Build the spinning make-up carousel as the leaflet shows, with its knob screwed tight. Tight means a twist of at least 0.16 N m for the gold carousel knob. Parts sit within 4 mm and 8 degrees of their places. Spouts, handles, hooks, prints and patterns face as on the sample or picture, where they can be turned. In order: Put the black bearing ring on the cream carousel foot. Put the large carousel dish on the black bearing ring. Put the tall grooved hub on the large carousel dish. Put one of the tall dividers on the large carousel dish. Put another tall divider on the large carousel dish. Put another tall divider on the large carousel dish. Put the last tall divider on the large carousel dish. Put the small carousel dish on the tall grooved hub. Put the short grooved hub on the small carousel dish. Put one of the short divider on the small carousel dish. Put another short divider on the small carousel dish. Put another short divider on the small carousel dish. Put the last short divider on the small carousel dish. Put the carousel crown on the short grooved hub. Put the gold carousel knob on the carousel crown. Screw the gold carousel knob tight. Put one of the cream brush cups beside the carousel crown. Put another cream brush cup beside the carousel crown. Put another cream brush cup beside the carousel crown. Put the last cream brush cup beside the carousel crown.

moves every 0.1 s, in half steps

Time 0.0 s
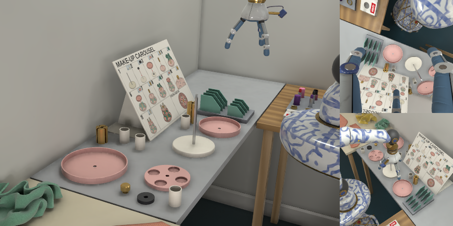C521 R570584629501600500444500417142t500418647i571541647m429541647e633502582

hold
B500503500
B500510500
B501519500
B501529500
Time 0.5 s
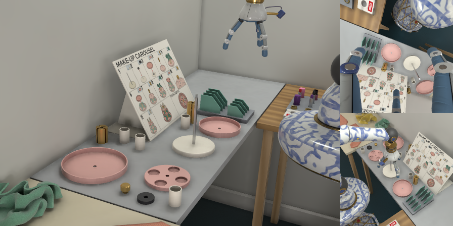C521 R567584625501600499444500417142t500418647i571541647m429541647e631502579

B501538500
B501544499
B501548499
B501551499
B501551500
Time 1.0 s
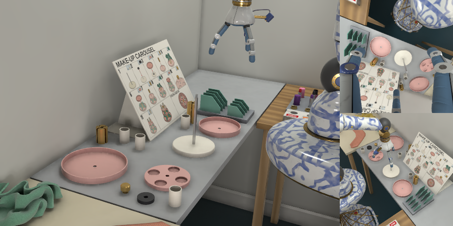C521 R555584608501600499443500418142t500418647i571541647m429541647e618502560

B501549500
B501544500
B501538499
B501531500
B501522500
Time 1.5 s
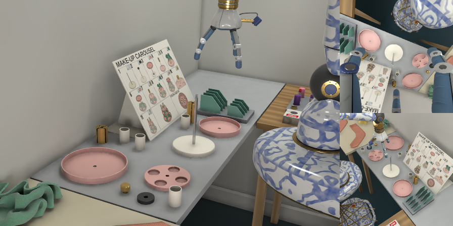C521 R542584590501600500443500418142t500418647i571541647m429541647e605502543

B500512500
hold
hold
hold
hold
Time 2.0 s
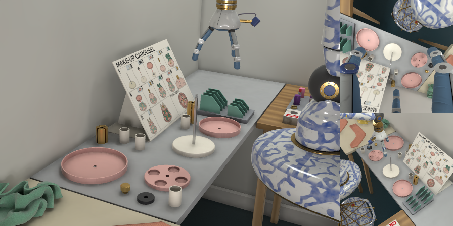C521 R541584588501600500443500418142t500418647i571541647m429541647e603502540

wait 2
Ri500500499m500500499
Ri491495503m503498500
Ri485491505
Ri485491505m505497501
Ri485491504m505497501
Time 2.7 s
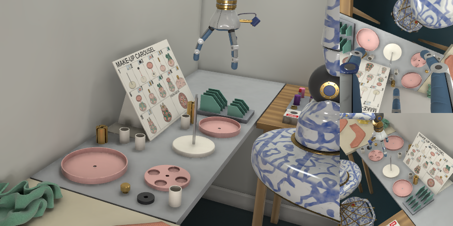C521 R541584588501600500443500418134t500418647i557533651m433538647e603502540

Ri485491502m505497501
Ri484491501m505497500
Ri484491500m505497500
Ri485491499m505497500
Ri487493499m505497500
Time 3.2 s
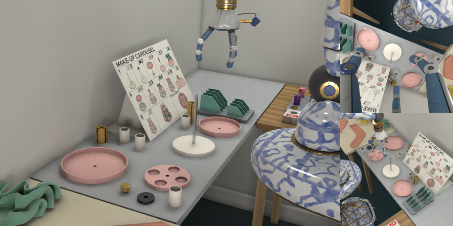C521 R541584588501600500443500418111t500418647i535520652m441534648e603502540

Ri490494498m505497500
Ri493496498m505497500
R498500499t500499500i495497498m505498499
R489504496t500498499i496498497m503498499
R475510491503500499500t500498499i496498497
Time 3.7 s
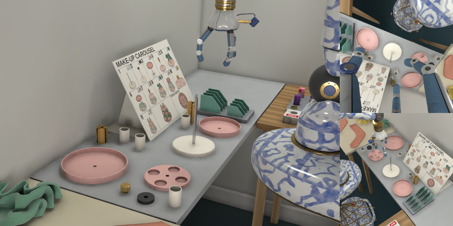C521 R540585587501600500443500418099t500417646i525514649m448530647e603502540

R450522483506500497500t500498499i496498497
R427532475511500497500t500498500
R407542466514500496500
R394546461515500494500t500499500
R387550457515500494500
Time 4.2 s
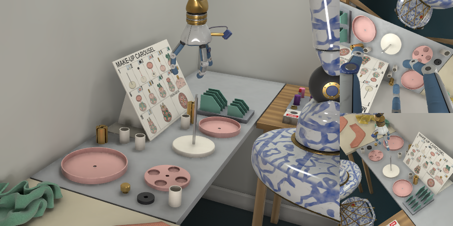C521 R518595579506599510444512418098t500414646i522513647m448530647e587504543

R387552457515500497500
R391554453515498497500
R394556447516498495500
R401562440519500495500
R411566429522500494500
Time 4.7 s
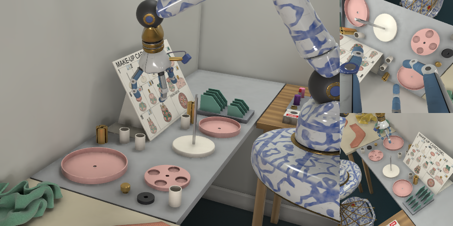C521 R491610566511596526445528421098t500414646i522513647m448530647e560516540

R427572418522498494500
R442576410524498495500e425568430
R465578403525500493500
R487578396525500493500
R512574397522498494500
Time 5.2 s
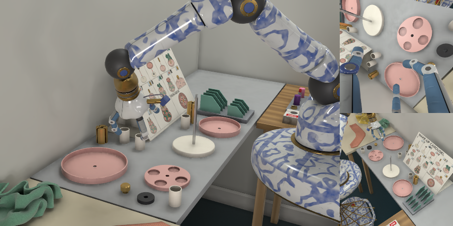C521 R481629542518587546448548429098t500414646i522513647m448530647e542534523

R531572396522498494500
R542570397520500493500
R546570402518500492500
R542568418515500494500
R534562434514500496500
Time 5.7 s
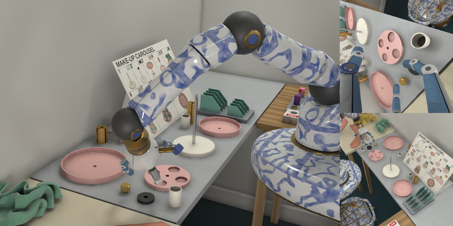C521 R491646520522578559451561437098t500414646i522513647m448530647e539547503

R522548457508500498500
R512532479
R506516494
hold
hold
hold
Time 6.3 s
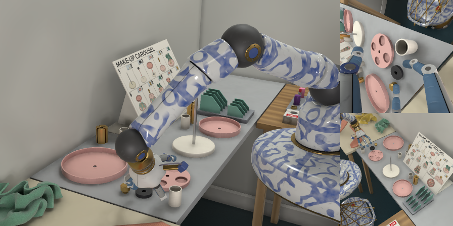C521 R494653514522575562452564440098t500414646i522513647m448530647e539554498

hold
hold
R496504507501500498500
R494506515
R493510521
R491510525
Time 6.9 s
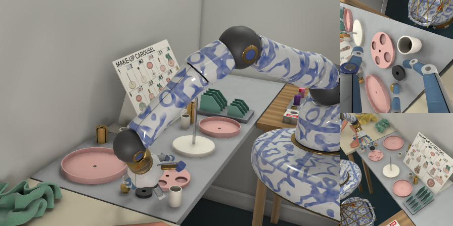C521 R493655517523575562453564440098t500414646i522513647m448530647e538555499

R490510526
R491512525
R493514521499498497500
R494516519
R495518513500500500500m500501500
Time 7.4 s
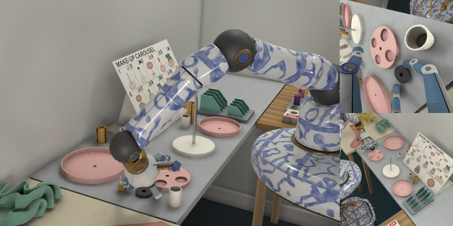C521 R491658523524575562454565439098t500414646i522513647m448529647e535557501

R499518506
R500512500
hold
Rm500503500
Rm500504501
Ri493496500m510498501
Ri494497501m516494500
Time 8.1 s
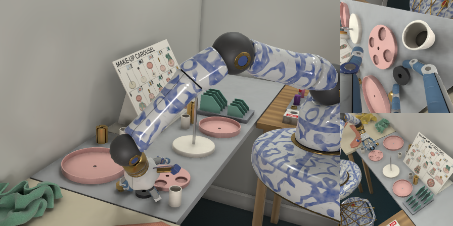C521 R491660523523575562453564440096t500414646i521512647m449528647e535559501

hold
hold
Ri497500500m507498500
Ri495500499m508498499
hold
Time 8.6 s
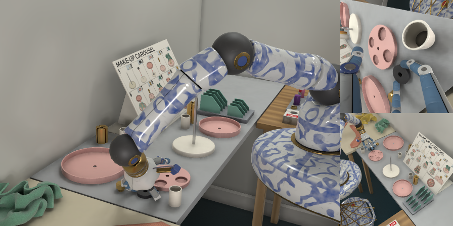C521 R491660523523575562453565440086t500414646i518509648m460524647e534559501

hold
Ri495501499
hold
Rm507498500
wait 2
R499488502
R496474503
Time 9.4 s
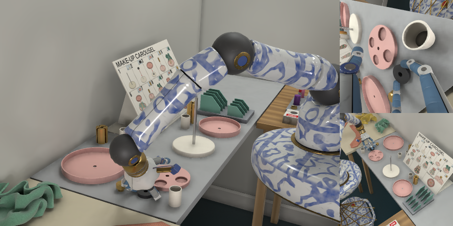C521 R491660523523575562453565440086t500414646i519509649m460524647e535559502

R498462503
R503456506
R514440519
R528426536
R542414556
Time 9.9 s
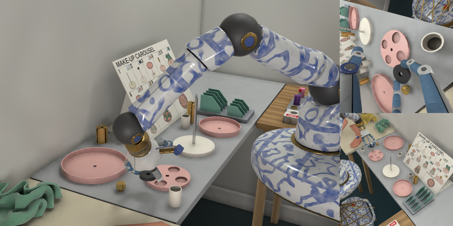C521 R493646527523575562453564439086t500414646i519509649m460524647e539546505

R551410572
R557414587
R558420597e558420544
R558428601e558430544
R556434605e556438547
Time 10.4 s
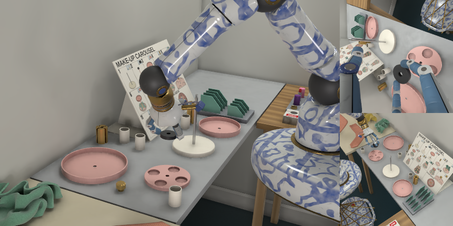C521 R507625549523575562453564439086t500414646i519509649m460524647e554524516

R556440609e555446549
R554442613
R553446614
R553450614
R553456610
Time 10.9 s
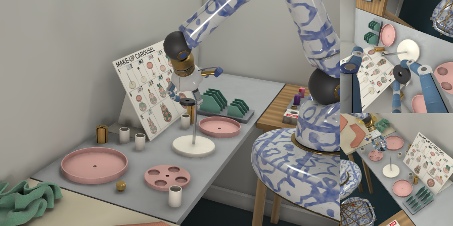C521 R520610578523576561453564439086t500414646i519509649m460524647e568511529

R548464603501500498500
R539482582
R525498558
R513514530
R506522510
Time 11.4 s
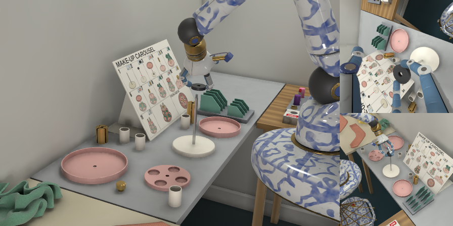C521 R529607597524575561454564439086t500414646i519509649m460524647e573509536

R502516501
hold
hold
R496504500501500498500
R493510501
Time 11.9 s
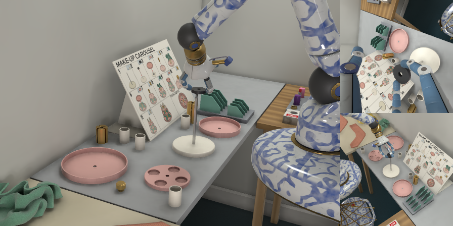C521 R529610597524575562454565439086t500414646i519509649m460524647e571509535

R493514501501502498500
R497516501
R500520500
R501522498
R500524500
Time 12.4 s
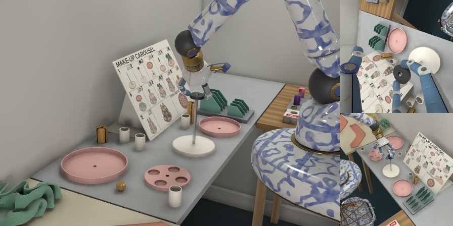C521 R528615597525574562454565440086t500414646i518509649m460523647e567512535

R500528500
R500544500
R500558500
R500568500e449534489
R501572498
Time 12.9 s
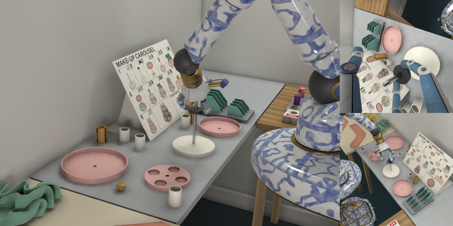C521 R528629597525574562454566440086t500414646i518509649m460524647e558517534

R501572498
R502574501
R502574501
R500570500
R500562500
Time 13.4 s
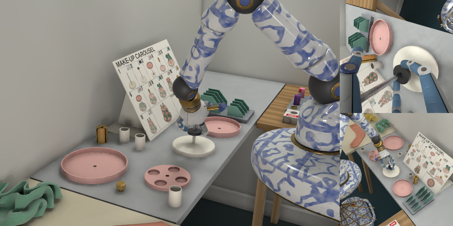C521 R528648597525574562454566440086t500414646i518509649m460524647e544529532

R500554500
R500540500
R500526500
hold
R500502500
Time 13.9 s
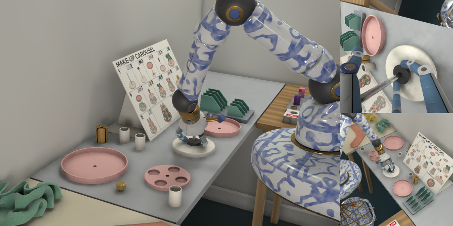C521 R528655597525574562454566440086t500414646i518509649m460524647e538537531

hold
R500500500
hold
R500502500503498499500
R503504499505498498500
R501502498504498500500
hold
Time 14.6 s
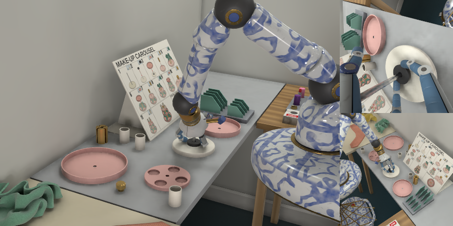C521 R528656597524573564455567441086t500414646i518509649m460524647e538538529

hold
Ri502501500m490506500
Ri504502500m485508499
Ri505503500m485508499
Ri502501500m486509498
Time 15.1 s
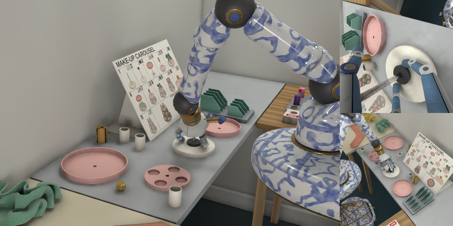C521 R528656597524573564455567441097t500414646i522511649m449528647e538538528

Ri499500500m487511497
Ri498499500m490511498
Rm495510499
Rm503507501
Rm507506502
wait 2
R502504501
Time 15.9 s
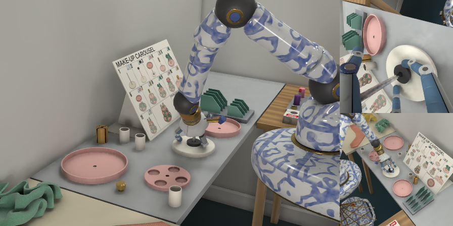C521 R528655597523573565454567442100t500414646i520510648m444532648e538537528

R500502500
R498496495
R496488486
R491476475
R490466469m502502500
R491468472i501501499
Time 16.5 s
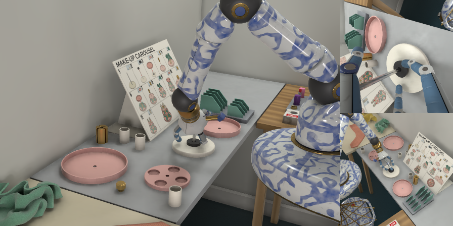C521 R526651592524573564454567441099t500414646i520510648m449539648e541533527

R493476480
hold
Ri501501499
R500500500
hold
R500498500t500507501i496499500m494494499
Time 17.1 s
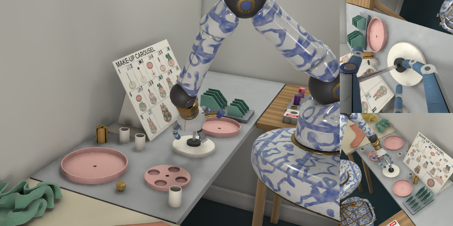C521 R525648590524573564455567441100t500414646i521511647m449539648e543531527

R500490496500498500500t500512501i495498500m499492499
R501482487497492501500t500516501m503491499
R499478465493480501500t500516500m507494499
R498480442487468502500t500517500m509494500
R493488418481456501500t500517500m509494500
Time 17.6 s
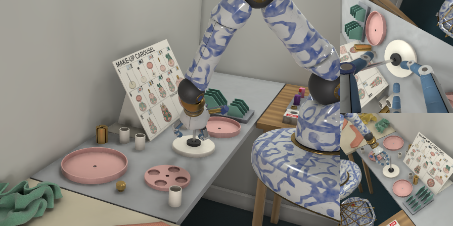C521 R525644583515576563463564432077t500436647i516510647m452528647e550525524

R487496405478448499500t500517500m510494500
R466500405477444496500t500514500m510494500
R447502411477442496500t500511500m510494500
R423502420478444494500t500512500m510494500
R407502429479448493500t500513500m511494500
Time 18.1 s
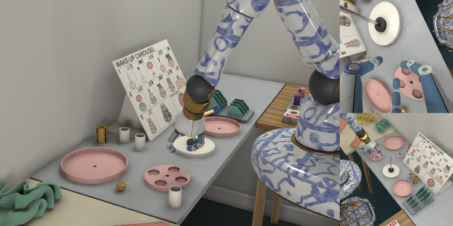C521 R511644557488588546508547412048t500460647i516510647m468519647e559518524

R394502440481452489500t500513500m511493500
R388500451483454490500t500513500m511493500
R382500461485458489500t500513500m511494500
R379502466487462490500t500504498i497498498m504498498
R379510471489464491500t500510496i488493494m513493494
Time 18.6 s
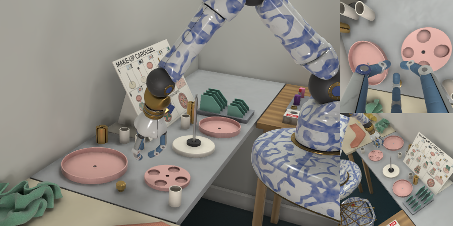C521 R482645544484594529546533417026t500476646i515509646m482511646e548525535

R385518472489466491500t500504500i501500500m502499500
R404532478492472493500t500508498i493496497m509495497
R430542486494480494500t500513495i487493492m515491492
R460542494497488498500t500499500i503502501m499500500
R482534499t500495503i509505504m493504504
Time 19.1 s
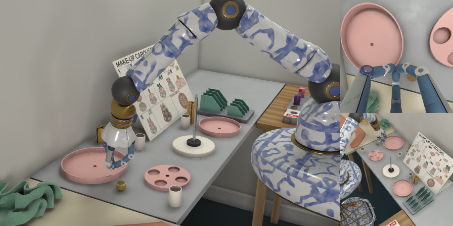C521 R463654539485597521563525427006t500486643i508504642m491505642e535542541

R495518502
Rt500497502
hold
R502500501
R502502501
R502512501
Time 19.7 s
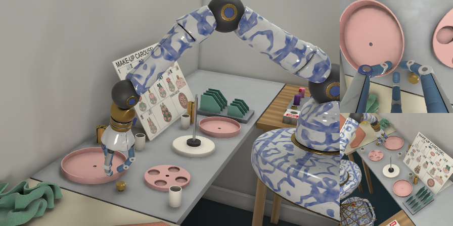C521 R463655539484597520563526426022t500481647i516509646m484509647e534543541

R503524499498500499500
R501530498
R500526500
R500516500
R500506500
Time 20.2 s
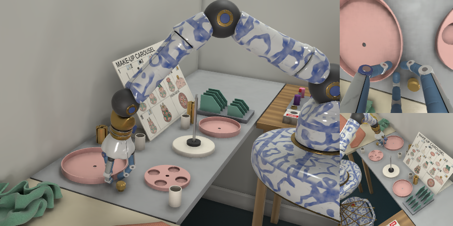C521 R463661539485597520563525426022t500481647i516509646m484509647e532547541

hold
hold
R502500501t500503500i498499500m502499500
R502502501t500505500i496498500m504498500
Rt500505500
Rt500505500i496498500m505497500
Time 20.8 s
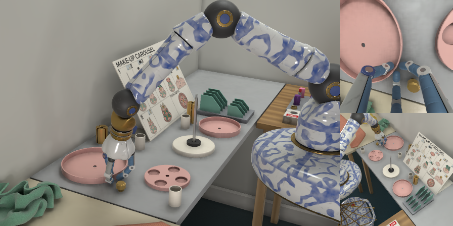C521 R463662539485597520563525426015t500485647i513508646m487508647e532547541

Rt500505500i496498500m504497500
Rt500505500i496498500m505497500
Rt500505500i496498500m505497500
Rt500500499i496498500m503499500
R500500500t500499499i496497500m500500499
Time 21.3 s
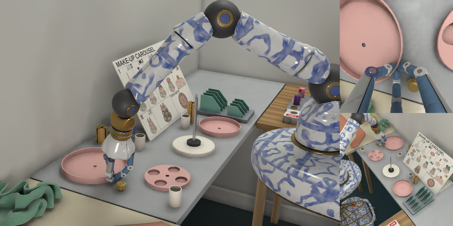C521 R463662539485597520563525426005t500489647i508505647m492506648e532547541

R500498500t500507497i495496497m507495496
R500490500t500517492i485491489m517489488
R500480500t500524486i477486480m526484480
R500466500499504502500t500525484i475485478m527483477
R500454500500508500500
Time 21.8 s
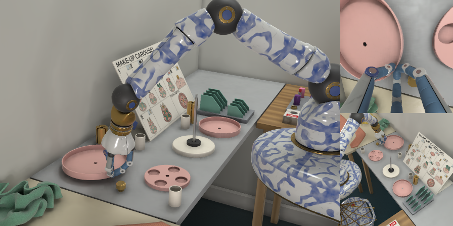C521 R463657539485597519561524425000t500491647i505504645m495505646e533545541

R501440503502516501500
R503428506502524501500t500524485
R508414518500534500500
R513406530500542500500e531458494
R521408548500550500500
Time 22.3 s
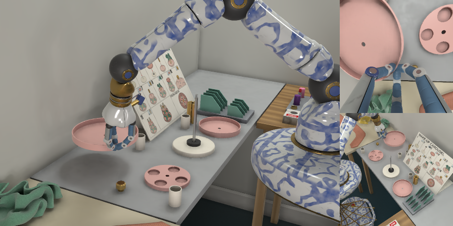C521 R465636543491597523538524411000t500491647i505505645m495505646e539535541

R529412562503556499500
R544416573503558499500
R559420574501560498500
R575424570500558500500
R585426566501556498500
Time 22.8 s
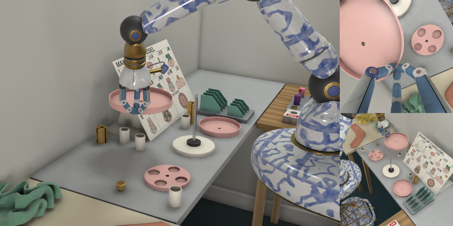C521 R479616561503597524489524404000t500491647i505505645m495505646e551523544

R594430557501554498500
R597438552501550498500
R593448543501544498500
R585460536502538497500
R571480528502530497500
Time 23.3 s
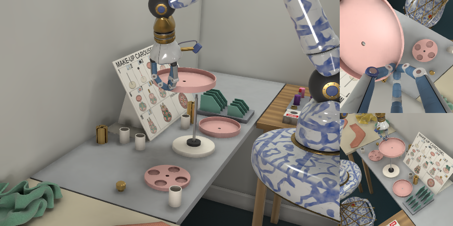C521 R502602573512597521453524415000t500491647i505505645m495505646e568512545

R556498522502524497500
R538520514501516498500
R522534510501508498500
R510534506501504498500
R503524502
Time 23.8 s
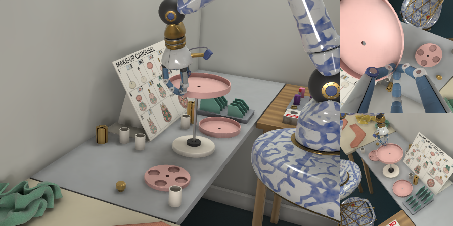C521 R510608576514597520444525421000t500491647i505505645m495505646e571510546

R500512500
hold
hold
hold
R499504502
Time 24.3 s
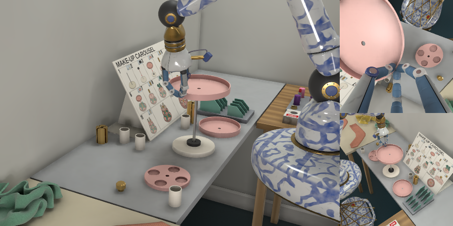C521 R510609576515597520444525421000t500491647i505505645m495505646e571511546

R496508503500498500500
R495512504499498502500
R496514503
R499518502
R500520500500500500500
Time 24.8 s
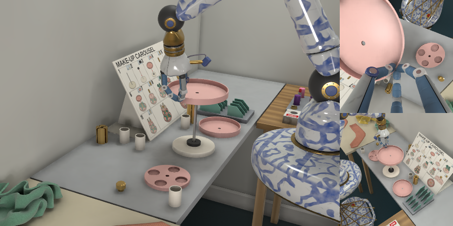C521 R509613576513597519445524420000t500491647i505505645m495505646e569512547

R500520500
R500522500
R500530500
R500544500
R500558500500500500500
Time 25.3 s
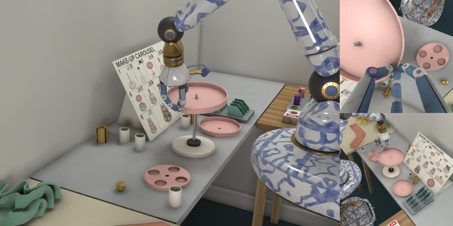C521 R509621576513597519445523420000t500492646i505505645m495505646e565514548

R500570500
R500574500
R500574500
R502574501
R502572501
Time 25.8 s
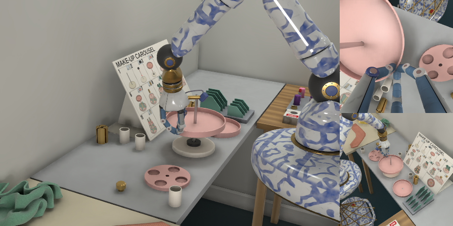C521 R509642576513597519445523420000t500492647i505505645m495505646e555521551

R500566500
R500556500
R500540500
R500526500
hold
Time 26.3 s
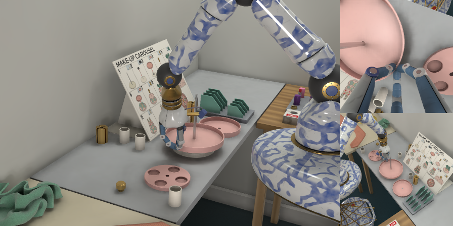C521 R509654576513597519445523420000t500492647i505505645m495505646e548528552

R500502500
hold
hold
R500500500497500501500t500518489i482488485m520487484
R500502500t500506497i493496496m507495496
Rt500499500i501500500m499500500
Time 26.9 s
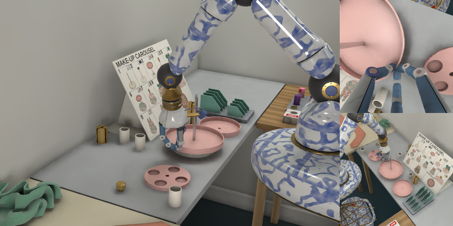C521 R509655576513598517445521420000t500491647i505505645m495505646e548528553

R500500500500500500500t500499500i501501500m499501500
Rt500498500i501501500m499501500
R500498500t500498499i501501499m499501499
R499486497t500495499i505502500m495502500
R497472496t500490499i511505500m490505500
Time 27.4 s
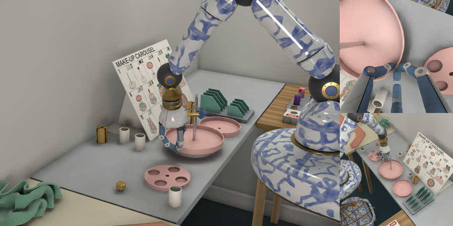C521 R508654576513598517445521420007t500487647i508507645m492507646e548527553

R497456496t500486500i515507501m485507501
R497446501498502499500t500483500i518509501m483509500e525474491
R494438519497506501500t500482500i518510501m482509500
R493440542496508503500t500487500m487507500
R494452577493514505500
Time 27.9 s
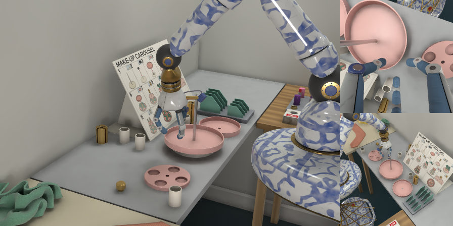C521 R507642578512598516442520421051t500466647i529517646m472517646e555521553

R494466604491520509500
R504478624491520509500
R520482628492518507500
R531484630493516508500
R538486629496516507500
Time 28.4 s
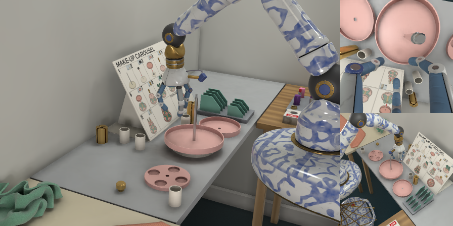C521 R509634610507600505429509431062t500461647i533520647m467519646e560524570

R543488627496514507500
R547490625496512507500
R550494624496512507500
R548502619497512505500
R541520599498510503500
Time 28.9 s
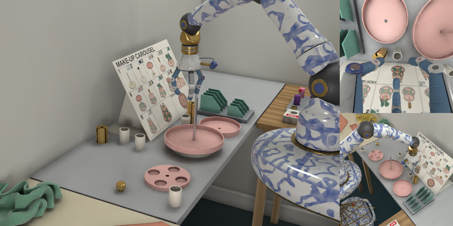C521 R520632642502600500421502439062t500461647i533520647m467519646e566532587

R531534575498508503500
R518536545
R509532521
R501518503
R500506500
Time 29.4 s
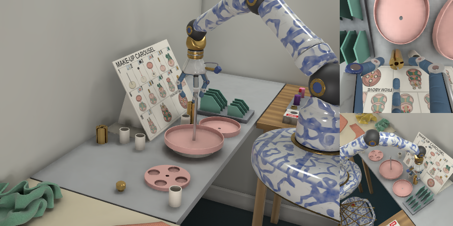C521 R525640653501600499418500442062t500461647i533520647m467519646e567540595

hold
R500500500
R500502500t500503500i498498500m502499500
R500512500t500508500i493495500m507496500
R500522500t500512500i490494500m510494500
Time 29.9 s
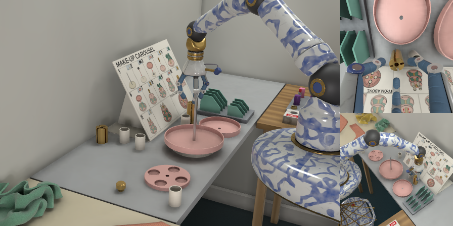C521 R525641653501600499418500442057t500464647i532518647m469518646e567540595

R498530499502500501500t500511500i490494500m510494500
R498528499t500503499i496498499m504498499
R501516498t500511496i486492495m513492495
R501506498t500504499i496498499m504498499
Rt500512497i486492495m514492495
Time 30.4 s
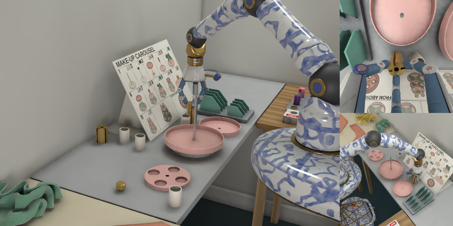C521 R525646653500600500418500442036t500475646i522513646m477513646e566542596

Rt500519492i477487488m524487488
Rt500523489i472484483m528484483
Rt500520490i474485485m526485485
Rt500518492i476486487m523486487
R500498500i478487488m522487488
R500490500t500517492
R500476500t500517493m521487489
R500458500500502500500t500516493
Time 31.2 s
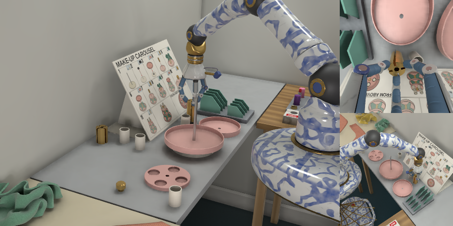C521 R525644653500600500418500442034t500476646i522513646m478513646e567541596

R497444496500504500500i479487489m521488489
R490426485500508500500
R482410471500510500500
R471404449500512500500
R467408431500514500500
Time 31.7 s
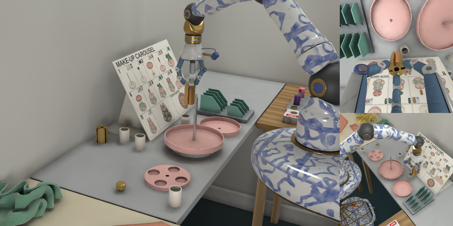C521 R520622645500600500414500449034t500476646i522513646m478513646e568531588

R471412417498514499500
R481416407498512499500
R494422400497512501500
R503426396497510501500
R513432395498510499500i479488489
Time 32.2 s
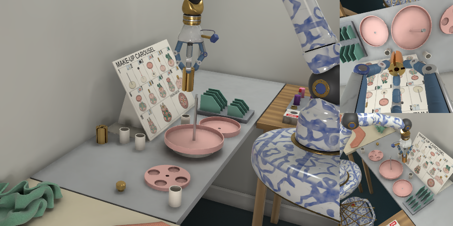C521 R518601620500600500409500459034t500476646i522513646m478513646e574516569

R519438393498510499500
R523448398498508499500
R523458410498506499500
R518480432498506499500
R510500453
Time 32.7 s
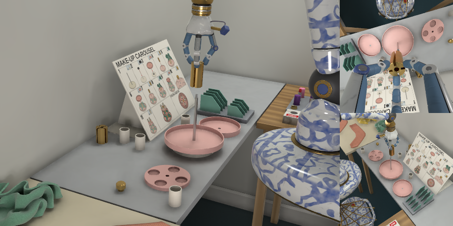C521 R523591598500600501406500465034t500476646i522513646m478513646e586506553

R504516477
R502520492
R500514500
hold
R500500500
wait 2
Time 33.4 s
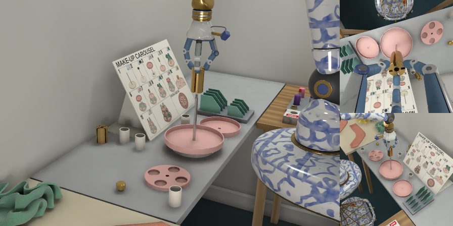C521 R524595596500600500406500465034t500476646i522513646m478513646e587506552

R501504503
R501510503
R501514503
R502516501
R500518500
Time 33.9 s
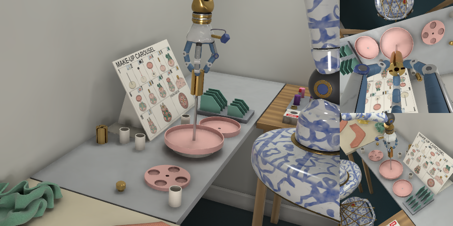C521 R524597597500600500406500465034t500476646i522513646m478513646e586506552

R500520500
R500520500
R500522500
R501534498
R500550500
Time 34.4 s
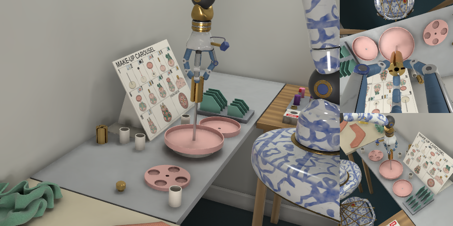C521 R524604596500600500406500465034t500476646i522513646m478513646e584507554

R500562500
R500568500i479489489
R500570500
R500568500
R500568500
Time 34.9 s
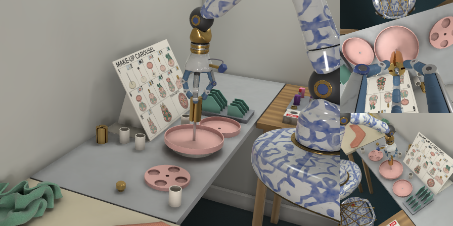C521 R524622596501600500406500465034t500476646i522513646m478513646e577510559

R500568500
R503560499
R503550499
R500536500
R500524500
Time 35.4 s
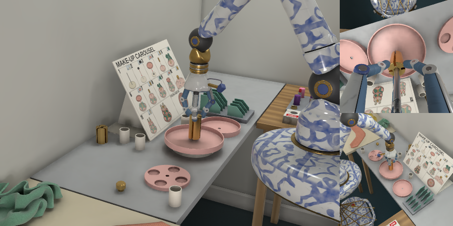C521 R524636596500600500406500465034t500476646i522513646m478513646e571515565

R500510500
hold
hold
hold
R500502500501498498500t500512495i484491493m516492493
Rt500504499i494497498m506497498
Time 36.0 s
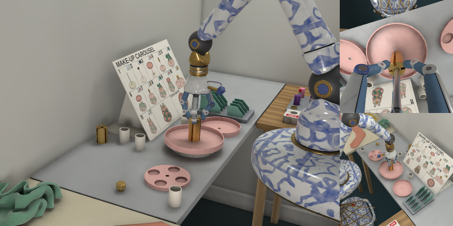C521 R524638596501600500406501465034t500476646i522513646m478513646e570516565

Rt500499500i501500500m499500500
Rt500499500i501501500m499500500
Rt500498500i501501500m499501500
R500498500t500498500i501501500m499501500
R500488500t500495500i504502500m496502500
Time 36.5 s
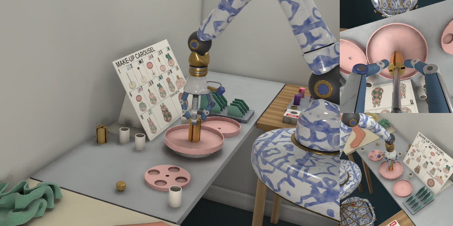C521 R524638596501600500407501464040t500472646i524515646m476514646e570516565

R501478498t500495500i504502500m495502500
R501472498m496502500
R500472500t500498500i502501500
R500482500
hold
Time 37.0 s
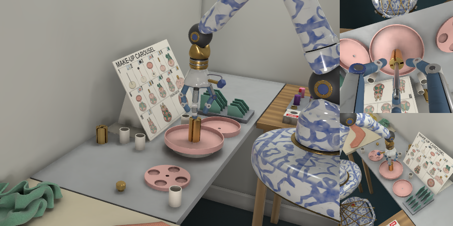C521 R524632596501600500407501464050t500467646i528517646m471516646e573514563

hold
hold
R509496505500506500500t500505500i496497500m504498500
R518490508500516500500t500511500i491494500m509495500
R535480515497534501500t500512500i490494500m510494500
R550472521496548500500t500512500i490494500m510494500
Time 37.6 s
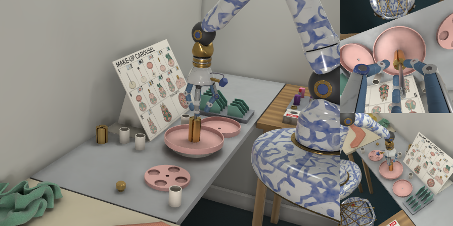C521 R528630598501600500403501476034t500476646i522512647m478513646e575512562

R561466525496558500500t500505500i496498500m504498500
R565464527496562500500t500504500i496498500m504498500
R566464530494564499500t500502499i497498499m503498499
R562468533494566499500t500509497i489494495m511494495
R556472539495566502500t500501500i499500500m501500500
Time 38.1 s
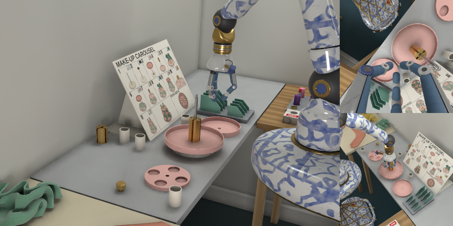C521 R542622604500600495403501526019t500484646i515509646m484509646e585508559

R550476546496564503500t500505498i493496497m507496497
R540484555496564503500t500496502i504502503m497502503
R530490565496564503500
R518500579496564503500i504502502e479518537
R505510590498564503500
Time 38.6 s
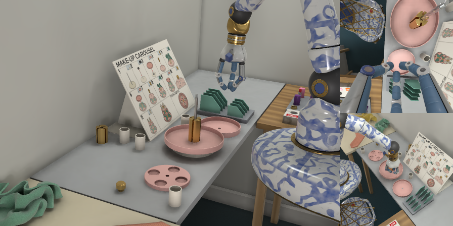C521 R553618621493600493439501579016t500484647i514508647m486508647e585509564

R491522603498564503500
R484532610500564504500
R480542613500564504500
R480548610502564505500
R481554607503566506500
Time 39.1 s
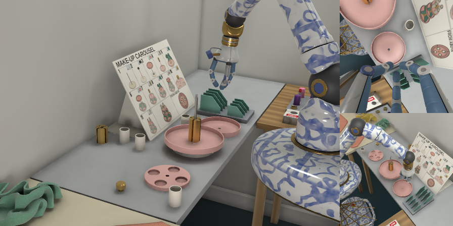C521 R549626649487599497492502600017t500484647i514508646m486508647e575523583

R483556603503564506500
R485552588504556505500
R487546573504546505500
R490532550504532505500
R494520531503520502500
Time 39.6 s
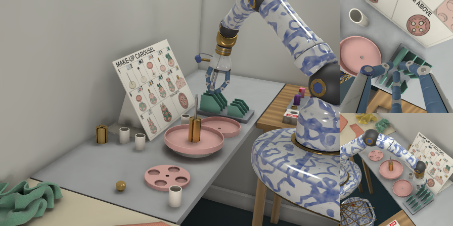C521 R545639670484599505537502593017t500484647i514508646m486508647e569539596

R497508514
R498504503
hold
hold
R498506499
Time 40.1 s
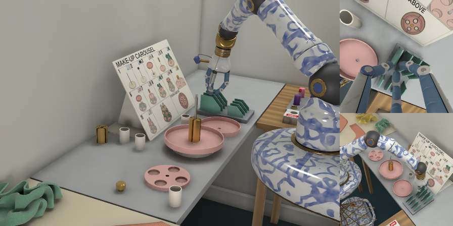C521 R545640672485599506541500591017t500484647i514508646m486508647e568541596

R498514499
R498524499
R498528499
R501526498
R501520498
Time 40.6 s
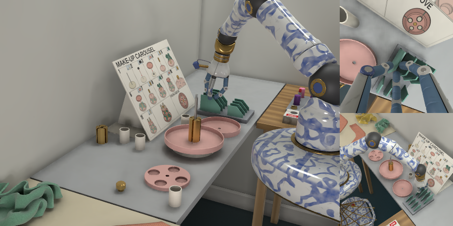C521 R544646671485599506541501591017t500484647i514508646m486508647e568543598

R500510500
hold
hold
hold
R500502500t500505500i496498500m505497500
hold
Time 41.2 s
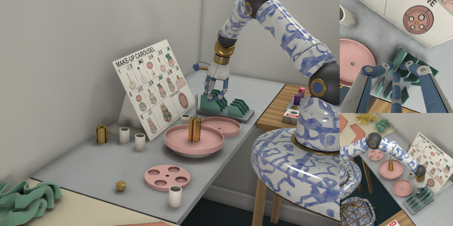C521 R544647671485599506541500591013t500486647i513507647m488507647e567544598

Rt500505500i496498500
Rt500505500i496497500m505497500
Rt500501500i496497500m501499500
Ri495497499
Rt500500499i494496499m500499499
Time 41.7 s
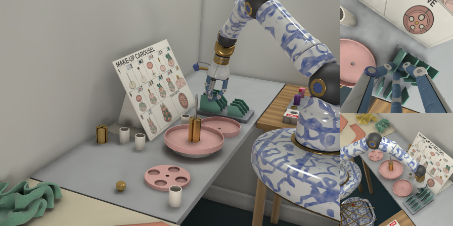C521 R544647672484599506541500591006t500488648i508505647m491506647e567544598

Rt500506497i494496496m507496496
R501488498t500515492i485490489m517490489
R501474498t500523487i476485480m526485481
R501462494t500525485i474484477m526484478
R501458482t500524485i475484478m526484478
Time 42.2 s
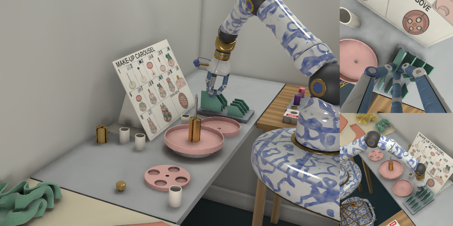C521 R545642671485599507541500591000t500491646i505505646m495505645e568542597

R504454452499500502500
R507456419i475484478
R511460391
R509464377
R507466369
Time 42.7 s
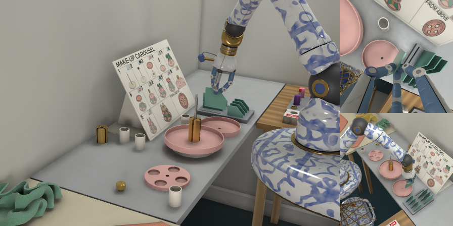C521 R547631646483598507541500591000t500491646i505505646m495505645e572523580

R503466368496500500500
R498466368
R493464370
R482460373
R473458377497498498500
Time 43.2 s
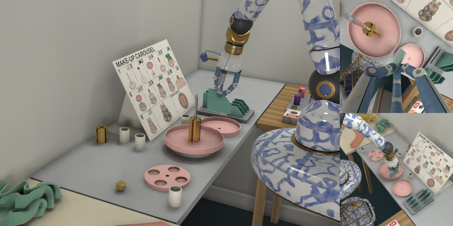C521 R545622613483598506541501591000t500491646i505505646m495505645e583508556

R466458385
R461464398
R466482421497500501500
R475500447
R486516472
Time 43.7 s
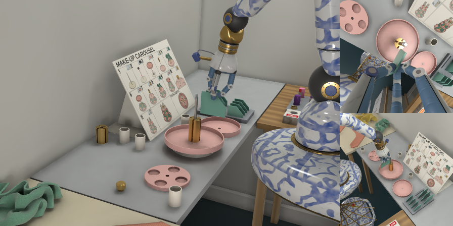C521 R538617592484599505540502592000t500491646i505505646m495505645e593503545

R494524490
R498518499
hold
hold
hold
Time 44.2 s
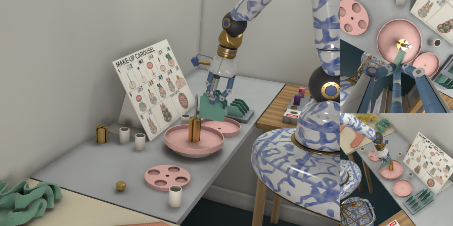C521 R537620591484599505540503591000t500491646i505505646m495505645e591504545

R500502500497502501500
R498506499497504501500
R498508499
R498510499
R500508500
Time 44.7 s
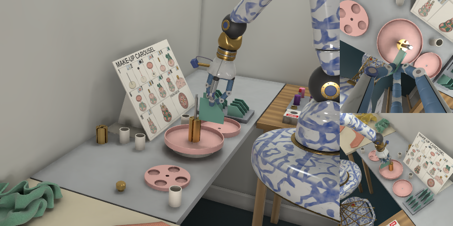C521 R537622591483599504542504591000t500491646i505505646m495505645e589504546

R500508500
R500504500
hold
hold
R500510500
R499522502
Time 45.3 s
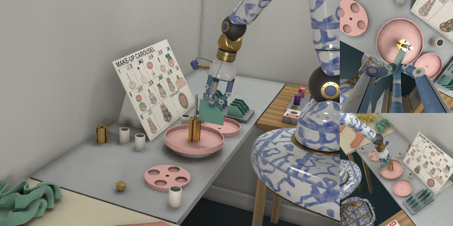C521 R537623591483599504542504591000t500491646i505505646m495505645e588505547

R499538502500502500500
R499548502
R497550501
R497544501
R500536500
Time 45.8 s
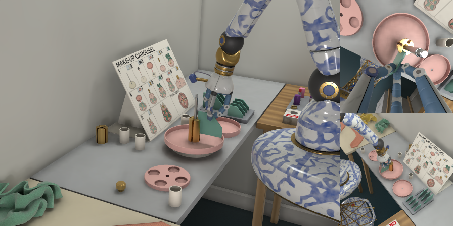C521 R536635591484599503543504590000t500491646i505505646m495505645e579508552

R502530501500502500500
R501524498
R500518500
R500512500
hold
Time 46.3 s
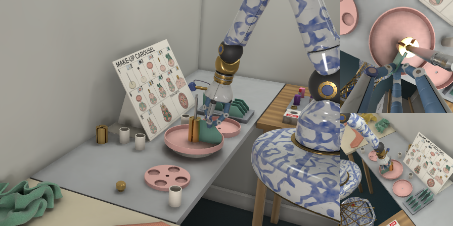C521 R536641591484599504543504590000t500491646i505504646m495505645e575510555

hold
hold
R501500498500498500500t500512494i486491491m514491491
Rt500499500i499500500m501500500
Ri501500500m499500500
Rt500499499i501501499m499501499
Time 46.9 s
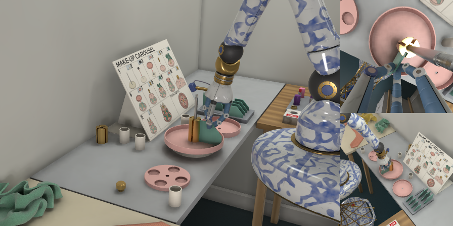C521 R537641591484599504543504590003t500489647i506505646m494505646e575510555

Rt500499499i501501499m499501499
R500498500t500498499i502501499m498501499
R502488501t500495500i506502500m495502500
R501474503m494502501
R501462503t500498500i505502501
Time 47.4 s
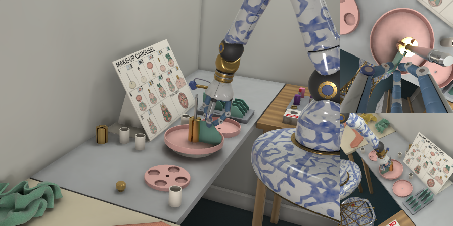C521 R537639591483599504543504590013t500484646i511507646m489508646e576509554

R502458505501500503500
R503466527503500504500m498500501
R507478552503500504500
R512492585503498504500m499500500
R515500607504498505500
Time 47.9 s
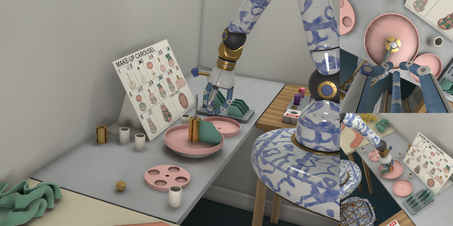C521 R538631602481598505542504591017t500483646i514508646m486508647e580508555

R518506623504500505500
R518510627504500505500
R519514630504500505500
R519514630505500503500e481544574
R519514630507500504500e486548575
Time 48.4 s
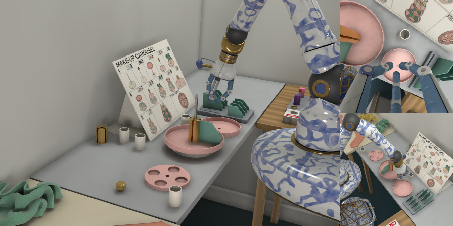C521 R542634635477597507541503591017t500484646i514508646m486508646e575517574

R519514630506500506500
R519516630506500506500
R518514627504500505500
R516512614504500505500
R515510600505500503500
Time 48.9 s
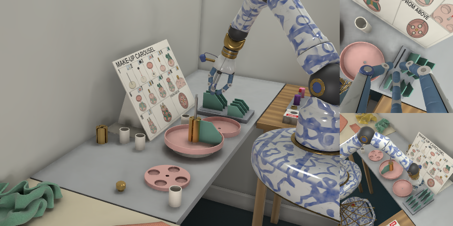C521 R546638667473596510541502591017t500484646i514508646m486508646e575533594

R510508572505500503500
R503506543
R501502519
hold
hold
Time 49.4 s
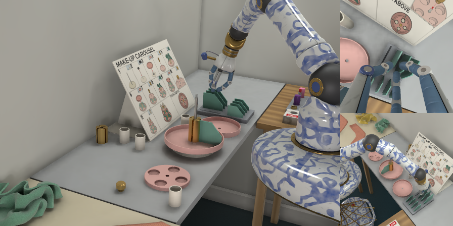C521 R548639678472595512541501591017t500484646i514509646m486508646e576540600

hold
R497508501
R497516501
R500526500
R500530500502502501500
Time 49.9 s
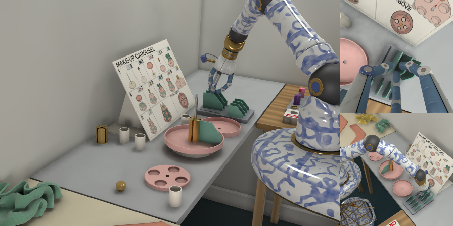C521 R547642678472595512541501591017t500484646i514509646m486508646e576542601

R500530500
R500524500
hold
R500504500
hold
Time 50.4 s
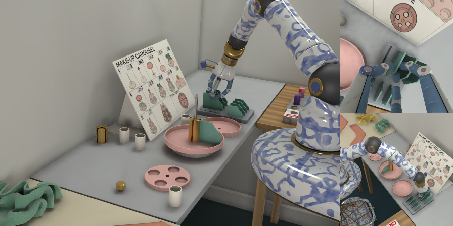C521 R547647678472595513542500591017t500484646i514509646m486508646e576544602

hold
R500500500t500502500i498498500m502499500
Rt500504500i496497500m504498500
hold
R500500500t500504500i496498500m504497500
Rt500504500i496498500m504497500
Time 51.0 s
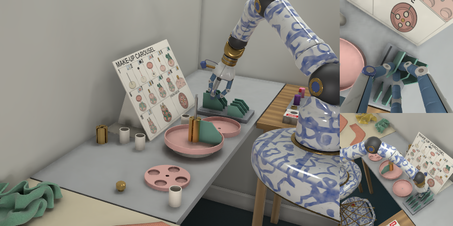C521 R547647678472595513542500591009t500487646i510506647m489506647e576544602

Rt500500501i496497500m504497500
Rt500499500i500499500m505497500
R500498500m505497499
R500488500t500507497i494496496m506496496
R499476497500498500500t500516492i482490488m516490488
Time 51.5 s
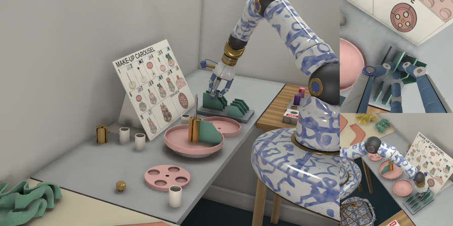C521 R547647678472595513542500591006t500486647i509505647m493504647e576543602

R496470486500492500500t500523487i473485480m524485479
R492470473500482500500t500524485i473484477m526484477
R487466449498466499500t500523486i474484478
R480462429498452499500
R474460412497440501500
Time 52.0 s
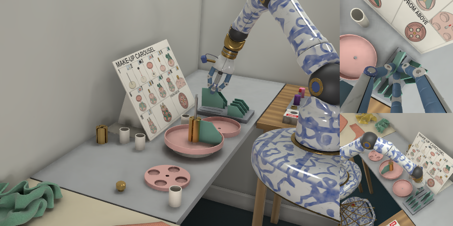C521 R545638668470595506520500598000t500490646i505504645m495504646e578535597

R471458401497434501500
R472456399497432501500
R470454398498430499500
R470454398497430498500
R468456397497430498500
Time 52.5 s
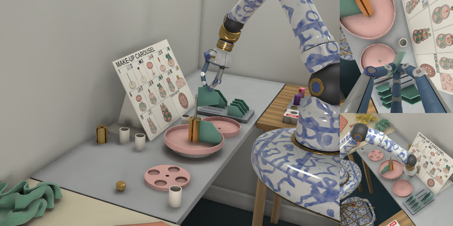C521 R537627642472595487461501592000t500490646i505504645m495504646e580523586

R468456397497430498500
R470458398497432498500
R470462403497434498500
R471470408498438499500
R477486427497452501500
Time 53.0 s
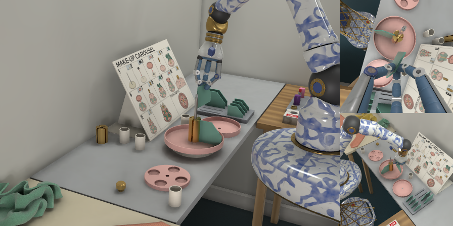C521 R531617616485595473416502554000t500490646i505504645m495504646e580516575

R484500450497466501500
R493514475498482499500
R497520489
R499516497
hold
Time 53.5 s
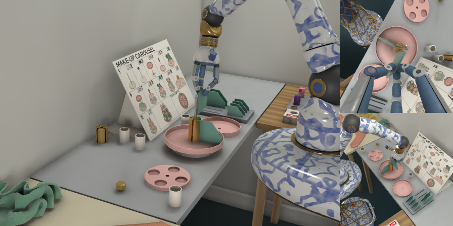C521 R529620609490595470409503541000t500490646i505504645m495504646e579516574

hold
hold
R499502502497500501500
R499504502496498500500
R499506502496498500500
R499508502497500501500
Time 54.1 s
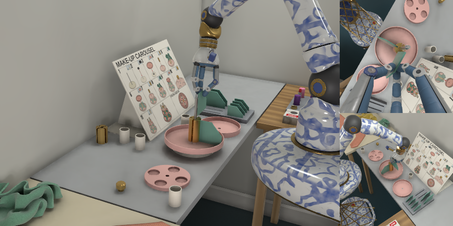C521 R528621609490594468408504540000t500490646i505504645m495504646e578518576

R502508501
R502508501
R500506500
R500506500
hold
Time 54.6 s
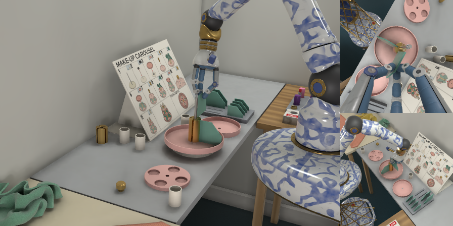C521 R528623609490594467408504540000t500490646i505504645m495504646e577518577

hold
hold
R500510500
R498522499
R499538497
R499548497
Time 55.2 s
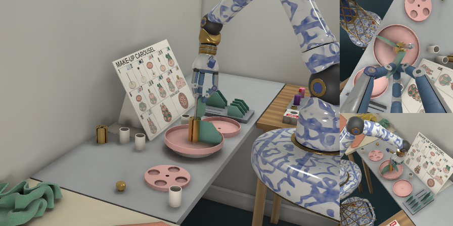C521 R528627609490594467408504540000t500490646i505504645m495504646e576520579

R499550497
R499544497
R501536498
R502530501
R500524500
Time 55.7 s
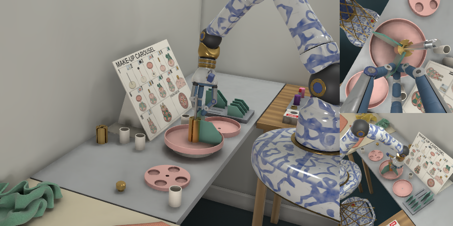C521 R528638609490594467408504540000t500490646i505504645m495504646e573524583

R500520500
R500512500
hold
hold
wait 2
R500500500t500512494i486491491m514492491
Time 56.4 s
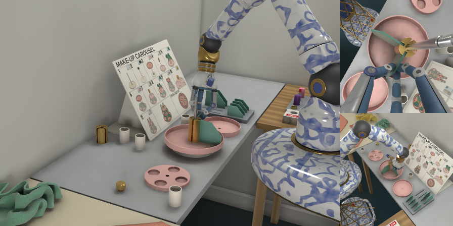C521 R528641609490594467408504540000t500490646i505504645m495504646e573526584

R500502500501500498500t500499500i499500500m501500500
Ri501500500m499500500
Rt500499500i501501500m499501500
Rt500499499i501501499m498501499
R500498500t500498499i502501499m498501499
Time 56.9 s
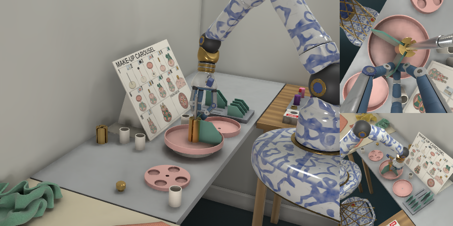C521 R528641609490594468408504540006t500487646i507506646m493506646e572526584

R498486499t500495500i505502500m494503500
R497472501t500495500i506502501
R497464501t500498500m495502501
R501462503500504500500
R505466516500518500500t500501500m498500500
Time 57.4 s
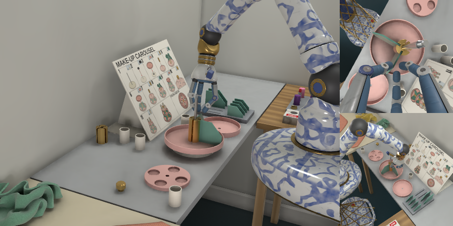C521 R528634610489594468410504542016t500483646i513508646m487508646e574523581

R513474535500532500500
R522484563502548501500m499500500
R530490586502558501500
R535498605502566501500
R538502616502568501500
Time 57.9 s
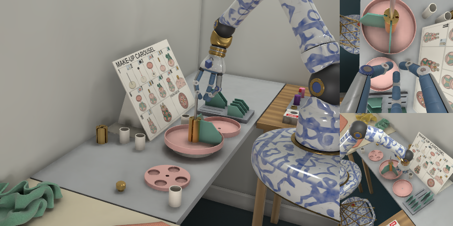C521 R534631630476594478440503580017t500483646i513508646m486508646e578523584

R539506618503568499500e503526531
R540506621503568499500
R538508620503568499500
R540508621504570500500
R538510620504570500500
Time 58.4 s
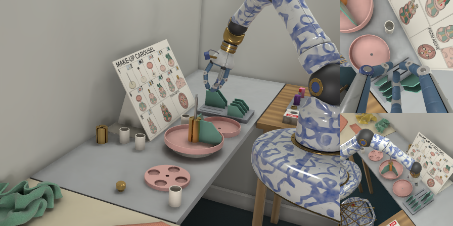C521 R544633662469595497497503600017t500483646i513508646m486508646e579531594

R537514617504568497500
R534518604504560497500
R525522585503548499500
R517524555503532499500
R507524532503518499500
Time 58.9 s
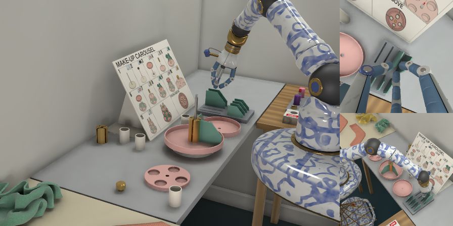C521 R551638684472596510539501592017t500483646i513508646m486508646e578544604

R502514513503508499500
hold
hold
hold
R499510497
R499518497501500503500
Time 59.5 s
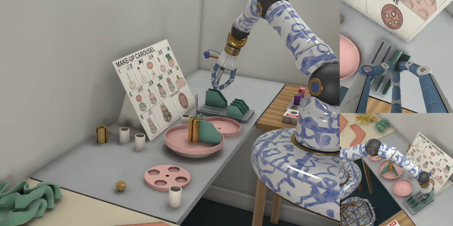C521 R551640685473595512541500591017t500483646i513508646m486508646e577546604

R498526499
R500530500
R498530499
R499524497
R500514500
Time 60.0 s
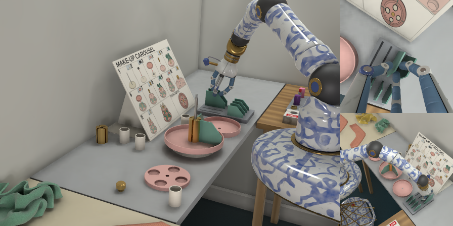C521 R550647685471595512541501591017t500483646i513508646m486508646e578549606

R500504500
hold
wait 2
R500500500t500502500i498499500m502499500
R500502500t500504500i496498500m504498500
hold
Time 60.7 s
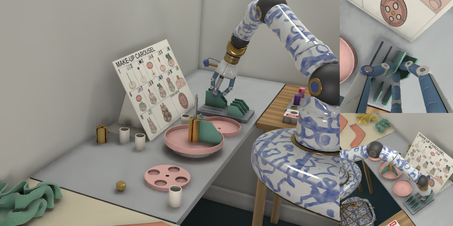C521 R550648685471595512541501591015t500484646i513507646m486508646e578549606

Rt500504500i496498500m504498500
Rt500504500i496497500m504498500
Rt500504500i496497500m504497500
Rt500499500i500499500m504497500
R500498500m505497499
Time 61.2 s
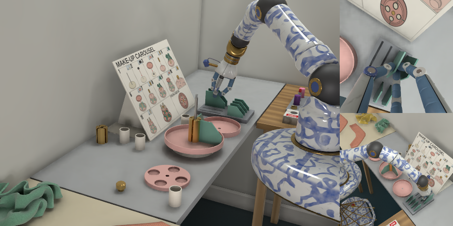C521 R550648685471595512541501591006t500488647i509505647m492505647e578549606

R500488500t500506497i493496496m506496496
R498476499t500516493i482490489m515490489
R495470493500490500500t500523487i473485480m524486480
R485472485500476500500t500524485i473484477m526484477
R473476475500458500500
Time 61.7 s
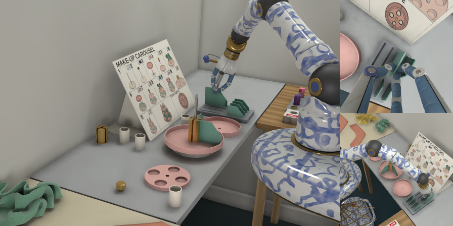C521 R550643684471595511537501593000t500490646i505504646m495504646e578546605

R464478466500444500500
R459478459498436499500t500522486
R457478458497434501500m525484478
R456478455497432501500
R459478454498432499500
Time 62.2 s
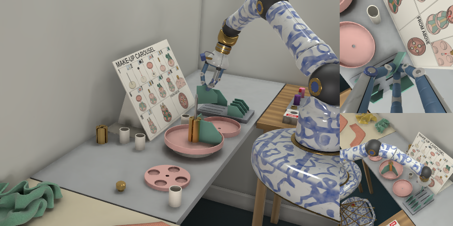C521 R539637673470595492479501598000t500490646i505504646m495504646e578546605

R460476452500432500500
R458478451499434502500
R459478450497434501500
R463478447498432499500
R464478445498432499500
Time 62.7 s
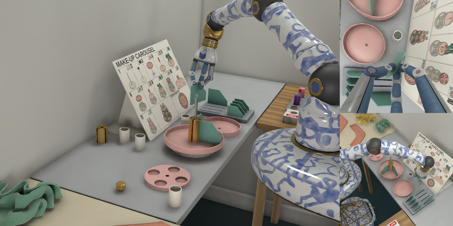C521 R530631660478595477431502572000t500490646i505504646m495504646e573547603

R466476442498432499500
R465478439498434499500
R466478437500434500500
R468478434500432500500
R471476433498432499500
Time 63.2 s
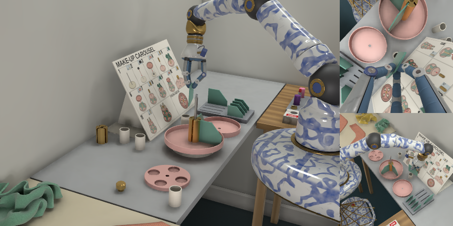C521 R521625643497595468401501513000t500490646i505504646m495504646e567544597

R473476430499434497500e469476462
R474478428499434497500e471474458
R476478425500432500500e477468455
R479478424500432500500
R480478422500434500500
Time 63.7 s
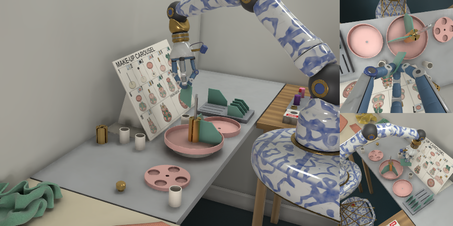C521 R516620626515595472409502459000t500490646i505504646m495504646e561536586

R481478420499434497500
R482482419499434497500
R482488421500436500500
R485500437500448500500
R490510453500462500500
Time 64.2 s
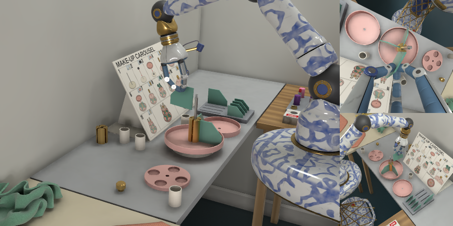C521 R512616606528595485447503415000t500490646i505504646m495504646e559528575

R493520475498478499500
R499520490
R500514500
hold
hold
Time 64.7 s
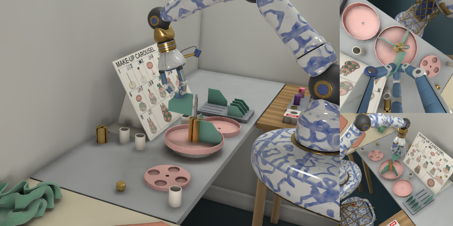C521 R511620601531595489459502409000t500490646i505504646m495504646e558528574

hold
R500504500501500498500
R500506500
R500506500499500497500
R502506501499500497500
R500508500
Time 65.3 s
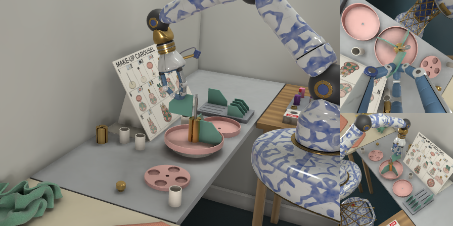C521 R511621601532594488459503409000t500490646i505504646m495504646e557530574

R500508500
R500506500
R500506500
hold
hold
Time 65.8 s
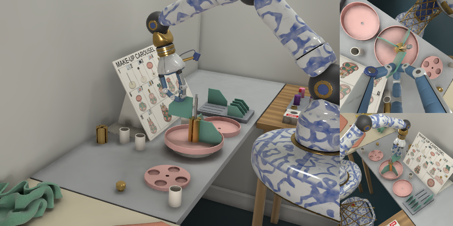C521 R511623601532594489459503409000t500490646i505504646m495504646e556530574

hold
R502510501
R502522501
R503538499498498499500
R501548498
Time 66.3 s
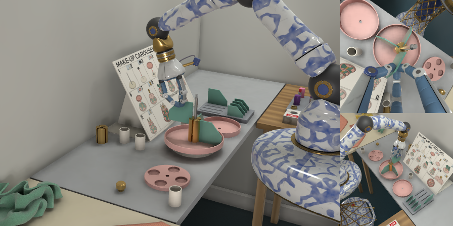C521 R511629601533594488460503408000t500490646i505504646m495504646e555532575

R501548498
R501544498
R503536499
R502532501
R500524500
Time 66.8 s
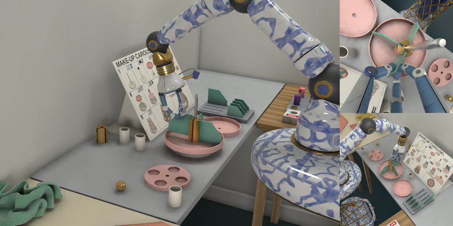C521 R511639601533594488460502408000t500490646i505504646m495504646e552536577

R500520500
hold
hold
hold
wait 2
R498502499t500512494i486491491m514491491
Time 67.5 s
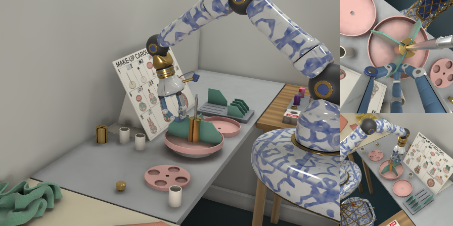C521 R511641601533594488460503408000t500490646i505504646m495504646e552538578

R497504501t500499500i499500500m501500500
Ri501500500m499500500
Rt500499499i501501499m499501499
R500500500500498500500t500499499i501501499m498501499
R500498500t500498499i502501499
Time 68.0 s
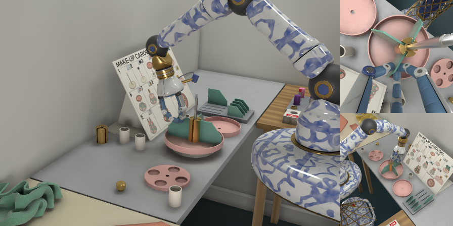C521 R511641601533594488461503408005t500487646i507506646m493506646e551538578

R499486497t500495500i506502500m494502500
R499472497i506502501m494502501
R501462498t500498501
R502458505i503501501
R503464531501500503500
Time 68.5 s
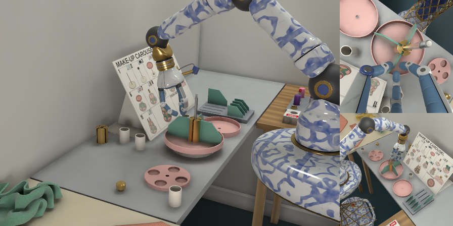C521 R511634601533594489461503408016t500483647i513508646m487508646e553535577

R505474560503500506500
R508488596504502509500
R510498618505500512500
R512506630507500513500
R515508632506500515500
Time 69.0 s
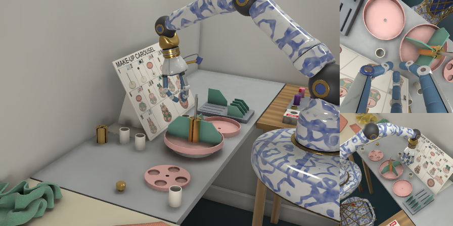C521 R512632629524597492460502408017t500483647i514508647m486508646e557540586

R524510633507500516500
R535512634508500518500
R547512629508500518500
R557514624508500518500
R570516617510500519500
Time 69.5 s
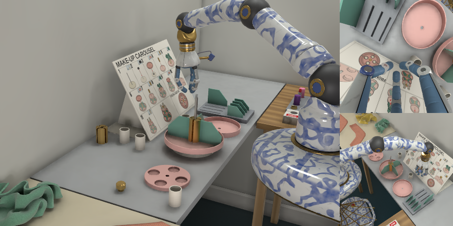C521 R523635663508600497460500408017t500483647i514508647m486508646e564552601

R581516610511500522500
R593514600511500522500
R599514590511500522500
R598514575510502519500
R589512559509502517500
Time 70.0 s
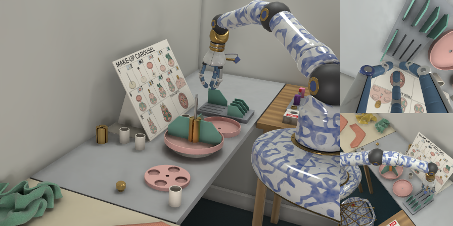C521 R546639687490599504459500409017t500483647i514508647m486508646e583556612

R564508538507500513500
R540504523504500509500
R519502511
hold
hold
hold
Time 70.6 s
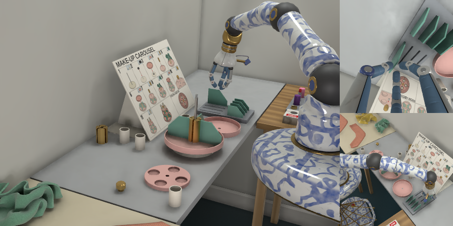C521 R553640691484599507459500409017t500483647i514508647m486508646e591556614

R500512500
R499526497
R499534497
R500532500
R500520500
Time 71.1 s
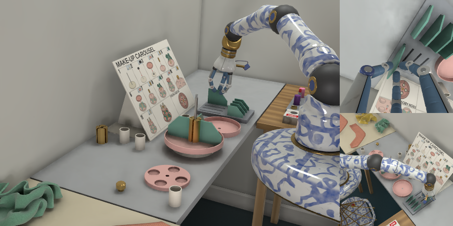C521 R553645691484599507459500409017t500483647i514508647m486508646e591559615

hold
hold
hold
R500502500t500503500i498499500m502499500
Rt500505500i496497500m504498500
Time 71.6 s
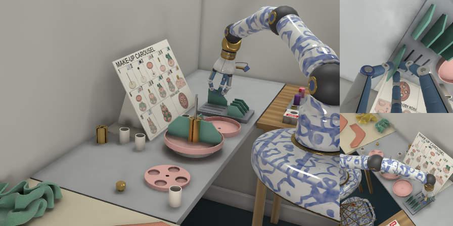C521 R553647691484599507459500409015t500485647i513508647m487508647e591559615

R500502500t500505500
Rt500505500i495497500m504497500
Rt500505500i495497500m504497500
Rt500500499i495497500m500499500
Ri494496499
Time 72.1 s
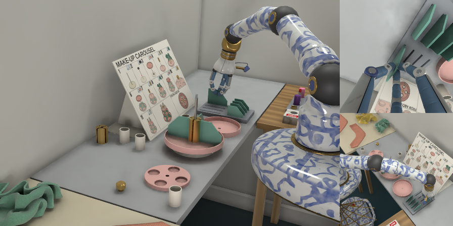C521 R553647691484599507459500409006t500489648i509506648m490506647e591559615

R500498500t500507497i493495496m507495496
R500488500t500518491i484490488m518490488
R498476499t500525486i475485478m527485479
R490470490t500525485i474483476m526484478
R474470476
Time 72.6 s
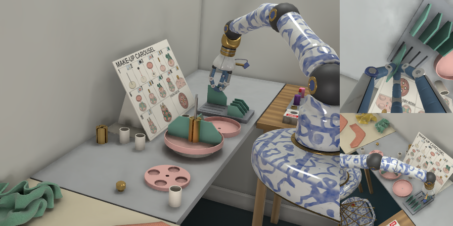C521 R552643690484599507459500409000t500491646i505505646m494505645e590557614

R452470455m525484479
R433468435498502499500i476483478
R422464417498508499500
R417462407500512500500
R419460399500518500500
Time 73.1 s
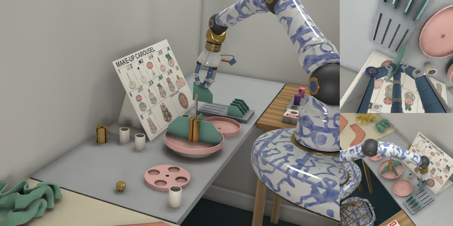C521 R534634670485599508453500412000t500491646i505505646m494505645e584541604

R425460393500524500500
R433460391500532500500
R439458388500540500500
R446458385498546499500
R450458380498552499500
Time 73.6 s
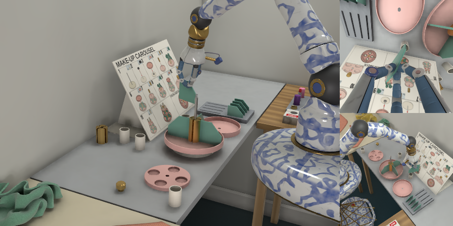C521 R518624641490599514426501433000t500491646i505505646m494505645e575524583

R453458380500554500500
R455458381500556500500
R457460380498558499500
R460464379498560499500
R474474380501564498500
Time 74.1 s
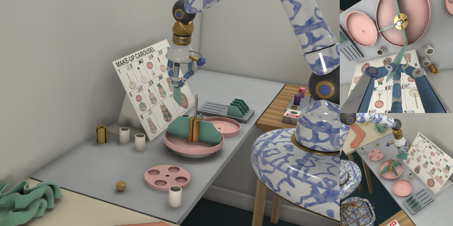C521 R508614609498598518402502479000t500491646i505505646m494505645e570514561

R489486384501566498500
R510502396498566499500
R530516409498566499500
R541524431499556497500
R539528451499544497500
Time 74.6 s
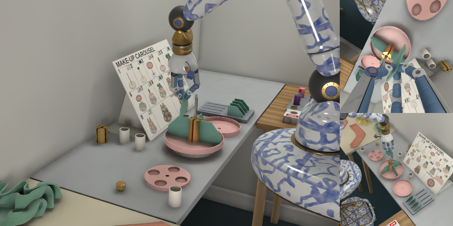C521 R513615587508598518404503529000t500491646i505505646m494505645e571511548

R528528474498528499500
R515524490498514499500t500523485i477483479
R506514497
hold
hold
hold
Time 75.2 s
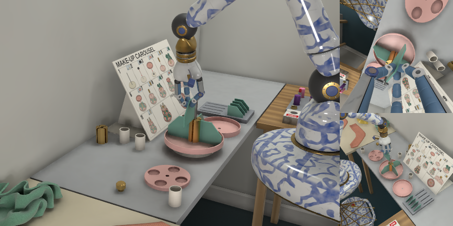C521 R517620584511598516409504541000t500491646i505505646m494505645e570511547

R502502501
R502504501499498502500
R502508501
R502508501
R499508502
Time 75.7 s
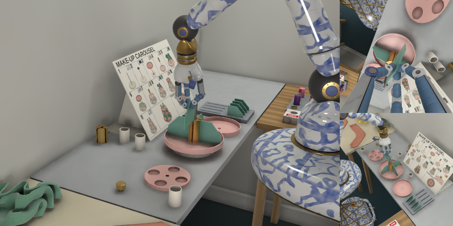C521 R517622584511598515409504541000t500491646i505505646m494505645e570511547

R499506502
R500504500
hold
hold
hold
R502510501
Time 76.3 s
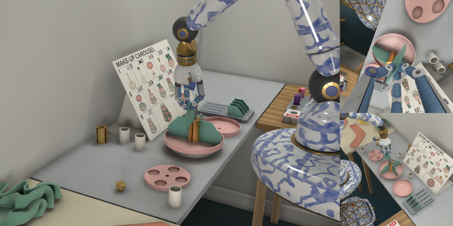C521 R517623584511598516409503541000t500491646i505505646m494505645e570511548

R502524501
R501538503t501524484i477483480e473512499
R499548502e468516500
R500550500501502498500
R502546501
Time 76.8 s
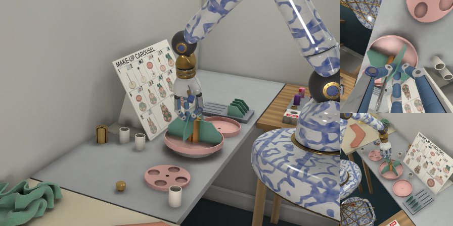C521 R518634584512598516409504542000t500491646i505505646m494505645e563515548

R502538501
R500530500
R500524500
R500518500
R500512500
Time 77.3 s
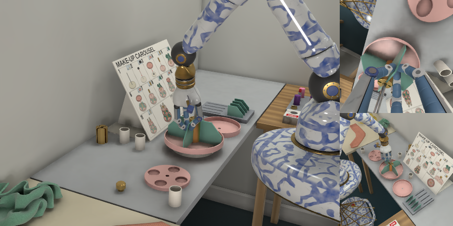C521 R518641584512598516409504542000t500491646i505505646m494505645e558518549

hold
hold
hold
Rt500513493i488491492m514491491
R501500498501500503500t500499500i499500500m501500500
Ri501500500m499500500
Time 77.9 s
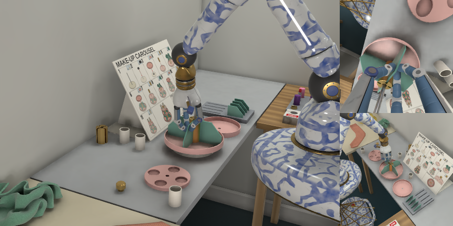C521 R518641584511598516409503542003t500489647i506506647m493506646e558518549

Rt500499500i501500500m499500500
Rt500499499i501501499m499501499
R499498502t500498499i502501499m498501499
R497488501t500492499i509504499m493503500
R497474501t500492500i509503500m493503501
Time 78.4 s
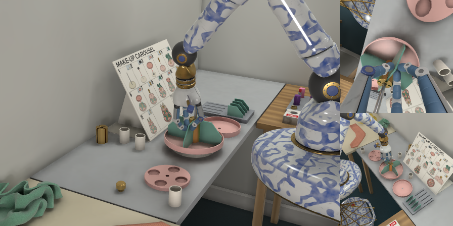C521 R517640584510598516409503542013t500484646i511508646m489508645e559518549

R497452501t500495500m493502501
R499432502
R500406504
R500390509
R502392522498502499500
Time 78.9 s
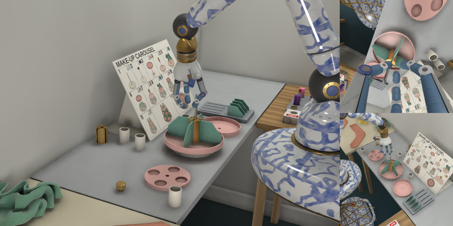C521 R517618585510598516409502541022t500481646i516510646m484509646e570511547

R500408537497506498500
R499442555495508497500
R500476569495510497500
R501514588494514499500
R501542601494516499500
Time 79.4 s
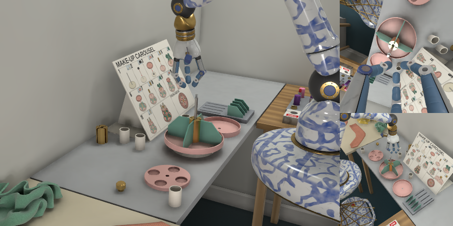C521 R517610602513599510413506550022t500481646i516510646m484509646e570512552

R506560609493516501500
R513568608493516501500
R523572607492518502500
R528574605492520502500
R537576601492520502500
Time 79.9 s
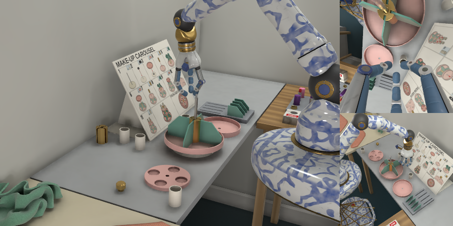C521 R521628630513599499423511562022t500481646i516510646m484509646e559526572

R546580594492520502500
R555582586492520502500
R560582577494520503500
R555578565494516503500
R543570550495514504500
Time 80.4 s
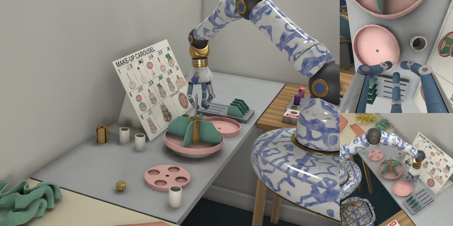C521 R535649650511599489434515573022t500481646i516510646m484509646e560544592

R527554529
R513536514500504500500
R504516505
hold
hold
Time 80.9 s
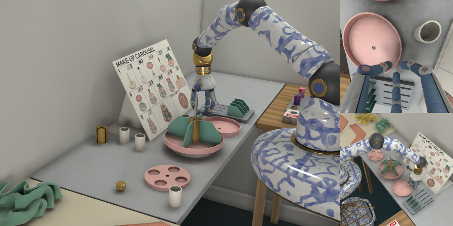C521 R537655653510599488436516575022t500481646i516510646m484509646e561550598

hold
R498512499
R498524499
R500532500
R500528500
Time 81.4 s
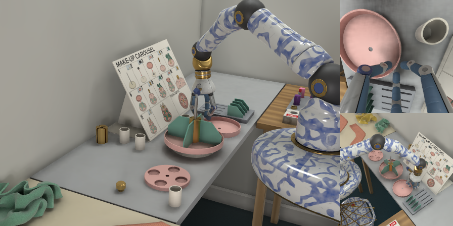C521 R537660652510599488436516575022t500481646i516510646m484509646e560552598

R501518498
hold
R500500500
hold
Rt500502500i498498500m502499500
R500500500t500504500i496497500m504498500
R500502500
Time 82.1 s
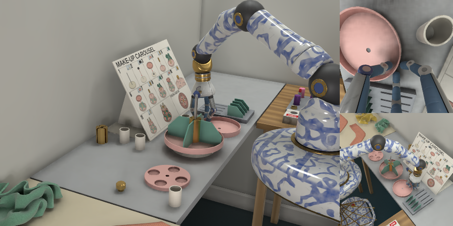C521 R537662652510599488436515575019t500482646i515509647m485509646e560554599

Rt500504500i496498500m504498500
Rt500504500i496498500m504498500
Ri496498500m504498500
Rt500504500i496497500m504498500
Rt500504500i496497500m504497500
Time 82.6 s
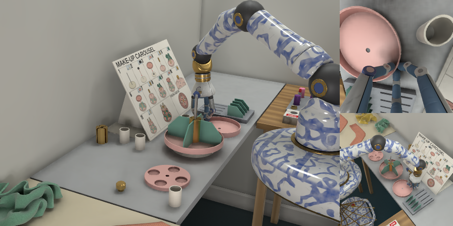C521 R537662652510599488436515575007t500488646i509506647m490506647e560554599

Ri495497500m504497500
Rt500503498i494497497m505496497
R500498500t500512493i484490488m515491489
R500490500t500520487i476485479m524486480
R500478500t500522486i475485477m525485478
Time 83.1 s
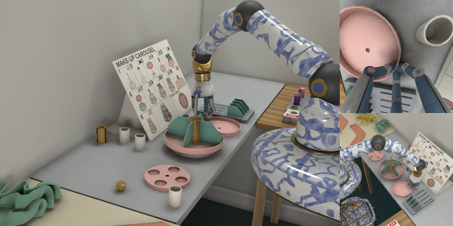C521 R537661652510599488436515575000t500490646i505504646m494504645e560553599

R500460500i475485478m525485479
R500440500
R500416500
R501396498
R498380495
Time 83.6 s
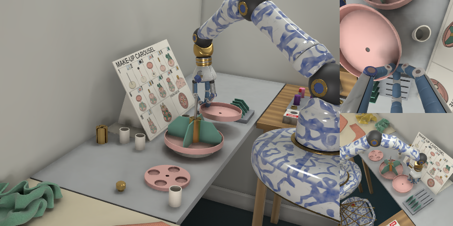C521 R537644652510599489436515575000t500490645i505503645m495504645e563544595

R492372489
R481378473
R470392456
R458414435
R448432421
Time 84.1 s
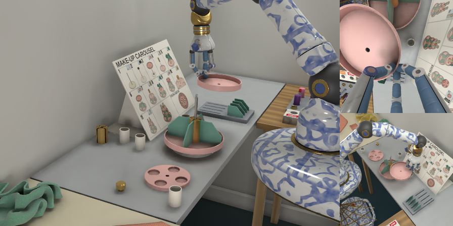C521 R531615644510599489436515575000t500490645i505503645m495504645e565529583

R438454406497500501500
R431472397
R436486402
R443492413
R456496432
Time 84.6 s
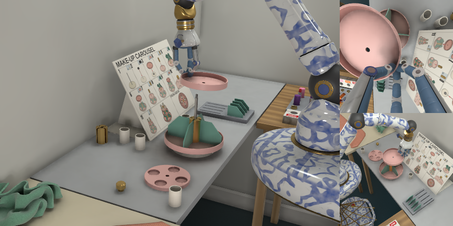C521 R516608619510599489436515575000t500490645i505503645m495504645e563522570

R467498449
R480506470
R491512488
R497510496
hold
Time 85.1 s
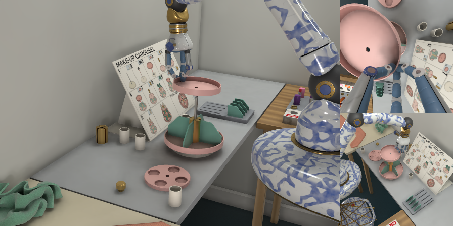C521 R511609612510599489436515575000t500490645i505503645m495504645e562521567

hold
hold
R502504501501500498500
R502510501503500495500
R500514500504500493500
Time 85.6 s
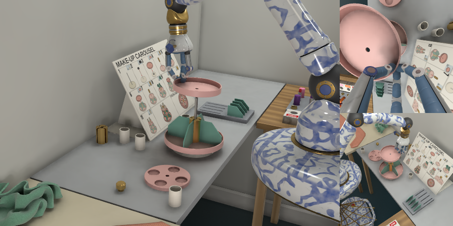C521 R511610612511599489436515575000t500490645i505503645m495504645e561522566

R499514502503500495500
R500516500502500497500
R500518500502500497500
R500520500
R500520500
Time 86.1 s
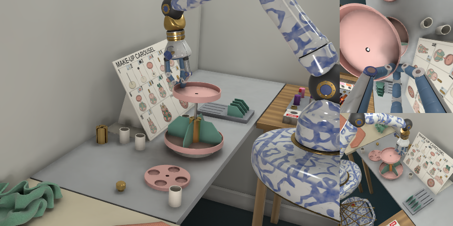C521 R511615612514599492436516575000t500490645i505503645m495504645e559524567

R502520501
R500526500
R500542500
R500556500
R500558500
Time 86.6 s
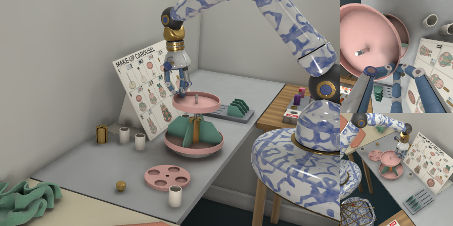C521 R511625612515599492436516576000t500490645i505503645m495504645e556526568

R501554498
R501540498
R500526500
R500512500
hold
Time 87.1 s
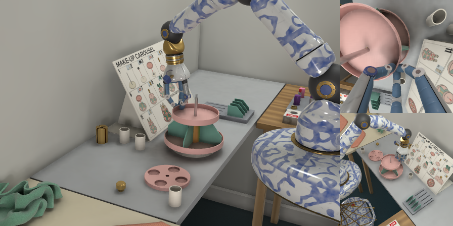C521 R511634612514599492436516576000t500490645i505504645m495504645e553530570

hold
hold
R502500501501500503500t500517489i479487482m520487483
R502502501503500504500t500499497i498498495m502498495
Rt500483501i520511501m480511501
Rt500477501i523513501m472515502
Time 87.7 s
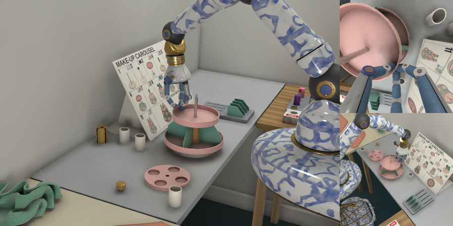C521 R511635612513599493436513576005t500486644i507504643m492505643e554529570

Rt500472502i526515503m474515503
R500496500t500483501
R499486502t500492500
R495474502t500499500
R482468492i502501500
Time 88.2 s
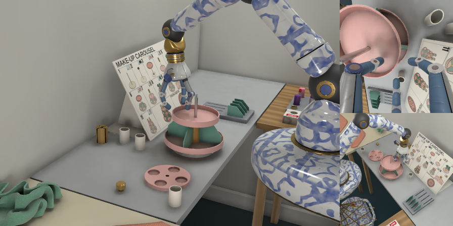C521 R511632612513599493436513576062t500461646i533519646m467519646e555528569

R465470480502498501500
R438478463503496504500
R416484446504496505500
R397488435506494506500
R386488429507492508500
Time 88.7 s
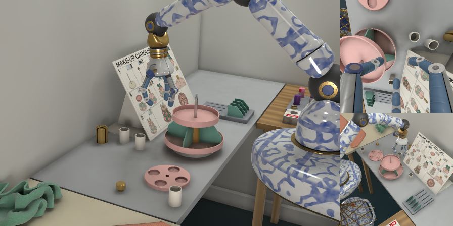C521 R493626601510599496433509574063t500461646i534520646m466520646e549530563

R382494432508490511500
R383500439509488512500
R391514453512484516500
R401528472513480521500
R413546508515478527500
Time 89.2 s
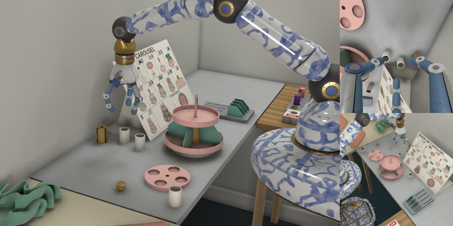C521 R464628587498600506424495565063t500461646i534520646m466520646e538541556

R419558542517476528500
R433558563515478527500
R447552569514480524500
R467536559510486519500
R482524540505492512500
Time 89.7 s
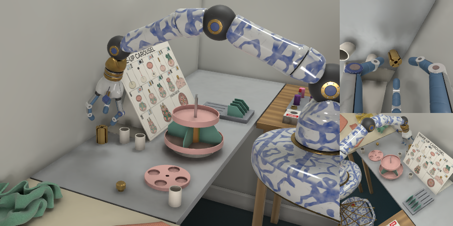C521 R447641600477596514417473549063t500461646i534520646m466520646e533554562

R493510521503496506500
hold
hold
hold
hold
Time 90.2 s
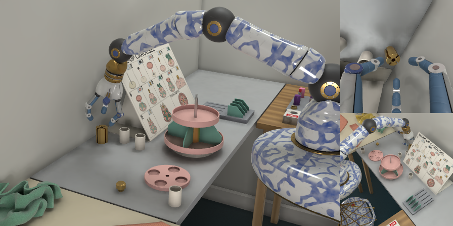C521 R446643603474595515417470547063t500461646i534520646m466520646e533555563

R500510500
R500522500
R500534500498500499500
R500538500
R500536500
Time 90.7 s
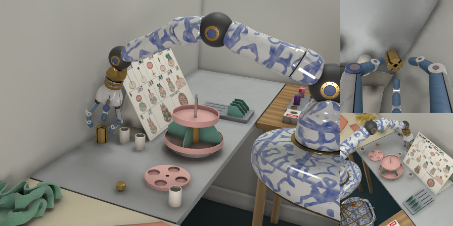C521 R446650603474596515417471548063t500461646i534520646m466520646e532558564

R501530498
R500516500
hold
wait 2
R500500500t500505500i496497500m504497500
R500502500t500511500i491494500m509494500
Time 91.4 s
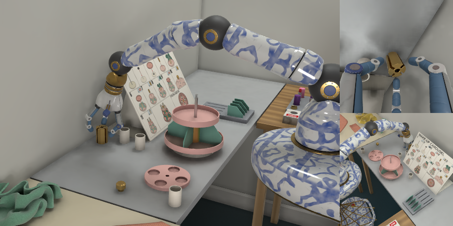C521 R446653603474595515417470548061t500462646i533519646m467519646e531561564

Rt500512500i490494500m510494500
Rt500510500i490495500m510495500
Rt500506499i492496498m507496498
Rt500514494i482490492m517490492
Rt500521490i473484485m526485485
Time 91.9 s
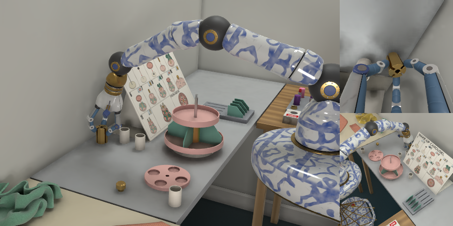C521 R446653603474595515417470548037t500474646i523513646m477513646e531561564

Rt500521490i474485485m526485485
Rt500521490i473484484m526485485
R500498500m526486485
R500488500
R502474497
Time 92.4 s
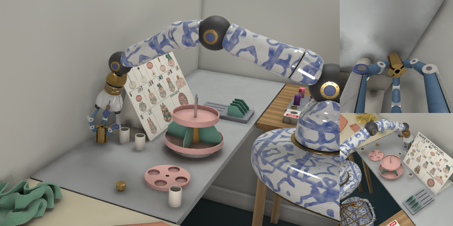C521 R446653603474595515417470548035t500475646i522513646m478512645e531560564

R509462489500498500500
R517452478
R531438460500496500500
R545426448500494500500
R562414443499492497500e553396459
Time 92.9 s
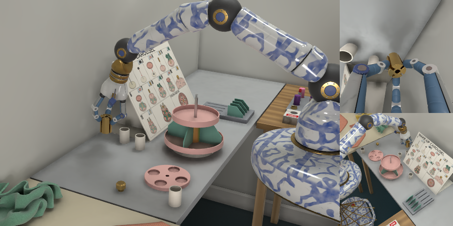C521 R452639596473595514416470545035t500475646i522512646m478512645e537544560

R572410446499492497500
R583410459499492497500
R591410473497490496500
R597414490497490496500
R601420504497490496500
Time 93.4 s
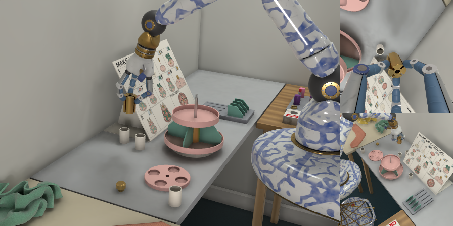C521 R474616587473596512412471538035t500475646i522512646m478512645e558519552

R604428515497492496500
R609434522497490496500
R615442528499488497500
R620454528500486496500
R619472525498482495500
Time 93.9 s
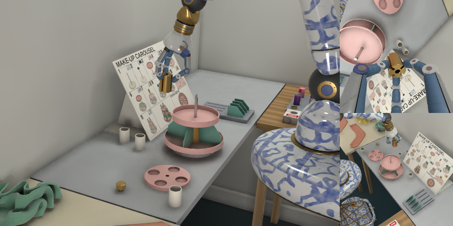C521 R502600592473596508409472529035t500475646i522512646m478512645e583506549

R612486521498480495500
R592498520497482496500
R570506514497486496500
R541516509
R519518504499496497500
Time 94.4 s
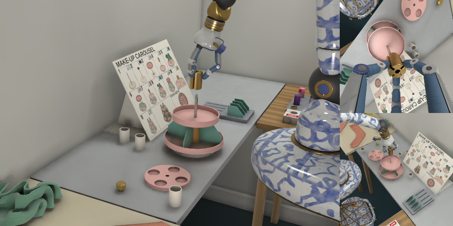C521 R523600596474597503405474517035t500475646i522512646m478512645e595503546

R506512501501498498500
R502504501
hold
hold
R499506502
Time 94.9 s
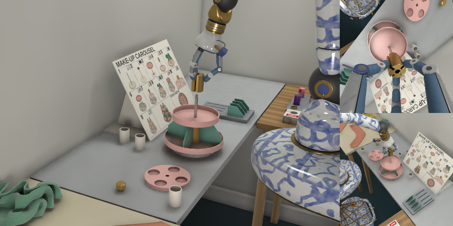C521 R524602596475597503405475516035t500475646i522512646m478512645e594503546

R499512502499500497500
R500516500
R500516500
R500518500
R500520500
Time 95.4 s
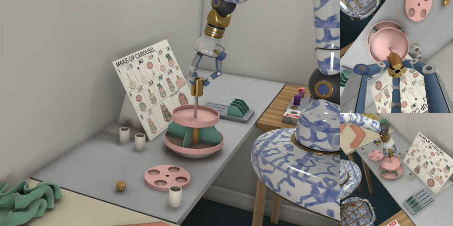C521 R524606596476597503404476516035t500475646i522512646m478512645e592504548

R500522500
R500524500
R500538500
R500552500
R500556500
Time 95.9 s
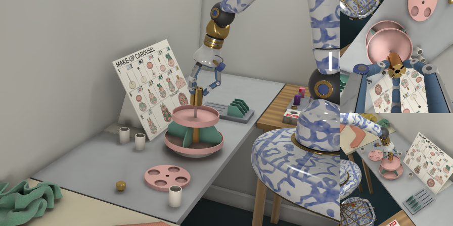C521 R524615596476597503404476516035t500475646i522512646m478512645e588505551

R503554499
R502542501
R502526501
R500512500
hold
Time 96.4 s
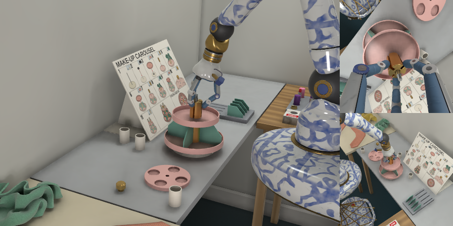C521 R524625596476597503404476516035t500475646i522512646m478512645e583507556

R500500500
hold
Rt500516493i479487489m520490491
R500500500500502500500t500506498i492495497m507496498
R500502500499502502500t500499500i500501500m499500500
Rt500499500i501501500m499500500
Rt500498500i501501500m499501500
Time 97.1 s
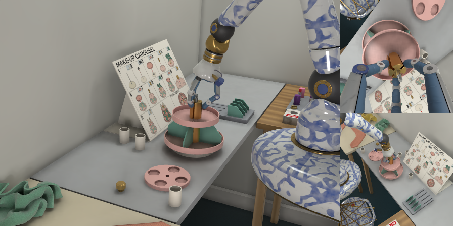C521 R524625596475597503405475517039t500473646i524514646m476513646e584507556

Rt500498500i501501500m499501500
R501498498t500494500i505503500m495503500
R501490498t500490500i509505500m490506500
R500478500m492505500
R500464500t500494500
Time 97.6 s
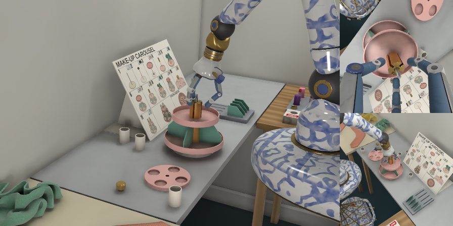C521 R524622596475597503405475517059t500463646i532518646m468518646e585507555

R500456500
R500460500
R500472500
R499484502
hold
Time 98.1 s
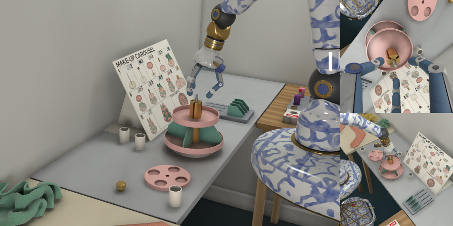C521 R524614596475597503405475517061t500461646i533519646m467519646e589505551

hold
hold
R503494504497508498500t500505500i496498500m504498500
R509490509493518496500t500510500i491495500m509495500
R519494527490532497500t500511500i490494500m510495500
R532502545489544496500t500511500i490494500m509495500
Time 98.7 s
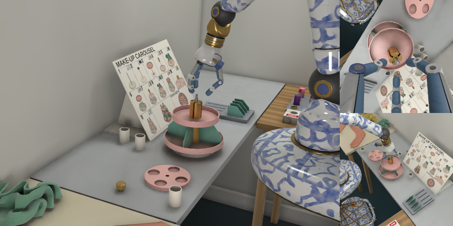C521 R526613599477597502407478530046t500470646i527515646m473515646e589505552

R544514561486554497500t500511500i490494500m509495500
R552524571485560498500t500511500i490494500m509495500
R555534577487562499500t500502499i497498499m503498499
R558538581488562500500t500509496i487493494m512493494
R558538581490562501500t500502500i498499500m502499500
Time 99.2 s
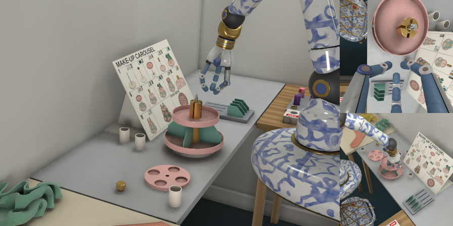C521 R539620617480598500435486575021t500481645i515509645m484509645e585509561

R560540582489562503500
R560540582490562506500i503502503m498501504
R560540582490562506500t500505498i493496496m506496497
R561540580492562507500t500500501i500500501m500500501e491534557
R559540579493562508500t500504498i494497497m506497497
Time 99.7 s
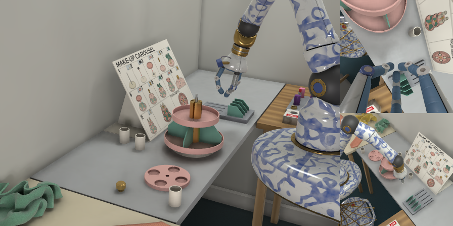C521 R554630639476597502486494599010t500486645i510506644m488507644e582516577

R559544579495562509500t500508496i490494494m511494494
R559546579494560510500t500498501i503502501m498501501
R550546570497552510500
R540544555498544508500
R526536535500528504500i504502502
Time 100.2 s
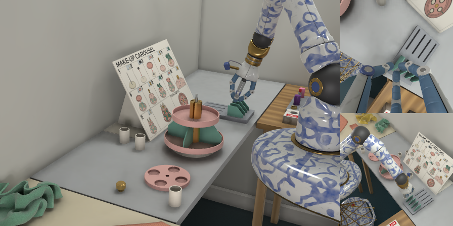C521 R567642658472595510535500593015t500484646i513507646m487507646e583527591

R514528517501514503500
R503514506502506501500
R500504500
hold
hold
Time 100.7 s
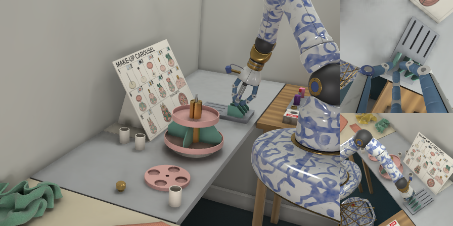C521 R569646660472595512542501591017t500484647i514508646m486508646e584529594

R499506502
R497516501500498500500
R499524502
R500528500
R500524500
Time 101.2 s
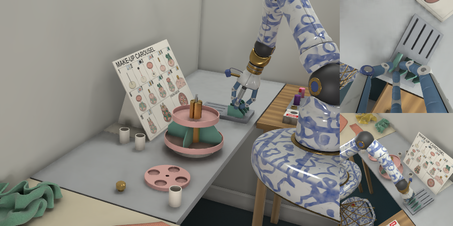C521 R569650660472595512541501591017t500484647i514508646m486508646e584532597

R498520499
hold
hold
hold
R500502500t500503500i498499500m502499500
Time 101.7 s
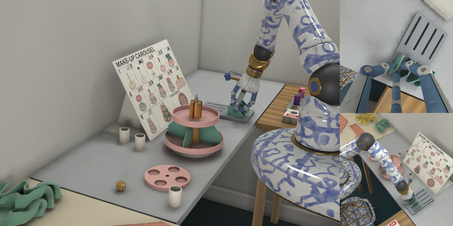C521 R569653660472595512541501591017t500484647i514508646m486508646e584533598

Rt500505500i496498500m503498500
Rt500505500m504498500
Rt500505500i496498500m504498500
Rt500505500i496498500m504498500
Rt500500499i500499500m504497500
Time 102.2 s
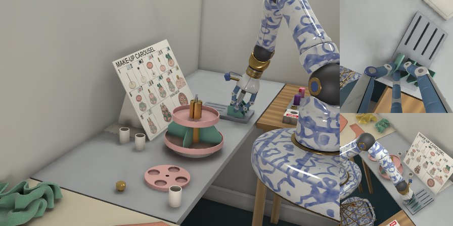C521 R569653660472595512541501591008t500489647i510507647m490507647e584533598

Rt500505497i494496496m506496496
R500498500t500514492i483489489m516490489
R500488500t500522486i475485480m524486480
R500474500t500523485i476485480m523485480
R498456495i478485481m522485481
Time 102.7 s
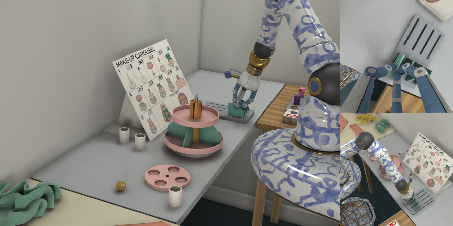C521 R569650660472595512541501591000t500491645i505505644m495505644e584532597

R493440484t500522487i477485481m522485481
R479428460
R466422435
R455426413497498501500
R452434402
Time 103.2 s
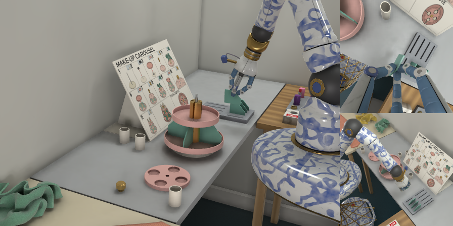C521 R561631645471595512541501591000t500491646i505505644m495505644e584518580

R449440395
R445444394
R444446391
R444446391497498501500
R446446392
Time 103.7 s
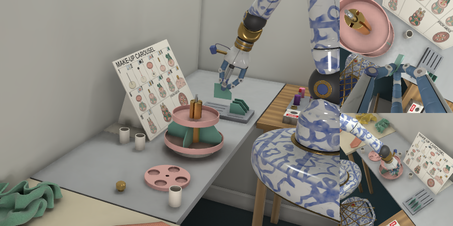C521 R549618620471595512540501592000t500491646i505505644m495505644e590506555

R445448394
R448454397
R451464404
R461480426497500501500
R473496450
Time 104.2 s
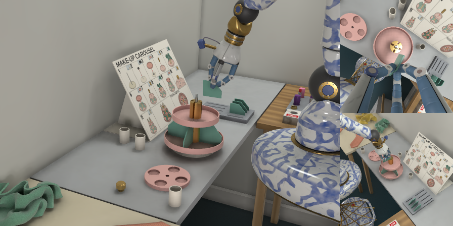C521 R537608594471595511540501592000t500491646i505505644m495505644e603502541

R486512476
R496520491
R501514498
R500504500
hold
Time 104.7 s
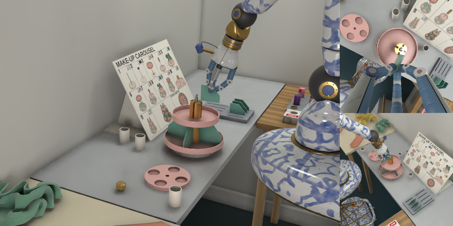C521 R536611592471595511540502592000t500491646i505505644m495505644e602502542

R500500500
hold
R500502500499500502500
R499506502498500503500
R499508502498502503500
R498508499498502503500
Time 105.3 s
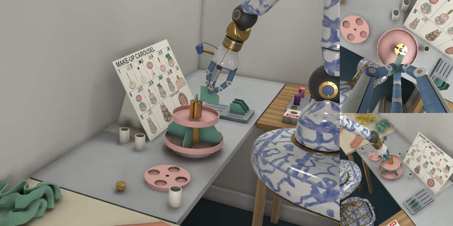C521 R535612592470595510540504591000t500491646i505505644m495505644e601502542

R498508499
R500508500
R500508500
R500506500
hold
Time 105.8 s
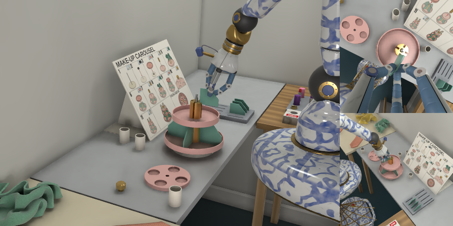C521 R535614592469595509541505591000t500491646i505505644m495505644e600502543

hold
hold
R500510500
R498522499502500501500
R498534499
R498538499
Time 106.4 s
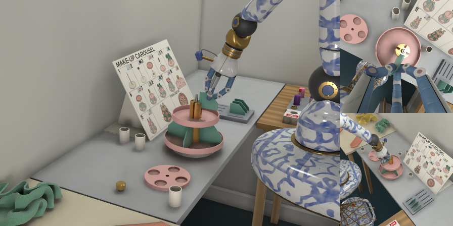C521 R535618592468594510541504591000t500491646i505505644m495505644e597503544

R499536502
R499530502
R501524498t500521486
R503518499
R503512499
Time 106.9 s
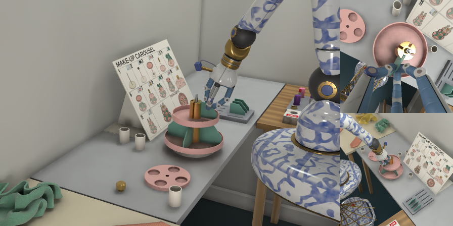C521 R535626592468594510541504591000t500491646i505505644m495505644e591504548

R500504500
hold
hold
R499500502t500516490i482488486m517488486
Rt500506497i494496496m506496496
Rt500499500i501500500m499500500
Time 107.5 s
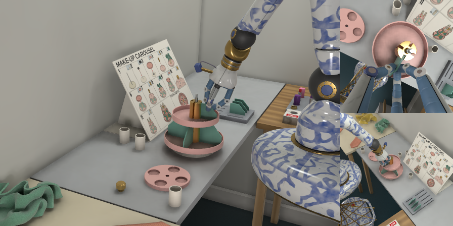C521 R535627592468594510541504591000t500491646i505505644m495505644e590504548

R500500500t500499500i501501500m499501500
Rt500499500i501501500m499501500
R500498500t500498500i502501500m498501500
R502488501t500497500i502501500m498501500
R501476503t500497499
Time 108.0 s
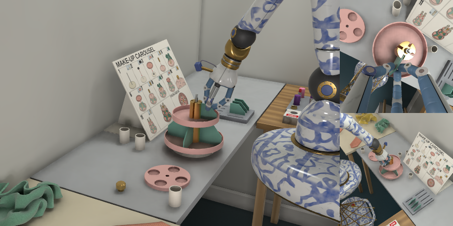C521 R535626592468594510541504591008t500487646i508507645m492508645e591504548

R501462503i503501500m498500500
R503460506t500498500i504500501m496500501
R512472523i504500501m496500501
R523490545i503500501m496501501
R535510572501502498500t500499501
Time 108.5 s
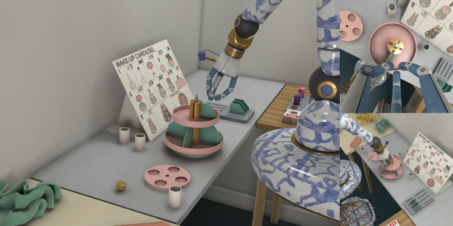C521 R538619599468594510541504591015t500484646i513508646m487508646e595503546

R547526593i502501501
R555538606501500498500m499500501
R557544610501500498500
R559546611502500497500
R557546610
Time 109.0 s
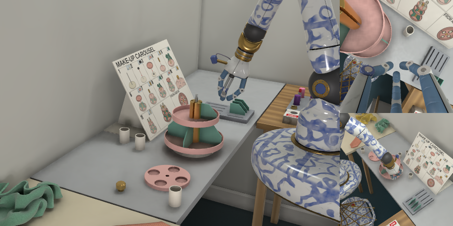C521 R552629627470595510541503591017t500484647i514509647m486508647e585509563

R557546610
R557546610503500499500
R557546610
R556544609504502497500e497562583
R550540599e500560573
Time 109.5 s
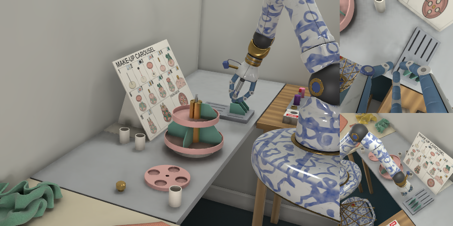C521 R566641655471595511541502591017t500484647i514509647m486508647e582524587

R542536585e506556563
R530524561503500499500
R520514539
R508506518
R502502505
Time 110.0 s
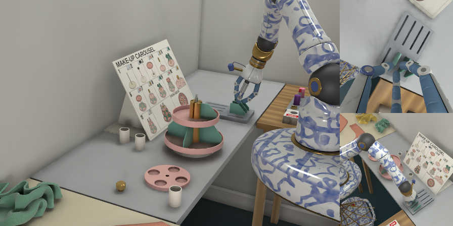C521 R572646667471595511541502591017t500484647i514509647m486508647e584533598

hold
hold
hold
hold
R500506500
R500516500
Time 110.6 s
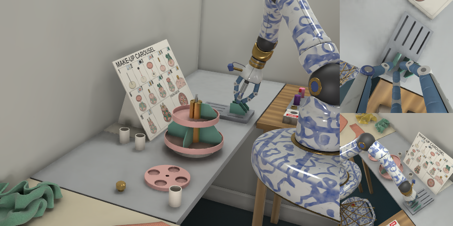C521 R572646667471595512541501591017t500484647i514509647m486508647e584533598

R500524500
R500528500501500498500
R500526500
R501520498
R501510498
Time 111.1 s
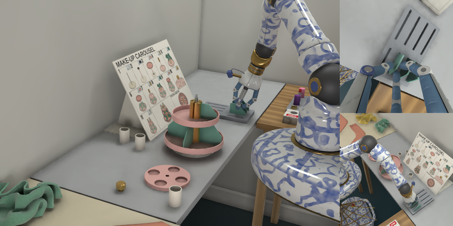C521 R572653667472595512541500591017t500484647i514509647m486508647e584537601

hold
R500500500
hold
Rt500503500i498498500m503498500
R500500500t500506500i496497500m505497500
R500502500
Rt500506500i495497500m505497500
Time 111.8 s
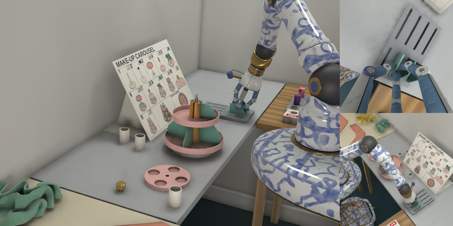C521 R572653667472595512541500591010t500488647i512507647m489506647e584537601

Rt500501500i495497500m505497500
Ri500500499m505496499
Rt500503499i498498499m503498499
Rt500513494i488493493m511492492
R500498500t500521489i478487485m522487483
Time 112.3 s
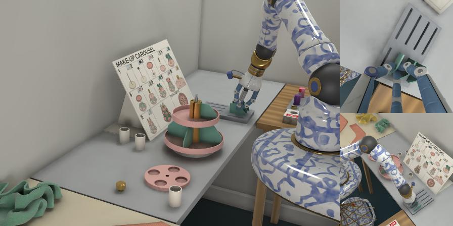C521 R572653667472595512541500591004t500489647i508506646m493506647e584537601

R500488500t500525484i472483477m527482475
R498474499i475483479m526482477
R492466489500492500500
R483462477500482500500
R466456458500466500500
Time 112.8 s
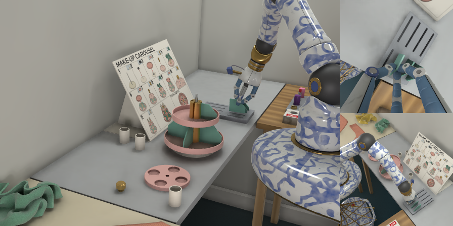C521 R570647665471595511536500593000t500491647i505505645m495505646e584533597

R451448440497452501500
R442440424497442501500
R435436415497434501500
R432432413498432499500
R430432412498430499500
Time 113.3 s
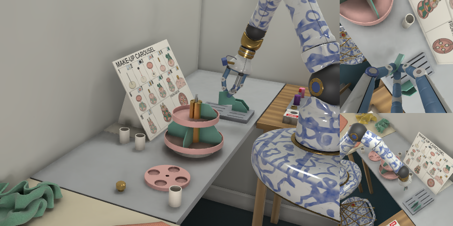C521 R555632645470595495485501599000t500491647i505505645m495505646e583521585

R430432412496430500500
R428432411496430500500
R430432412497430498500i476483479m524482478
R430434412498432499500
R434440417498436499500
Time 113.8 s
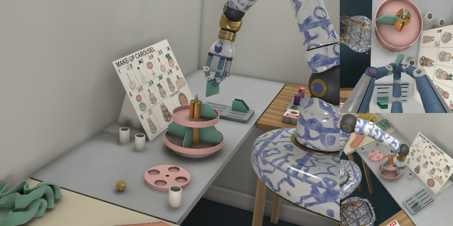C521 R538614622480595477431502572000t500491647i505505645m495505646e582514572

R441452426498442499500
R454472442497454501500
R467492461497468501500
R482510479498482499500
R493520492498494499500
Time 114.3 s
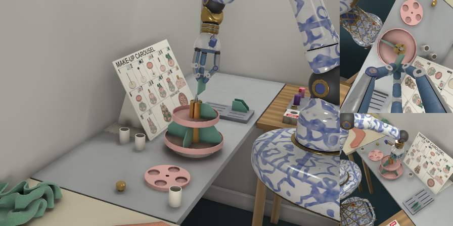C521 R528609608490595471409503542000t500491647i505505645m495505646e579513568

R498516499
Rt499524484i477482479m524481479
hold
hold
R502502501500498500500
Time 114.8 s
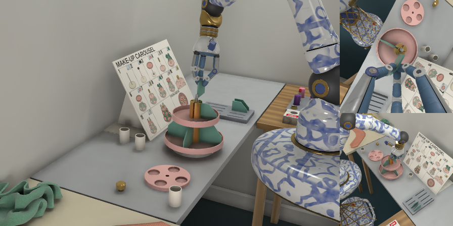C521 R528611608490595470409503542000t500491647i506505645m495505646e578514569

R502504501498498499500
R501506503497498501500
R501508503497498501500
R502508501498498499500
R500508500
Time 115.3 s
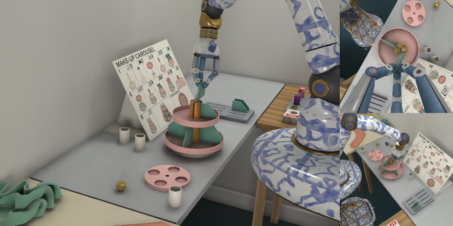C521 R528613608491594468409504540000t500491647i506505645m495505646e577515570

R500506500t499524484m523480479
R500506500
hold
Ri475484478m526483477
hold
hold
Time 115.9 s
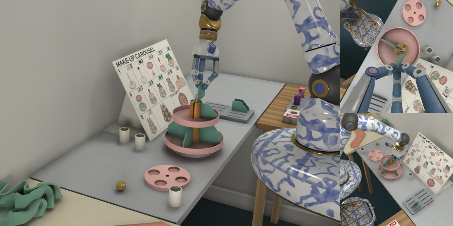C521 R528614608491594468409505540000t500491647i505505645m495505646e577515571

R500510500
R499522497
R497534496502500501500
R497538496
R499536497
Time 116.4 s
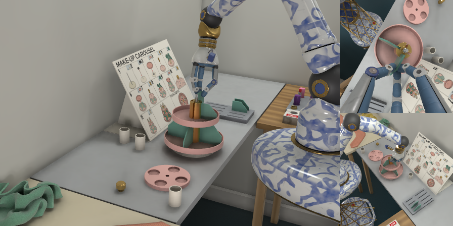C521 R528621608490595469408504540000t500491647i505505645m495505646e575517572

R500532500
R502524501
R502520501e487506502
Re489504499
hold
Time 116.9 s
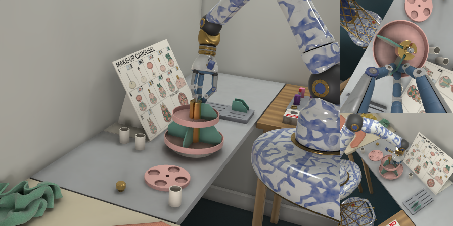C521 R528626608490595469408504540000t500491647i505505645m495505646e573519574

hold
hold
R500502500t500518489i480487485m520486484
R500504500501500498500t500506497i493495496m507495496
Rt500499500i501500500m499500500
Rt500499500i501501500m499501500
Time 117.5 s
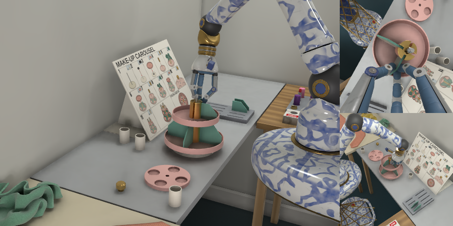C521 R528626608491595469409504540002t500490647i506506646m494506647e572519574

Rt500499500i501501500m499501500
R500498500t500499499i502501499m498501499
R497486501t500495499i505502499m495502499
R496472503t500494499i505502500m494502500
R499464502500502500500t500496500i505501501m494501501
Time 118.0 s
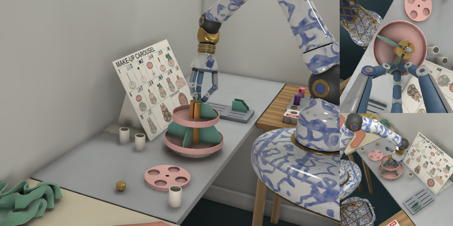C521 R527624608491595469409504540012t500485646i511508645m490508646e573518573

R503464502500506500500
R511472513500520500500i502500501
R524486532499534502500
R544506557501548503500
R560522577502558501500
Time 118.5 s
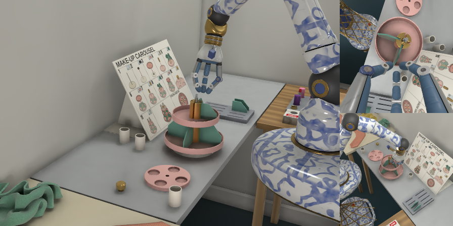C521 R531618612485595472417504556017t500483647i513508646m486508647e577516572

R571536590502564501500i501500500
R576544598502566501500
R577548600503568499500
R577548600503568499500
R577548600503566499500
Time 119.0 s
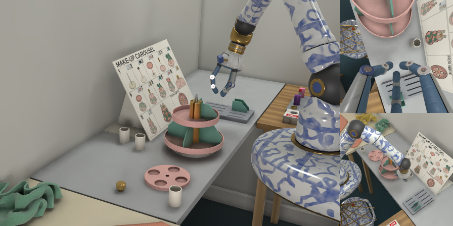C521 R550630640471595487468503595017t500483647i514508646m486508647e581521584

R578548601503566499500
R577550600503566499500
R573548598504566500500
R566542587504558500500
R554534572503548499500
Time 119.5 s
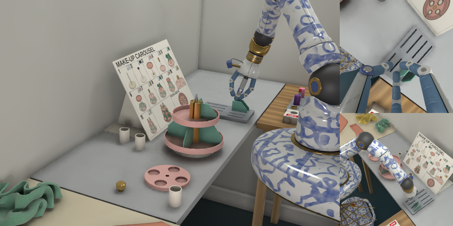C521 R569642666470595506524502597017t500483647i514508646m486508647e585533598

R536524550503534499500
R521516532503522499500
R510506515
hold
hold
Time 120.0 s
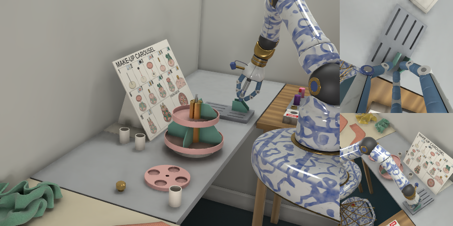C521 R575646674472595512541501591017t500483647i514508646m486508647e585537602

hold
hold
hold
R498508499
R498516499
R498524499
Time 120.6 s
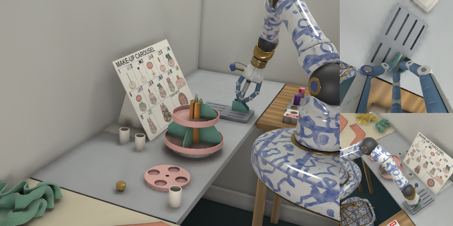C521 R575648674472595512541501591017t500483647i514508646m486508647e585538602

R498526499
R500526500
R500520500
hold
hold
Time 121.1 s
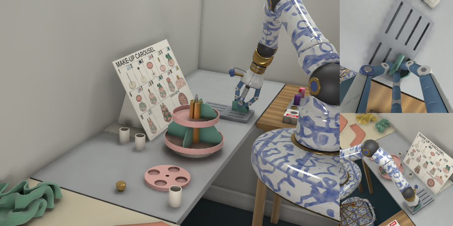C521 R575653674472595512541501591017t500483647i514508646m486508647e585541604

R500500500
hold
Rt500503500i498499500m502498500
R500500500t500505500i496498500m504497500
R500502500t500505500m505497500
Rt500505500i496498500m505497500
Rt500505500i496497500m505497500
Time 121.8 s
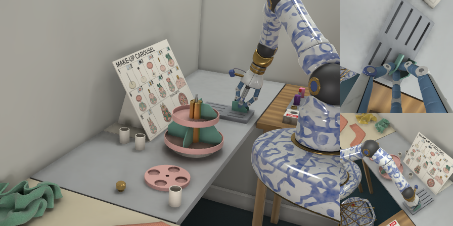C521 R575654674472595512541501591009t500488647i511507647m490506647e585541605

Rt500500499i496497500m505497500
Rt500499499i500499500m506496499
Rt500510495i490494493m512492492
R500498500t500520490i480488485m521487483
R500486500t500526485i473485478m526484475
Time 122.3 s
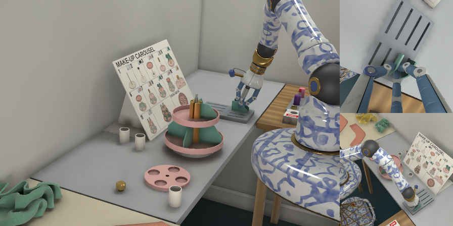C521 R575654674472595512541501591002t500489647i508504646m495504647e585541604

R498474499i475485479
R490470497500490500500m525483477
R478470494500478500500t500522486
R457470492500460500500
R441468487500444500500e483504497
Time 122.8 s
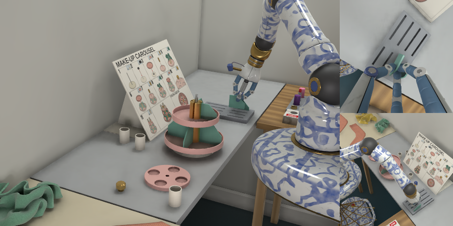C521 R570646673470595508526500596000t500491646i506505645m496505646e585538602

R430468486498434499500
R426468484497432501500
R427468482497432501500
R431466480500432500500
R433466476500432500500
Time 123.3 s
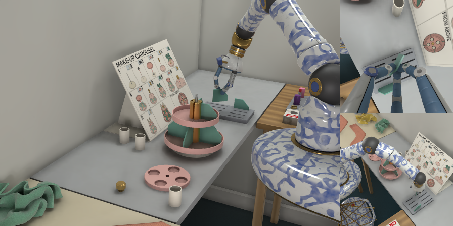C521 R552638667472595489467501594000t500491646i506505645m496505646e579541602

R435466473499432502500
R437466469497432501500
R438466463498432499500
R441468458500432500500
R446466454500432500500
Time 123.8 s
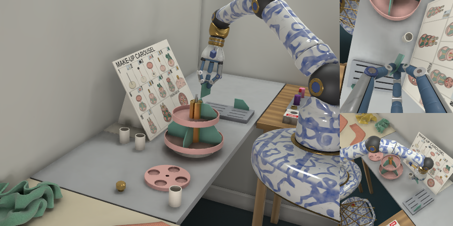C521 R536629658484595474418502557000t500491646i506505645m496505646e573545601

R449466448498432499500
R451466445498432499500
R454468440498432499500
R457466434500432500500
R460466427500432500500
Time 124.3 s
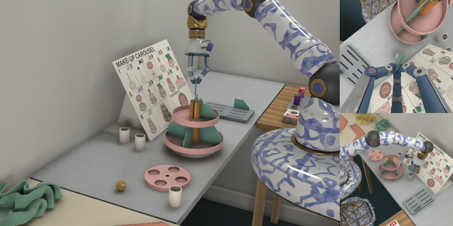C521 R524620643502595469400502499000t500491646i506505645m496505646e565542595

R463466422498432499500
R468466418498432499500
R471466413498432499500
R474466407500432500500
R476470408501434498500e491456435
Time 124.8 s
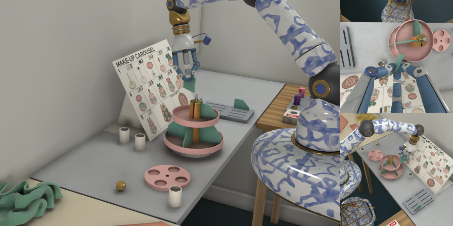C521 R517611621520595476420502441000t500491646i506505645m496505646e561531581

R476472408501434498500e491460438
R477478414498438499500e496466445
R482490430498448499500
R487504449500464500500
R492516473500480500500
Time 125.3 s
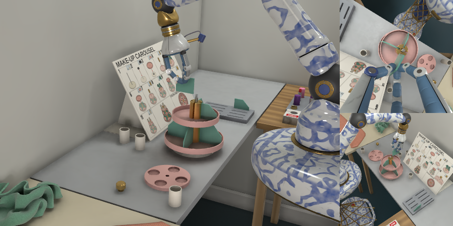C521 R512608602530595489458503409000t500491646i506505645m496505646e560523568

R499522490
R500516500
hold
R500500500
hold
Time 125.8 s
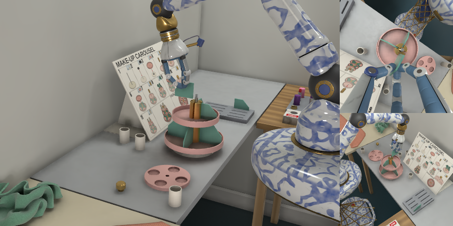C521 R512611601530595490461502408000t500491646i506505645m496505646e560524568

hold
R500502500501502498500
R500504500503504499500
R500506500504504500500
R500506500504504500500
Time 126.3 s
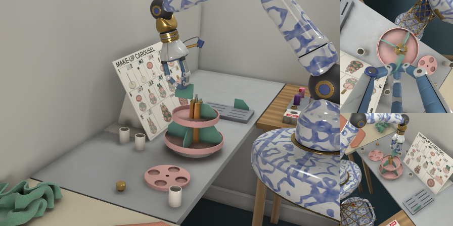C521 R512612601530595491459504409000t500491646i506505645m496505646e559524568

R500508500
R500508500
R500508500
R500506500
R500504500
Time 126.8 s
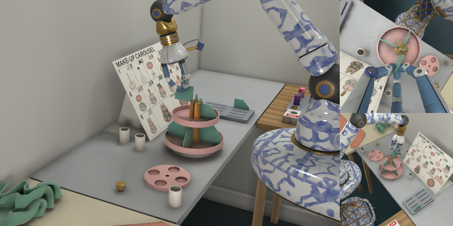C521 R512614601530595491458505409000t500491646i506505645m496505646e559524568

hold
hold
R503510499
R503522499
R503532499
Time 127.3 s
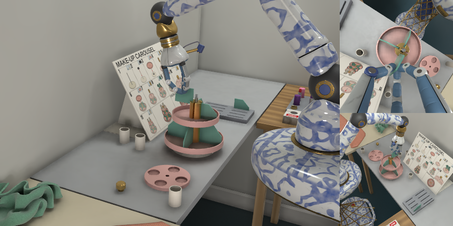C521 R512616601530595491458505409000t500491646i506505645m496505646e558525568

R503538499
R503536499
R500530500
R500524500
R500518500
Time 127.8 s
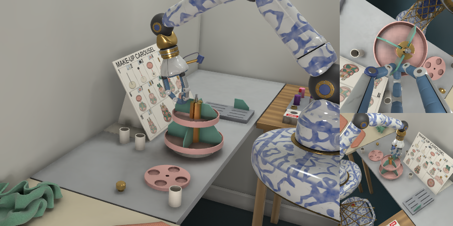C521 R513625601530595491458505409000t500491646i506505645m496505646e556527570

R500510500
hold
hold
hold
R500500500t500512494i487492491m513491490
R500502500t500499500i499500500m501500500
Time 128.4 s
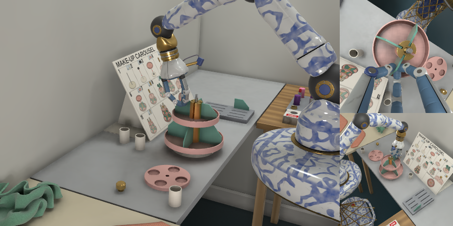C521 R513626601530595491458505409000t500491646i506505645m496505646e556528570

Ri501500500m499500500
Rt500499500i501500500m499500500
Rt500499499i502501499m499500499
R500498500t500498499m498501499
R498488499t500495499i504502500m493503499
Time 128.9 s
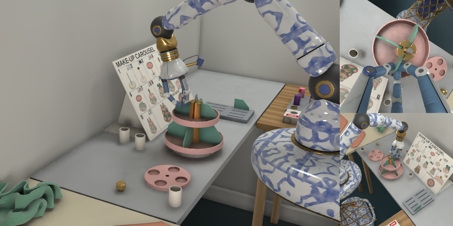C521 R513626601530595491458505409006t500487646i509506645m493506646e556528570

R499474497t500495500i504501501m491503500
R499456497t500497501i504501502m493502501
R503444504i503501501m497500501
R509450521501502503500
R520466541502500505500
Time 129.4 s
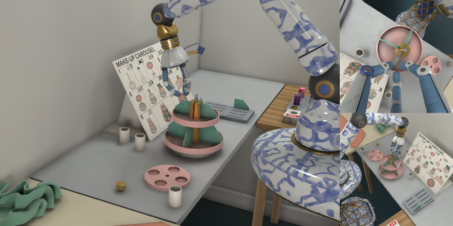C521 R513616602529595492457505410017t500483647i513508646m486509646e559524569

R535488568504500509500
R546506590506500515500
R554522604506500517500
R558532608508498518500
R563538604508498518500
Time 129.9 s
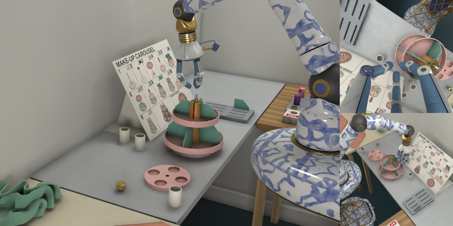C521 R524618625517598496457503410017t500483647i514508646m486508646e568523577

R569540603508498518500
R573540598510500519500
R578542594510500519500
R583542590510498519500
R586542587509498521500
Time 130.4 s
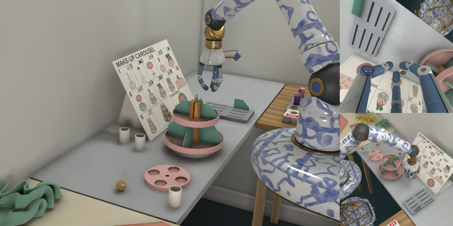C521 R542629650500600502458502409017t500483647i514508646m486508646e579526589

R589542582509500521500
R594544578509500521500
R595544576509498521500
R595542572510498519500e575536542
R587538562508500518500
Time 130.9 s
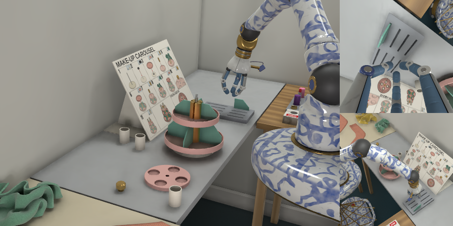C521 R566641671481598508459500409017t500483647i514508646m486508646e598534602

R573532550507500516500
R555522533505500512500
R535514520503500506500
R514506508
R504502505
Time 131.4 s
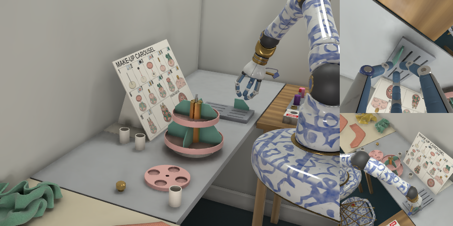C521 R578646680472595512459499409017t500483647i514508646m486508646e609540607

hold
hold
R499506497
R499514497502500501500
R500524500
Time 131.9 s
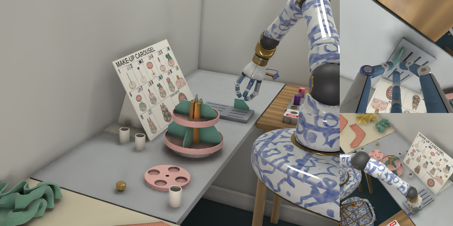C521 R578647680472595512459500409017t500483647i514508646m486508646e610541607

R500528500
R500526500
R501520498
hold
R500504500
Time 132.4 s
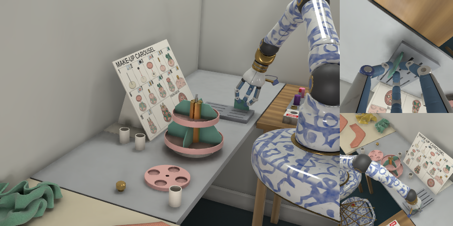C521 R578653680472595512459500409017t500483647i514508646m486508646e610544609

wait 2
R500500500t500503500i498499500m502499500
R500502500t500506500i496498500m504498500
hold
Rt500506500i496497500m504498500
Rt500506500i496497500m504497500
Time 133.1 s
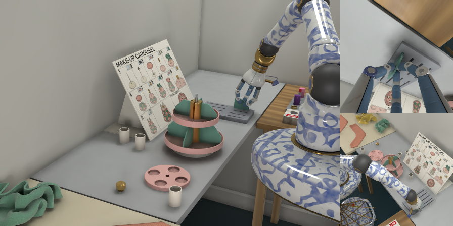C521 R578654680472595512459500409009t500488647i511507647m489507647e610544609

Rt500500499i496497500m500499500
Ri495497500
R500498500i494496499
R500488500t500507498i495496497m506496497
R500474500t500516493i485490489m517490490
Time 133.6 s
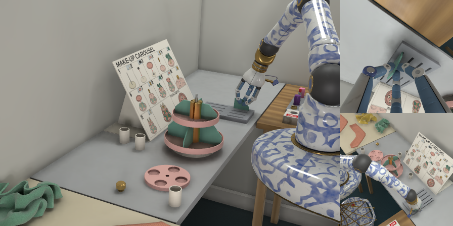C521 R578653680472595512459500409005t500488647i506505647m490506647e610543609

R497454494500502500500t500523487i476485479m526485481
R490440485500506500500t500524484i474483476m526484478
R476428461500518500500t500524485m525484479
R459424438500530500500
R444428416500540500500i475483478
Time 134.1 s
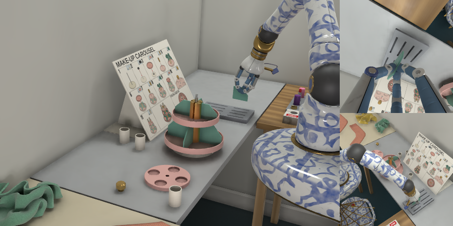C521 R573637672474595517448501415000t500491646i505505646m494505645e606529598

R436436402500546500500
R431442397500548500500
R432446396498548499500
R431448395498550499500
R431450395498550499500
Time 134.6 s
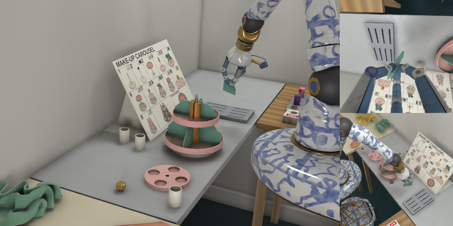C521 R559623649482595526420501440000t500491646i505505646m494505645e592511571

R431448395500550500500
R430448396500550500500
R430448396498550499500
R429448398499550497500
R429448398499550497500
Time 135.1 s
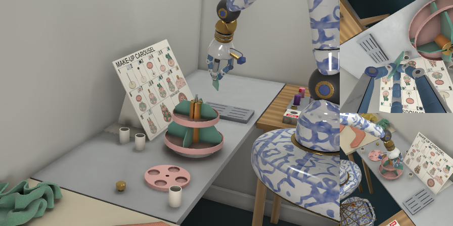C521 R540609619498595532401502486000t500491646i505505646m494505645e589505550

R429450398501550498500
R428456395501552498500
R430464396498550499500
R437486407498546499500
R446510424498538499500
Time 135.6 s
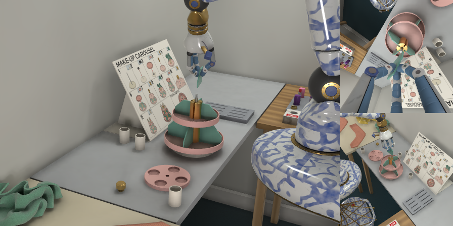C521 R523599593512594531405503530000t500491646i505505646m494505645e583506544

R460540448499526497500
R478556469500516500500
R492554486
R498538495
R498520499e487504495
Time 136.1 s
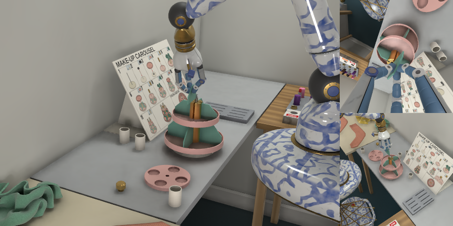C521 R518610585517594529409503542000t500491646i505505646m494505645e573509544

hold
hold
hold
R502500501
hold
R502500501498500499500
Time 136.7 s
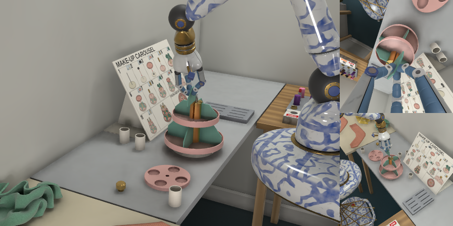C521 R518611585517594529409503542000t500491646i505505646m494505645e573509543

R500502500
R499506502499500497500
R500508500499500497500
R502508501
R500508500498500499500
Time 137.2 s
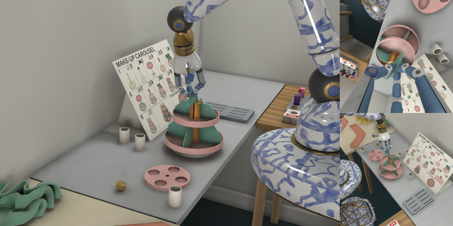C521 R518613585518594528409505542000t500491646i505505646m494505645e571510544

R500508500
R500506500
R500504500
hold
hold
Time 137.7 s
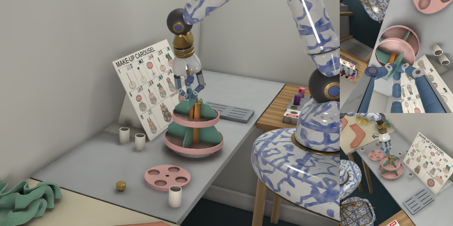C521 R518614585519594527409506542000t500491646i505505646m494505645e570511544

hold
R502510501
R502522501
R501534503
R501538503502498501500
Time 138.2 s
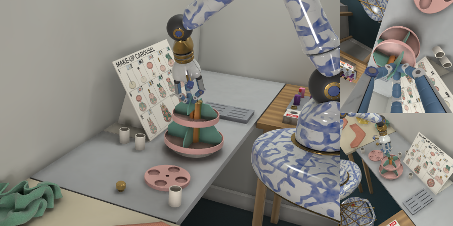C521 R518619586519594527409506542000t500491646i505505646m494505645e568512544

R502536501
R500530500
R500524500
R500518500
R501510498
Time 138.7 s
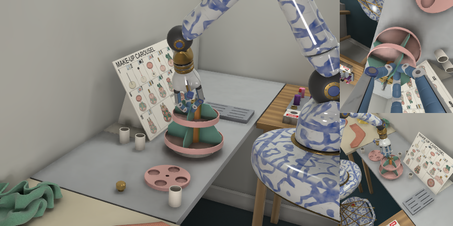C521 R518626586518594528409505541000t500491646i505505646m494505645e564514545

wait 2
R500500500
Rt500518489i480487484m519488485
R500502500t500506497i493495496m507496496
R500502500497500501500t500499500i501500500m499500500
Rt500499500i501500500m499501500
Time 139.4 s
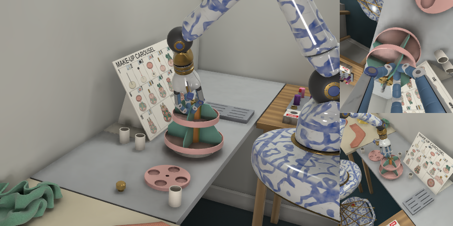C521 R518627586518594527409505541002t500489647i505505646m493505646e564514545

Rt500499500i501501500m499501500
Rt500499499i502501499m498501499
Rt500495499i506503499m496502500
R499488502t500494500i507502500m495502501
R498474503t500496500
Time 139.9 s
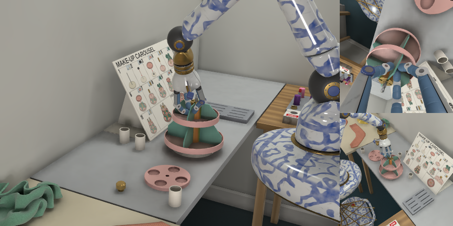C521 R518626586518595527409505541012t500484646i510508646m489508645e565514545

R499466502t500499500m497501501
R500468500
R500480500
Ri501500500m499500500
R499498502
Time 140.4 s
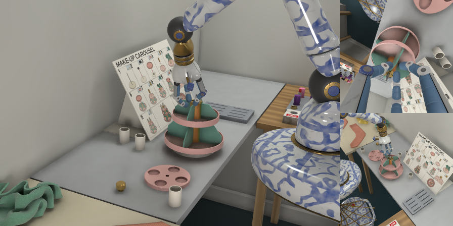C521 R518620586518595527409505541017t500483646i514508646m487509646e568512545

hold
R500498500t500497500i503502500m496501500
R501492498500494500500t500491500i508504500m492504500
R502482497497486501500t500486500i512507500m487507500
R504474489494470503500t500483500i515509500m485509500
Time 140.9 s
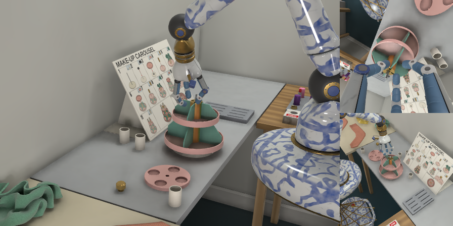C521 R518618586516595527407505537032t500475646i520512646m480511646e570511545

R508478477490456506500t500482500i517509500m484510500
R512498458488448505500t500482500i517510500m483510500
R514526442487444502500t500482500i517510500m483510500
R511550431486440501500t500482500i517510500m483510500
R504566427486438501500t500482500i517510500m483509500
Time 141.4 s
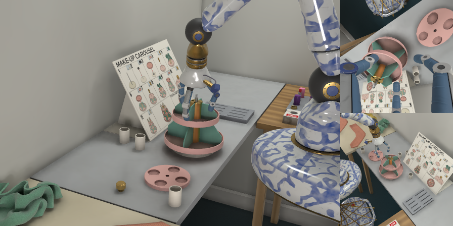C521 R520623572501598520401504485093t500445647i547527647m453527647e579507543

R494572428487438499500t500485500i517509500m483509500
R482574430486438497500t500482500i516509500m484509500
R470574435487438495500t500481500i516509500m484509500
R461574439487440495500t500489501m489507500
R452572443487440495500t500495500
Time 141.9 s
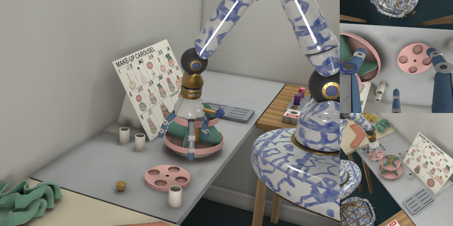C521 R514642554497600507424503435142t500420647i570540647m430540647e566513546

R448570446490442494500t500496500i502501500
R450562454491448495500t500498499
R455552461491456495500
R465536476495470497500
R478522486497482498500
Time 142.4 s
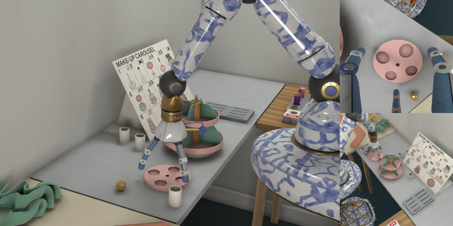C521 R503656544501600500455501411142t500418646i571541647m429541647e549526551

R491508492498492499500
R498502499500498500500
hold
hold
R500510500
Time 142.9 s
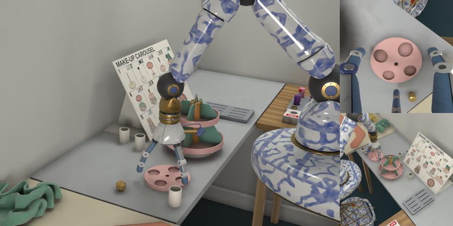C521 R502657543501600500457500410142t500418646i571541647m429541647e548527551

R499520502501500503500
R499526502
R502524501
R500516500
hold
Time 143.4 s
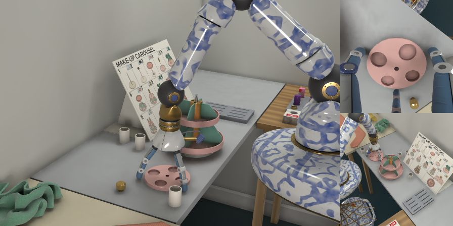C521 R502662544500600500457500410142t500418646i571541647m429541647e545530551

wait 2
R500500500t500506500i495497500m504497500
R500502500
Rt500505500
Rt500503500i497498499m503499499
Rt500503500i497498499m503499499
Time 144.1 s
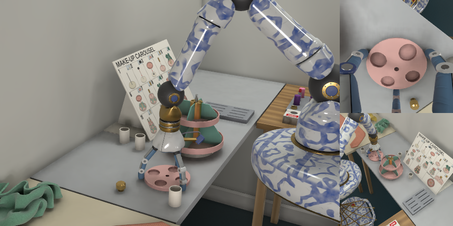C521 R502662544500600500457500410134t500425647i565537647m435538647e545531551

Ri496498500m503498500
Rt500503500i498499500m504498500
Rt500502500i500500501m500500501
Rt500508502i486492503m513493503
R500498500t500518503i472484502m527485503
R500488500t500527502i461478499m538478500
R502474501t500527502
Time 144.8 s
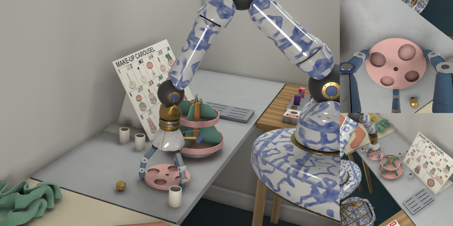C521 R502662544500600500457500410128t500428647i562535647m437535647e545530551

R502454501i463480500m537480500
R500432500m537481500
R500408500
R502388501
R503376506
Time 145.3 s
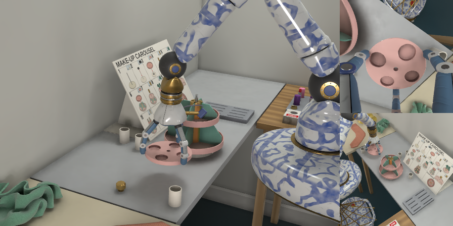C521 R502639544500600500457500410127t500428647i562535647m437535647e557520551

R508374518
R517382539
R526394560
R534416583501498498500
R542440601
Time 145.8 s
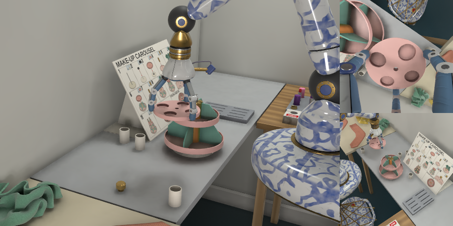C521 R508612558500600500458500409127t500428647i562535647m437535647e577509550

R547466613
R549482617
R550492615
R548496612500498500500
R543498595
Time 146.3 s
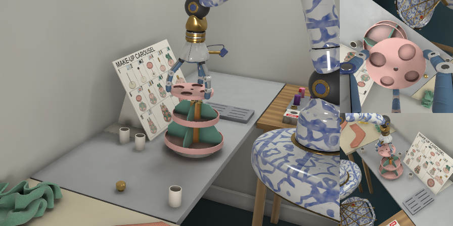C521 R520609588500600499459499409127t500428647i562535647m437535647e584507555

R532498573
R518506545
R510512524
R502510508
R502502501
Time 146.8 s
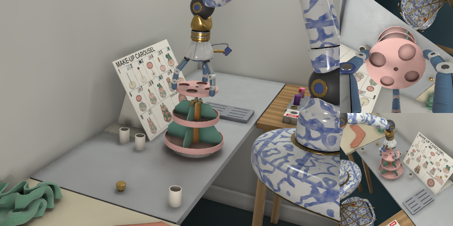C521 R524611596500600499459499409127t500428647i562535647m437535647e584508559

hold
hold
R498504499
R499510497501500498500
R501514498
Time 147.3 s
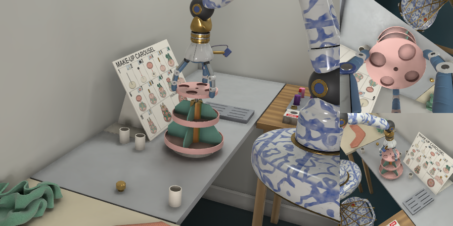C521 R524612596501600500459500409127t500428647i562535647m437535647e584508560

R501514498
R500516500
R500518500
R500518500
R500518500
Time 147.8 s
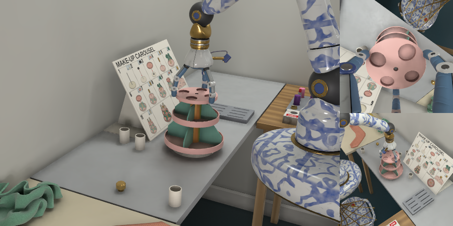C521 R524617596501600500459500409127t500428647i562535647m437535647e582509561

R500516500
R500512500
R500506500m538482500
R500502500
hold
hold
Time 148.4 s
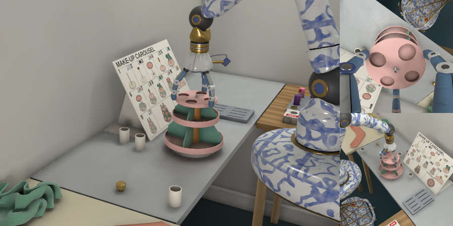C521 R524619596501600500459500409127t500428647i562535647m438536647e581510562

R500500500502500501500t500520502i472485502m528486502
R502502501502502501500t500507501i491495502m509495502
Rt500499500i501500500m499500500
Rt500499500i501500500m499501500
Rt500498500i501501500m499501500
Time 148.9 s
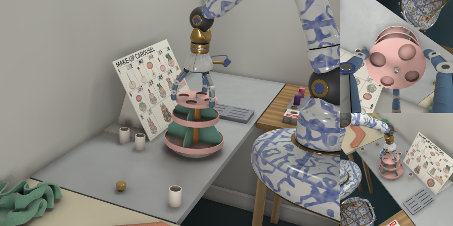C521 R524620596500600501458501409132t500426647i564536647m436537647e581510562

R500496500t500498500i501501500m498501500
R500488500t500494500i504503500m495503500
R501478498t500493500i506504500m495503500
R501472498m496503500
R500472500
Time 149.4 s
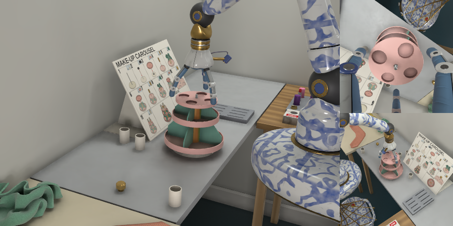C521 R524616596500600501458501409142t500419647i570540646m430540647e583509560

R500482500
Ri500501500
hold
hold
R499488497t500505500i495497500m505497500
R494474490500498500500t500511500i490494500m510494500
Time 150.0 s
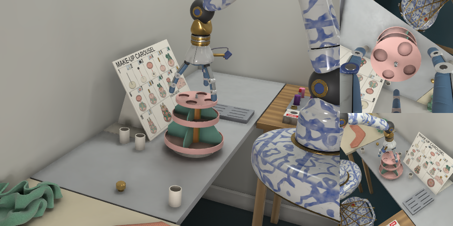C521 R524613596501600501458501409142t500419647i570541647m430540647e584508559

R482466471t500511500i490494500
R468470447500498500500t500509499i490494499m509495499
R451486420500498500500t500506500i490494500m509495500
R439502400500496500500t500506500i490494500m509494500
R432516393t500506500i489494500m510494500
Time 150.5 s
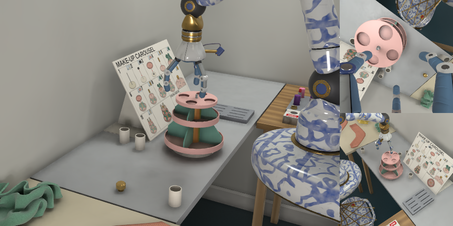C521 R514608580501600501460502408112t500434647i554531647m446532647e582508554

R430524392t500507500i489494500m510494500
R429528394499498502500t500507500i490494500m510495500
R427530393497496501500t500508500i489494500m510494500
R424532395497496501500t500508500i490494500m510494500
R422536399499496502500t500509500i490494500m510494500
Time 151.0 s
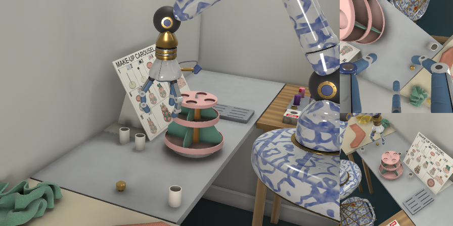C521 R496615552501600501462501407081t500445647i538522647m460523647e567513552

R419540404499496502500t500509500i490494500m510494500
R415544414499496502500t500509500i496497500m505497500
R420548430499496502500t500512500i496498500m505497500
R430556445499496502500t500512500i498499500m504498500
R444580461t500502499i496498499m505497499
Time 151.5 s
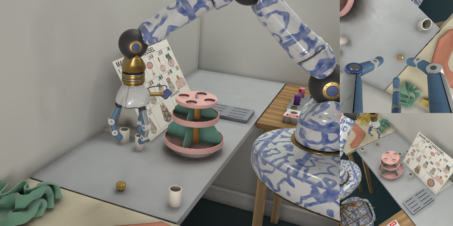C521 R476627531501600501466502406057t500461647i530517647m470517647e546528546

R457602474499498502500t500509497i486492495m515492495
R474608485t500502500i499500500m501499500
R487598495t500510498i492496498m508495497
R495572502t500501501i507504502m493504502
R499546502
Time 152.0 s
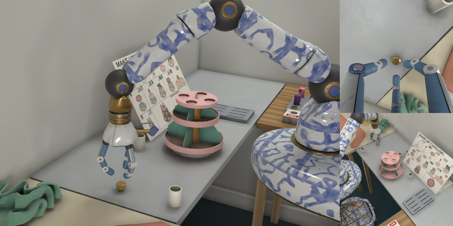C521 R469652526501600501466501406039t500469645i522513645m478513645e534543543

R502520501
hold
R499500502
hold
R500502500t500502500i499499500m502499500
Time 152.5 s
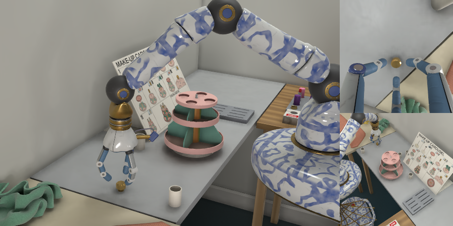C521 R469654526501600501466501406050t500467646i528517646m471516646e533545543

R501512503t500508500i494496500m507496500
R499524502t500511500i491495500m510494500
R499530502498498499500t500511500i491495500m510494500
R499528502t500502499i498499499m503498499
R501518503t500509496i488493495m512493494
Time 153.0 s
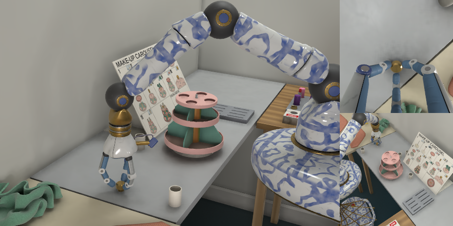C521 R469660527501600500467500405028t500479646i520512646m481511646e531548544

Rt500499500i497498500m502499500
Rt500497501i502501501m499501501
Rt500505498i493496497m508496497
Rt500515493i482490490m519489489
R500500500t500523489i474485483m527485482
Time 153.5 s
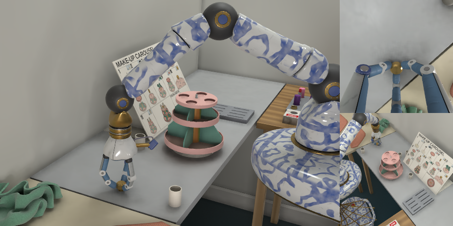C521 R469661527501600500467500405023t500480645i517510645m484509645e531549544

Rt500520490m525486483
R500498500
R500488500
R500476500m523485484
R502462501500498500500
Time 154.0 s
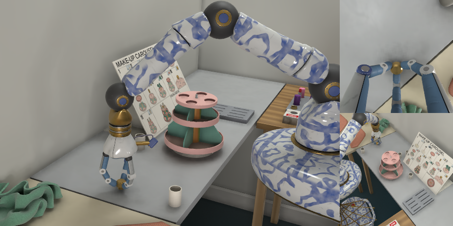C521 R469660527501600500467500405021t500481645i517509645m485509645e532547544

R504454505500494500500
R514442519500490500500
R528432536500484500500
R547426556500482500500
R558424572500480500500
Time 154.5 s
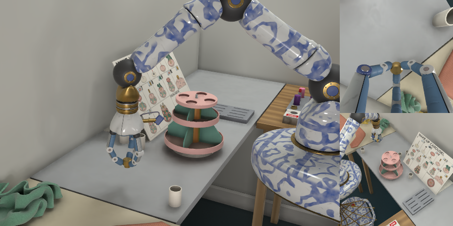C521 R475643534500600500477500403021t500481645i517509645m485509645e540535549

R567428581498482499500
R569434585499482497500
R570438588501484498500
R572440589501484498500
R572440589499484497500
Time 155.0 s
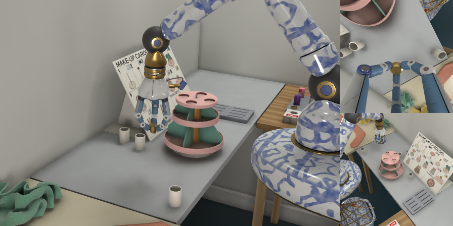C521 R492626556500600500493500400021t500481645i517509645m485509645e561519559

R571440590499484497500
R570440588501484498500
R572440589501484498500
R572442589501482498500i475487485
R571448590499484497500
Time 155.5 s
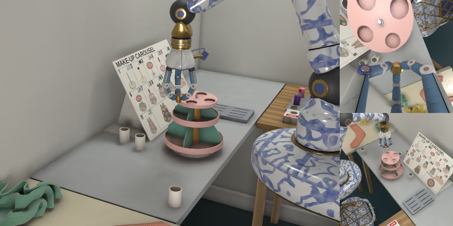C521 R510611579500600500508500400021t500481645i517509645m485509645e580510561

R568458584499486497500
R559474574501486498500
R543498554500490500500
R528520536500494500500
R514530517
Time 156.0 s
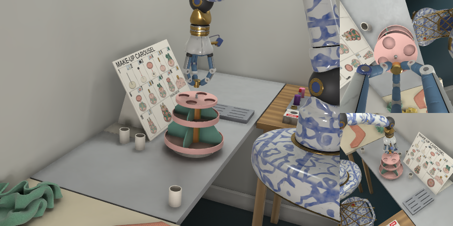C521 R523606595500600499518499402021t500481645i516510645m485509645e588508562

R504528505501498498500
R500516500
R500506500
hold
hold
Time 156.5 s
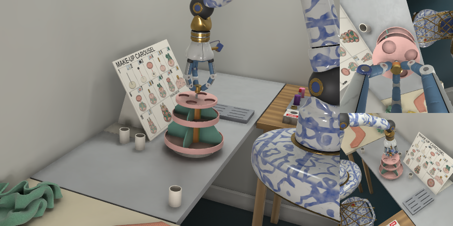C521 R524611596501600499519499402021t500481645i516510645m485509645e587509564

R498502499502500501500
R498504499
R498506499503502502500
R498508499
R498508499
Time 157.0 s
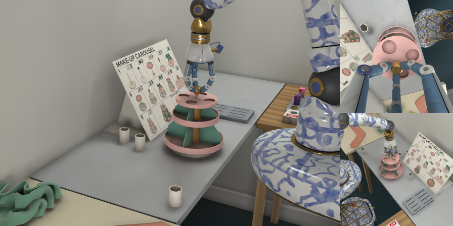C521 R524612596500600501518501402021t500481645i516510645m485509645e587509563

R500510500
R500510500
R500508500500504500500
R500504500500520500500
R500502500500544500500
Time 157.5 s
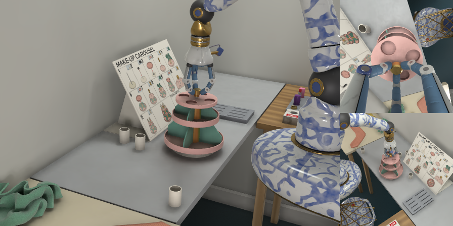C521 R524614596500600501516501401021t500481645i517509645m485509645e586509564

R500502500500578500500
R500502500500604500500
R500502500500618500500
R500502500500622500500
R500502500500622500500
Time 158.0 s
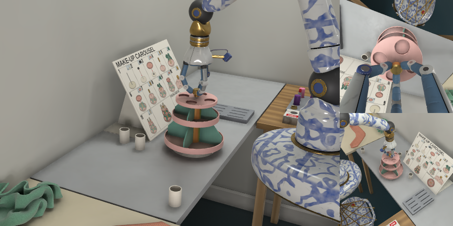C521 R524614596501600501440502420021t500481645i516509645m485509645e583509561

R500502500500622500500
R501502498500622500500
R501502498499622502500
R501502498499622502500
R501500498500622500500
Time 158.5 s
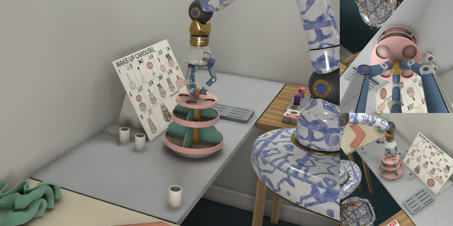C521 R524614597502600500404502527021t500481645i516509645m485509645e581509559

R499500497500622500500
R499502497500622500500
R498502499500622500500
R498500499500622500500t500520490m525487484
R498500499500622500500
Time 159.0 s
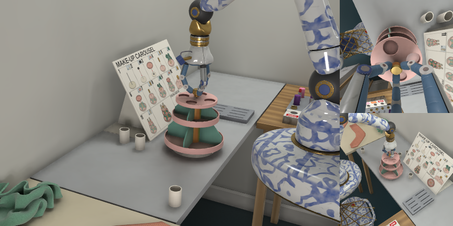C521 R524614597501600499479502598021t500481645i516510645m485509645e579509556

R498500499500622500500
R498500499502622501500
R498500499502622501500t500518490i477487485m523486485
R500500500500622500500
R499500502500622500500t500517491i478488486
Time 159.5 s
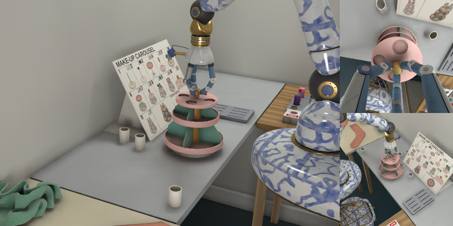C521 R524614596500600499577501564021t500481645i516510645m485509645e577509553

R499500502500620500500m522487486
R499500502500616500500
R499500502500594500500
R499500502501564498500
R500500500501534498500
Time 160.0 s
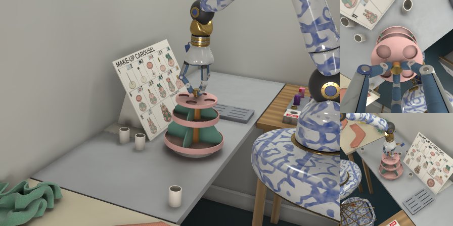C521 R524614596500600499598500480021t500482645i516510645m485509645e575509550

hold
hold
hold
R501500503500504500500t500509496i488494494m512493494
R501500503500508500500t500499500i499500500m501500500
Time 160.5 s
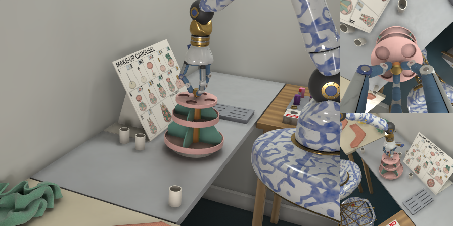C521 R524614596501600499597499474022t500481645i516510645m485509645e575509550

Ri501500500m499500500
R500500500500500500500t500499500i501501500m499501500
R500500500500480500500t500498500i502501500m499501500
R500500500500456500500t500498500i502501500m499501500
R500500500500424500500t500494500i505502500m495503500
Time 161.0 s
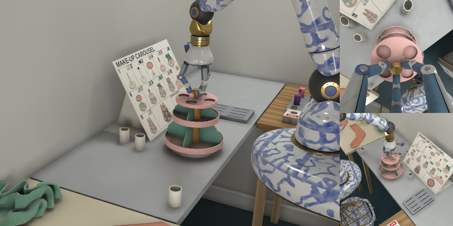C521 R524614596501600499600499492028t500478645i519512645m481511646e575509550

R500500500500398500500t500495501i505502501m493504500
R500500500499384502500t500496501i504502501m495503500
R500500500499380502500t500498501m497501501
R500500500500378500500
R500498500500380500500
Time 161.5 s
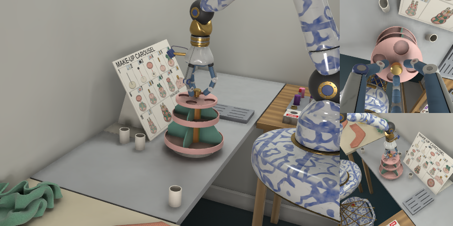C521 R524614596501600499556500583039t500473647i523513646m476514647e577509553

R500498500500380500500
R500500500500380500500
R500500500500380500500
R500500500500380500500
R500500500500380500500
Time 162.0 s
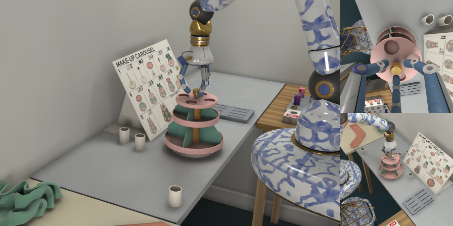C521 R524614596501600500453501588039t500473647i523513646m476514647e579509556

R500500500500380500500
R500500500498380499500
R500500500500380500500
R500500500500380500500
R500500500500380500500
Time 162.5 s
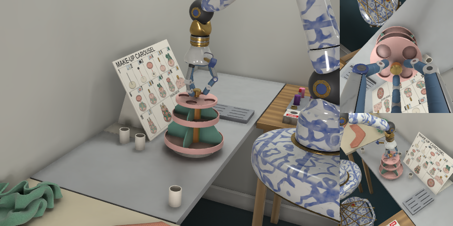C521 R524614596501600500400501500039t500473647i523514646m476514647e581509558

R500500500500380500500
R502500501500380500500
R502498501500380500500
R500498500500380500500
R500500500500378500500
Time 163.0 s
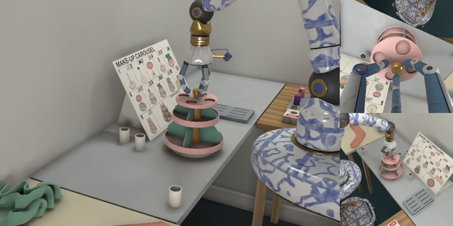C521 R524614596501600500444500417039t500473647i523514646m476514647e583509561

R500500500500380500500
R500500500500380500500
R500500500500386500500
R500500500500408500500
R500500500500436500500
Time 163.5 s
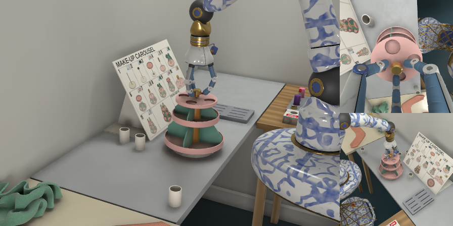C521 R524614596501600500545499411039t500473647i523514646m476514647e585510565

R500500500502466501500
hold
hold
hold
R502498501497504501500t500505500i496498500m505498500
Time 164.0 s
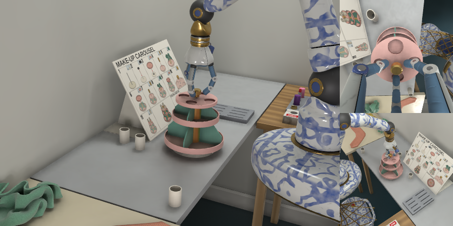C521 R524614596500600500553500415039t500473647i523514646m476514647e586510565

R502498501497508501500
R502498501498506499500t500505500m505497500
R500500500t500505500i496498500m505497500
Ri496498500
R500500500500504500500t500506498i493496498m508496497
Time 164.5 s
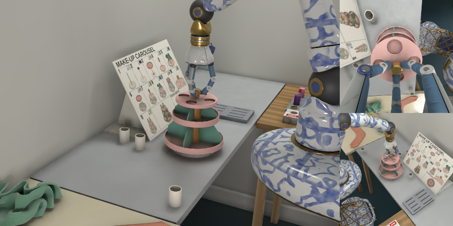C521 R524614597501600499550499413026t500480647i518511646m482511647e586510565

R500500500500522500500t500511495i487492493m514492492
R500500500500544500500
R500498500500578500500t500508496i490495495m511492494
R500498500500604500500m510493495
R500498500500618500500
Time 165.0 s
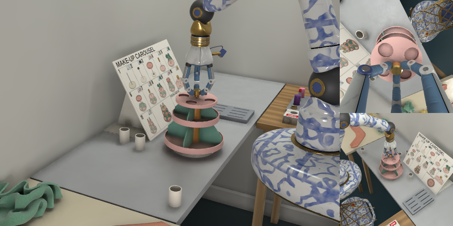C521 R524614596500600499490499401023t500481646i517510646m483510646e585509563

R500498500500622500500t500510496i488494494m513491493
R500498500500622500500t500512494i485492492m515490491
R500498500500620500500t500513494i484492491m516489490
R500498500500622500500
R500498500500622500500
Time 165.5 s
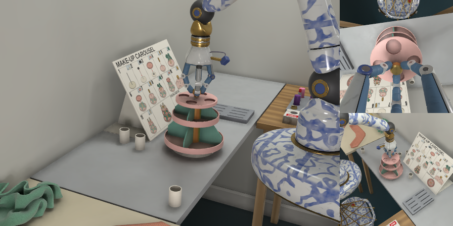C521 R524614596500600500407500464022t500481646i517510645m484510646e582509560

R500498500500622500500t500513494i483491491m517489490
R500498500500622500500
R500498500500622500500
R502498501500620500500
R502498501500622500500
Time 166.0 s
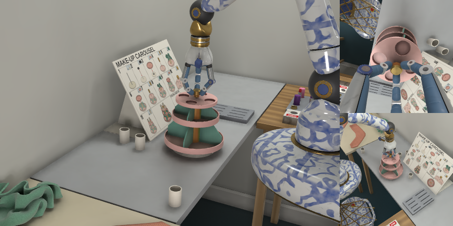C521 R524614596501600500425500566022t500481646i517509645m484510646e580509557

R500498500500622500500
R500498500500622500500
R502498501500622500500
R502498501500622500500
R500498500500622500500
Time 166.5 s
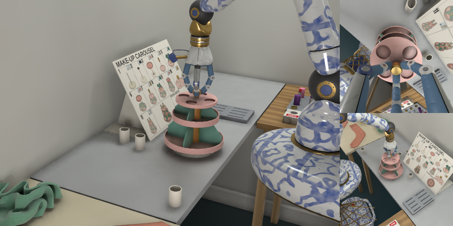C521 R524615596501600499524500597022t500481646i516509645m484509646e578509554

R500498500500622500500
R502498501500622500500
R502498501500620500500
R500498500500616500500
R500498500501594498500
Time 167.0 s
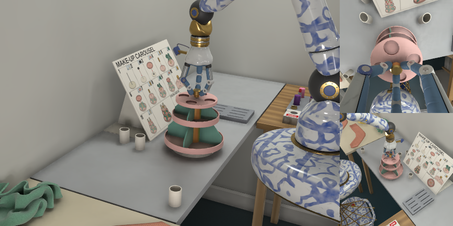C521 R524615596501600499594500535022t500481646i516509645m483509646e575509551

R500498500501566498500i484492492m516489491
R500498500500534500500
Rt500509496i490495495m511492494
hold
Rm511493494
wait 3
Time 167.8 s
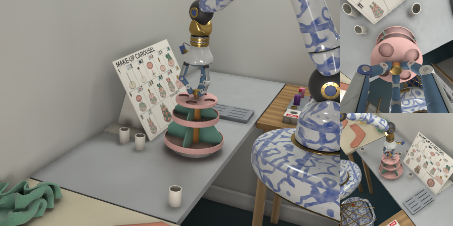C521 R524614597501600499600499505023t500481646i516510646m482509646e575509550

R502496501
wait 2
R501496498500506500500t500507497i493495496m509495496
R501496498500510500500t500502499i498498499m503498499
Rt500499500i500501500m499500500
R500496500500500500500t500499500i500501500m498500500
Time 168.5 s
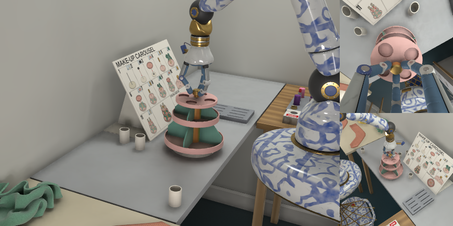C521 R524614596501600499600499501025t500479646i518510646m482510647e575509550

R500498500500482500500t500499500i501502500m498501500
R500498500500460500500t500498500i501501500m498501500
R500500500500428500500t500495500i505503500m495503500
R502500501500404500500t500495500
R502500501500390500500t500496500i505502500
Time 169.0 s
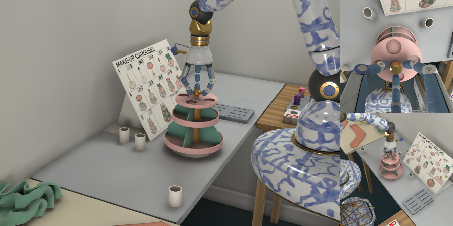C521 R524614597501600499584499555036t500474646i522513646m477513647e576509551

R500498500500388500500m498502500
R500500500500386500500t500499500
R500500500500386500500t500499500
R500500500500386500500
R500500500500386500500
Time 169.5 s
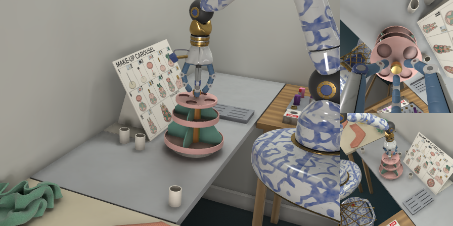C521 R524614597501600500496500600040t500472646i524514646m476514647e578509554

R500500500500386500500
R500500500500386500500
R500498500498386499500
R500498500498386499500
R500500500500386500500
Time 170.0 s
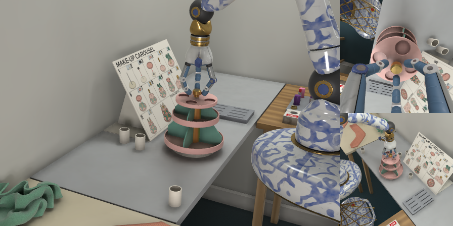C521 R524614597501600500412501548040t500472646i524514646m476514647e580509556

R500500500500386500500
R500500500500386500500
R502500501500386500500
R500500500500386500500
R500498500500386500500
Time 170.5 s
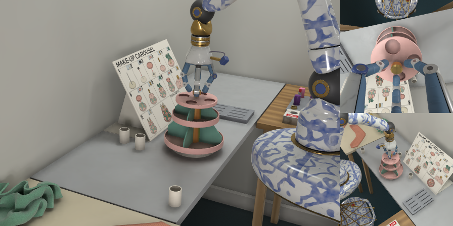C521 R524614596500600500413500450040t500472646i524514646m476514647e582509559

R500500500500386500500
R500500500500386500500
R500500500500386500500
R500500500500386500500e513502519
R500500500500388500500
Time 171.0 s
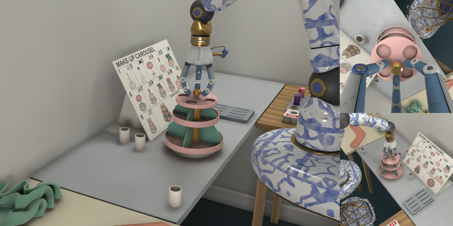C521 R524614596500600499498499400040t500472646i524514646m476514647e584509563

R502498501500392500500
R500498500500414500500
R500500500500442500500
R500500500500470500500
hold
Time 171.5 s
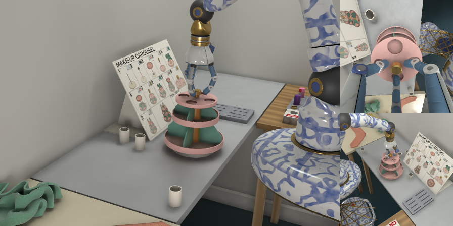C521 R524614597501600499552499415040t500472646i524514646m476514647e586510566

hold
R500500500500500500500
hold
Rt500502500i498499500m502499500
R500502500500504500500t500504500i497498500m504498500
R500504500502508501500t500504500
Rt500504500i497498500m504498500
Rt500504500i497498500m504497500
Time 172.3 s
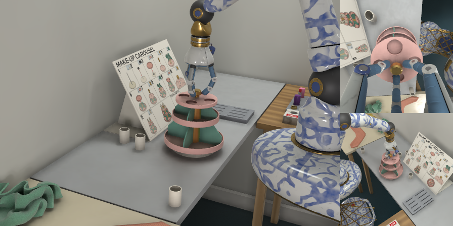C521 R524615597500600500550500413032t500476646i521512646m479512647e586510565

Rt500504500i497498500m504497500
R500500500500504500500t500503500i496498500
R500500500500522500500t500503499i496498499m505497498
R500500500500544500500t500508496i489494495m512493494
R500500500500576500500t500512494i485492492m516490491
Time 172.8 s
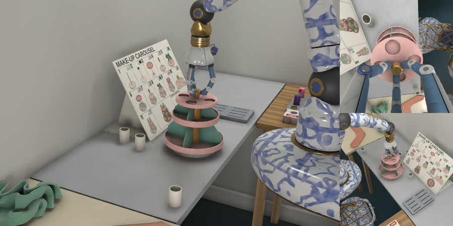C521 R524615596500600500535500406025t500480646i518510646m483510646e586510565

R502498501498604499500
R502498501498618499500
R500498500500620500500t500512494i484492491m517489490
R501498498500622500500t500514494i481491490m519488489
R500498500500622500500t500515493i480490489m520487488
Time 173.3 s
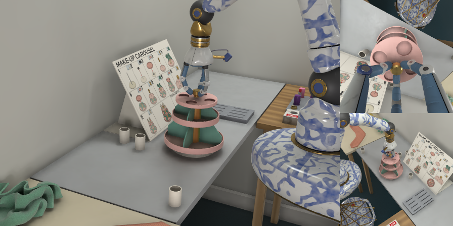C521 R524615597500600499439500421023t500481645i517509646m483510646e583509561

R500498500500622500500
R500498500500620500500i480491489
R500498500498622499500t500514493i481491489m519488488
R500498500498622499500
R500498500500622500500i481492490m518488489
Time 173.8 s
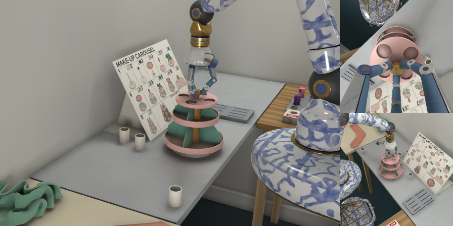C521 R524615596501600499402501518022t500481645i517509645m484509646e581509558

R500498500500620500500
R500498500500622500500
R500498500500622500500
R500498500500622500500
R500498500500622500500
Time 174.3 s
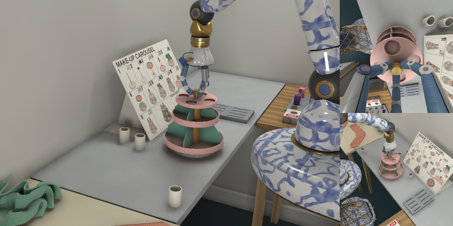C521 R524615596501600499460501592023t500481645i517509646m483509646e579509555

R500498500500622500500
R502498501500620500500
R502498501500620500500
R502498501500622500500
R502498501500622500500
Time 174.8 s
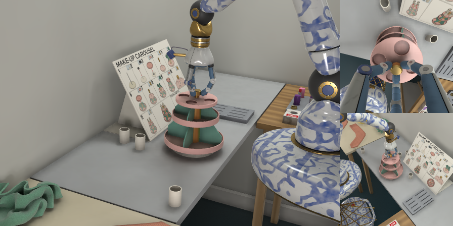C521 R524615596500600499571500570023t500481645i517509645m483509646e576509552

R500498500500616500500
R500498500500594500500
R502498501500566500500
R502498501501534498500
Rt500512494i483493491m517490490
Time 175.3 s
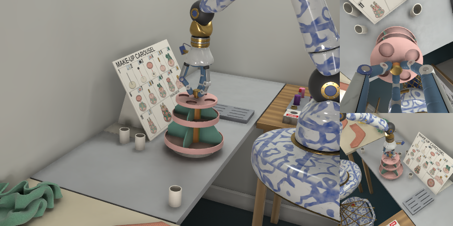C521 R524615596500600499600500507022t500481646i517509645m483509646e575509550

R502498501500502500500t500514493i481492489m519489489
Rt500509496i487496494m513492493
Rt500510495i486495493m514491492
Rt500509496i488496494m512493494
R500498500500504500500t500503499i496498498m504498498
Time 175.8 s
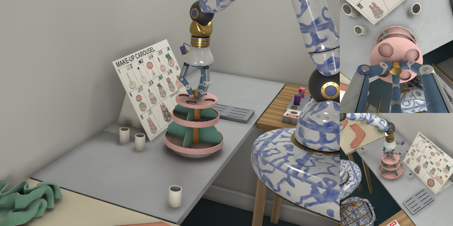C521 R524615596500600499600500504023t500480646i517509645m483509646e575509550

R500498500500508500500t500499500i501500500m500501500
Rm499501500
R500498500500498500500t500498500i501501500m499500500
R500498500500482500500t500498500i502501500m498501500
R500498500500462500500t500495500i504503500m495503500
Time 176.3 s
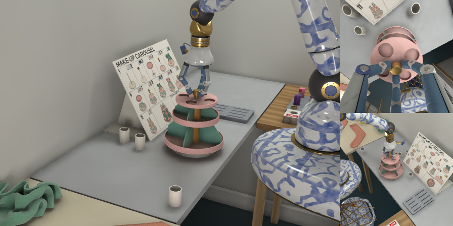C521 R524615596500600499600500506028t500478646i519510646m481510646e575509550

R500500500500430500500i504503500
R500500500500404500500t500496500i504503500m496503500
R500500500500392500500i502502501
R500498500500388500500
R500498500500386500500
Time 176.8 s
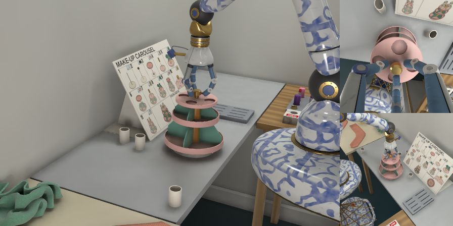C521 R524615596501600499564500577039t500473646i524514646m476514646e577509552

R500500500500386500500i501500500
R502500501500388500500
R500500500500388500500t500499501
R500500500500388500500
R500500500500388500500
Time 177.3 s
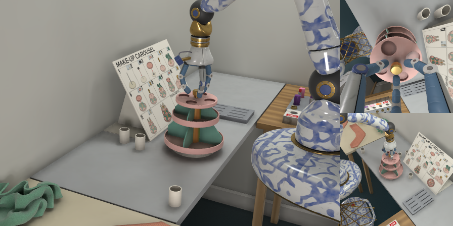C521 R524615597501600500478500597040t500472646i524514647m476514646e579509555

R500500500500386500500
R500500500498386499500
R500500500498388499500
R500500500500388500500
R500500500500388500500
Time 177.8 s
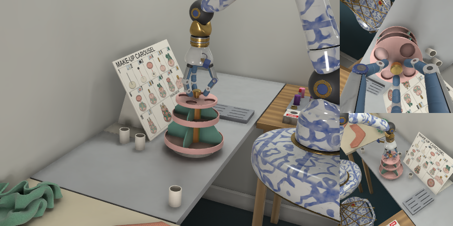C521 R524615596501600499403501522041t500472647i525514647m476514646e580509558

R500498500500388500500
R500498500500386500500
R501500498500386500500
R500500500500388500500
R500500500500388500500
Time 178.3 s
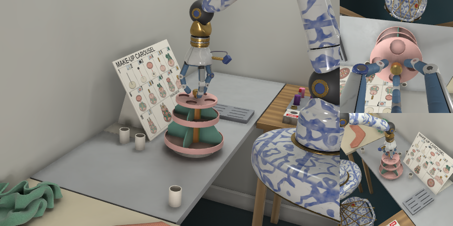C521 R524615596501600500430500429041t500472647i525514647m476514646e582509561

R502500501500388500500
R500500500500388500500
R500500500500388500500
R500498500500392500500
R500498500500414500500
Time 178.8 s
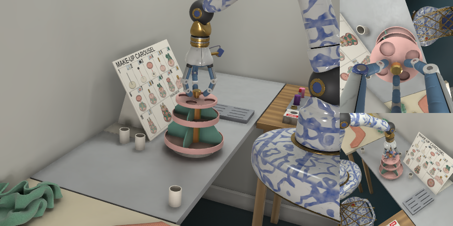C521 R524615596501600500522500403041t500472647i525514647m476514646e585510564

R500500500500442500500
R500500500500472500500
R500500500500490500500
hold
hold
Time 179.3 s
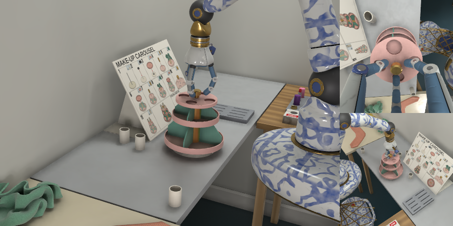C521 R524615596501600500548499412041t500472647i525514647m476514646e585510565

R500500500499506502500t500504500i497499500m502499500
R500500500499510502500t500506500i496498500m504498500
Rt500506500i496498500m504498500
Rt500506500i496498500m504498500
Ri496498500m504498500
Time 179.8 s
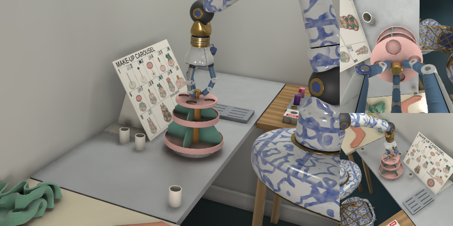C521 R524615596500600499544499410030t500478647i521512647m479512647e585510565

R500498500500504500500t500501500i498499500m502499500
R500500500500522500500t500506497i494497497m506496497
R501500498500544500500t500509496i490494495m510494495
R501500498500576500500t500506497i494497497m506497497
R501498498500602500500t500508497i491496496m508495496
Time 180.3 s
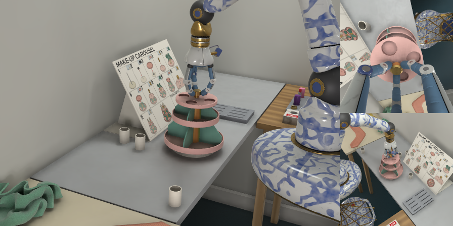C521 R524615597500600499514499401023t500481646i518509646m483510645e585509563

R500498500500616500500t500510495i488494494m511493494
R500498500500620500500t500512495i485493493m513491493
R500498500500620500500t500514494i484492492m515490492
R500498500500620500500t500514493i482491490m516489491
R500498500500620500500i483492491m515490491
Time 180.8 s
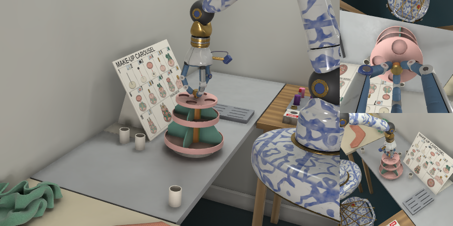C521 R524615597500600500421500439022t500482646i517509645m484510645e582509560

R500498500500620500500
R500498500500620500500t500513494i484492492m514490492
R500498500500620500500
R500498500500620500500
R500498500500620500500
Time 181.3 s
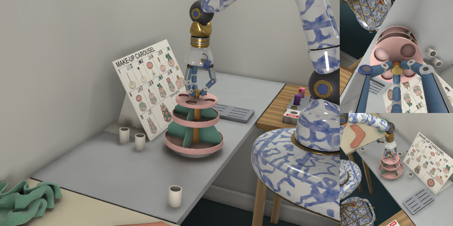C521 R524615596501600500409501542022t500482646i517509645m484510645e580509557

R500498500500620500500
R500498500500622500500t500512494i484493492m513490492
R500498500500622500500
R499498502500620500500
R502498501500620500500
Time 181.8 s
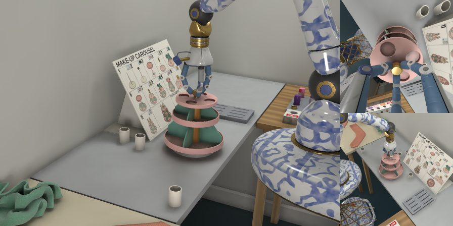C521 R524615596501600499494501600022t500482646i517509645m484510645e577509554

R502498501502620501500
R502498501502620501500
R502498501500620500500
R502498501500620500500
R502498501500614500500
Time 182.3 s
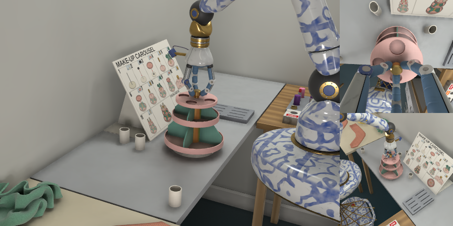C521 R524615596501600499585500552022t500481646i517509645m483509645e575509551

R500498500500592500500
R500498500500564500500
R500498500500534500500
hold
hold
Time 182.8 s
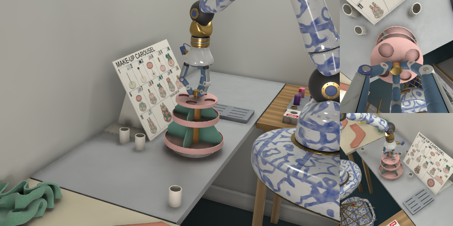C521 R524615596500600499600500504022t500481646i516509645m483509645e574509550

R502498501500504500500t500510495i488495494m511493494
R502498501500510500500t500503498i496498498m504498498
Rt500499500i501500500m499500500
R500498500500500500500t500499500i501501500m499501500
R500498500500478500500t500499500i501501500m499501500
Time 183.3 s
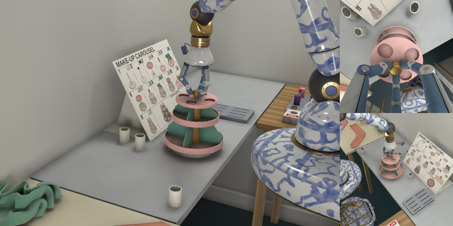C521 R524615596500600499600500500026t500479646i518510646m482510646e574509550

R500498500500454500500t500498500i502501500m498501500
R500498500500422500500t500494500i505503500m495503500
R500500500500396500500t500493500
R500500500500382500500t500495500i504503501m496502501
R500500500500380500500
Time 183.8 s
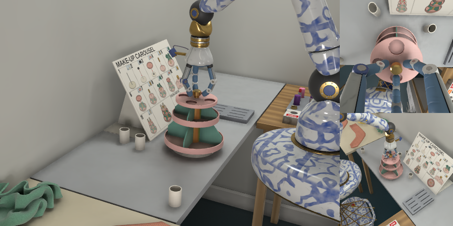C521 R524615596501600499574500567038t500473646i523513646m477513646e576509552

R502498501500380500500m499501501
R500500500500380500500
R500500500500378500500
R500500500500378500500
R500498500500378500500
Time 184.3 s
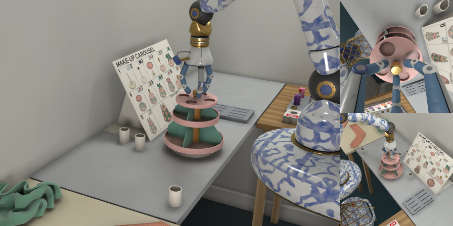C521 R524615597501600500485501599040t500472646i524514647m476514647e578509555

R501500498500380500500
R500500500500380500500
R500500500498380499500
R500500500498378499500
R500500500500378500500
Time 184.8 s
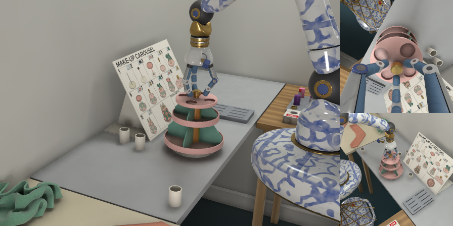C521 R524615596501600500403501523040t500472646i524514647m476514647e580509558

R500500500500378500500
R500498500500378500500
R500500500500380500500
R500500500500380500500
R501500498500380500500
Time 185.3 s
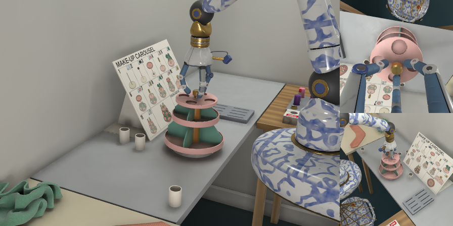C521 R524615596501600500435500424040t500472646i524514647m476514647e582509561

R500498500500378500500e515502518
R500498500500380500500
R500500500500384500500
R500500500500406500500
R500500500500434500500
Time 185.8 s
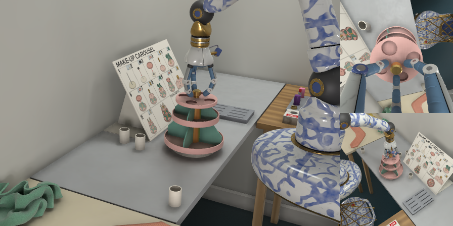C521 R524615596501600500531500405040t500472646i524514647m476514647e585510565

R500500500500466500500
R500500500
hold
hold
R500500500500504500500t500505500i496497500m505497500
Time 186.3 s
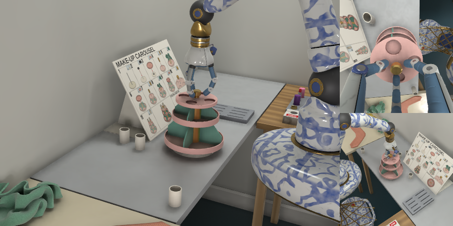C521 R524615596501600500544499410040t500472646i524514647m476514647e586510565

R500500500500506500500t500510500
R500500500500506500500i496497500m505497500
Rt500504500i495498500m505497500
Rt500499500i495498500m505497500
R502500501500502500500t500503499i497498499m504498499
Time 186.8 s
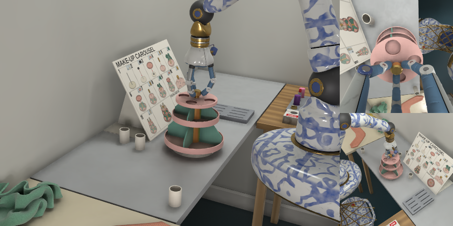C521 R524615596501600500541500409026t500480647i518510647m482510647e586510565

R502500501500518500500t500510496i490494494m510494494
R500500500500540500500t500516493i484491490m517491490
R500498500500572500500m516490490
R500498500500598500500t500513494i485492492
R501498498500610500500t500514493i484491491m517489490
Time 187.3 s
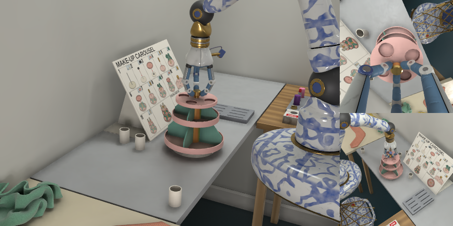C521 R524615597501600500495500400022t500482646i517509646m484510646e584510563

R500498500500614500500t500516492i481490489m519487488
R500498500500614500500t500518491i479489487m521486486
R500498500500614500500i478488487
R500498500500614500500
R500498500500614500500
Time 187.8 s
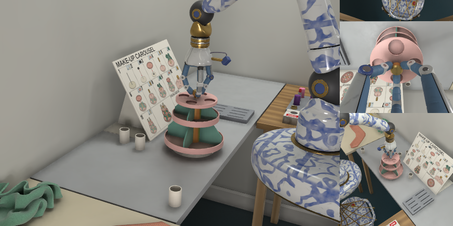C521 R524615596501600500412501452021t500482646i516509646m484510646e582509560

R500498500500616500500
R500498500500616500500
R500498500500614500500
R499498502502614501500
R499498502502614501500
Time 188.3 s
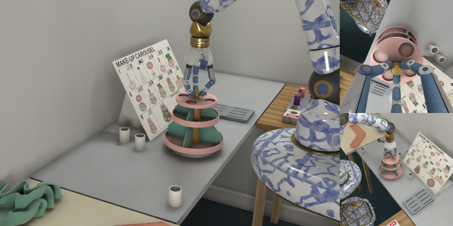C521 R524615596501600500414501551021t500482646i516509646m484510646e580509557

R500498500500614500500
R501498503500614500500i479489487m520485486
R501498503500614500500
R502498501500614500500
R502498501500614500500
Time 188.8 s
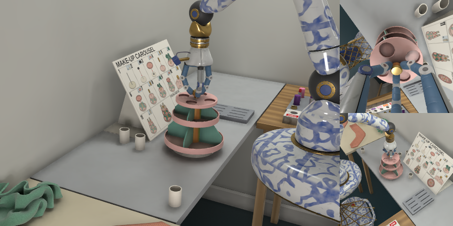C521 R524615596501600499499501600021t500482646i516509645m484509646e578509555

R502498501502614501500
R502498501502612501500
R502498501500600500500
R502498501500588500500
R502498501500580500500
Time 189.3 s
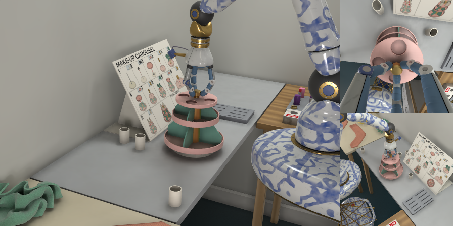C521 R524615596500600499575500566021t500482646i517508645m485510646e576509552

R501498503500574500500
R501498503501564498500t500519490i475493487m517482487
R501498503501550498500i475495487m516479487
R502498501500530500500i475498488m514477487
hold
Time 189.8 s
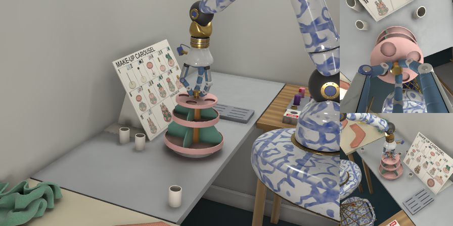C521 R524615596500600499599500515022t500482646i519503645m487514645e575509550

Ri474501488m513475486
hold
Rt501518491i474502489m512474487
R502498501501508498500
R502498501501516498500t501518490i474503488m513473486
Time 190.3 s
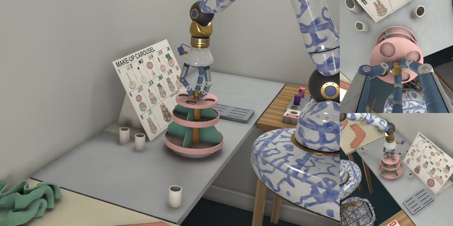C521 R524615596500600499599500513022t500482646i518504645m486513646e575509550

R502498501500520500500
R502498501500520500500i473504488m515477486
hold
R502498501500506500500t501518491i472505488m515476486
hold
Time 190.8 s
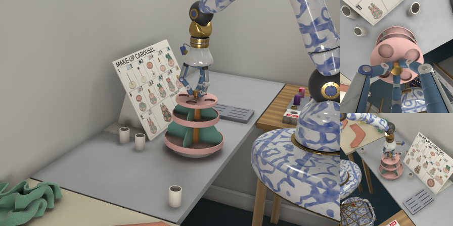C521 R523615596500600499600500501021t500483646i518504645m484510646e574510550

Rt501518490i471506487m515475485
hold
R503498499500510500500
R503498499500518500500t501519490i475500487m516475484
R502498501500522500500
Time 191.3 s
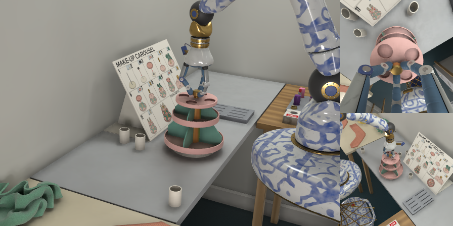C521 R524615596500600499600500496021t500482646i516510646m484510646e574509550

R502498501500522500500
Rt501520489i473499486m516474483
hold
Rt501520489i472499486
Rt501521489
Rt501516492i479496490m516481487
R502498501500496500500t500506498i493499498m505493497
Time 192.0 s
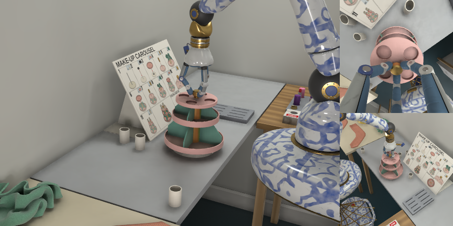C521 R524615596500600499599500488022t500482646i517509646m484511646e574510549

R502498501500490500500t500499500i500501500m499500500
R502498501500492500500t500499500i501501500
Rt500499500i501502500m498501500
Rt500499499i502502499
R500498500t500495499i505503500m495502500
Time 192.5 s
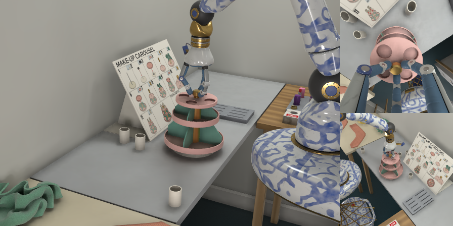C521 R524615597500600499600500494027t500479647i518510646m482512646e574509550

R500488500t500487499i510506500m490505500
R498476499t500486500i511507501m488506500
R490468494500498500500t500490501
R476466486499494497500t500496501
R450470474500486496500
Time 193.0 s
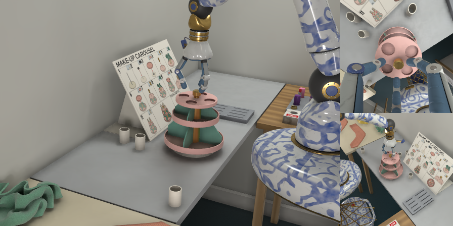C521 R522609595501600499600499495055t500464647i530517646m470518646e576509548

R428478464499480493500
R404484458500472491500
R389492456501466489500
R382506461502458488500
R381524470503450486500
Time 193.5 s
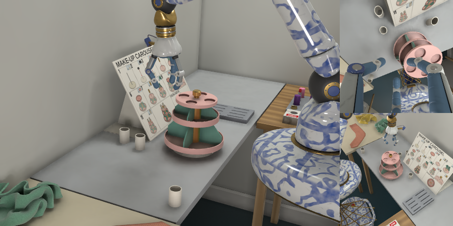C521 R497606585510599502597490522056t500464647i530518646m469518646e559517547

R388548487503444486500
R399568505506442485500
R415584525510444487500
R426592541510448490500
R443596557508456493500
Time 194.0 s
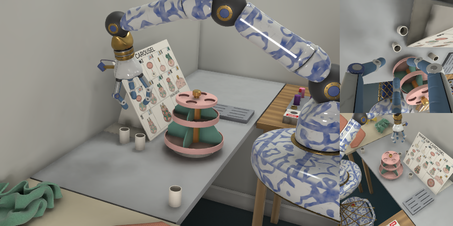C521 R473623587520597515573475564056t500464647i530518646m469518646e535544551

R456594567507462495500
R471584568506470497500
R479568562505480498500
R487548548504488500500
R494530531504492500500
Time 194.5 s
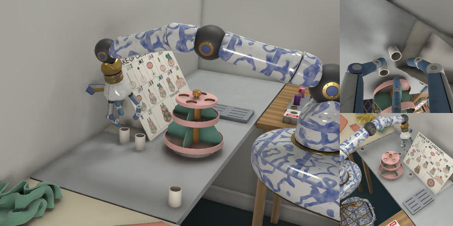C521 R465643602519595524555469578056t500464647i530518646m469518646e527567559

R498512515
hold
hold
R500500500
R500502500
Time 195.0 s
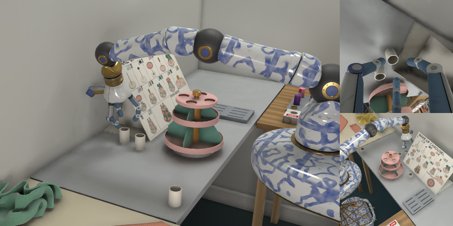C521 R464644604519595525554469578056t500464647i530518646m469518646e527569559

R500510500
R498522499499500502500
R498532499
R500538500
R500536500
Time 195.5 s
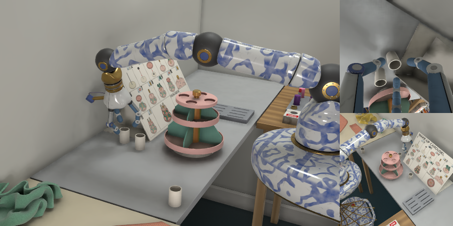C521 R464651604518595525554469578056t500464647i530518646m469518646e527572560

R500530500
R500518500
hold
hold
hold
R500500500t500506500i496497500m504497500
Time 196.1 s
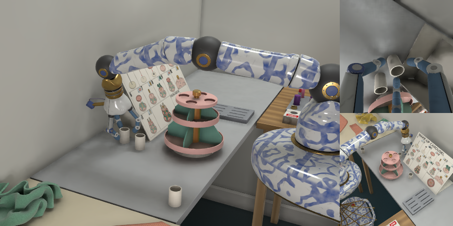C521 R464655604518595525554469578056t500464647i530518646m469518646e526574560

R500502500t500512500i491495500m509494500
Rt500513500i490494500m510494500
Rt500506500i496498500m509495500
Rt500504500i496498500m504498500
Rt500503499i498499499
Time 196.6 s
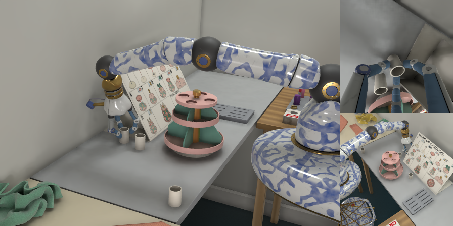C521 R464655604518595525554469578034t500476647i522513647m479512647e526575560

Rt500506497i493496497m505497497
Rt500505498
Rt500506498i493496498m506496497
R500498500t500506498i492496497m507495497
R501488498t500507497i492495497m508495497
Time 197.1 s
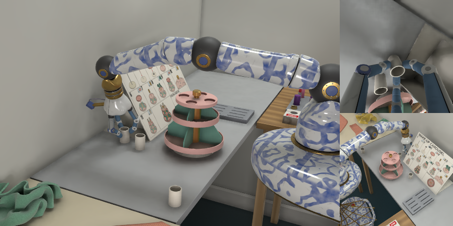C521 R464655604518595525554469578030t500478646i520512646m480512646e526575560

R501476498t500507497i491495496
R503462490
R507450479t500507497
R514432459m509495496
R521418446t500508497i491495496
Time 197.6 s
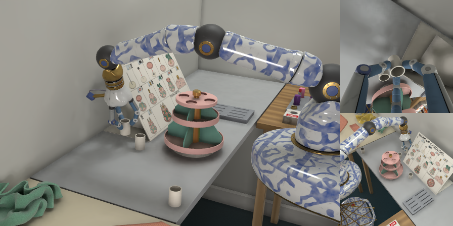C521 R466644600518595525554469578030t500478646i520512646m480512646e528563556

R530406439i490494496m510494496
R539400442498500499500t500509496i488494495m511493495
R552398451t500510496e557394472
R566400464497500501500e567396478
R580406481e578400484
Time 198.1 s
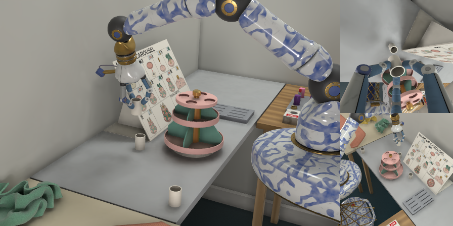C521 R475622587517595525554470579029t500479646i520512646m480512645e541535547

R592416496496500500500e584410490
R604432508496502500500
R614450509496502500500
R615472503
R610490500498500499500
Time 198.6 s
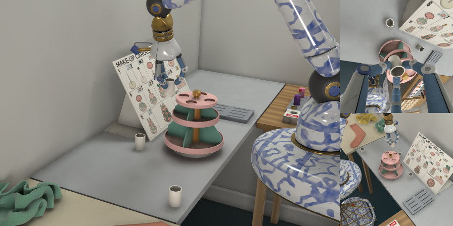C521 R501604587515596522555474580029t500479646i520512646m480512645e565513544

R589506497498500499500
R565512498
R538518498
R519518499
R504512500
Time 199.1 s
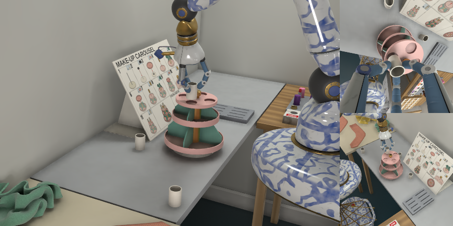C521 R519607586515597521554474580029t500479646i520512646m480512645e575508543

R502504501
hold
hold
R500502500
R498506499
R499508497499500502500
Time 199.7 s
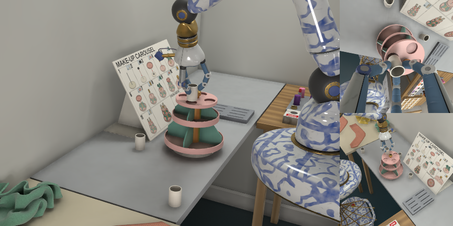C521 R519608586515597521554474580029t500479646i520512646m480512645e574509543

R499508497
R500508500
R500508500
R500508500
R500508500
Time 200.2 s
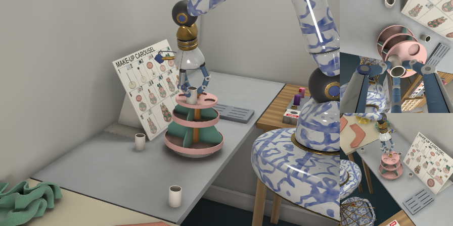C521 R519611586514597521555475580029t500479646i520512646m480512645e574509543

hold
hold
R502500501
hold
R500500500t500507497i491495496m509496496
R500502500498500499500t500502499i497498499m503498499
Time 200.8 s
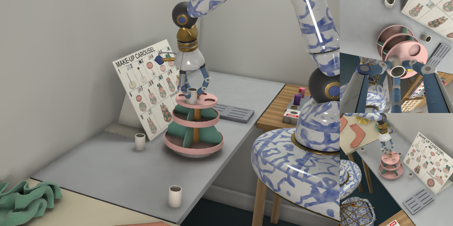C521 R519611586514597521555475580029t500479646i520512646m480512645e573509543

Rt500499500i501500500m499500500
R500502500t500499500i501501500m499500500
Rt500498500i501501500m498501500
Rt500498500i502501500m498501500
R500498500t500493500i505503500m495503500
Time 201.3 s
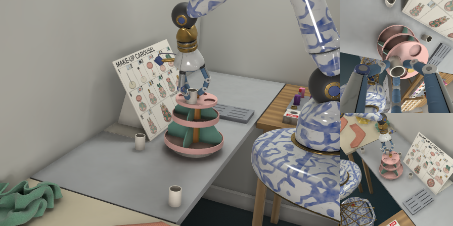C521 R519612586515597520555475580035t500475646i522513646m478513646e573509544

R500488500t500489500i509505500m491505500
R500474500
R502458501
R502450501m498501500
R501456503499496502500m499500501
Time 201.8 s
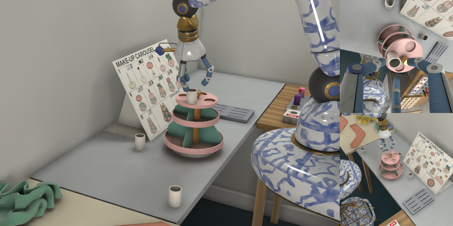C521 R519603586514597520554476580055t500465646i531518646m469518646e577508543

R501468507497490501500i500500501m500500501
R500480525494478503500
R500492548491464504500
R503506577488452505500
R502518599488444505500
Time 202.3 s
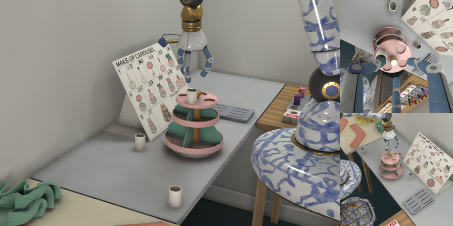C521 R519601598506599515529484594055t500465646i531518647m469518647e579507547

R501526613486440504500
R501534617487438502500
R501546617488440500500
R499558612488444500500
R500576598489450499500
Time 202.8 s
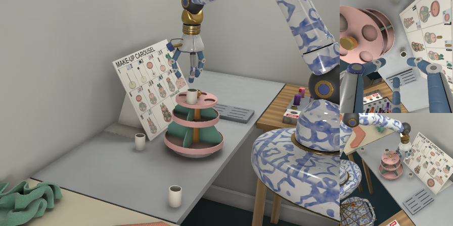C521 R518611624500600504482496598055t500465646i531518647m469518647e569517566

R500594582492458498500
R499610559496468500500
R500616541497478501500
R500608521500488500500
R500592509500494500500
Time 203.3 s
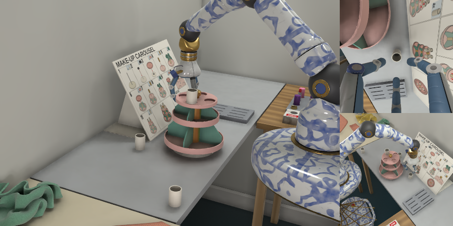C521 R518640639501600499458502591055t500465646i531518647m469518647e561534584

R498566499
R498542499
R499520497502500501500
R501506498
hold
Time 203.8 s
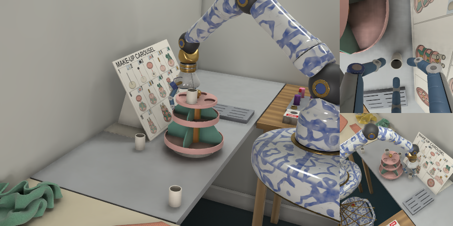C521 R518648639501600499457501590055t500465646i531518647m469518647e559539587

hold
R500510500t500505501i495497500m505497500
R500522500t500510501i490494500m510494500
R500530500t500512500i489494500m511494500
R500528500502500501500t500504499i495497499m505497499
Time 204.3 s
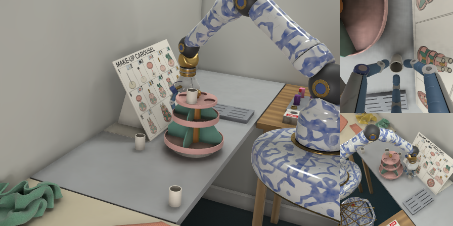C521 R518653639501600499457501590035t500475647i522513647m478513647e558540588

R500516500t500507497i490494496m509495496
Rt500502499i498498499m502499499
R500500500t500506499i494496498m506497498
Rt500509497i489494495m511494496
Rt500511496i486492494m513492494
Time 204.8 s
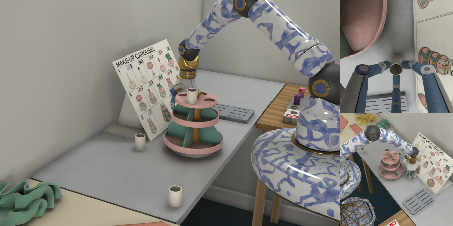C521 R518654639501600500457500590029t500477646i519511646m481511646e557541588

hold
Ri487493494
R500498500
R500488500
R500476500
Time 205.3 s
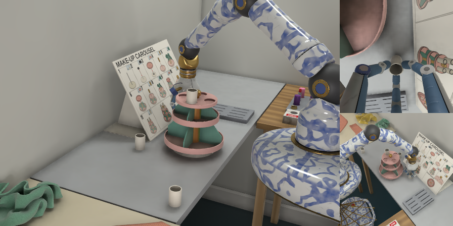C521 R518652639500600500457500590028t500477646i518511646m481511645e558541588

R501456498
R501438498500498500500
R502414497500496500500
R501394494498494499500
R504382484498494499500
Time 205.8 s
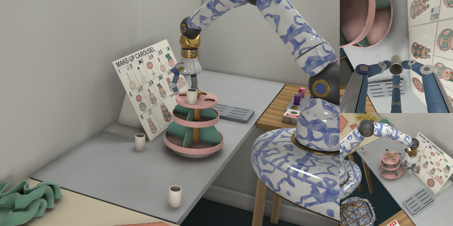C521 R518632638500600500454500589028t500477646i518511646m481511645e562532583

R509380471500492500500
R515386453500488500500
R519396437498486499500
R524412420498484499500
R529430408498480499500
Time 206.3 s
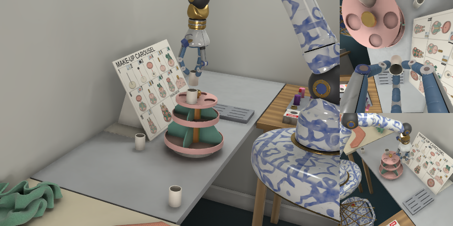C521 R523605623500600500444500583028t500477646i518511646m481511645e574515568

R529454408498480499500
R525476418499484497500
R517506441499488497500
R512526463
R505534482
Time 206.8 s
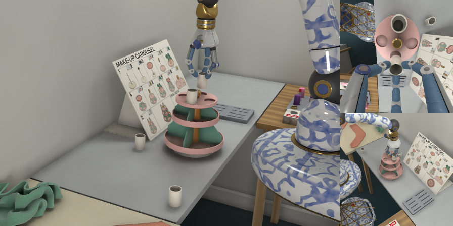C521 R528604607501600501435500576028t500477646i518511646m481511645e583508557

R501530494497498501500
R501518498
R500506500500500500500
R500500500
hold
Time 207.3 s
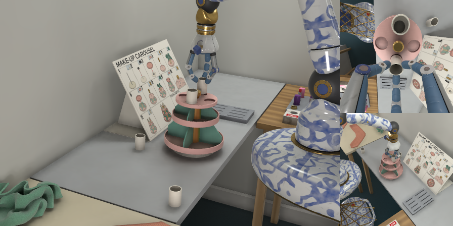C521 R528607607500600500435500576028t500477646i518511646m481511645e582508557

hold
Rm513494495
R500500500
R499504502498500499500
R499508502
R499510502498500499500
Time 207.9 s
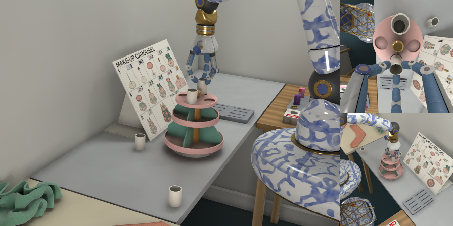C521 R528608607501600499435501576028t500478646i519511646m481511646e581509558

R500510500
R500508500
R500506500
hold
hold
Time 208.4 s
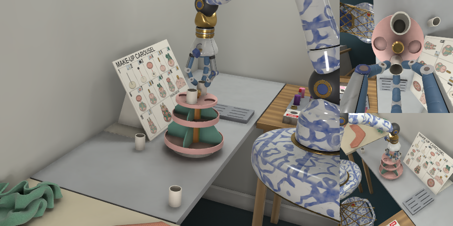C521 R528610607501600499435502576028t500478646i519511646m481511646e581509559

hold
R503502499502500501500t500505498i494497497m506497497
R503502499504500500500t500501500i499500500m501500500
Rt500499500i501500500m499500500
R498500499t500498500i501500500m499501500
Rt500498500i502501500m498501500
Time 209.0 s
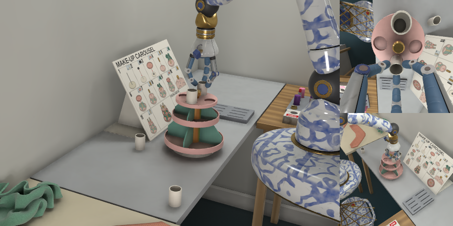C521 R529610607501600501435500576032t500476646i520512646m480512646e581509558

R500498500t500497500m498501500
R500488500t500491500i508505500m492504500
R500476500t500490500i509505500m491505500
R500466500i508505500
R497464501500504500500
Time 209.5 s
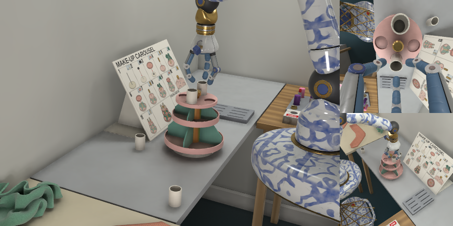C521 R528606607501600501435500576051t500466646i529516646m471517646e582508557

R486470501500510500500m498501500
R468482500498516499500
R439504502498520499500
R413522504500522500500
R396540501499522502500
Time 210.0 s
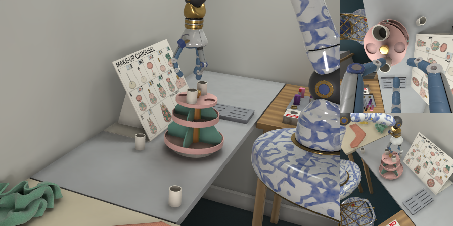C521 R517604607502600500447501585055t500465646i530518646m470518646e575512560

R387550496499522502500
R387558489501522503500
R391564478501524503500
R404568462501528503500
R419572452501528503500
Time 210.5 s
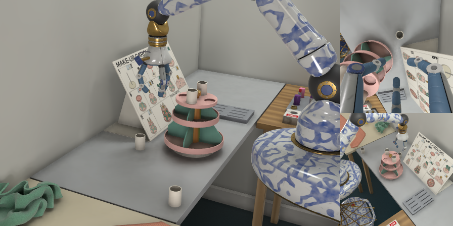C521 R489619602502600499466501594055t500465646i530518646m470518646e553527564

R441582451501524503500
R457592458501520503500
R474596472501512503500
R488588484501506503500
R497566494
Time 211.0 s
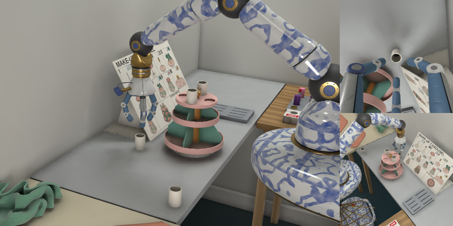C521 R479642593501600500481501598055t500465646i530518646m470518646e542538562

R499542497
R500520500
R502506501500500500500
hold
hold
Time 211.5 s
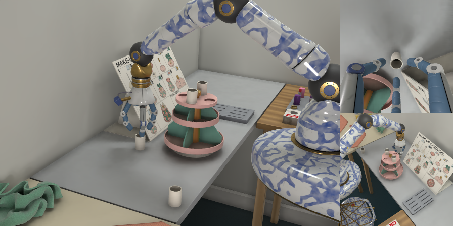C521 R479648593501600500481500598055t500465646i530518646m470518646e540541563

R500512500t500502500i498499500m502499500
R500524500500502500500t500508500i493496500m507496500
R498530499t500511500i490494500m510494500
R498528499t500508500i493496500m507496500
R500518500t500503499i495497498m505497498
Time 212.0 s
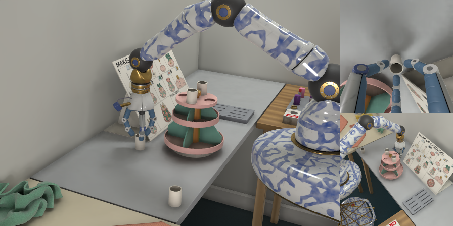C521 R479653593501600500482501598036t500474646i523513647m477513647e538544563

Rt500501500i499499500m501499500
Ri499499500m501499500
Rt500505499i494496498m506497498
Rt500501501i499500501m501500501
Rt500501500i499499500m501499500
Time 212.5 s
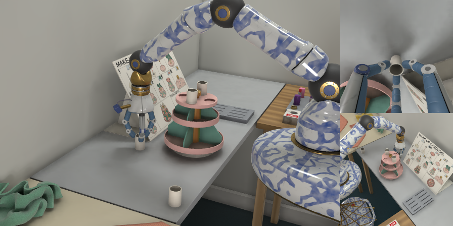C521 R479654593501600500482500598031t500476646i520511646m480511646e538545564

Rt500504498i494497498m506497498
R500498500t500509496i488493494m512493494
R500488500t500509496i487493494m513493494
R500474500i488493494m512493494
R502460501500496500500
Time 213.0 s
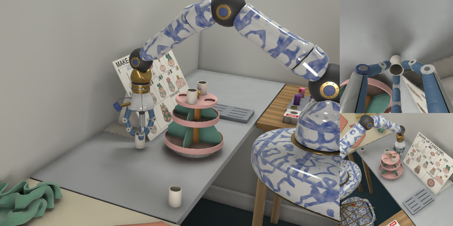C521 R479652593500600500482500598028t500477645i519511645m481511645e539543563

R501450503500492500500m511494495
R504428509500486500500i489494495
R510410519500478500500
R521394532500472500500
R534388542498468499500
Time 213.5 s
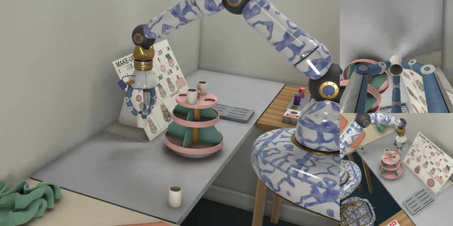C521 R481632597500600500467500594028t500477645i519511645m481511645e546534563

R555388538499468497500
R572394527501470498500
R588402510500472500500
R597414499498474499500
R595436494499478497500
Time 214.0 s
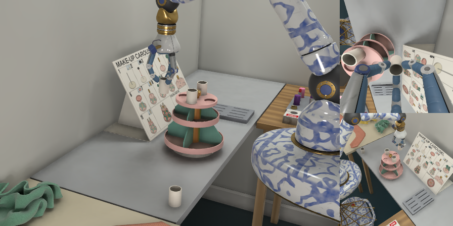C521 R500605602500600500443500582028t500477645i519511645m481511645e566517562

R583460491499484497500
R559494492499488497500
R537522495499492497500
R517536498
R505534498
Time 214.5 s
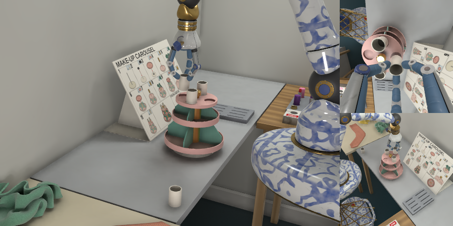C521 R514604601501600500435501576028t500477645i519511645m481511645e575511558

R501522498500500500500
hold
hold
hold
R499502502
R499506502
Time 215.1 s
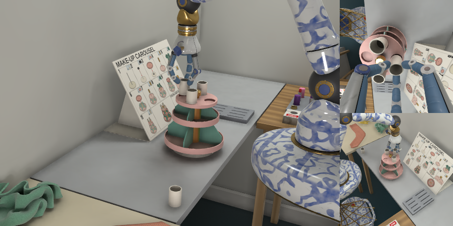C521 R514607601501600500435501576028t500477645i519511645m481511645e574512559

R499508502
R500510500
R500510500
R500508500
R500506500
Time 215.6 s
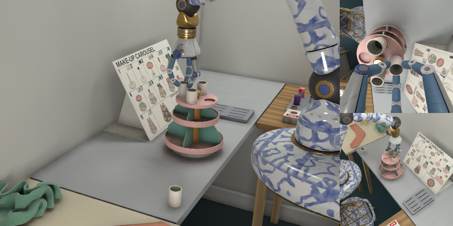C521 R513610601501600500435501576028t500477645i519511645m481511645e573512559

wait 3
R502500501t500504499i494497498m506497498
R502502501t500501500i499500500m501500500
Rt500499500i501500500m499500500
Rt500498500i501501500m499501500
Rt500498500i502501500m498501500
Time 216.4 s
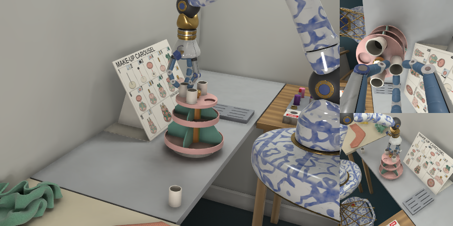C521 R514611601501600500435501576032t500475646i521512646m479512646e573512560

R500498500t500497500i502501500m498501500
R500488500t500491500i508505500m492505500
R500476500500498500500t500491500i509505500m491505500
R501462498500496500500
R500456496500492500500t500497500
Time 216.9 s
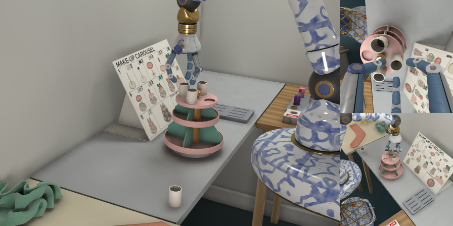C521 R514605601501600500434501575052t500466646i529517646m471517646e575511559

R497458485500484500500m498501500
R494468469498476499500
R492484441498472499500t500499500
R488504415500470500500
R486524394500470500500
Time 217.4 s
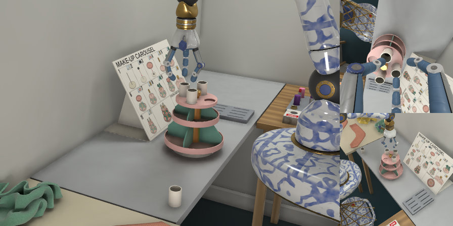C521 R512601587501600500418501558055t500464646i530517646m470517646e579508553

R484538386500474500500
R484546386500476500500
R484550386498474499500
R487554387498472499500
R488558390497472501500
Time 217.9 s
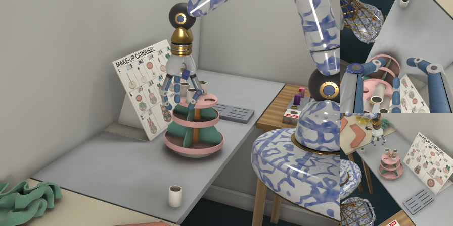C521 R508614557502600500407501536055t500464646i530517646m470517646e577508547

R490560391499472502500
R492562392499470502500
R492568395500468500500
R493570398498466499500
R497574400497464501500
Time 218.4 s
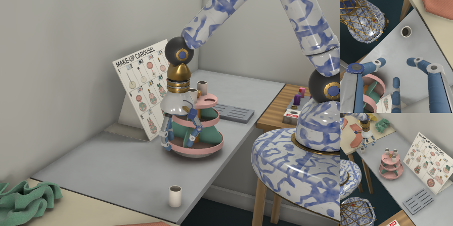C521 R507631530502600500400502508055t500464646i530517646m470517646e566512541

R500576406499462502500
R502570419499466502500
R500558434497472501500
R500540454497480501500
R501524473500486500500
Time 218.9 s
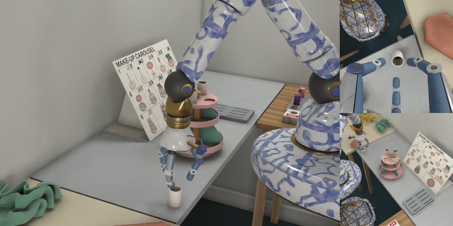C521 R507647512501600500401501483055t500464646i530517646m470517646e554520535

R501512489
R502504497
R500500500499500502500
hold
hold
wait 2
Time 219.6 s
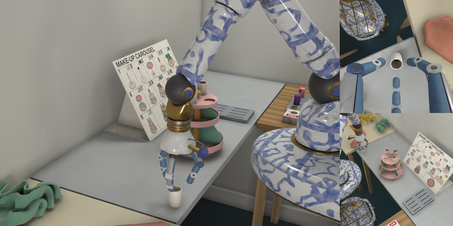C521 R507648511501600500402501481055t500464646i530517646m470517646e553521534

R499512502t500505500i496498500m504498500
R499524502t500510500i491495500m509495500
R499530502t500511500i490495500m510495500
R500528500t500501500i499500500m501499500
R500518500t500504499i494497498m506497498
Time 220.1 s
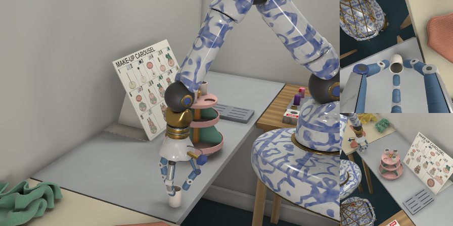C521 R507653512501600500402501481036t500474646i522513646m477513646e549524533

Rt500503500i497498500m503498500
Rt500503499i497498499m504498499
Rt500505499i493496498m507496498
Rt500509497i489493495m511493495
hold
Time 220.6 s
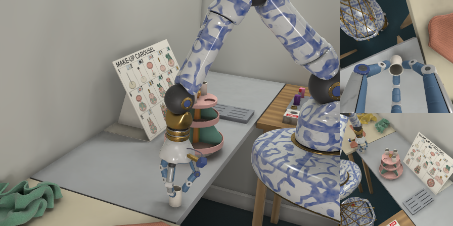C521 R507654512501600500402501481030t500476646i519511645m481511645e549525533

Rt500509497i489493495m511494495
R500498500
R500488500
R503476502
R511468509
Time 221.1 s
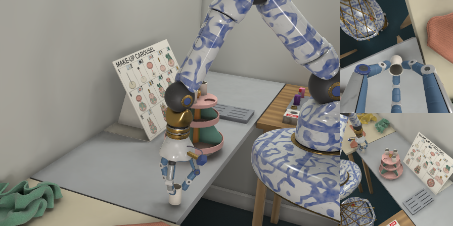C521 R507652512501600500402501481028t500477646i519511645m481511645e550523533

R523464520
R545460534
R564456550
R577448564
R582444571
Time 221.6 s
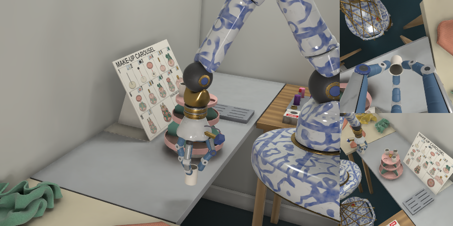C521 R520641522500600500402500481028t500477646i519511645m481511645e565513539

R580440579
R575436583
R566434590
R559434595
R545432599
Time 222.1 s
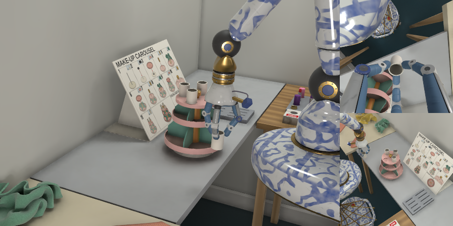C521 R538624544500600499402500481028t500477646i519511645m481511645e594503539

R532432603
R516432606
R503432609
R487434612
R476440613
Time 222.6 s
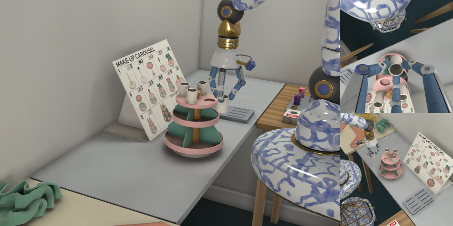C521 R541608568500600499402500481028t500477646i519511645m481511645e602502538

R472454603
R471472592
R479500566
R485524542
R494534519
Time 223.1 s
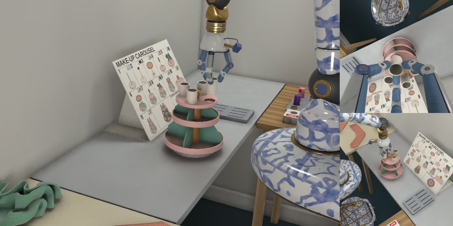C521 R534603591501600499402501481028t500477646i519511645m481511645e592504548

R498530508
R500518500
R501506498
hold
hold
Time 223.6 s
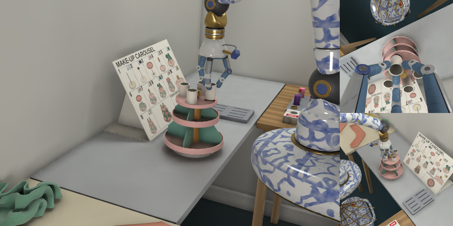C521 R534607592501600499402501481028t500477646i519511645m481511645e591504550

R499502502501500498500
R497506501502500497500
R497510501
R498510499
R500510500
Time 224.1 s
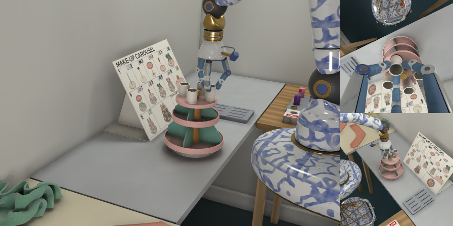C521 R534609592502600500402502481028t500477646i519511645m481511645e589505550

R500508500
R500506500
hold
hold
hold
R500500500t500505498i495497498m505497498
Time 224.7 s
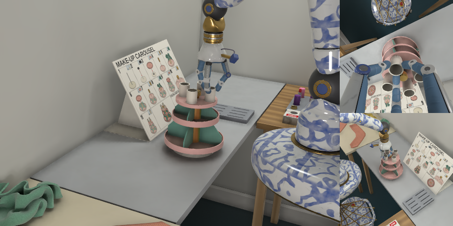C521 R534610592502600500402502481028t500477646i519511645m481511645e589505551

R501502498t500499500i499500500m501500500
Ri501500500m499500500
Rt500498500i501501500m499501500
Rt500498500i502501500m498501500
R500498500t500497500i502501500m498502500
R500488500t500492500i508505500m492505500
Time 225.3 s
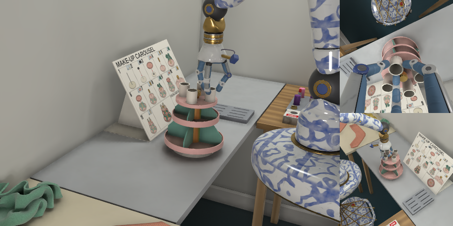C521 R534611592502600500402502481034t500474646i521512646m479512646e589505551

R500476500t500491501i509505501m491505501
R500458500
R505442496
R516436484500502500500i502501500m498501500
R529436473t500499500m499501500
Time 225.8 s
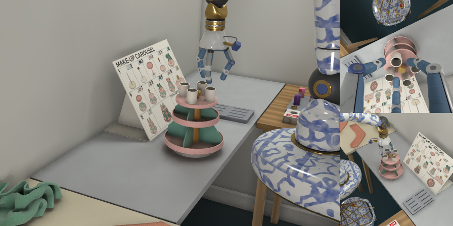C521 R535599590502600500402502482053t500465647i530517646m470517647e594503546

R540444461i501501500
R544452458499500502500
R537466466
R523478479
R510490490
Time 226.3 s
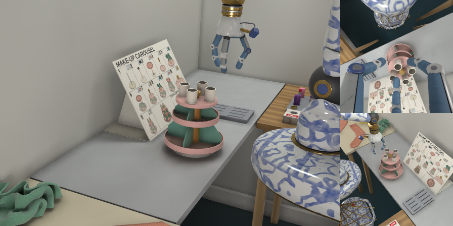C521 R544588582500600501402501482055t500464647i530518646m470518647e607502535

R502496497498500499500
R500500500
hold
hold
hold
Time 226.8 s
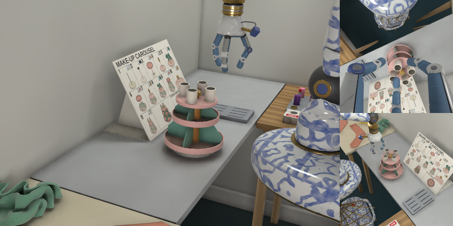C521 R545588581501600500402501482055t500464647i530518646m470518647e607502535

hold
hold
hold
hold
hold
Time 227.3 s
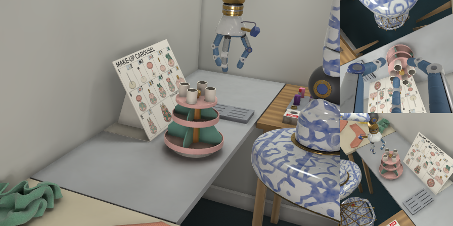C521 R545588581501600500402501482055t500464647i530518646m470518647e607502535

done
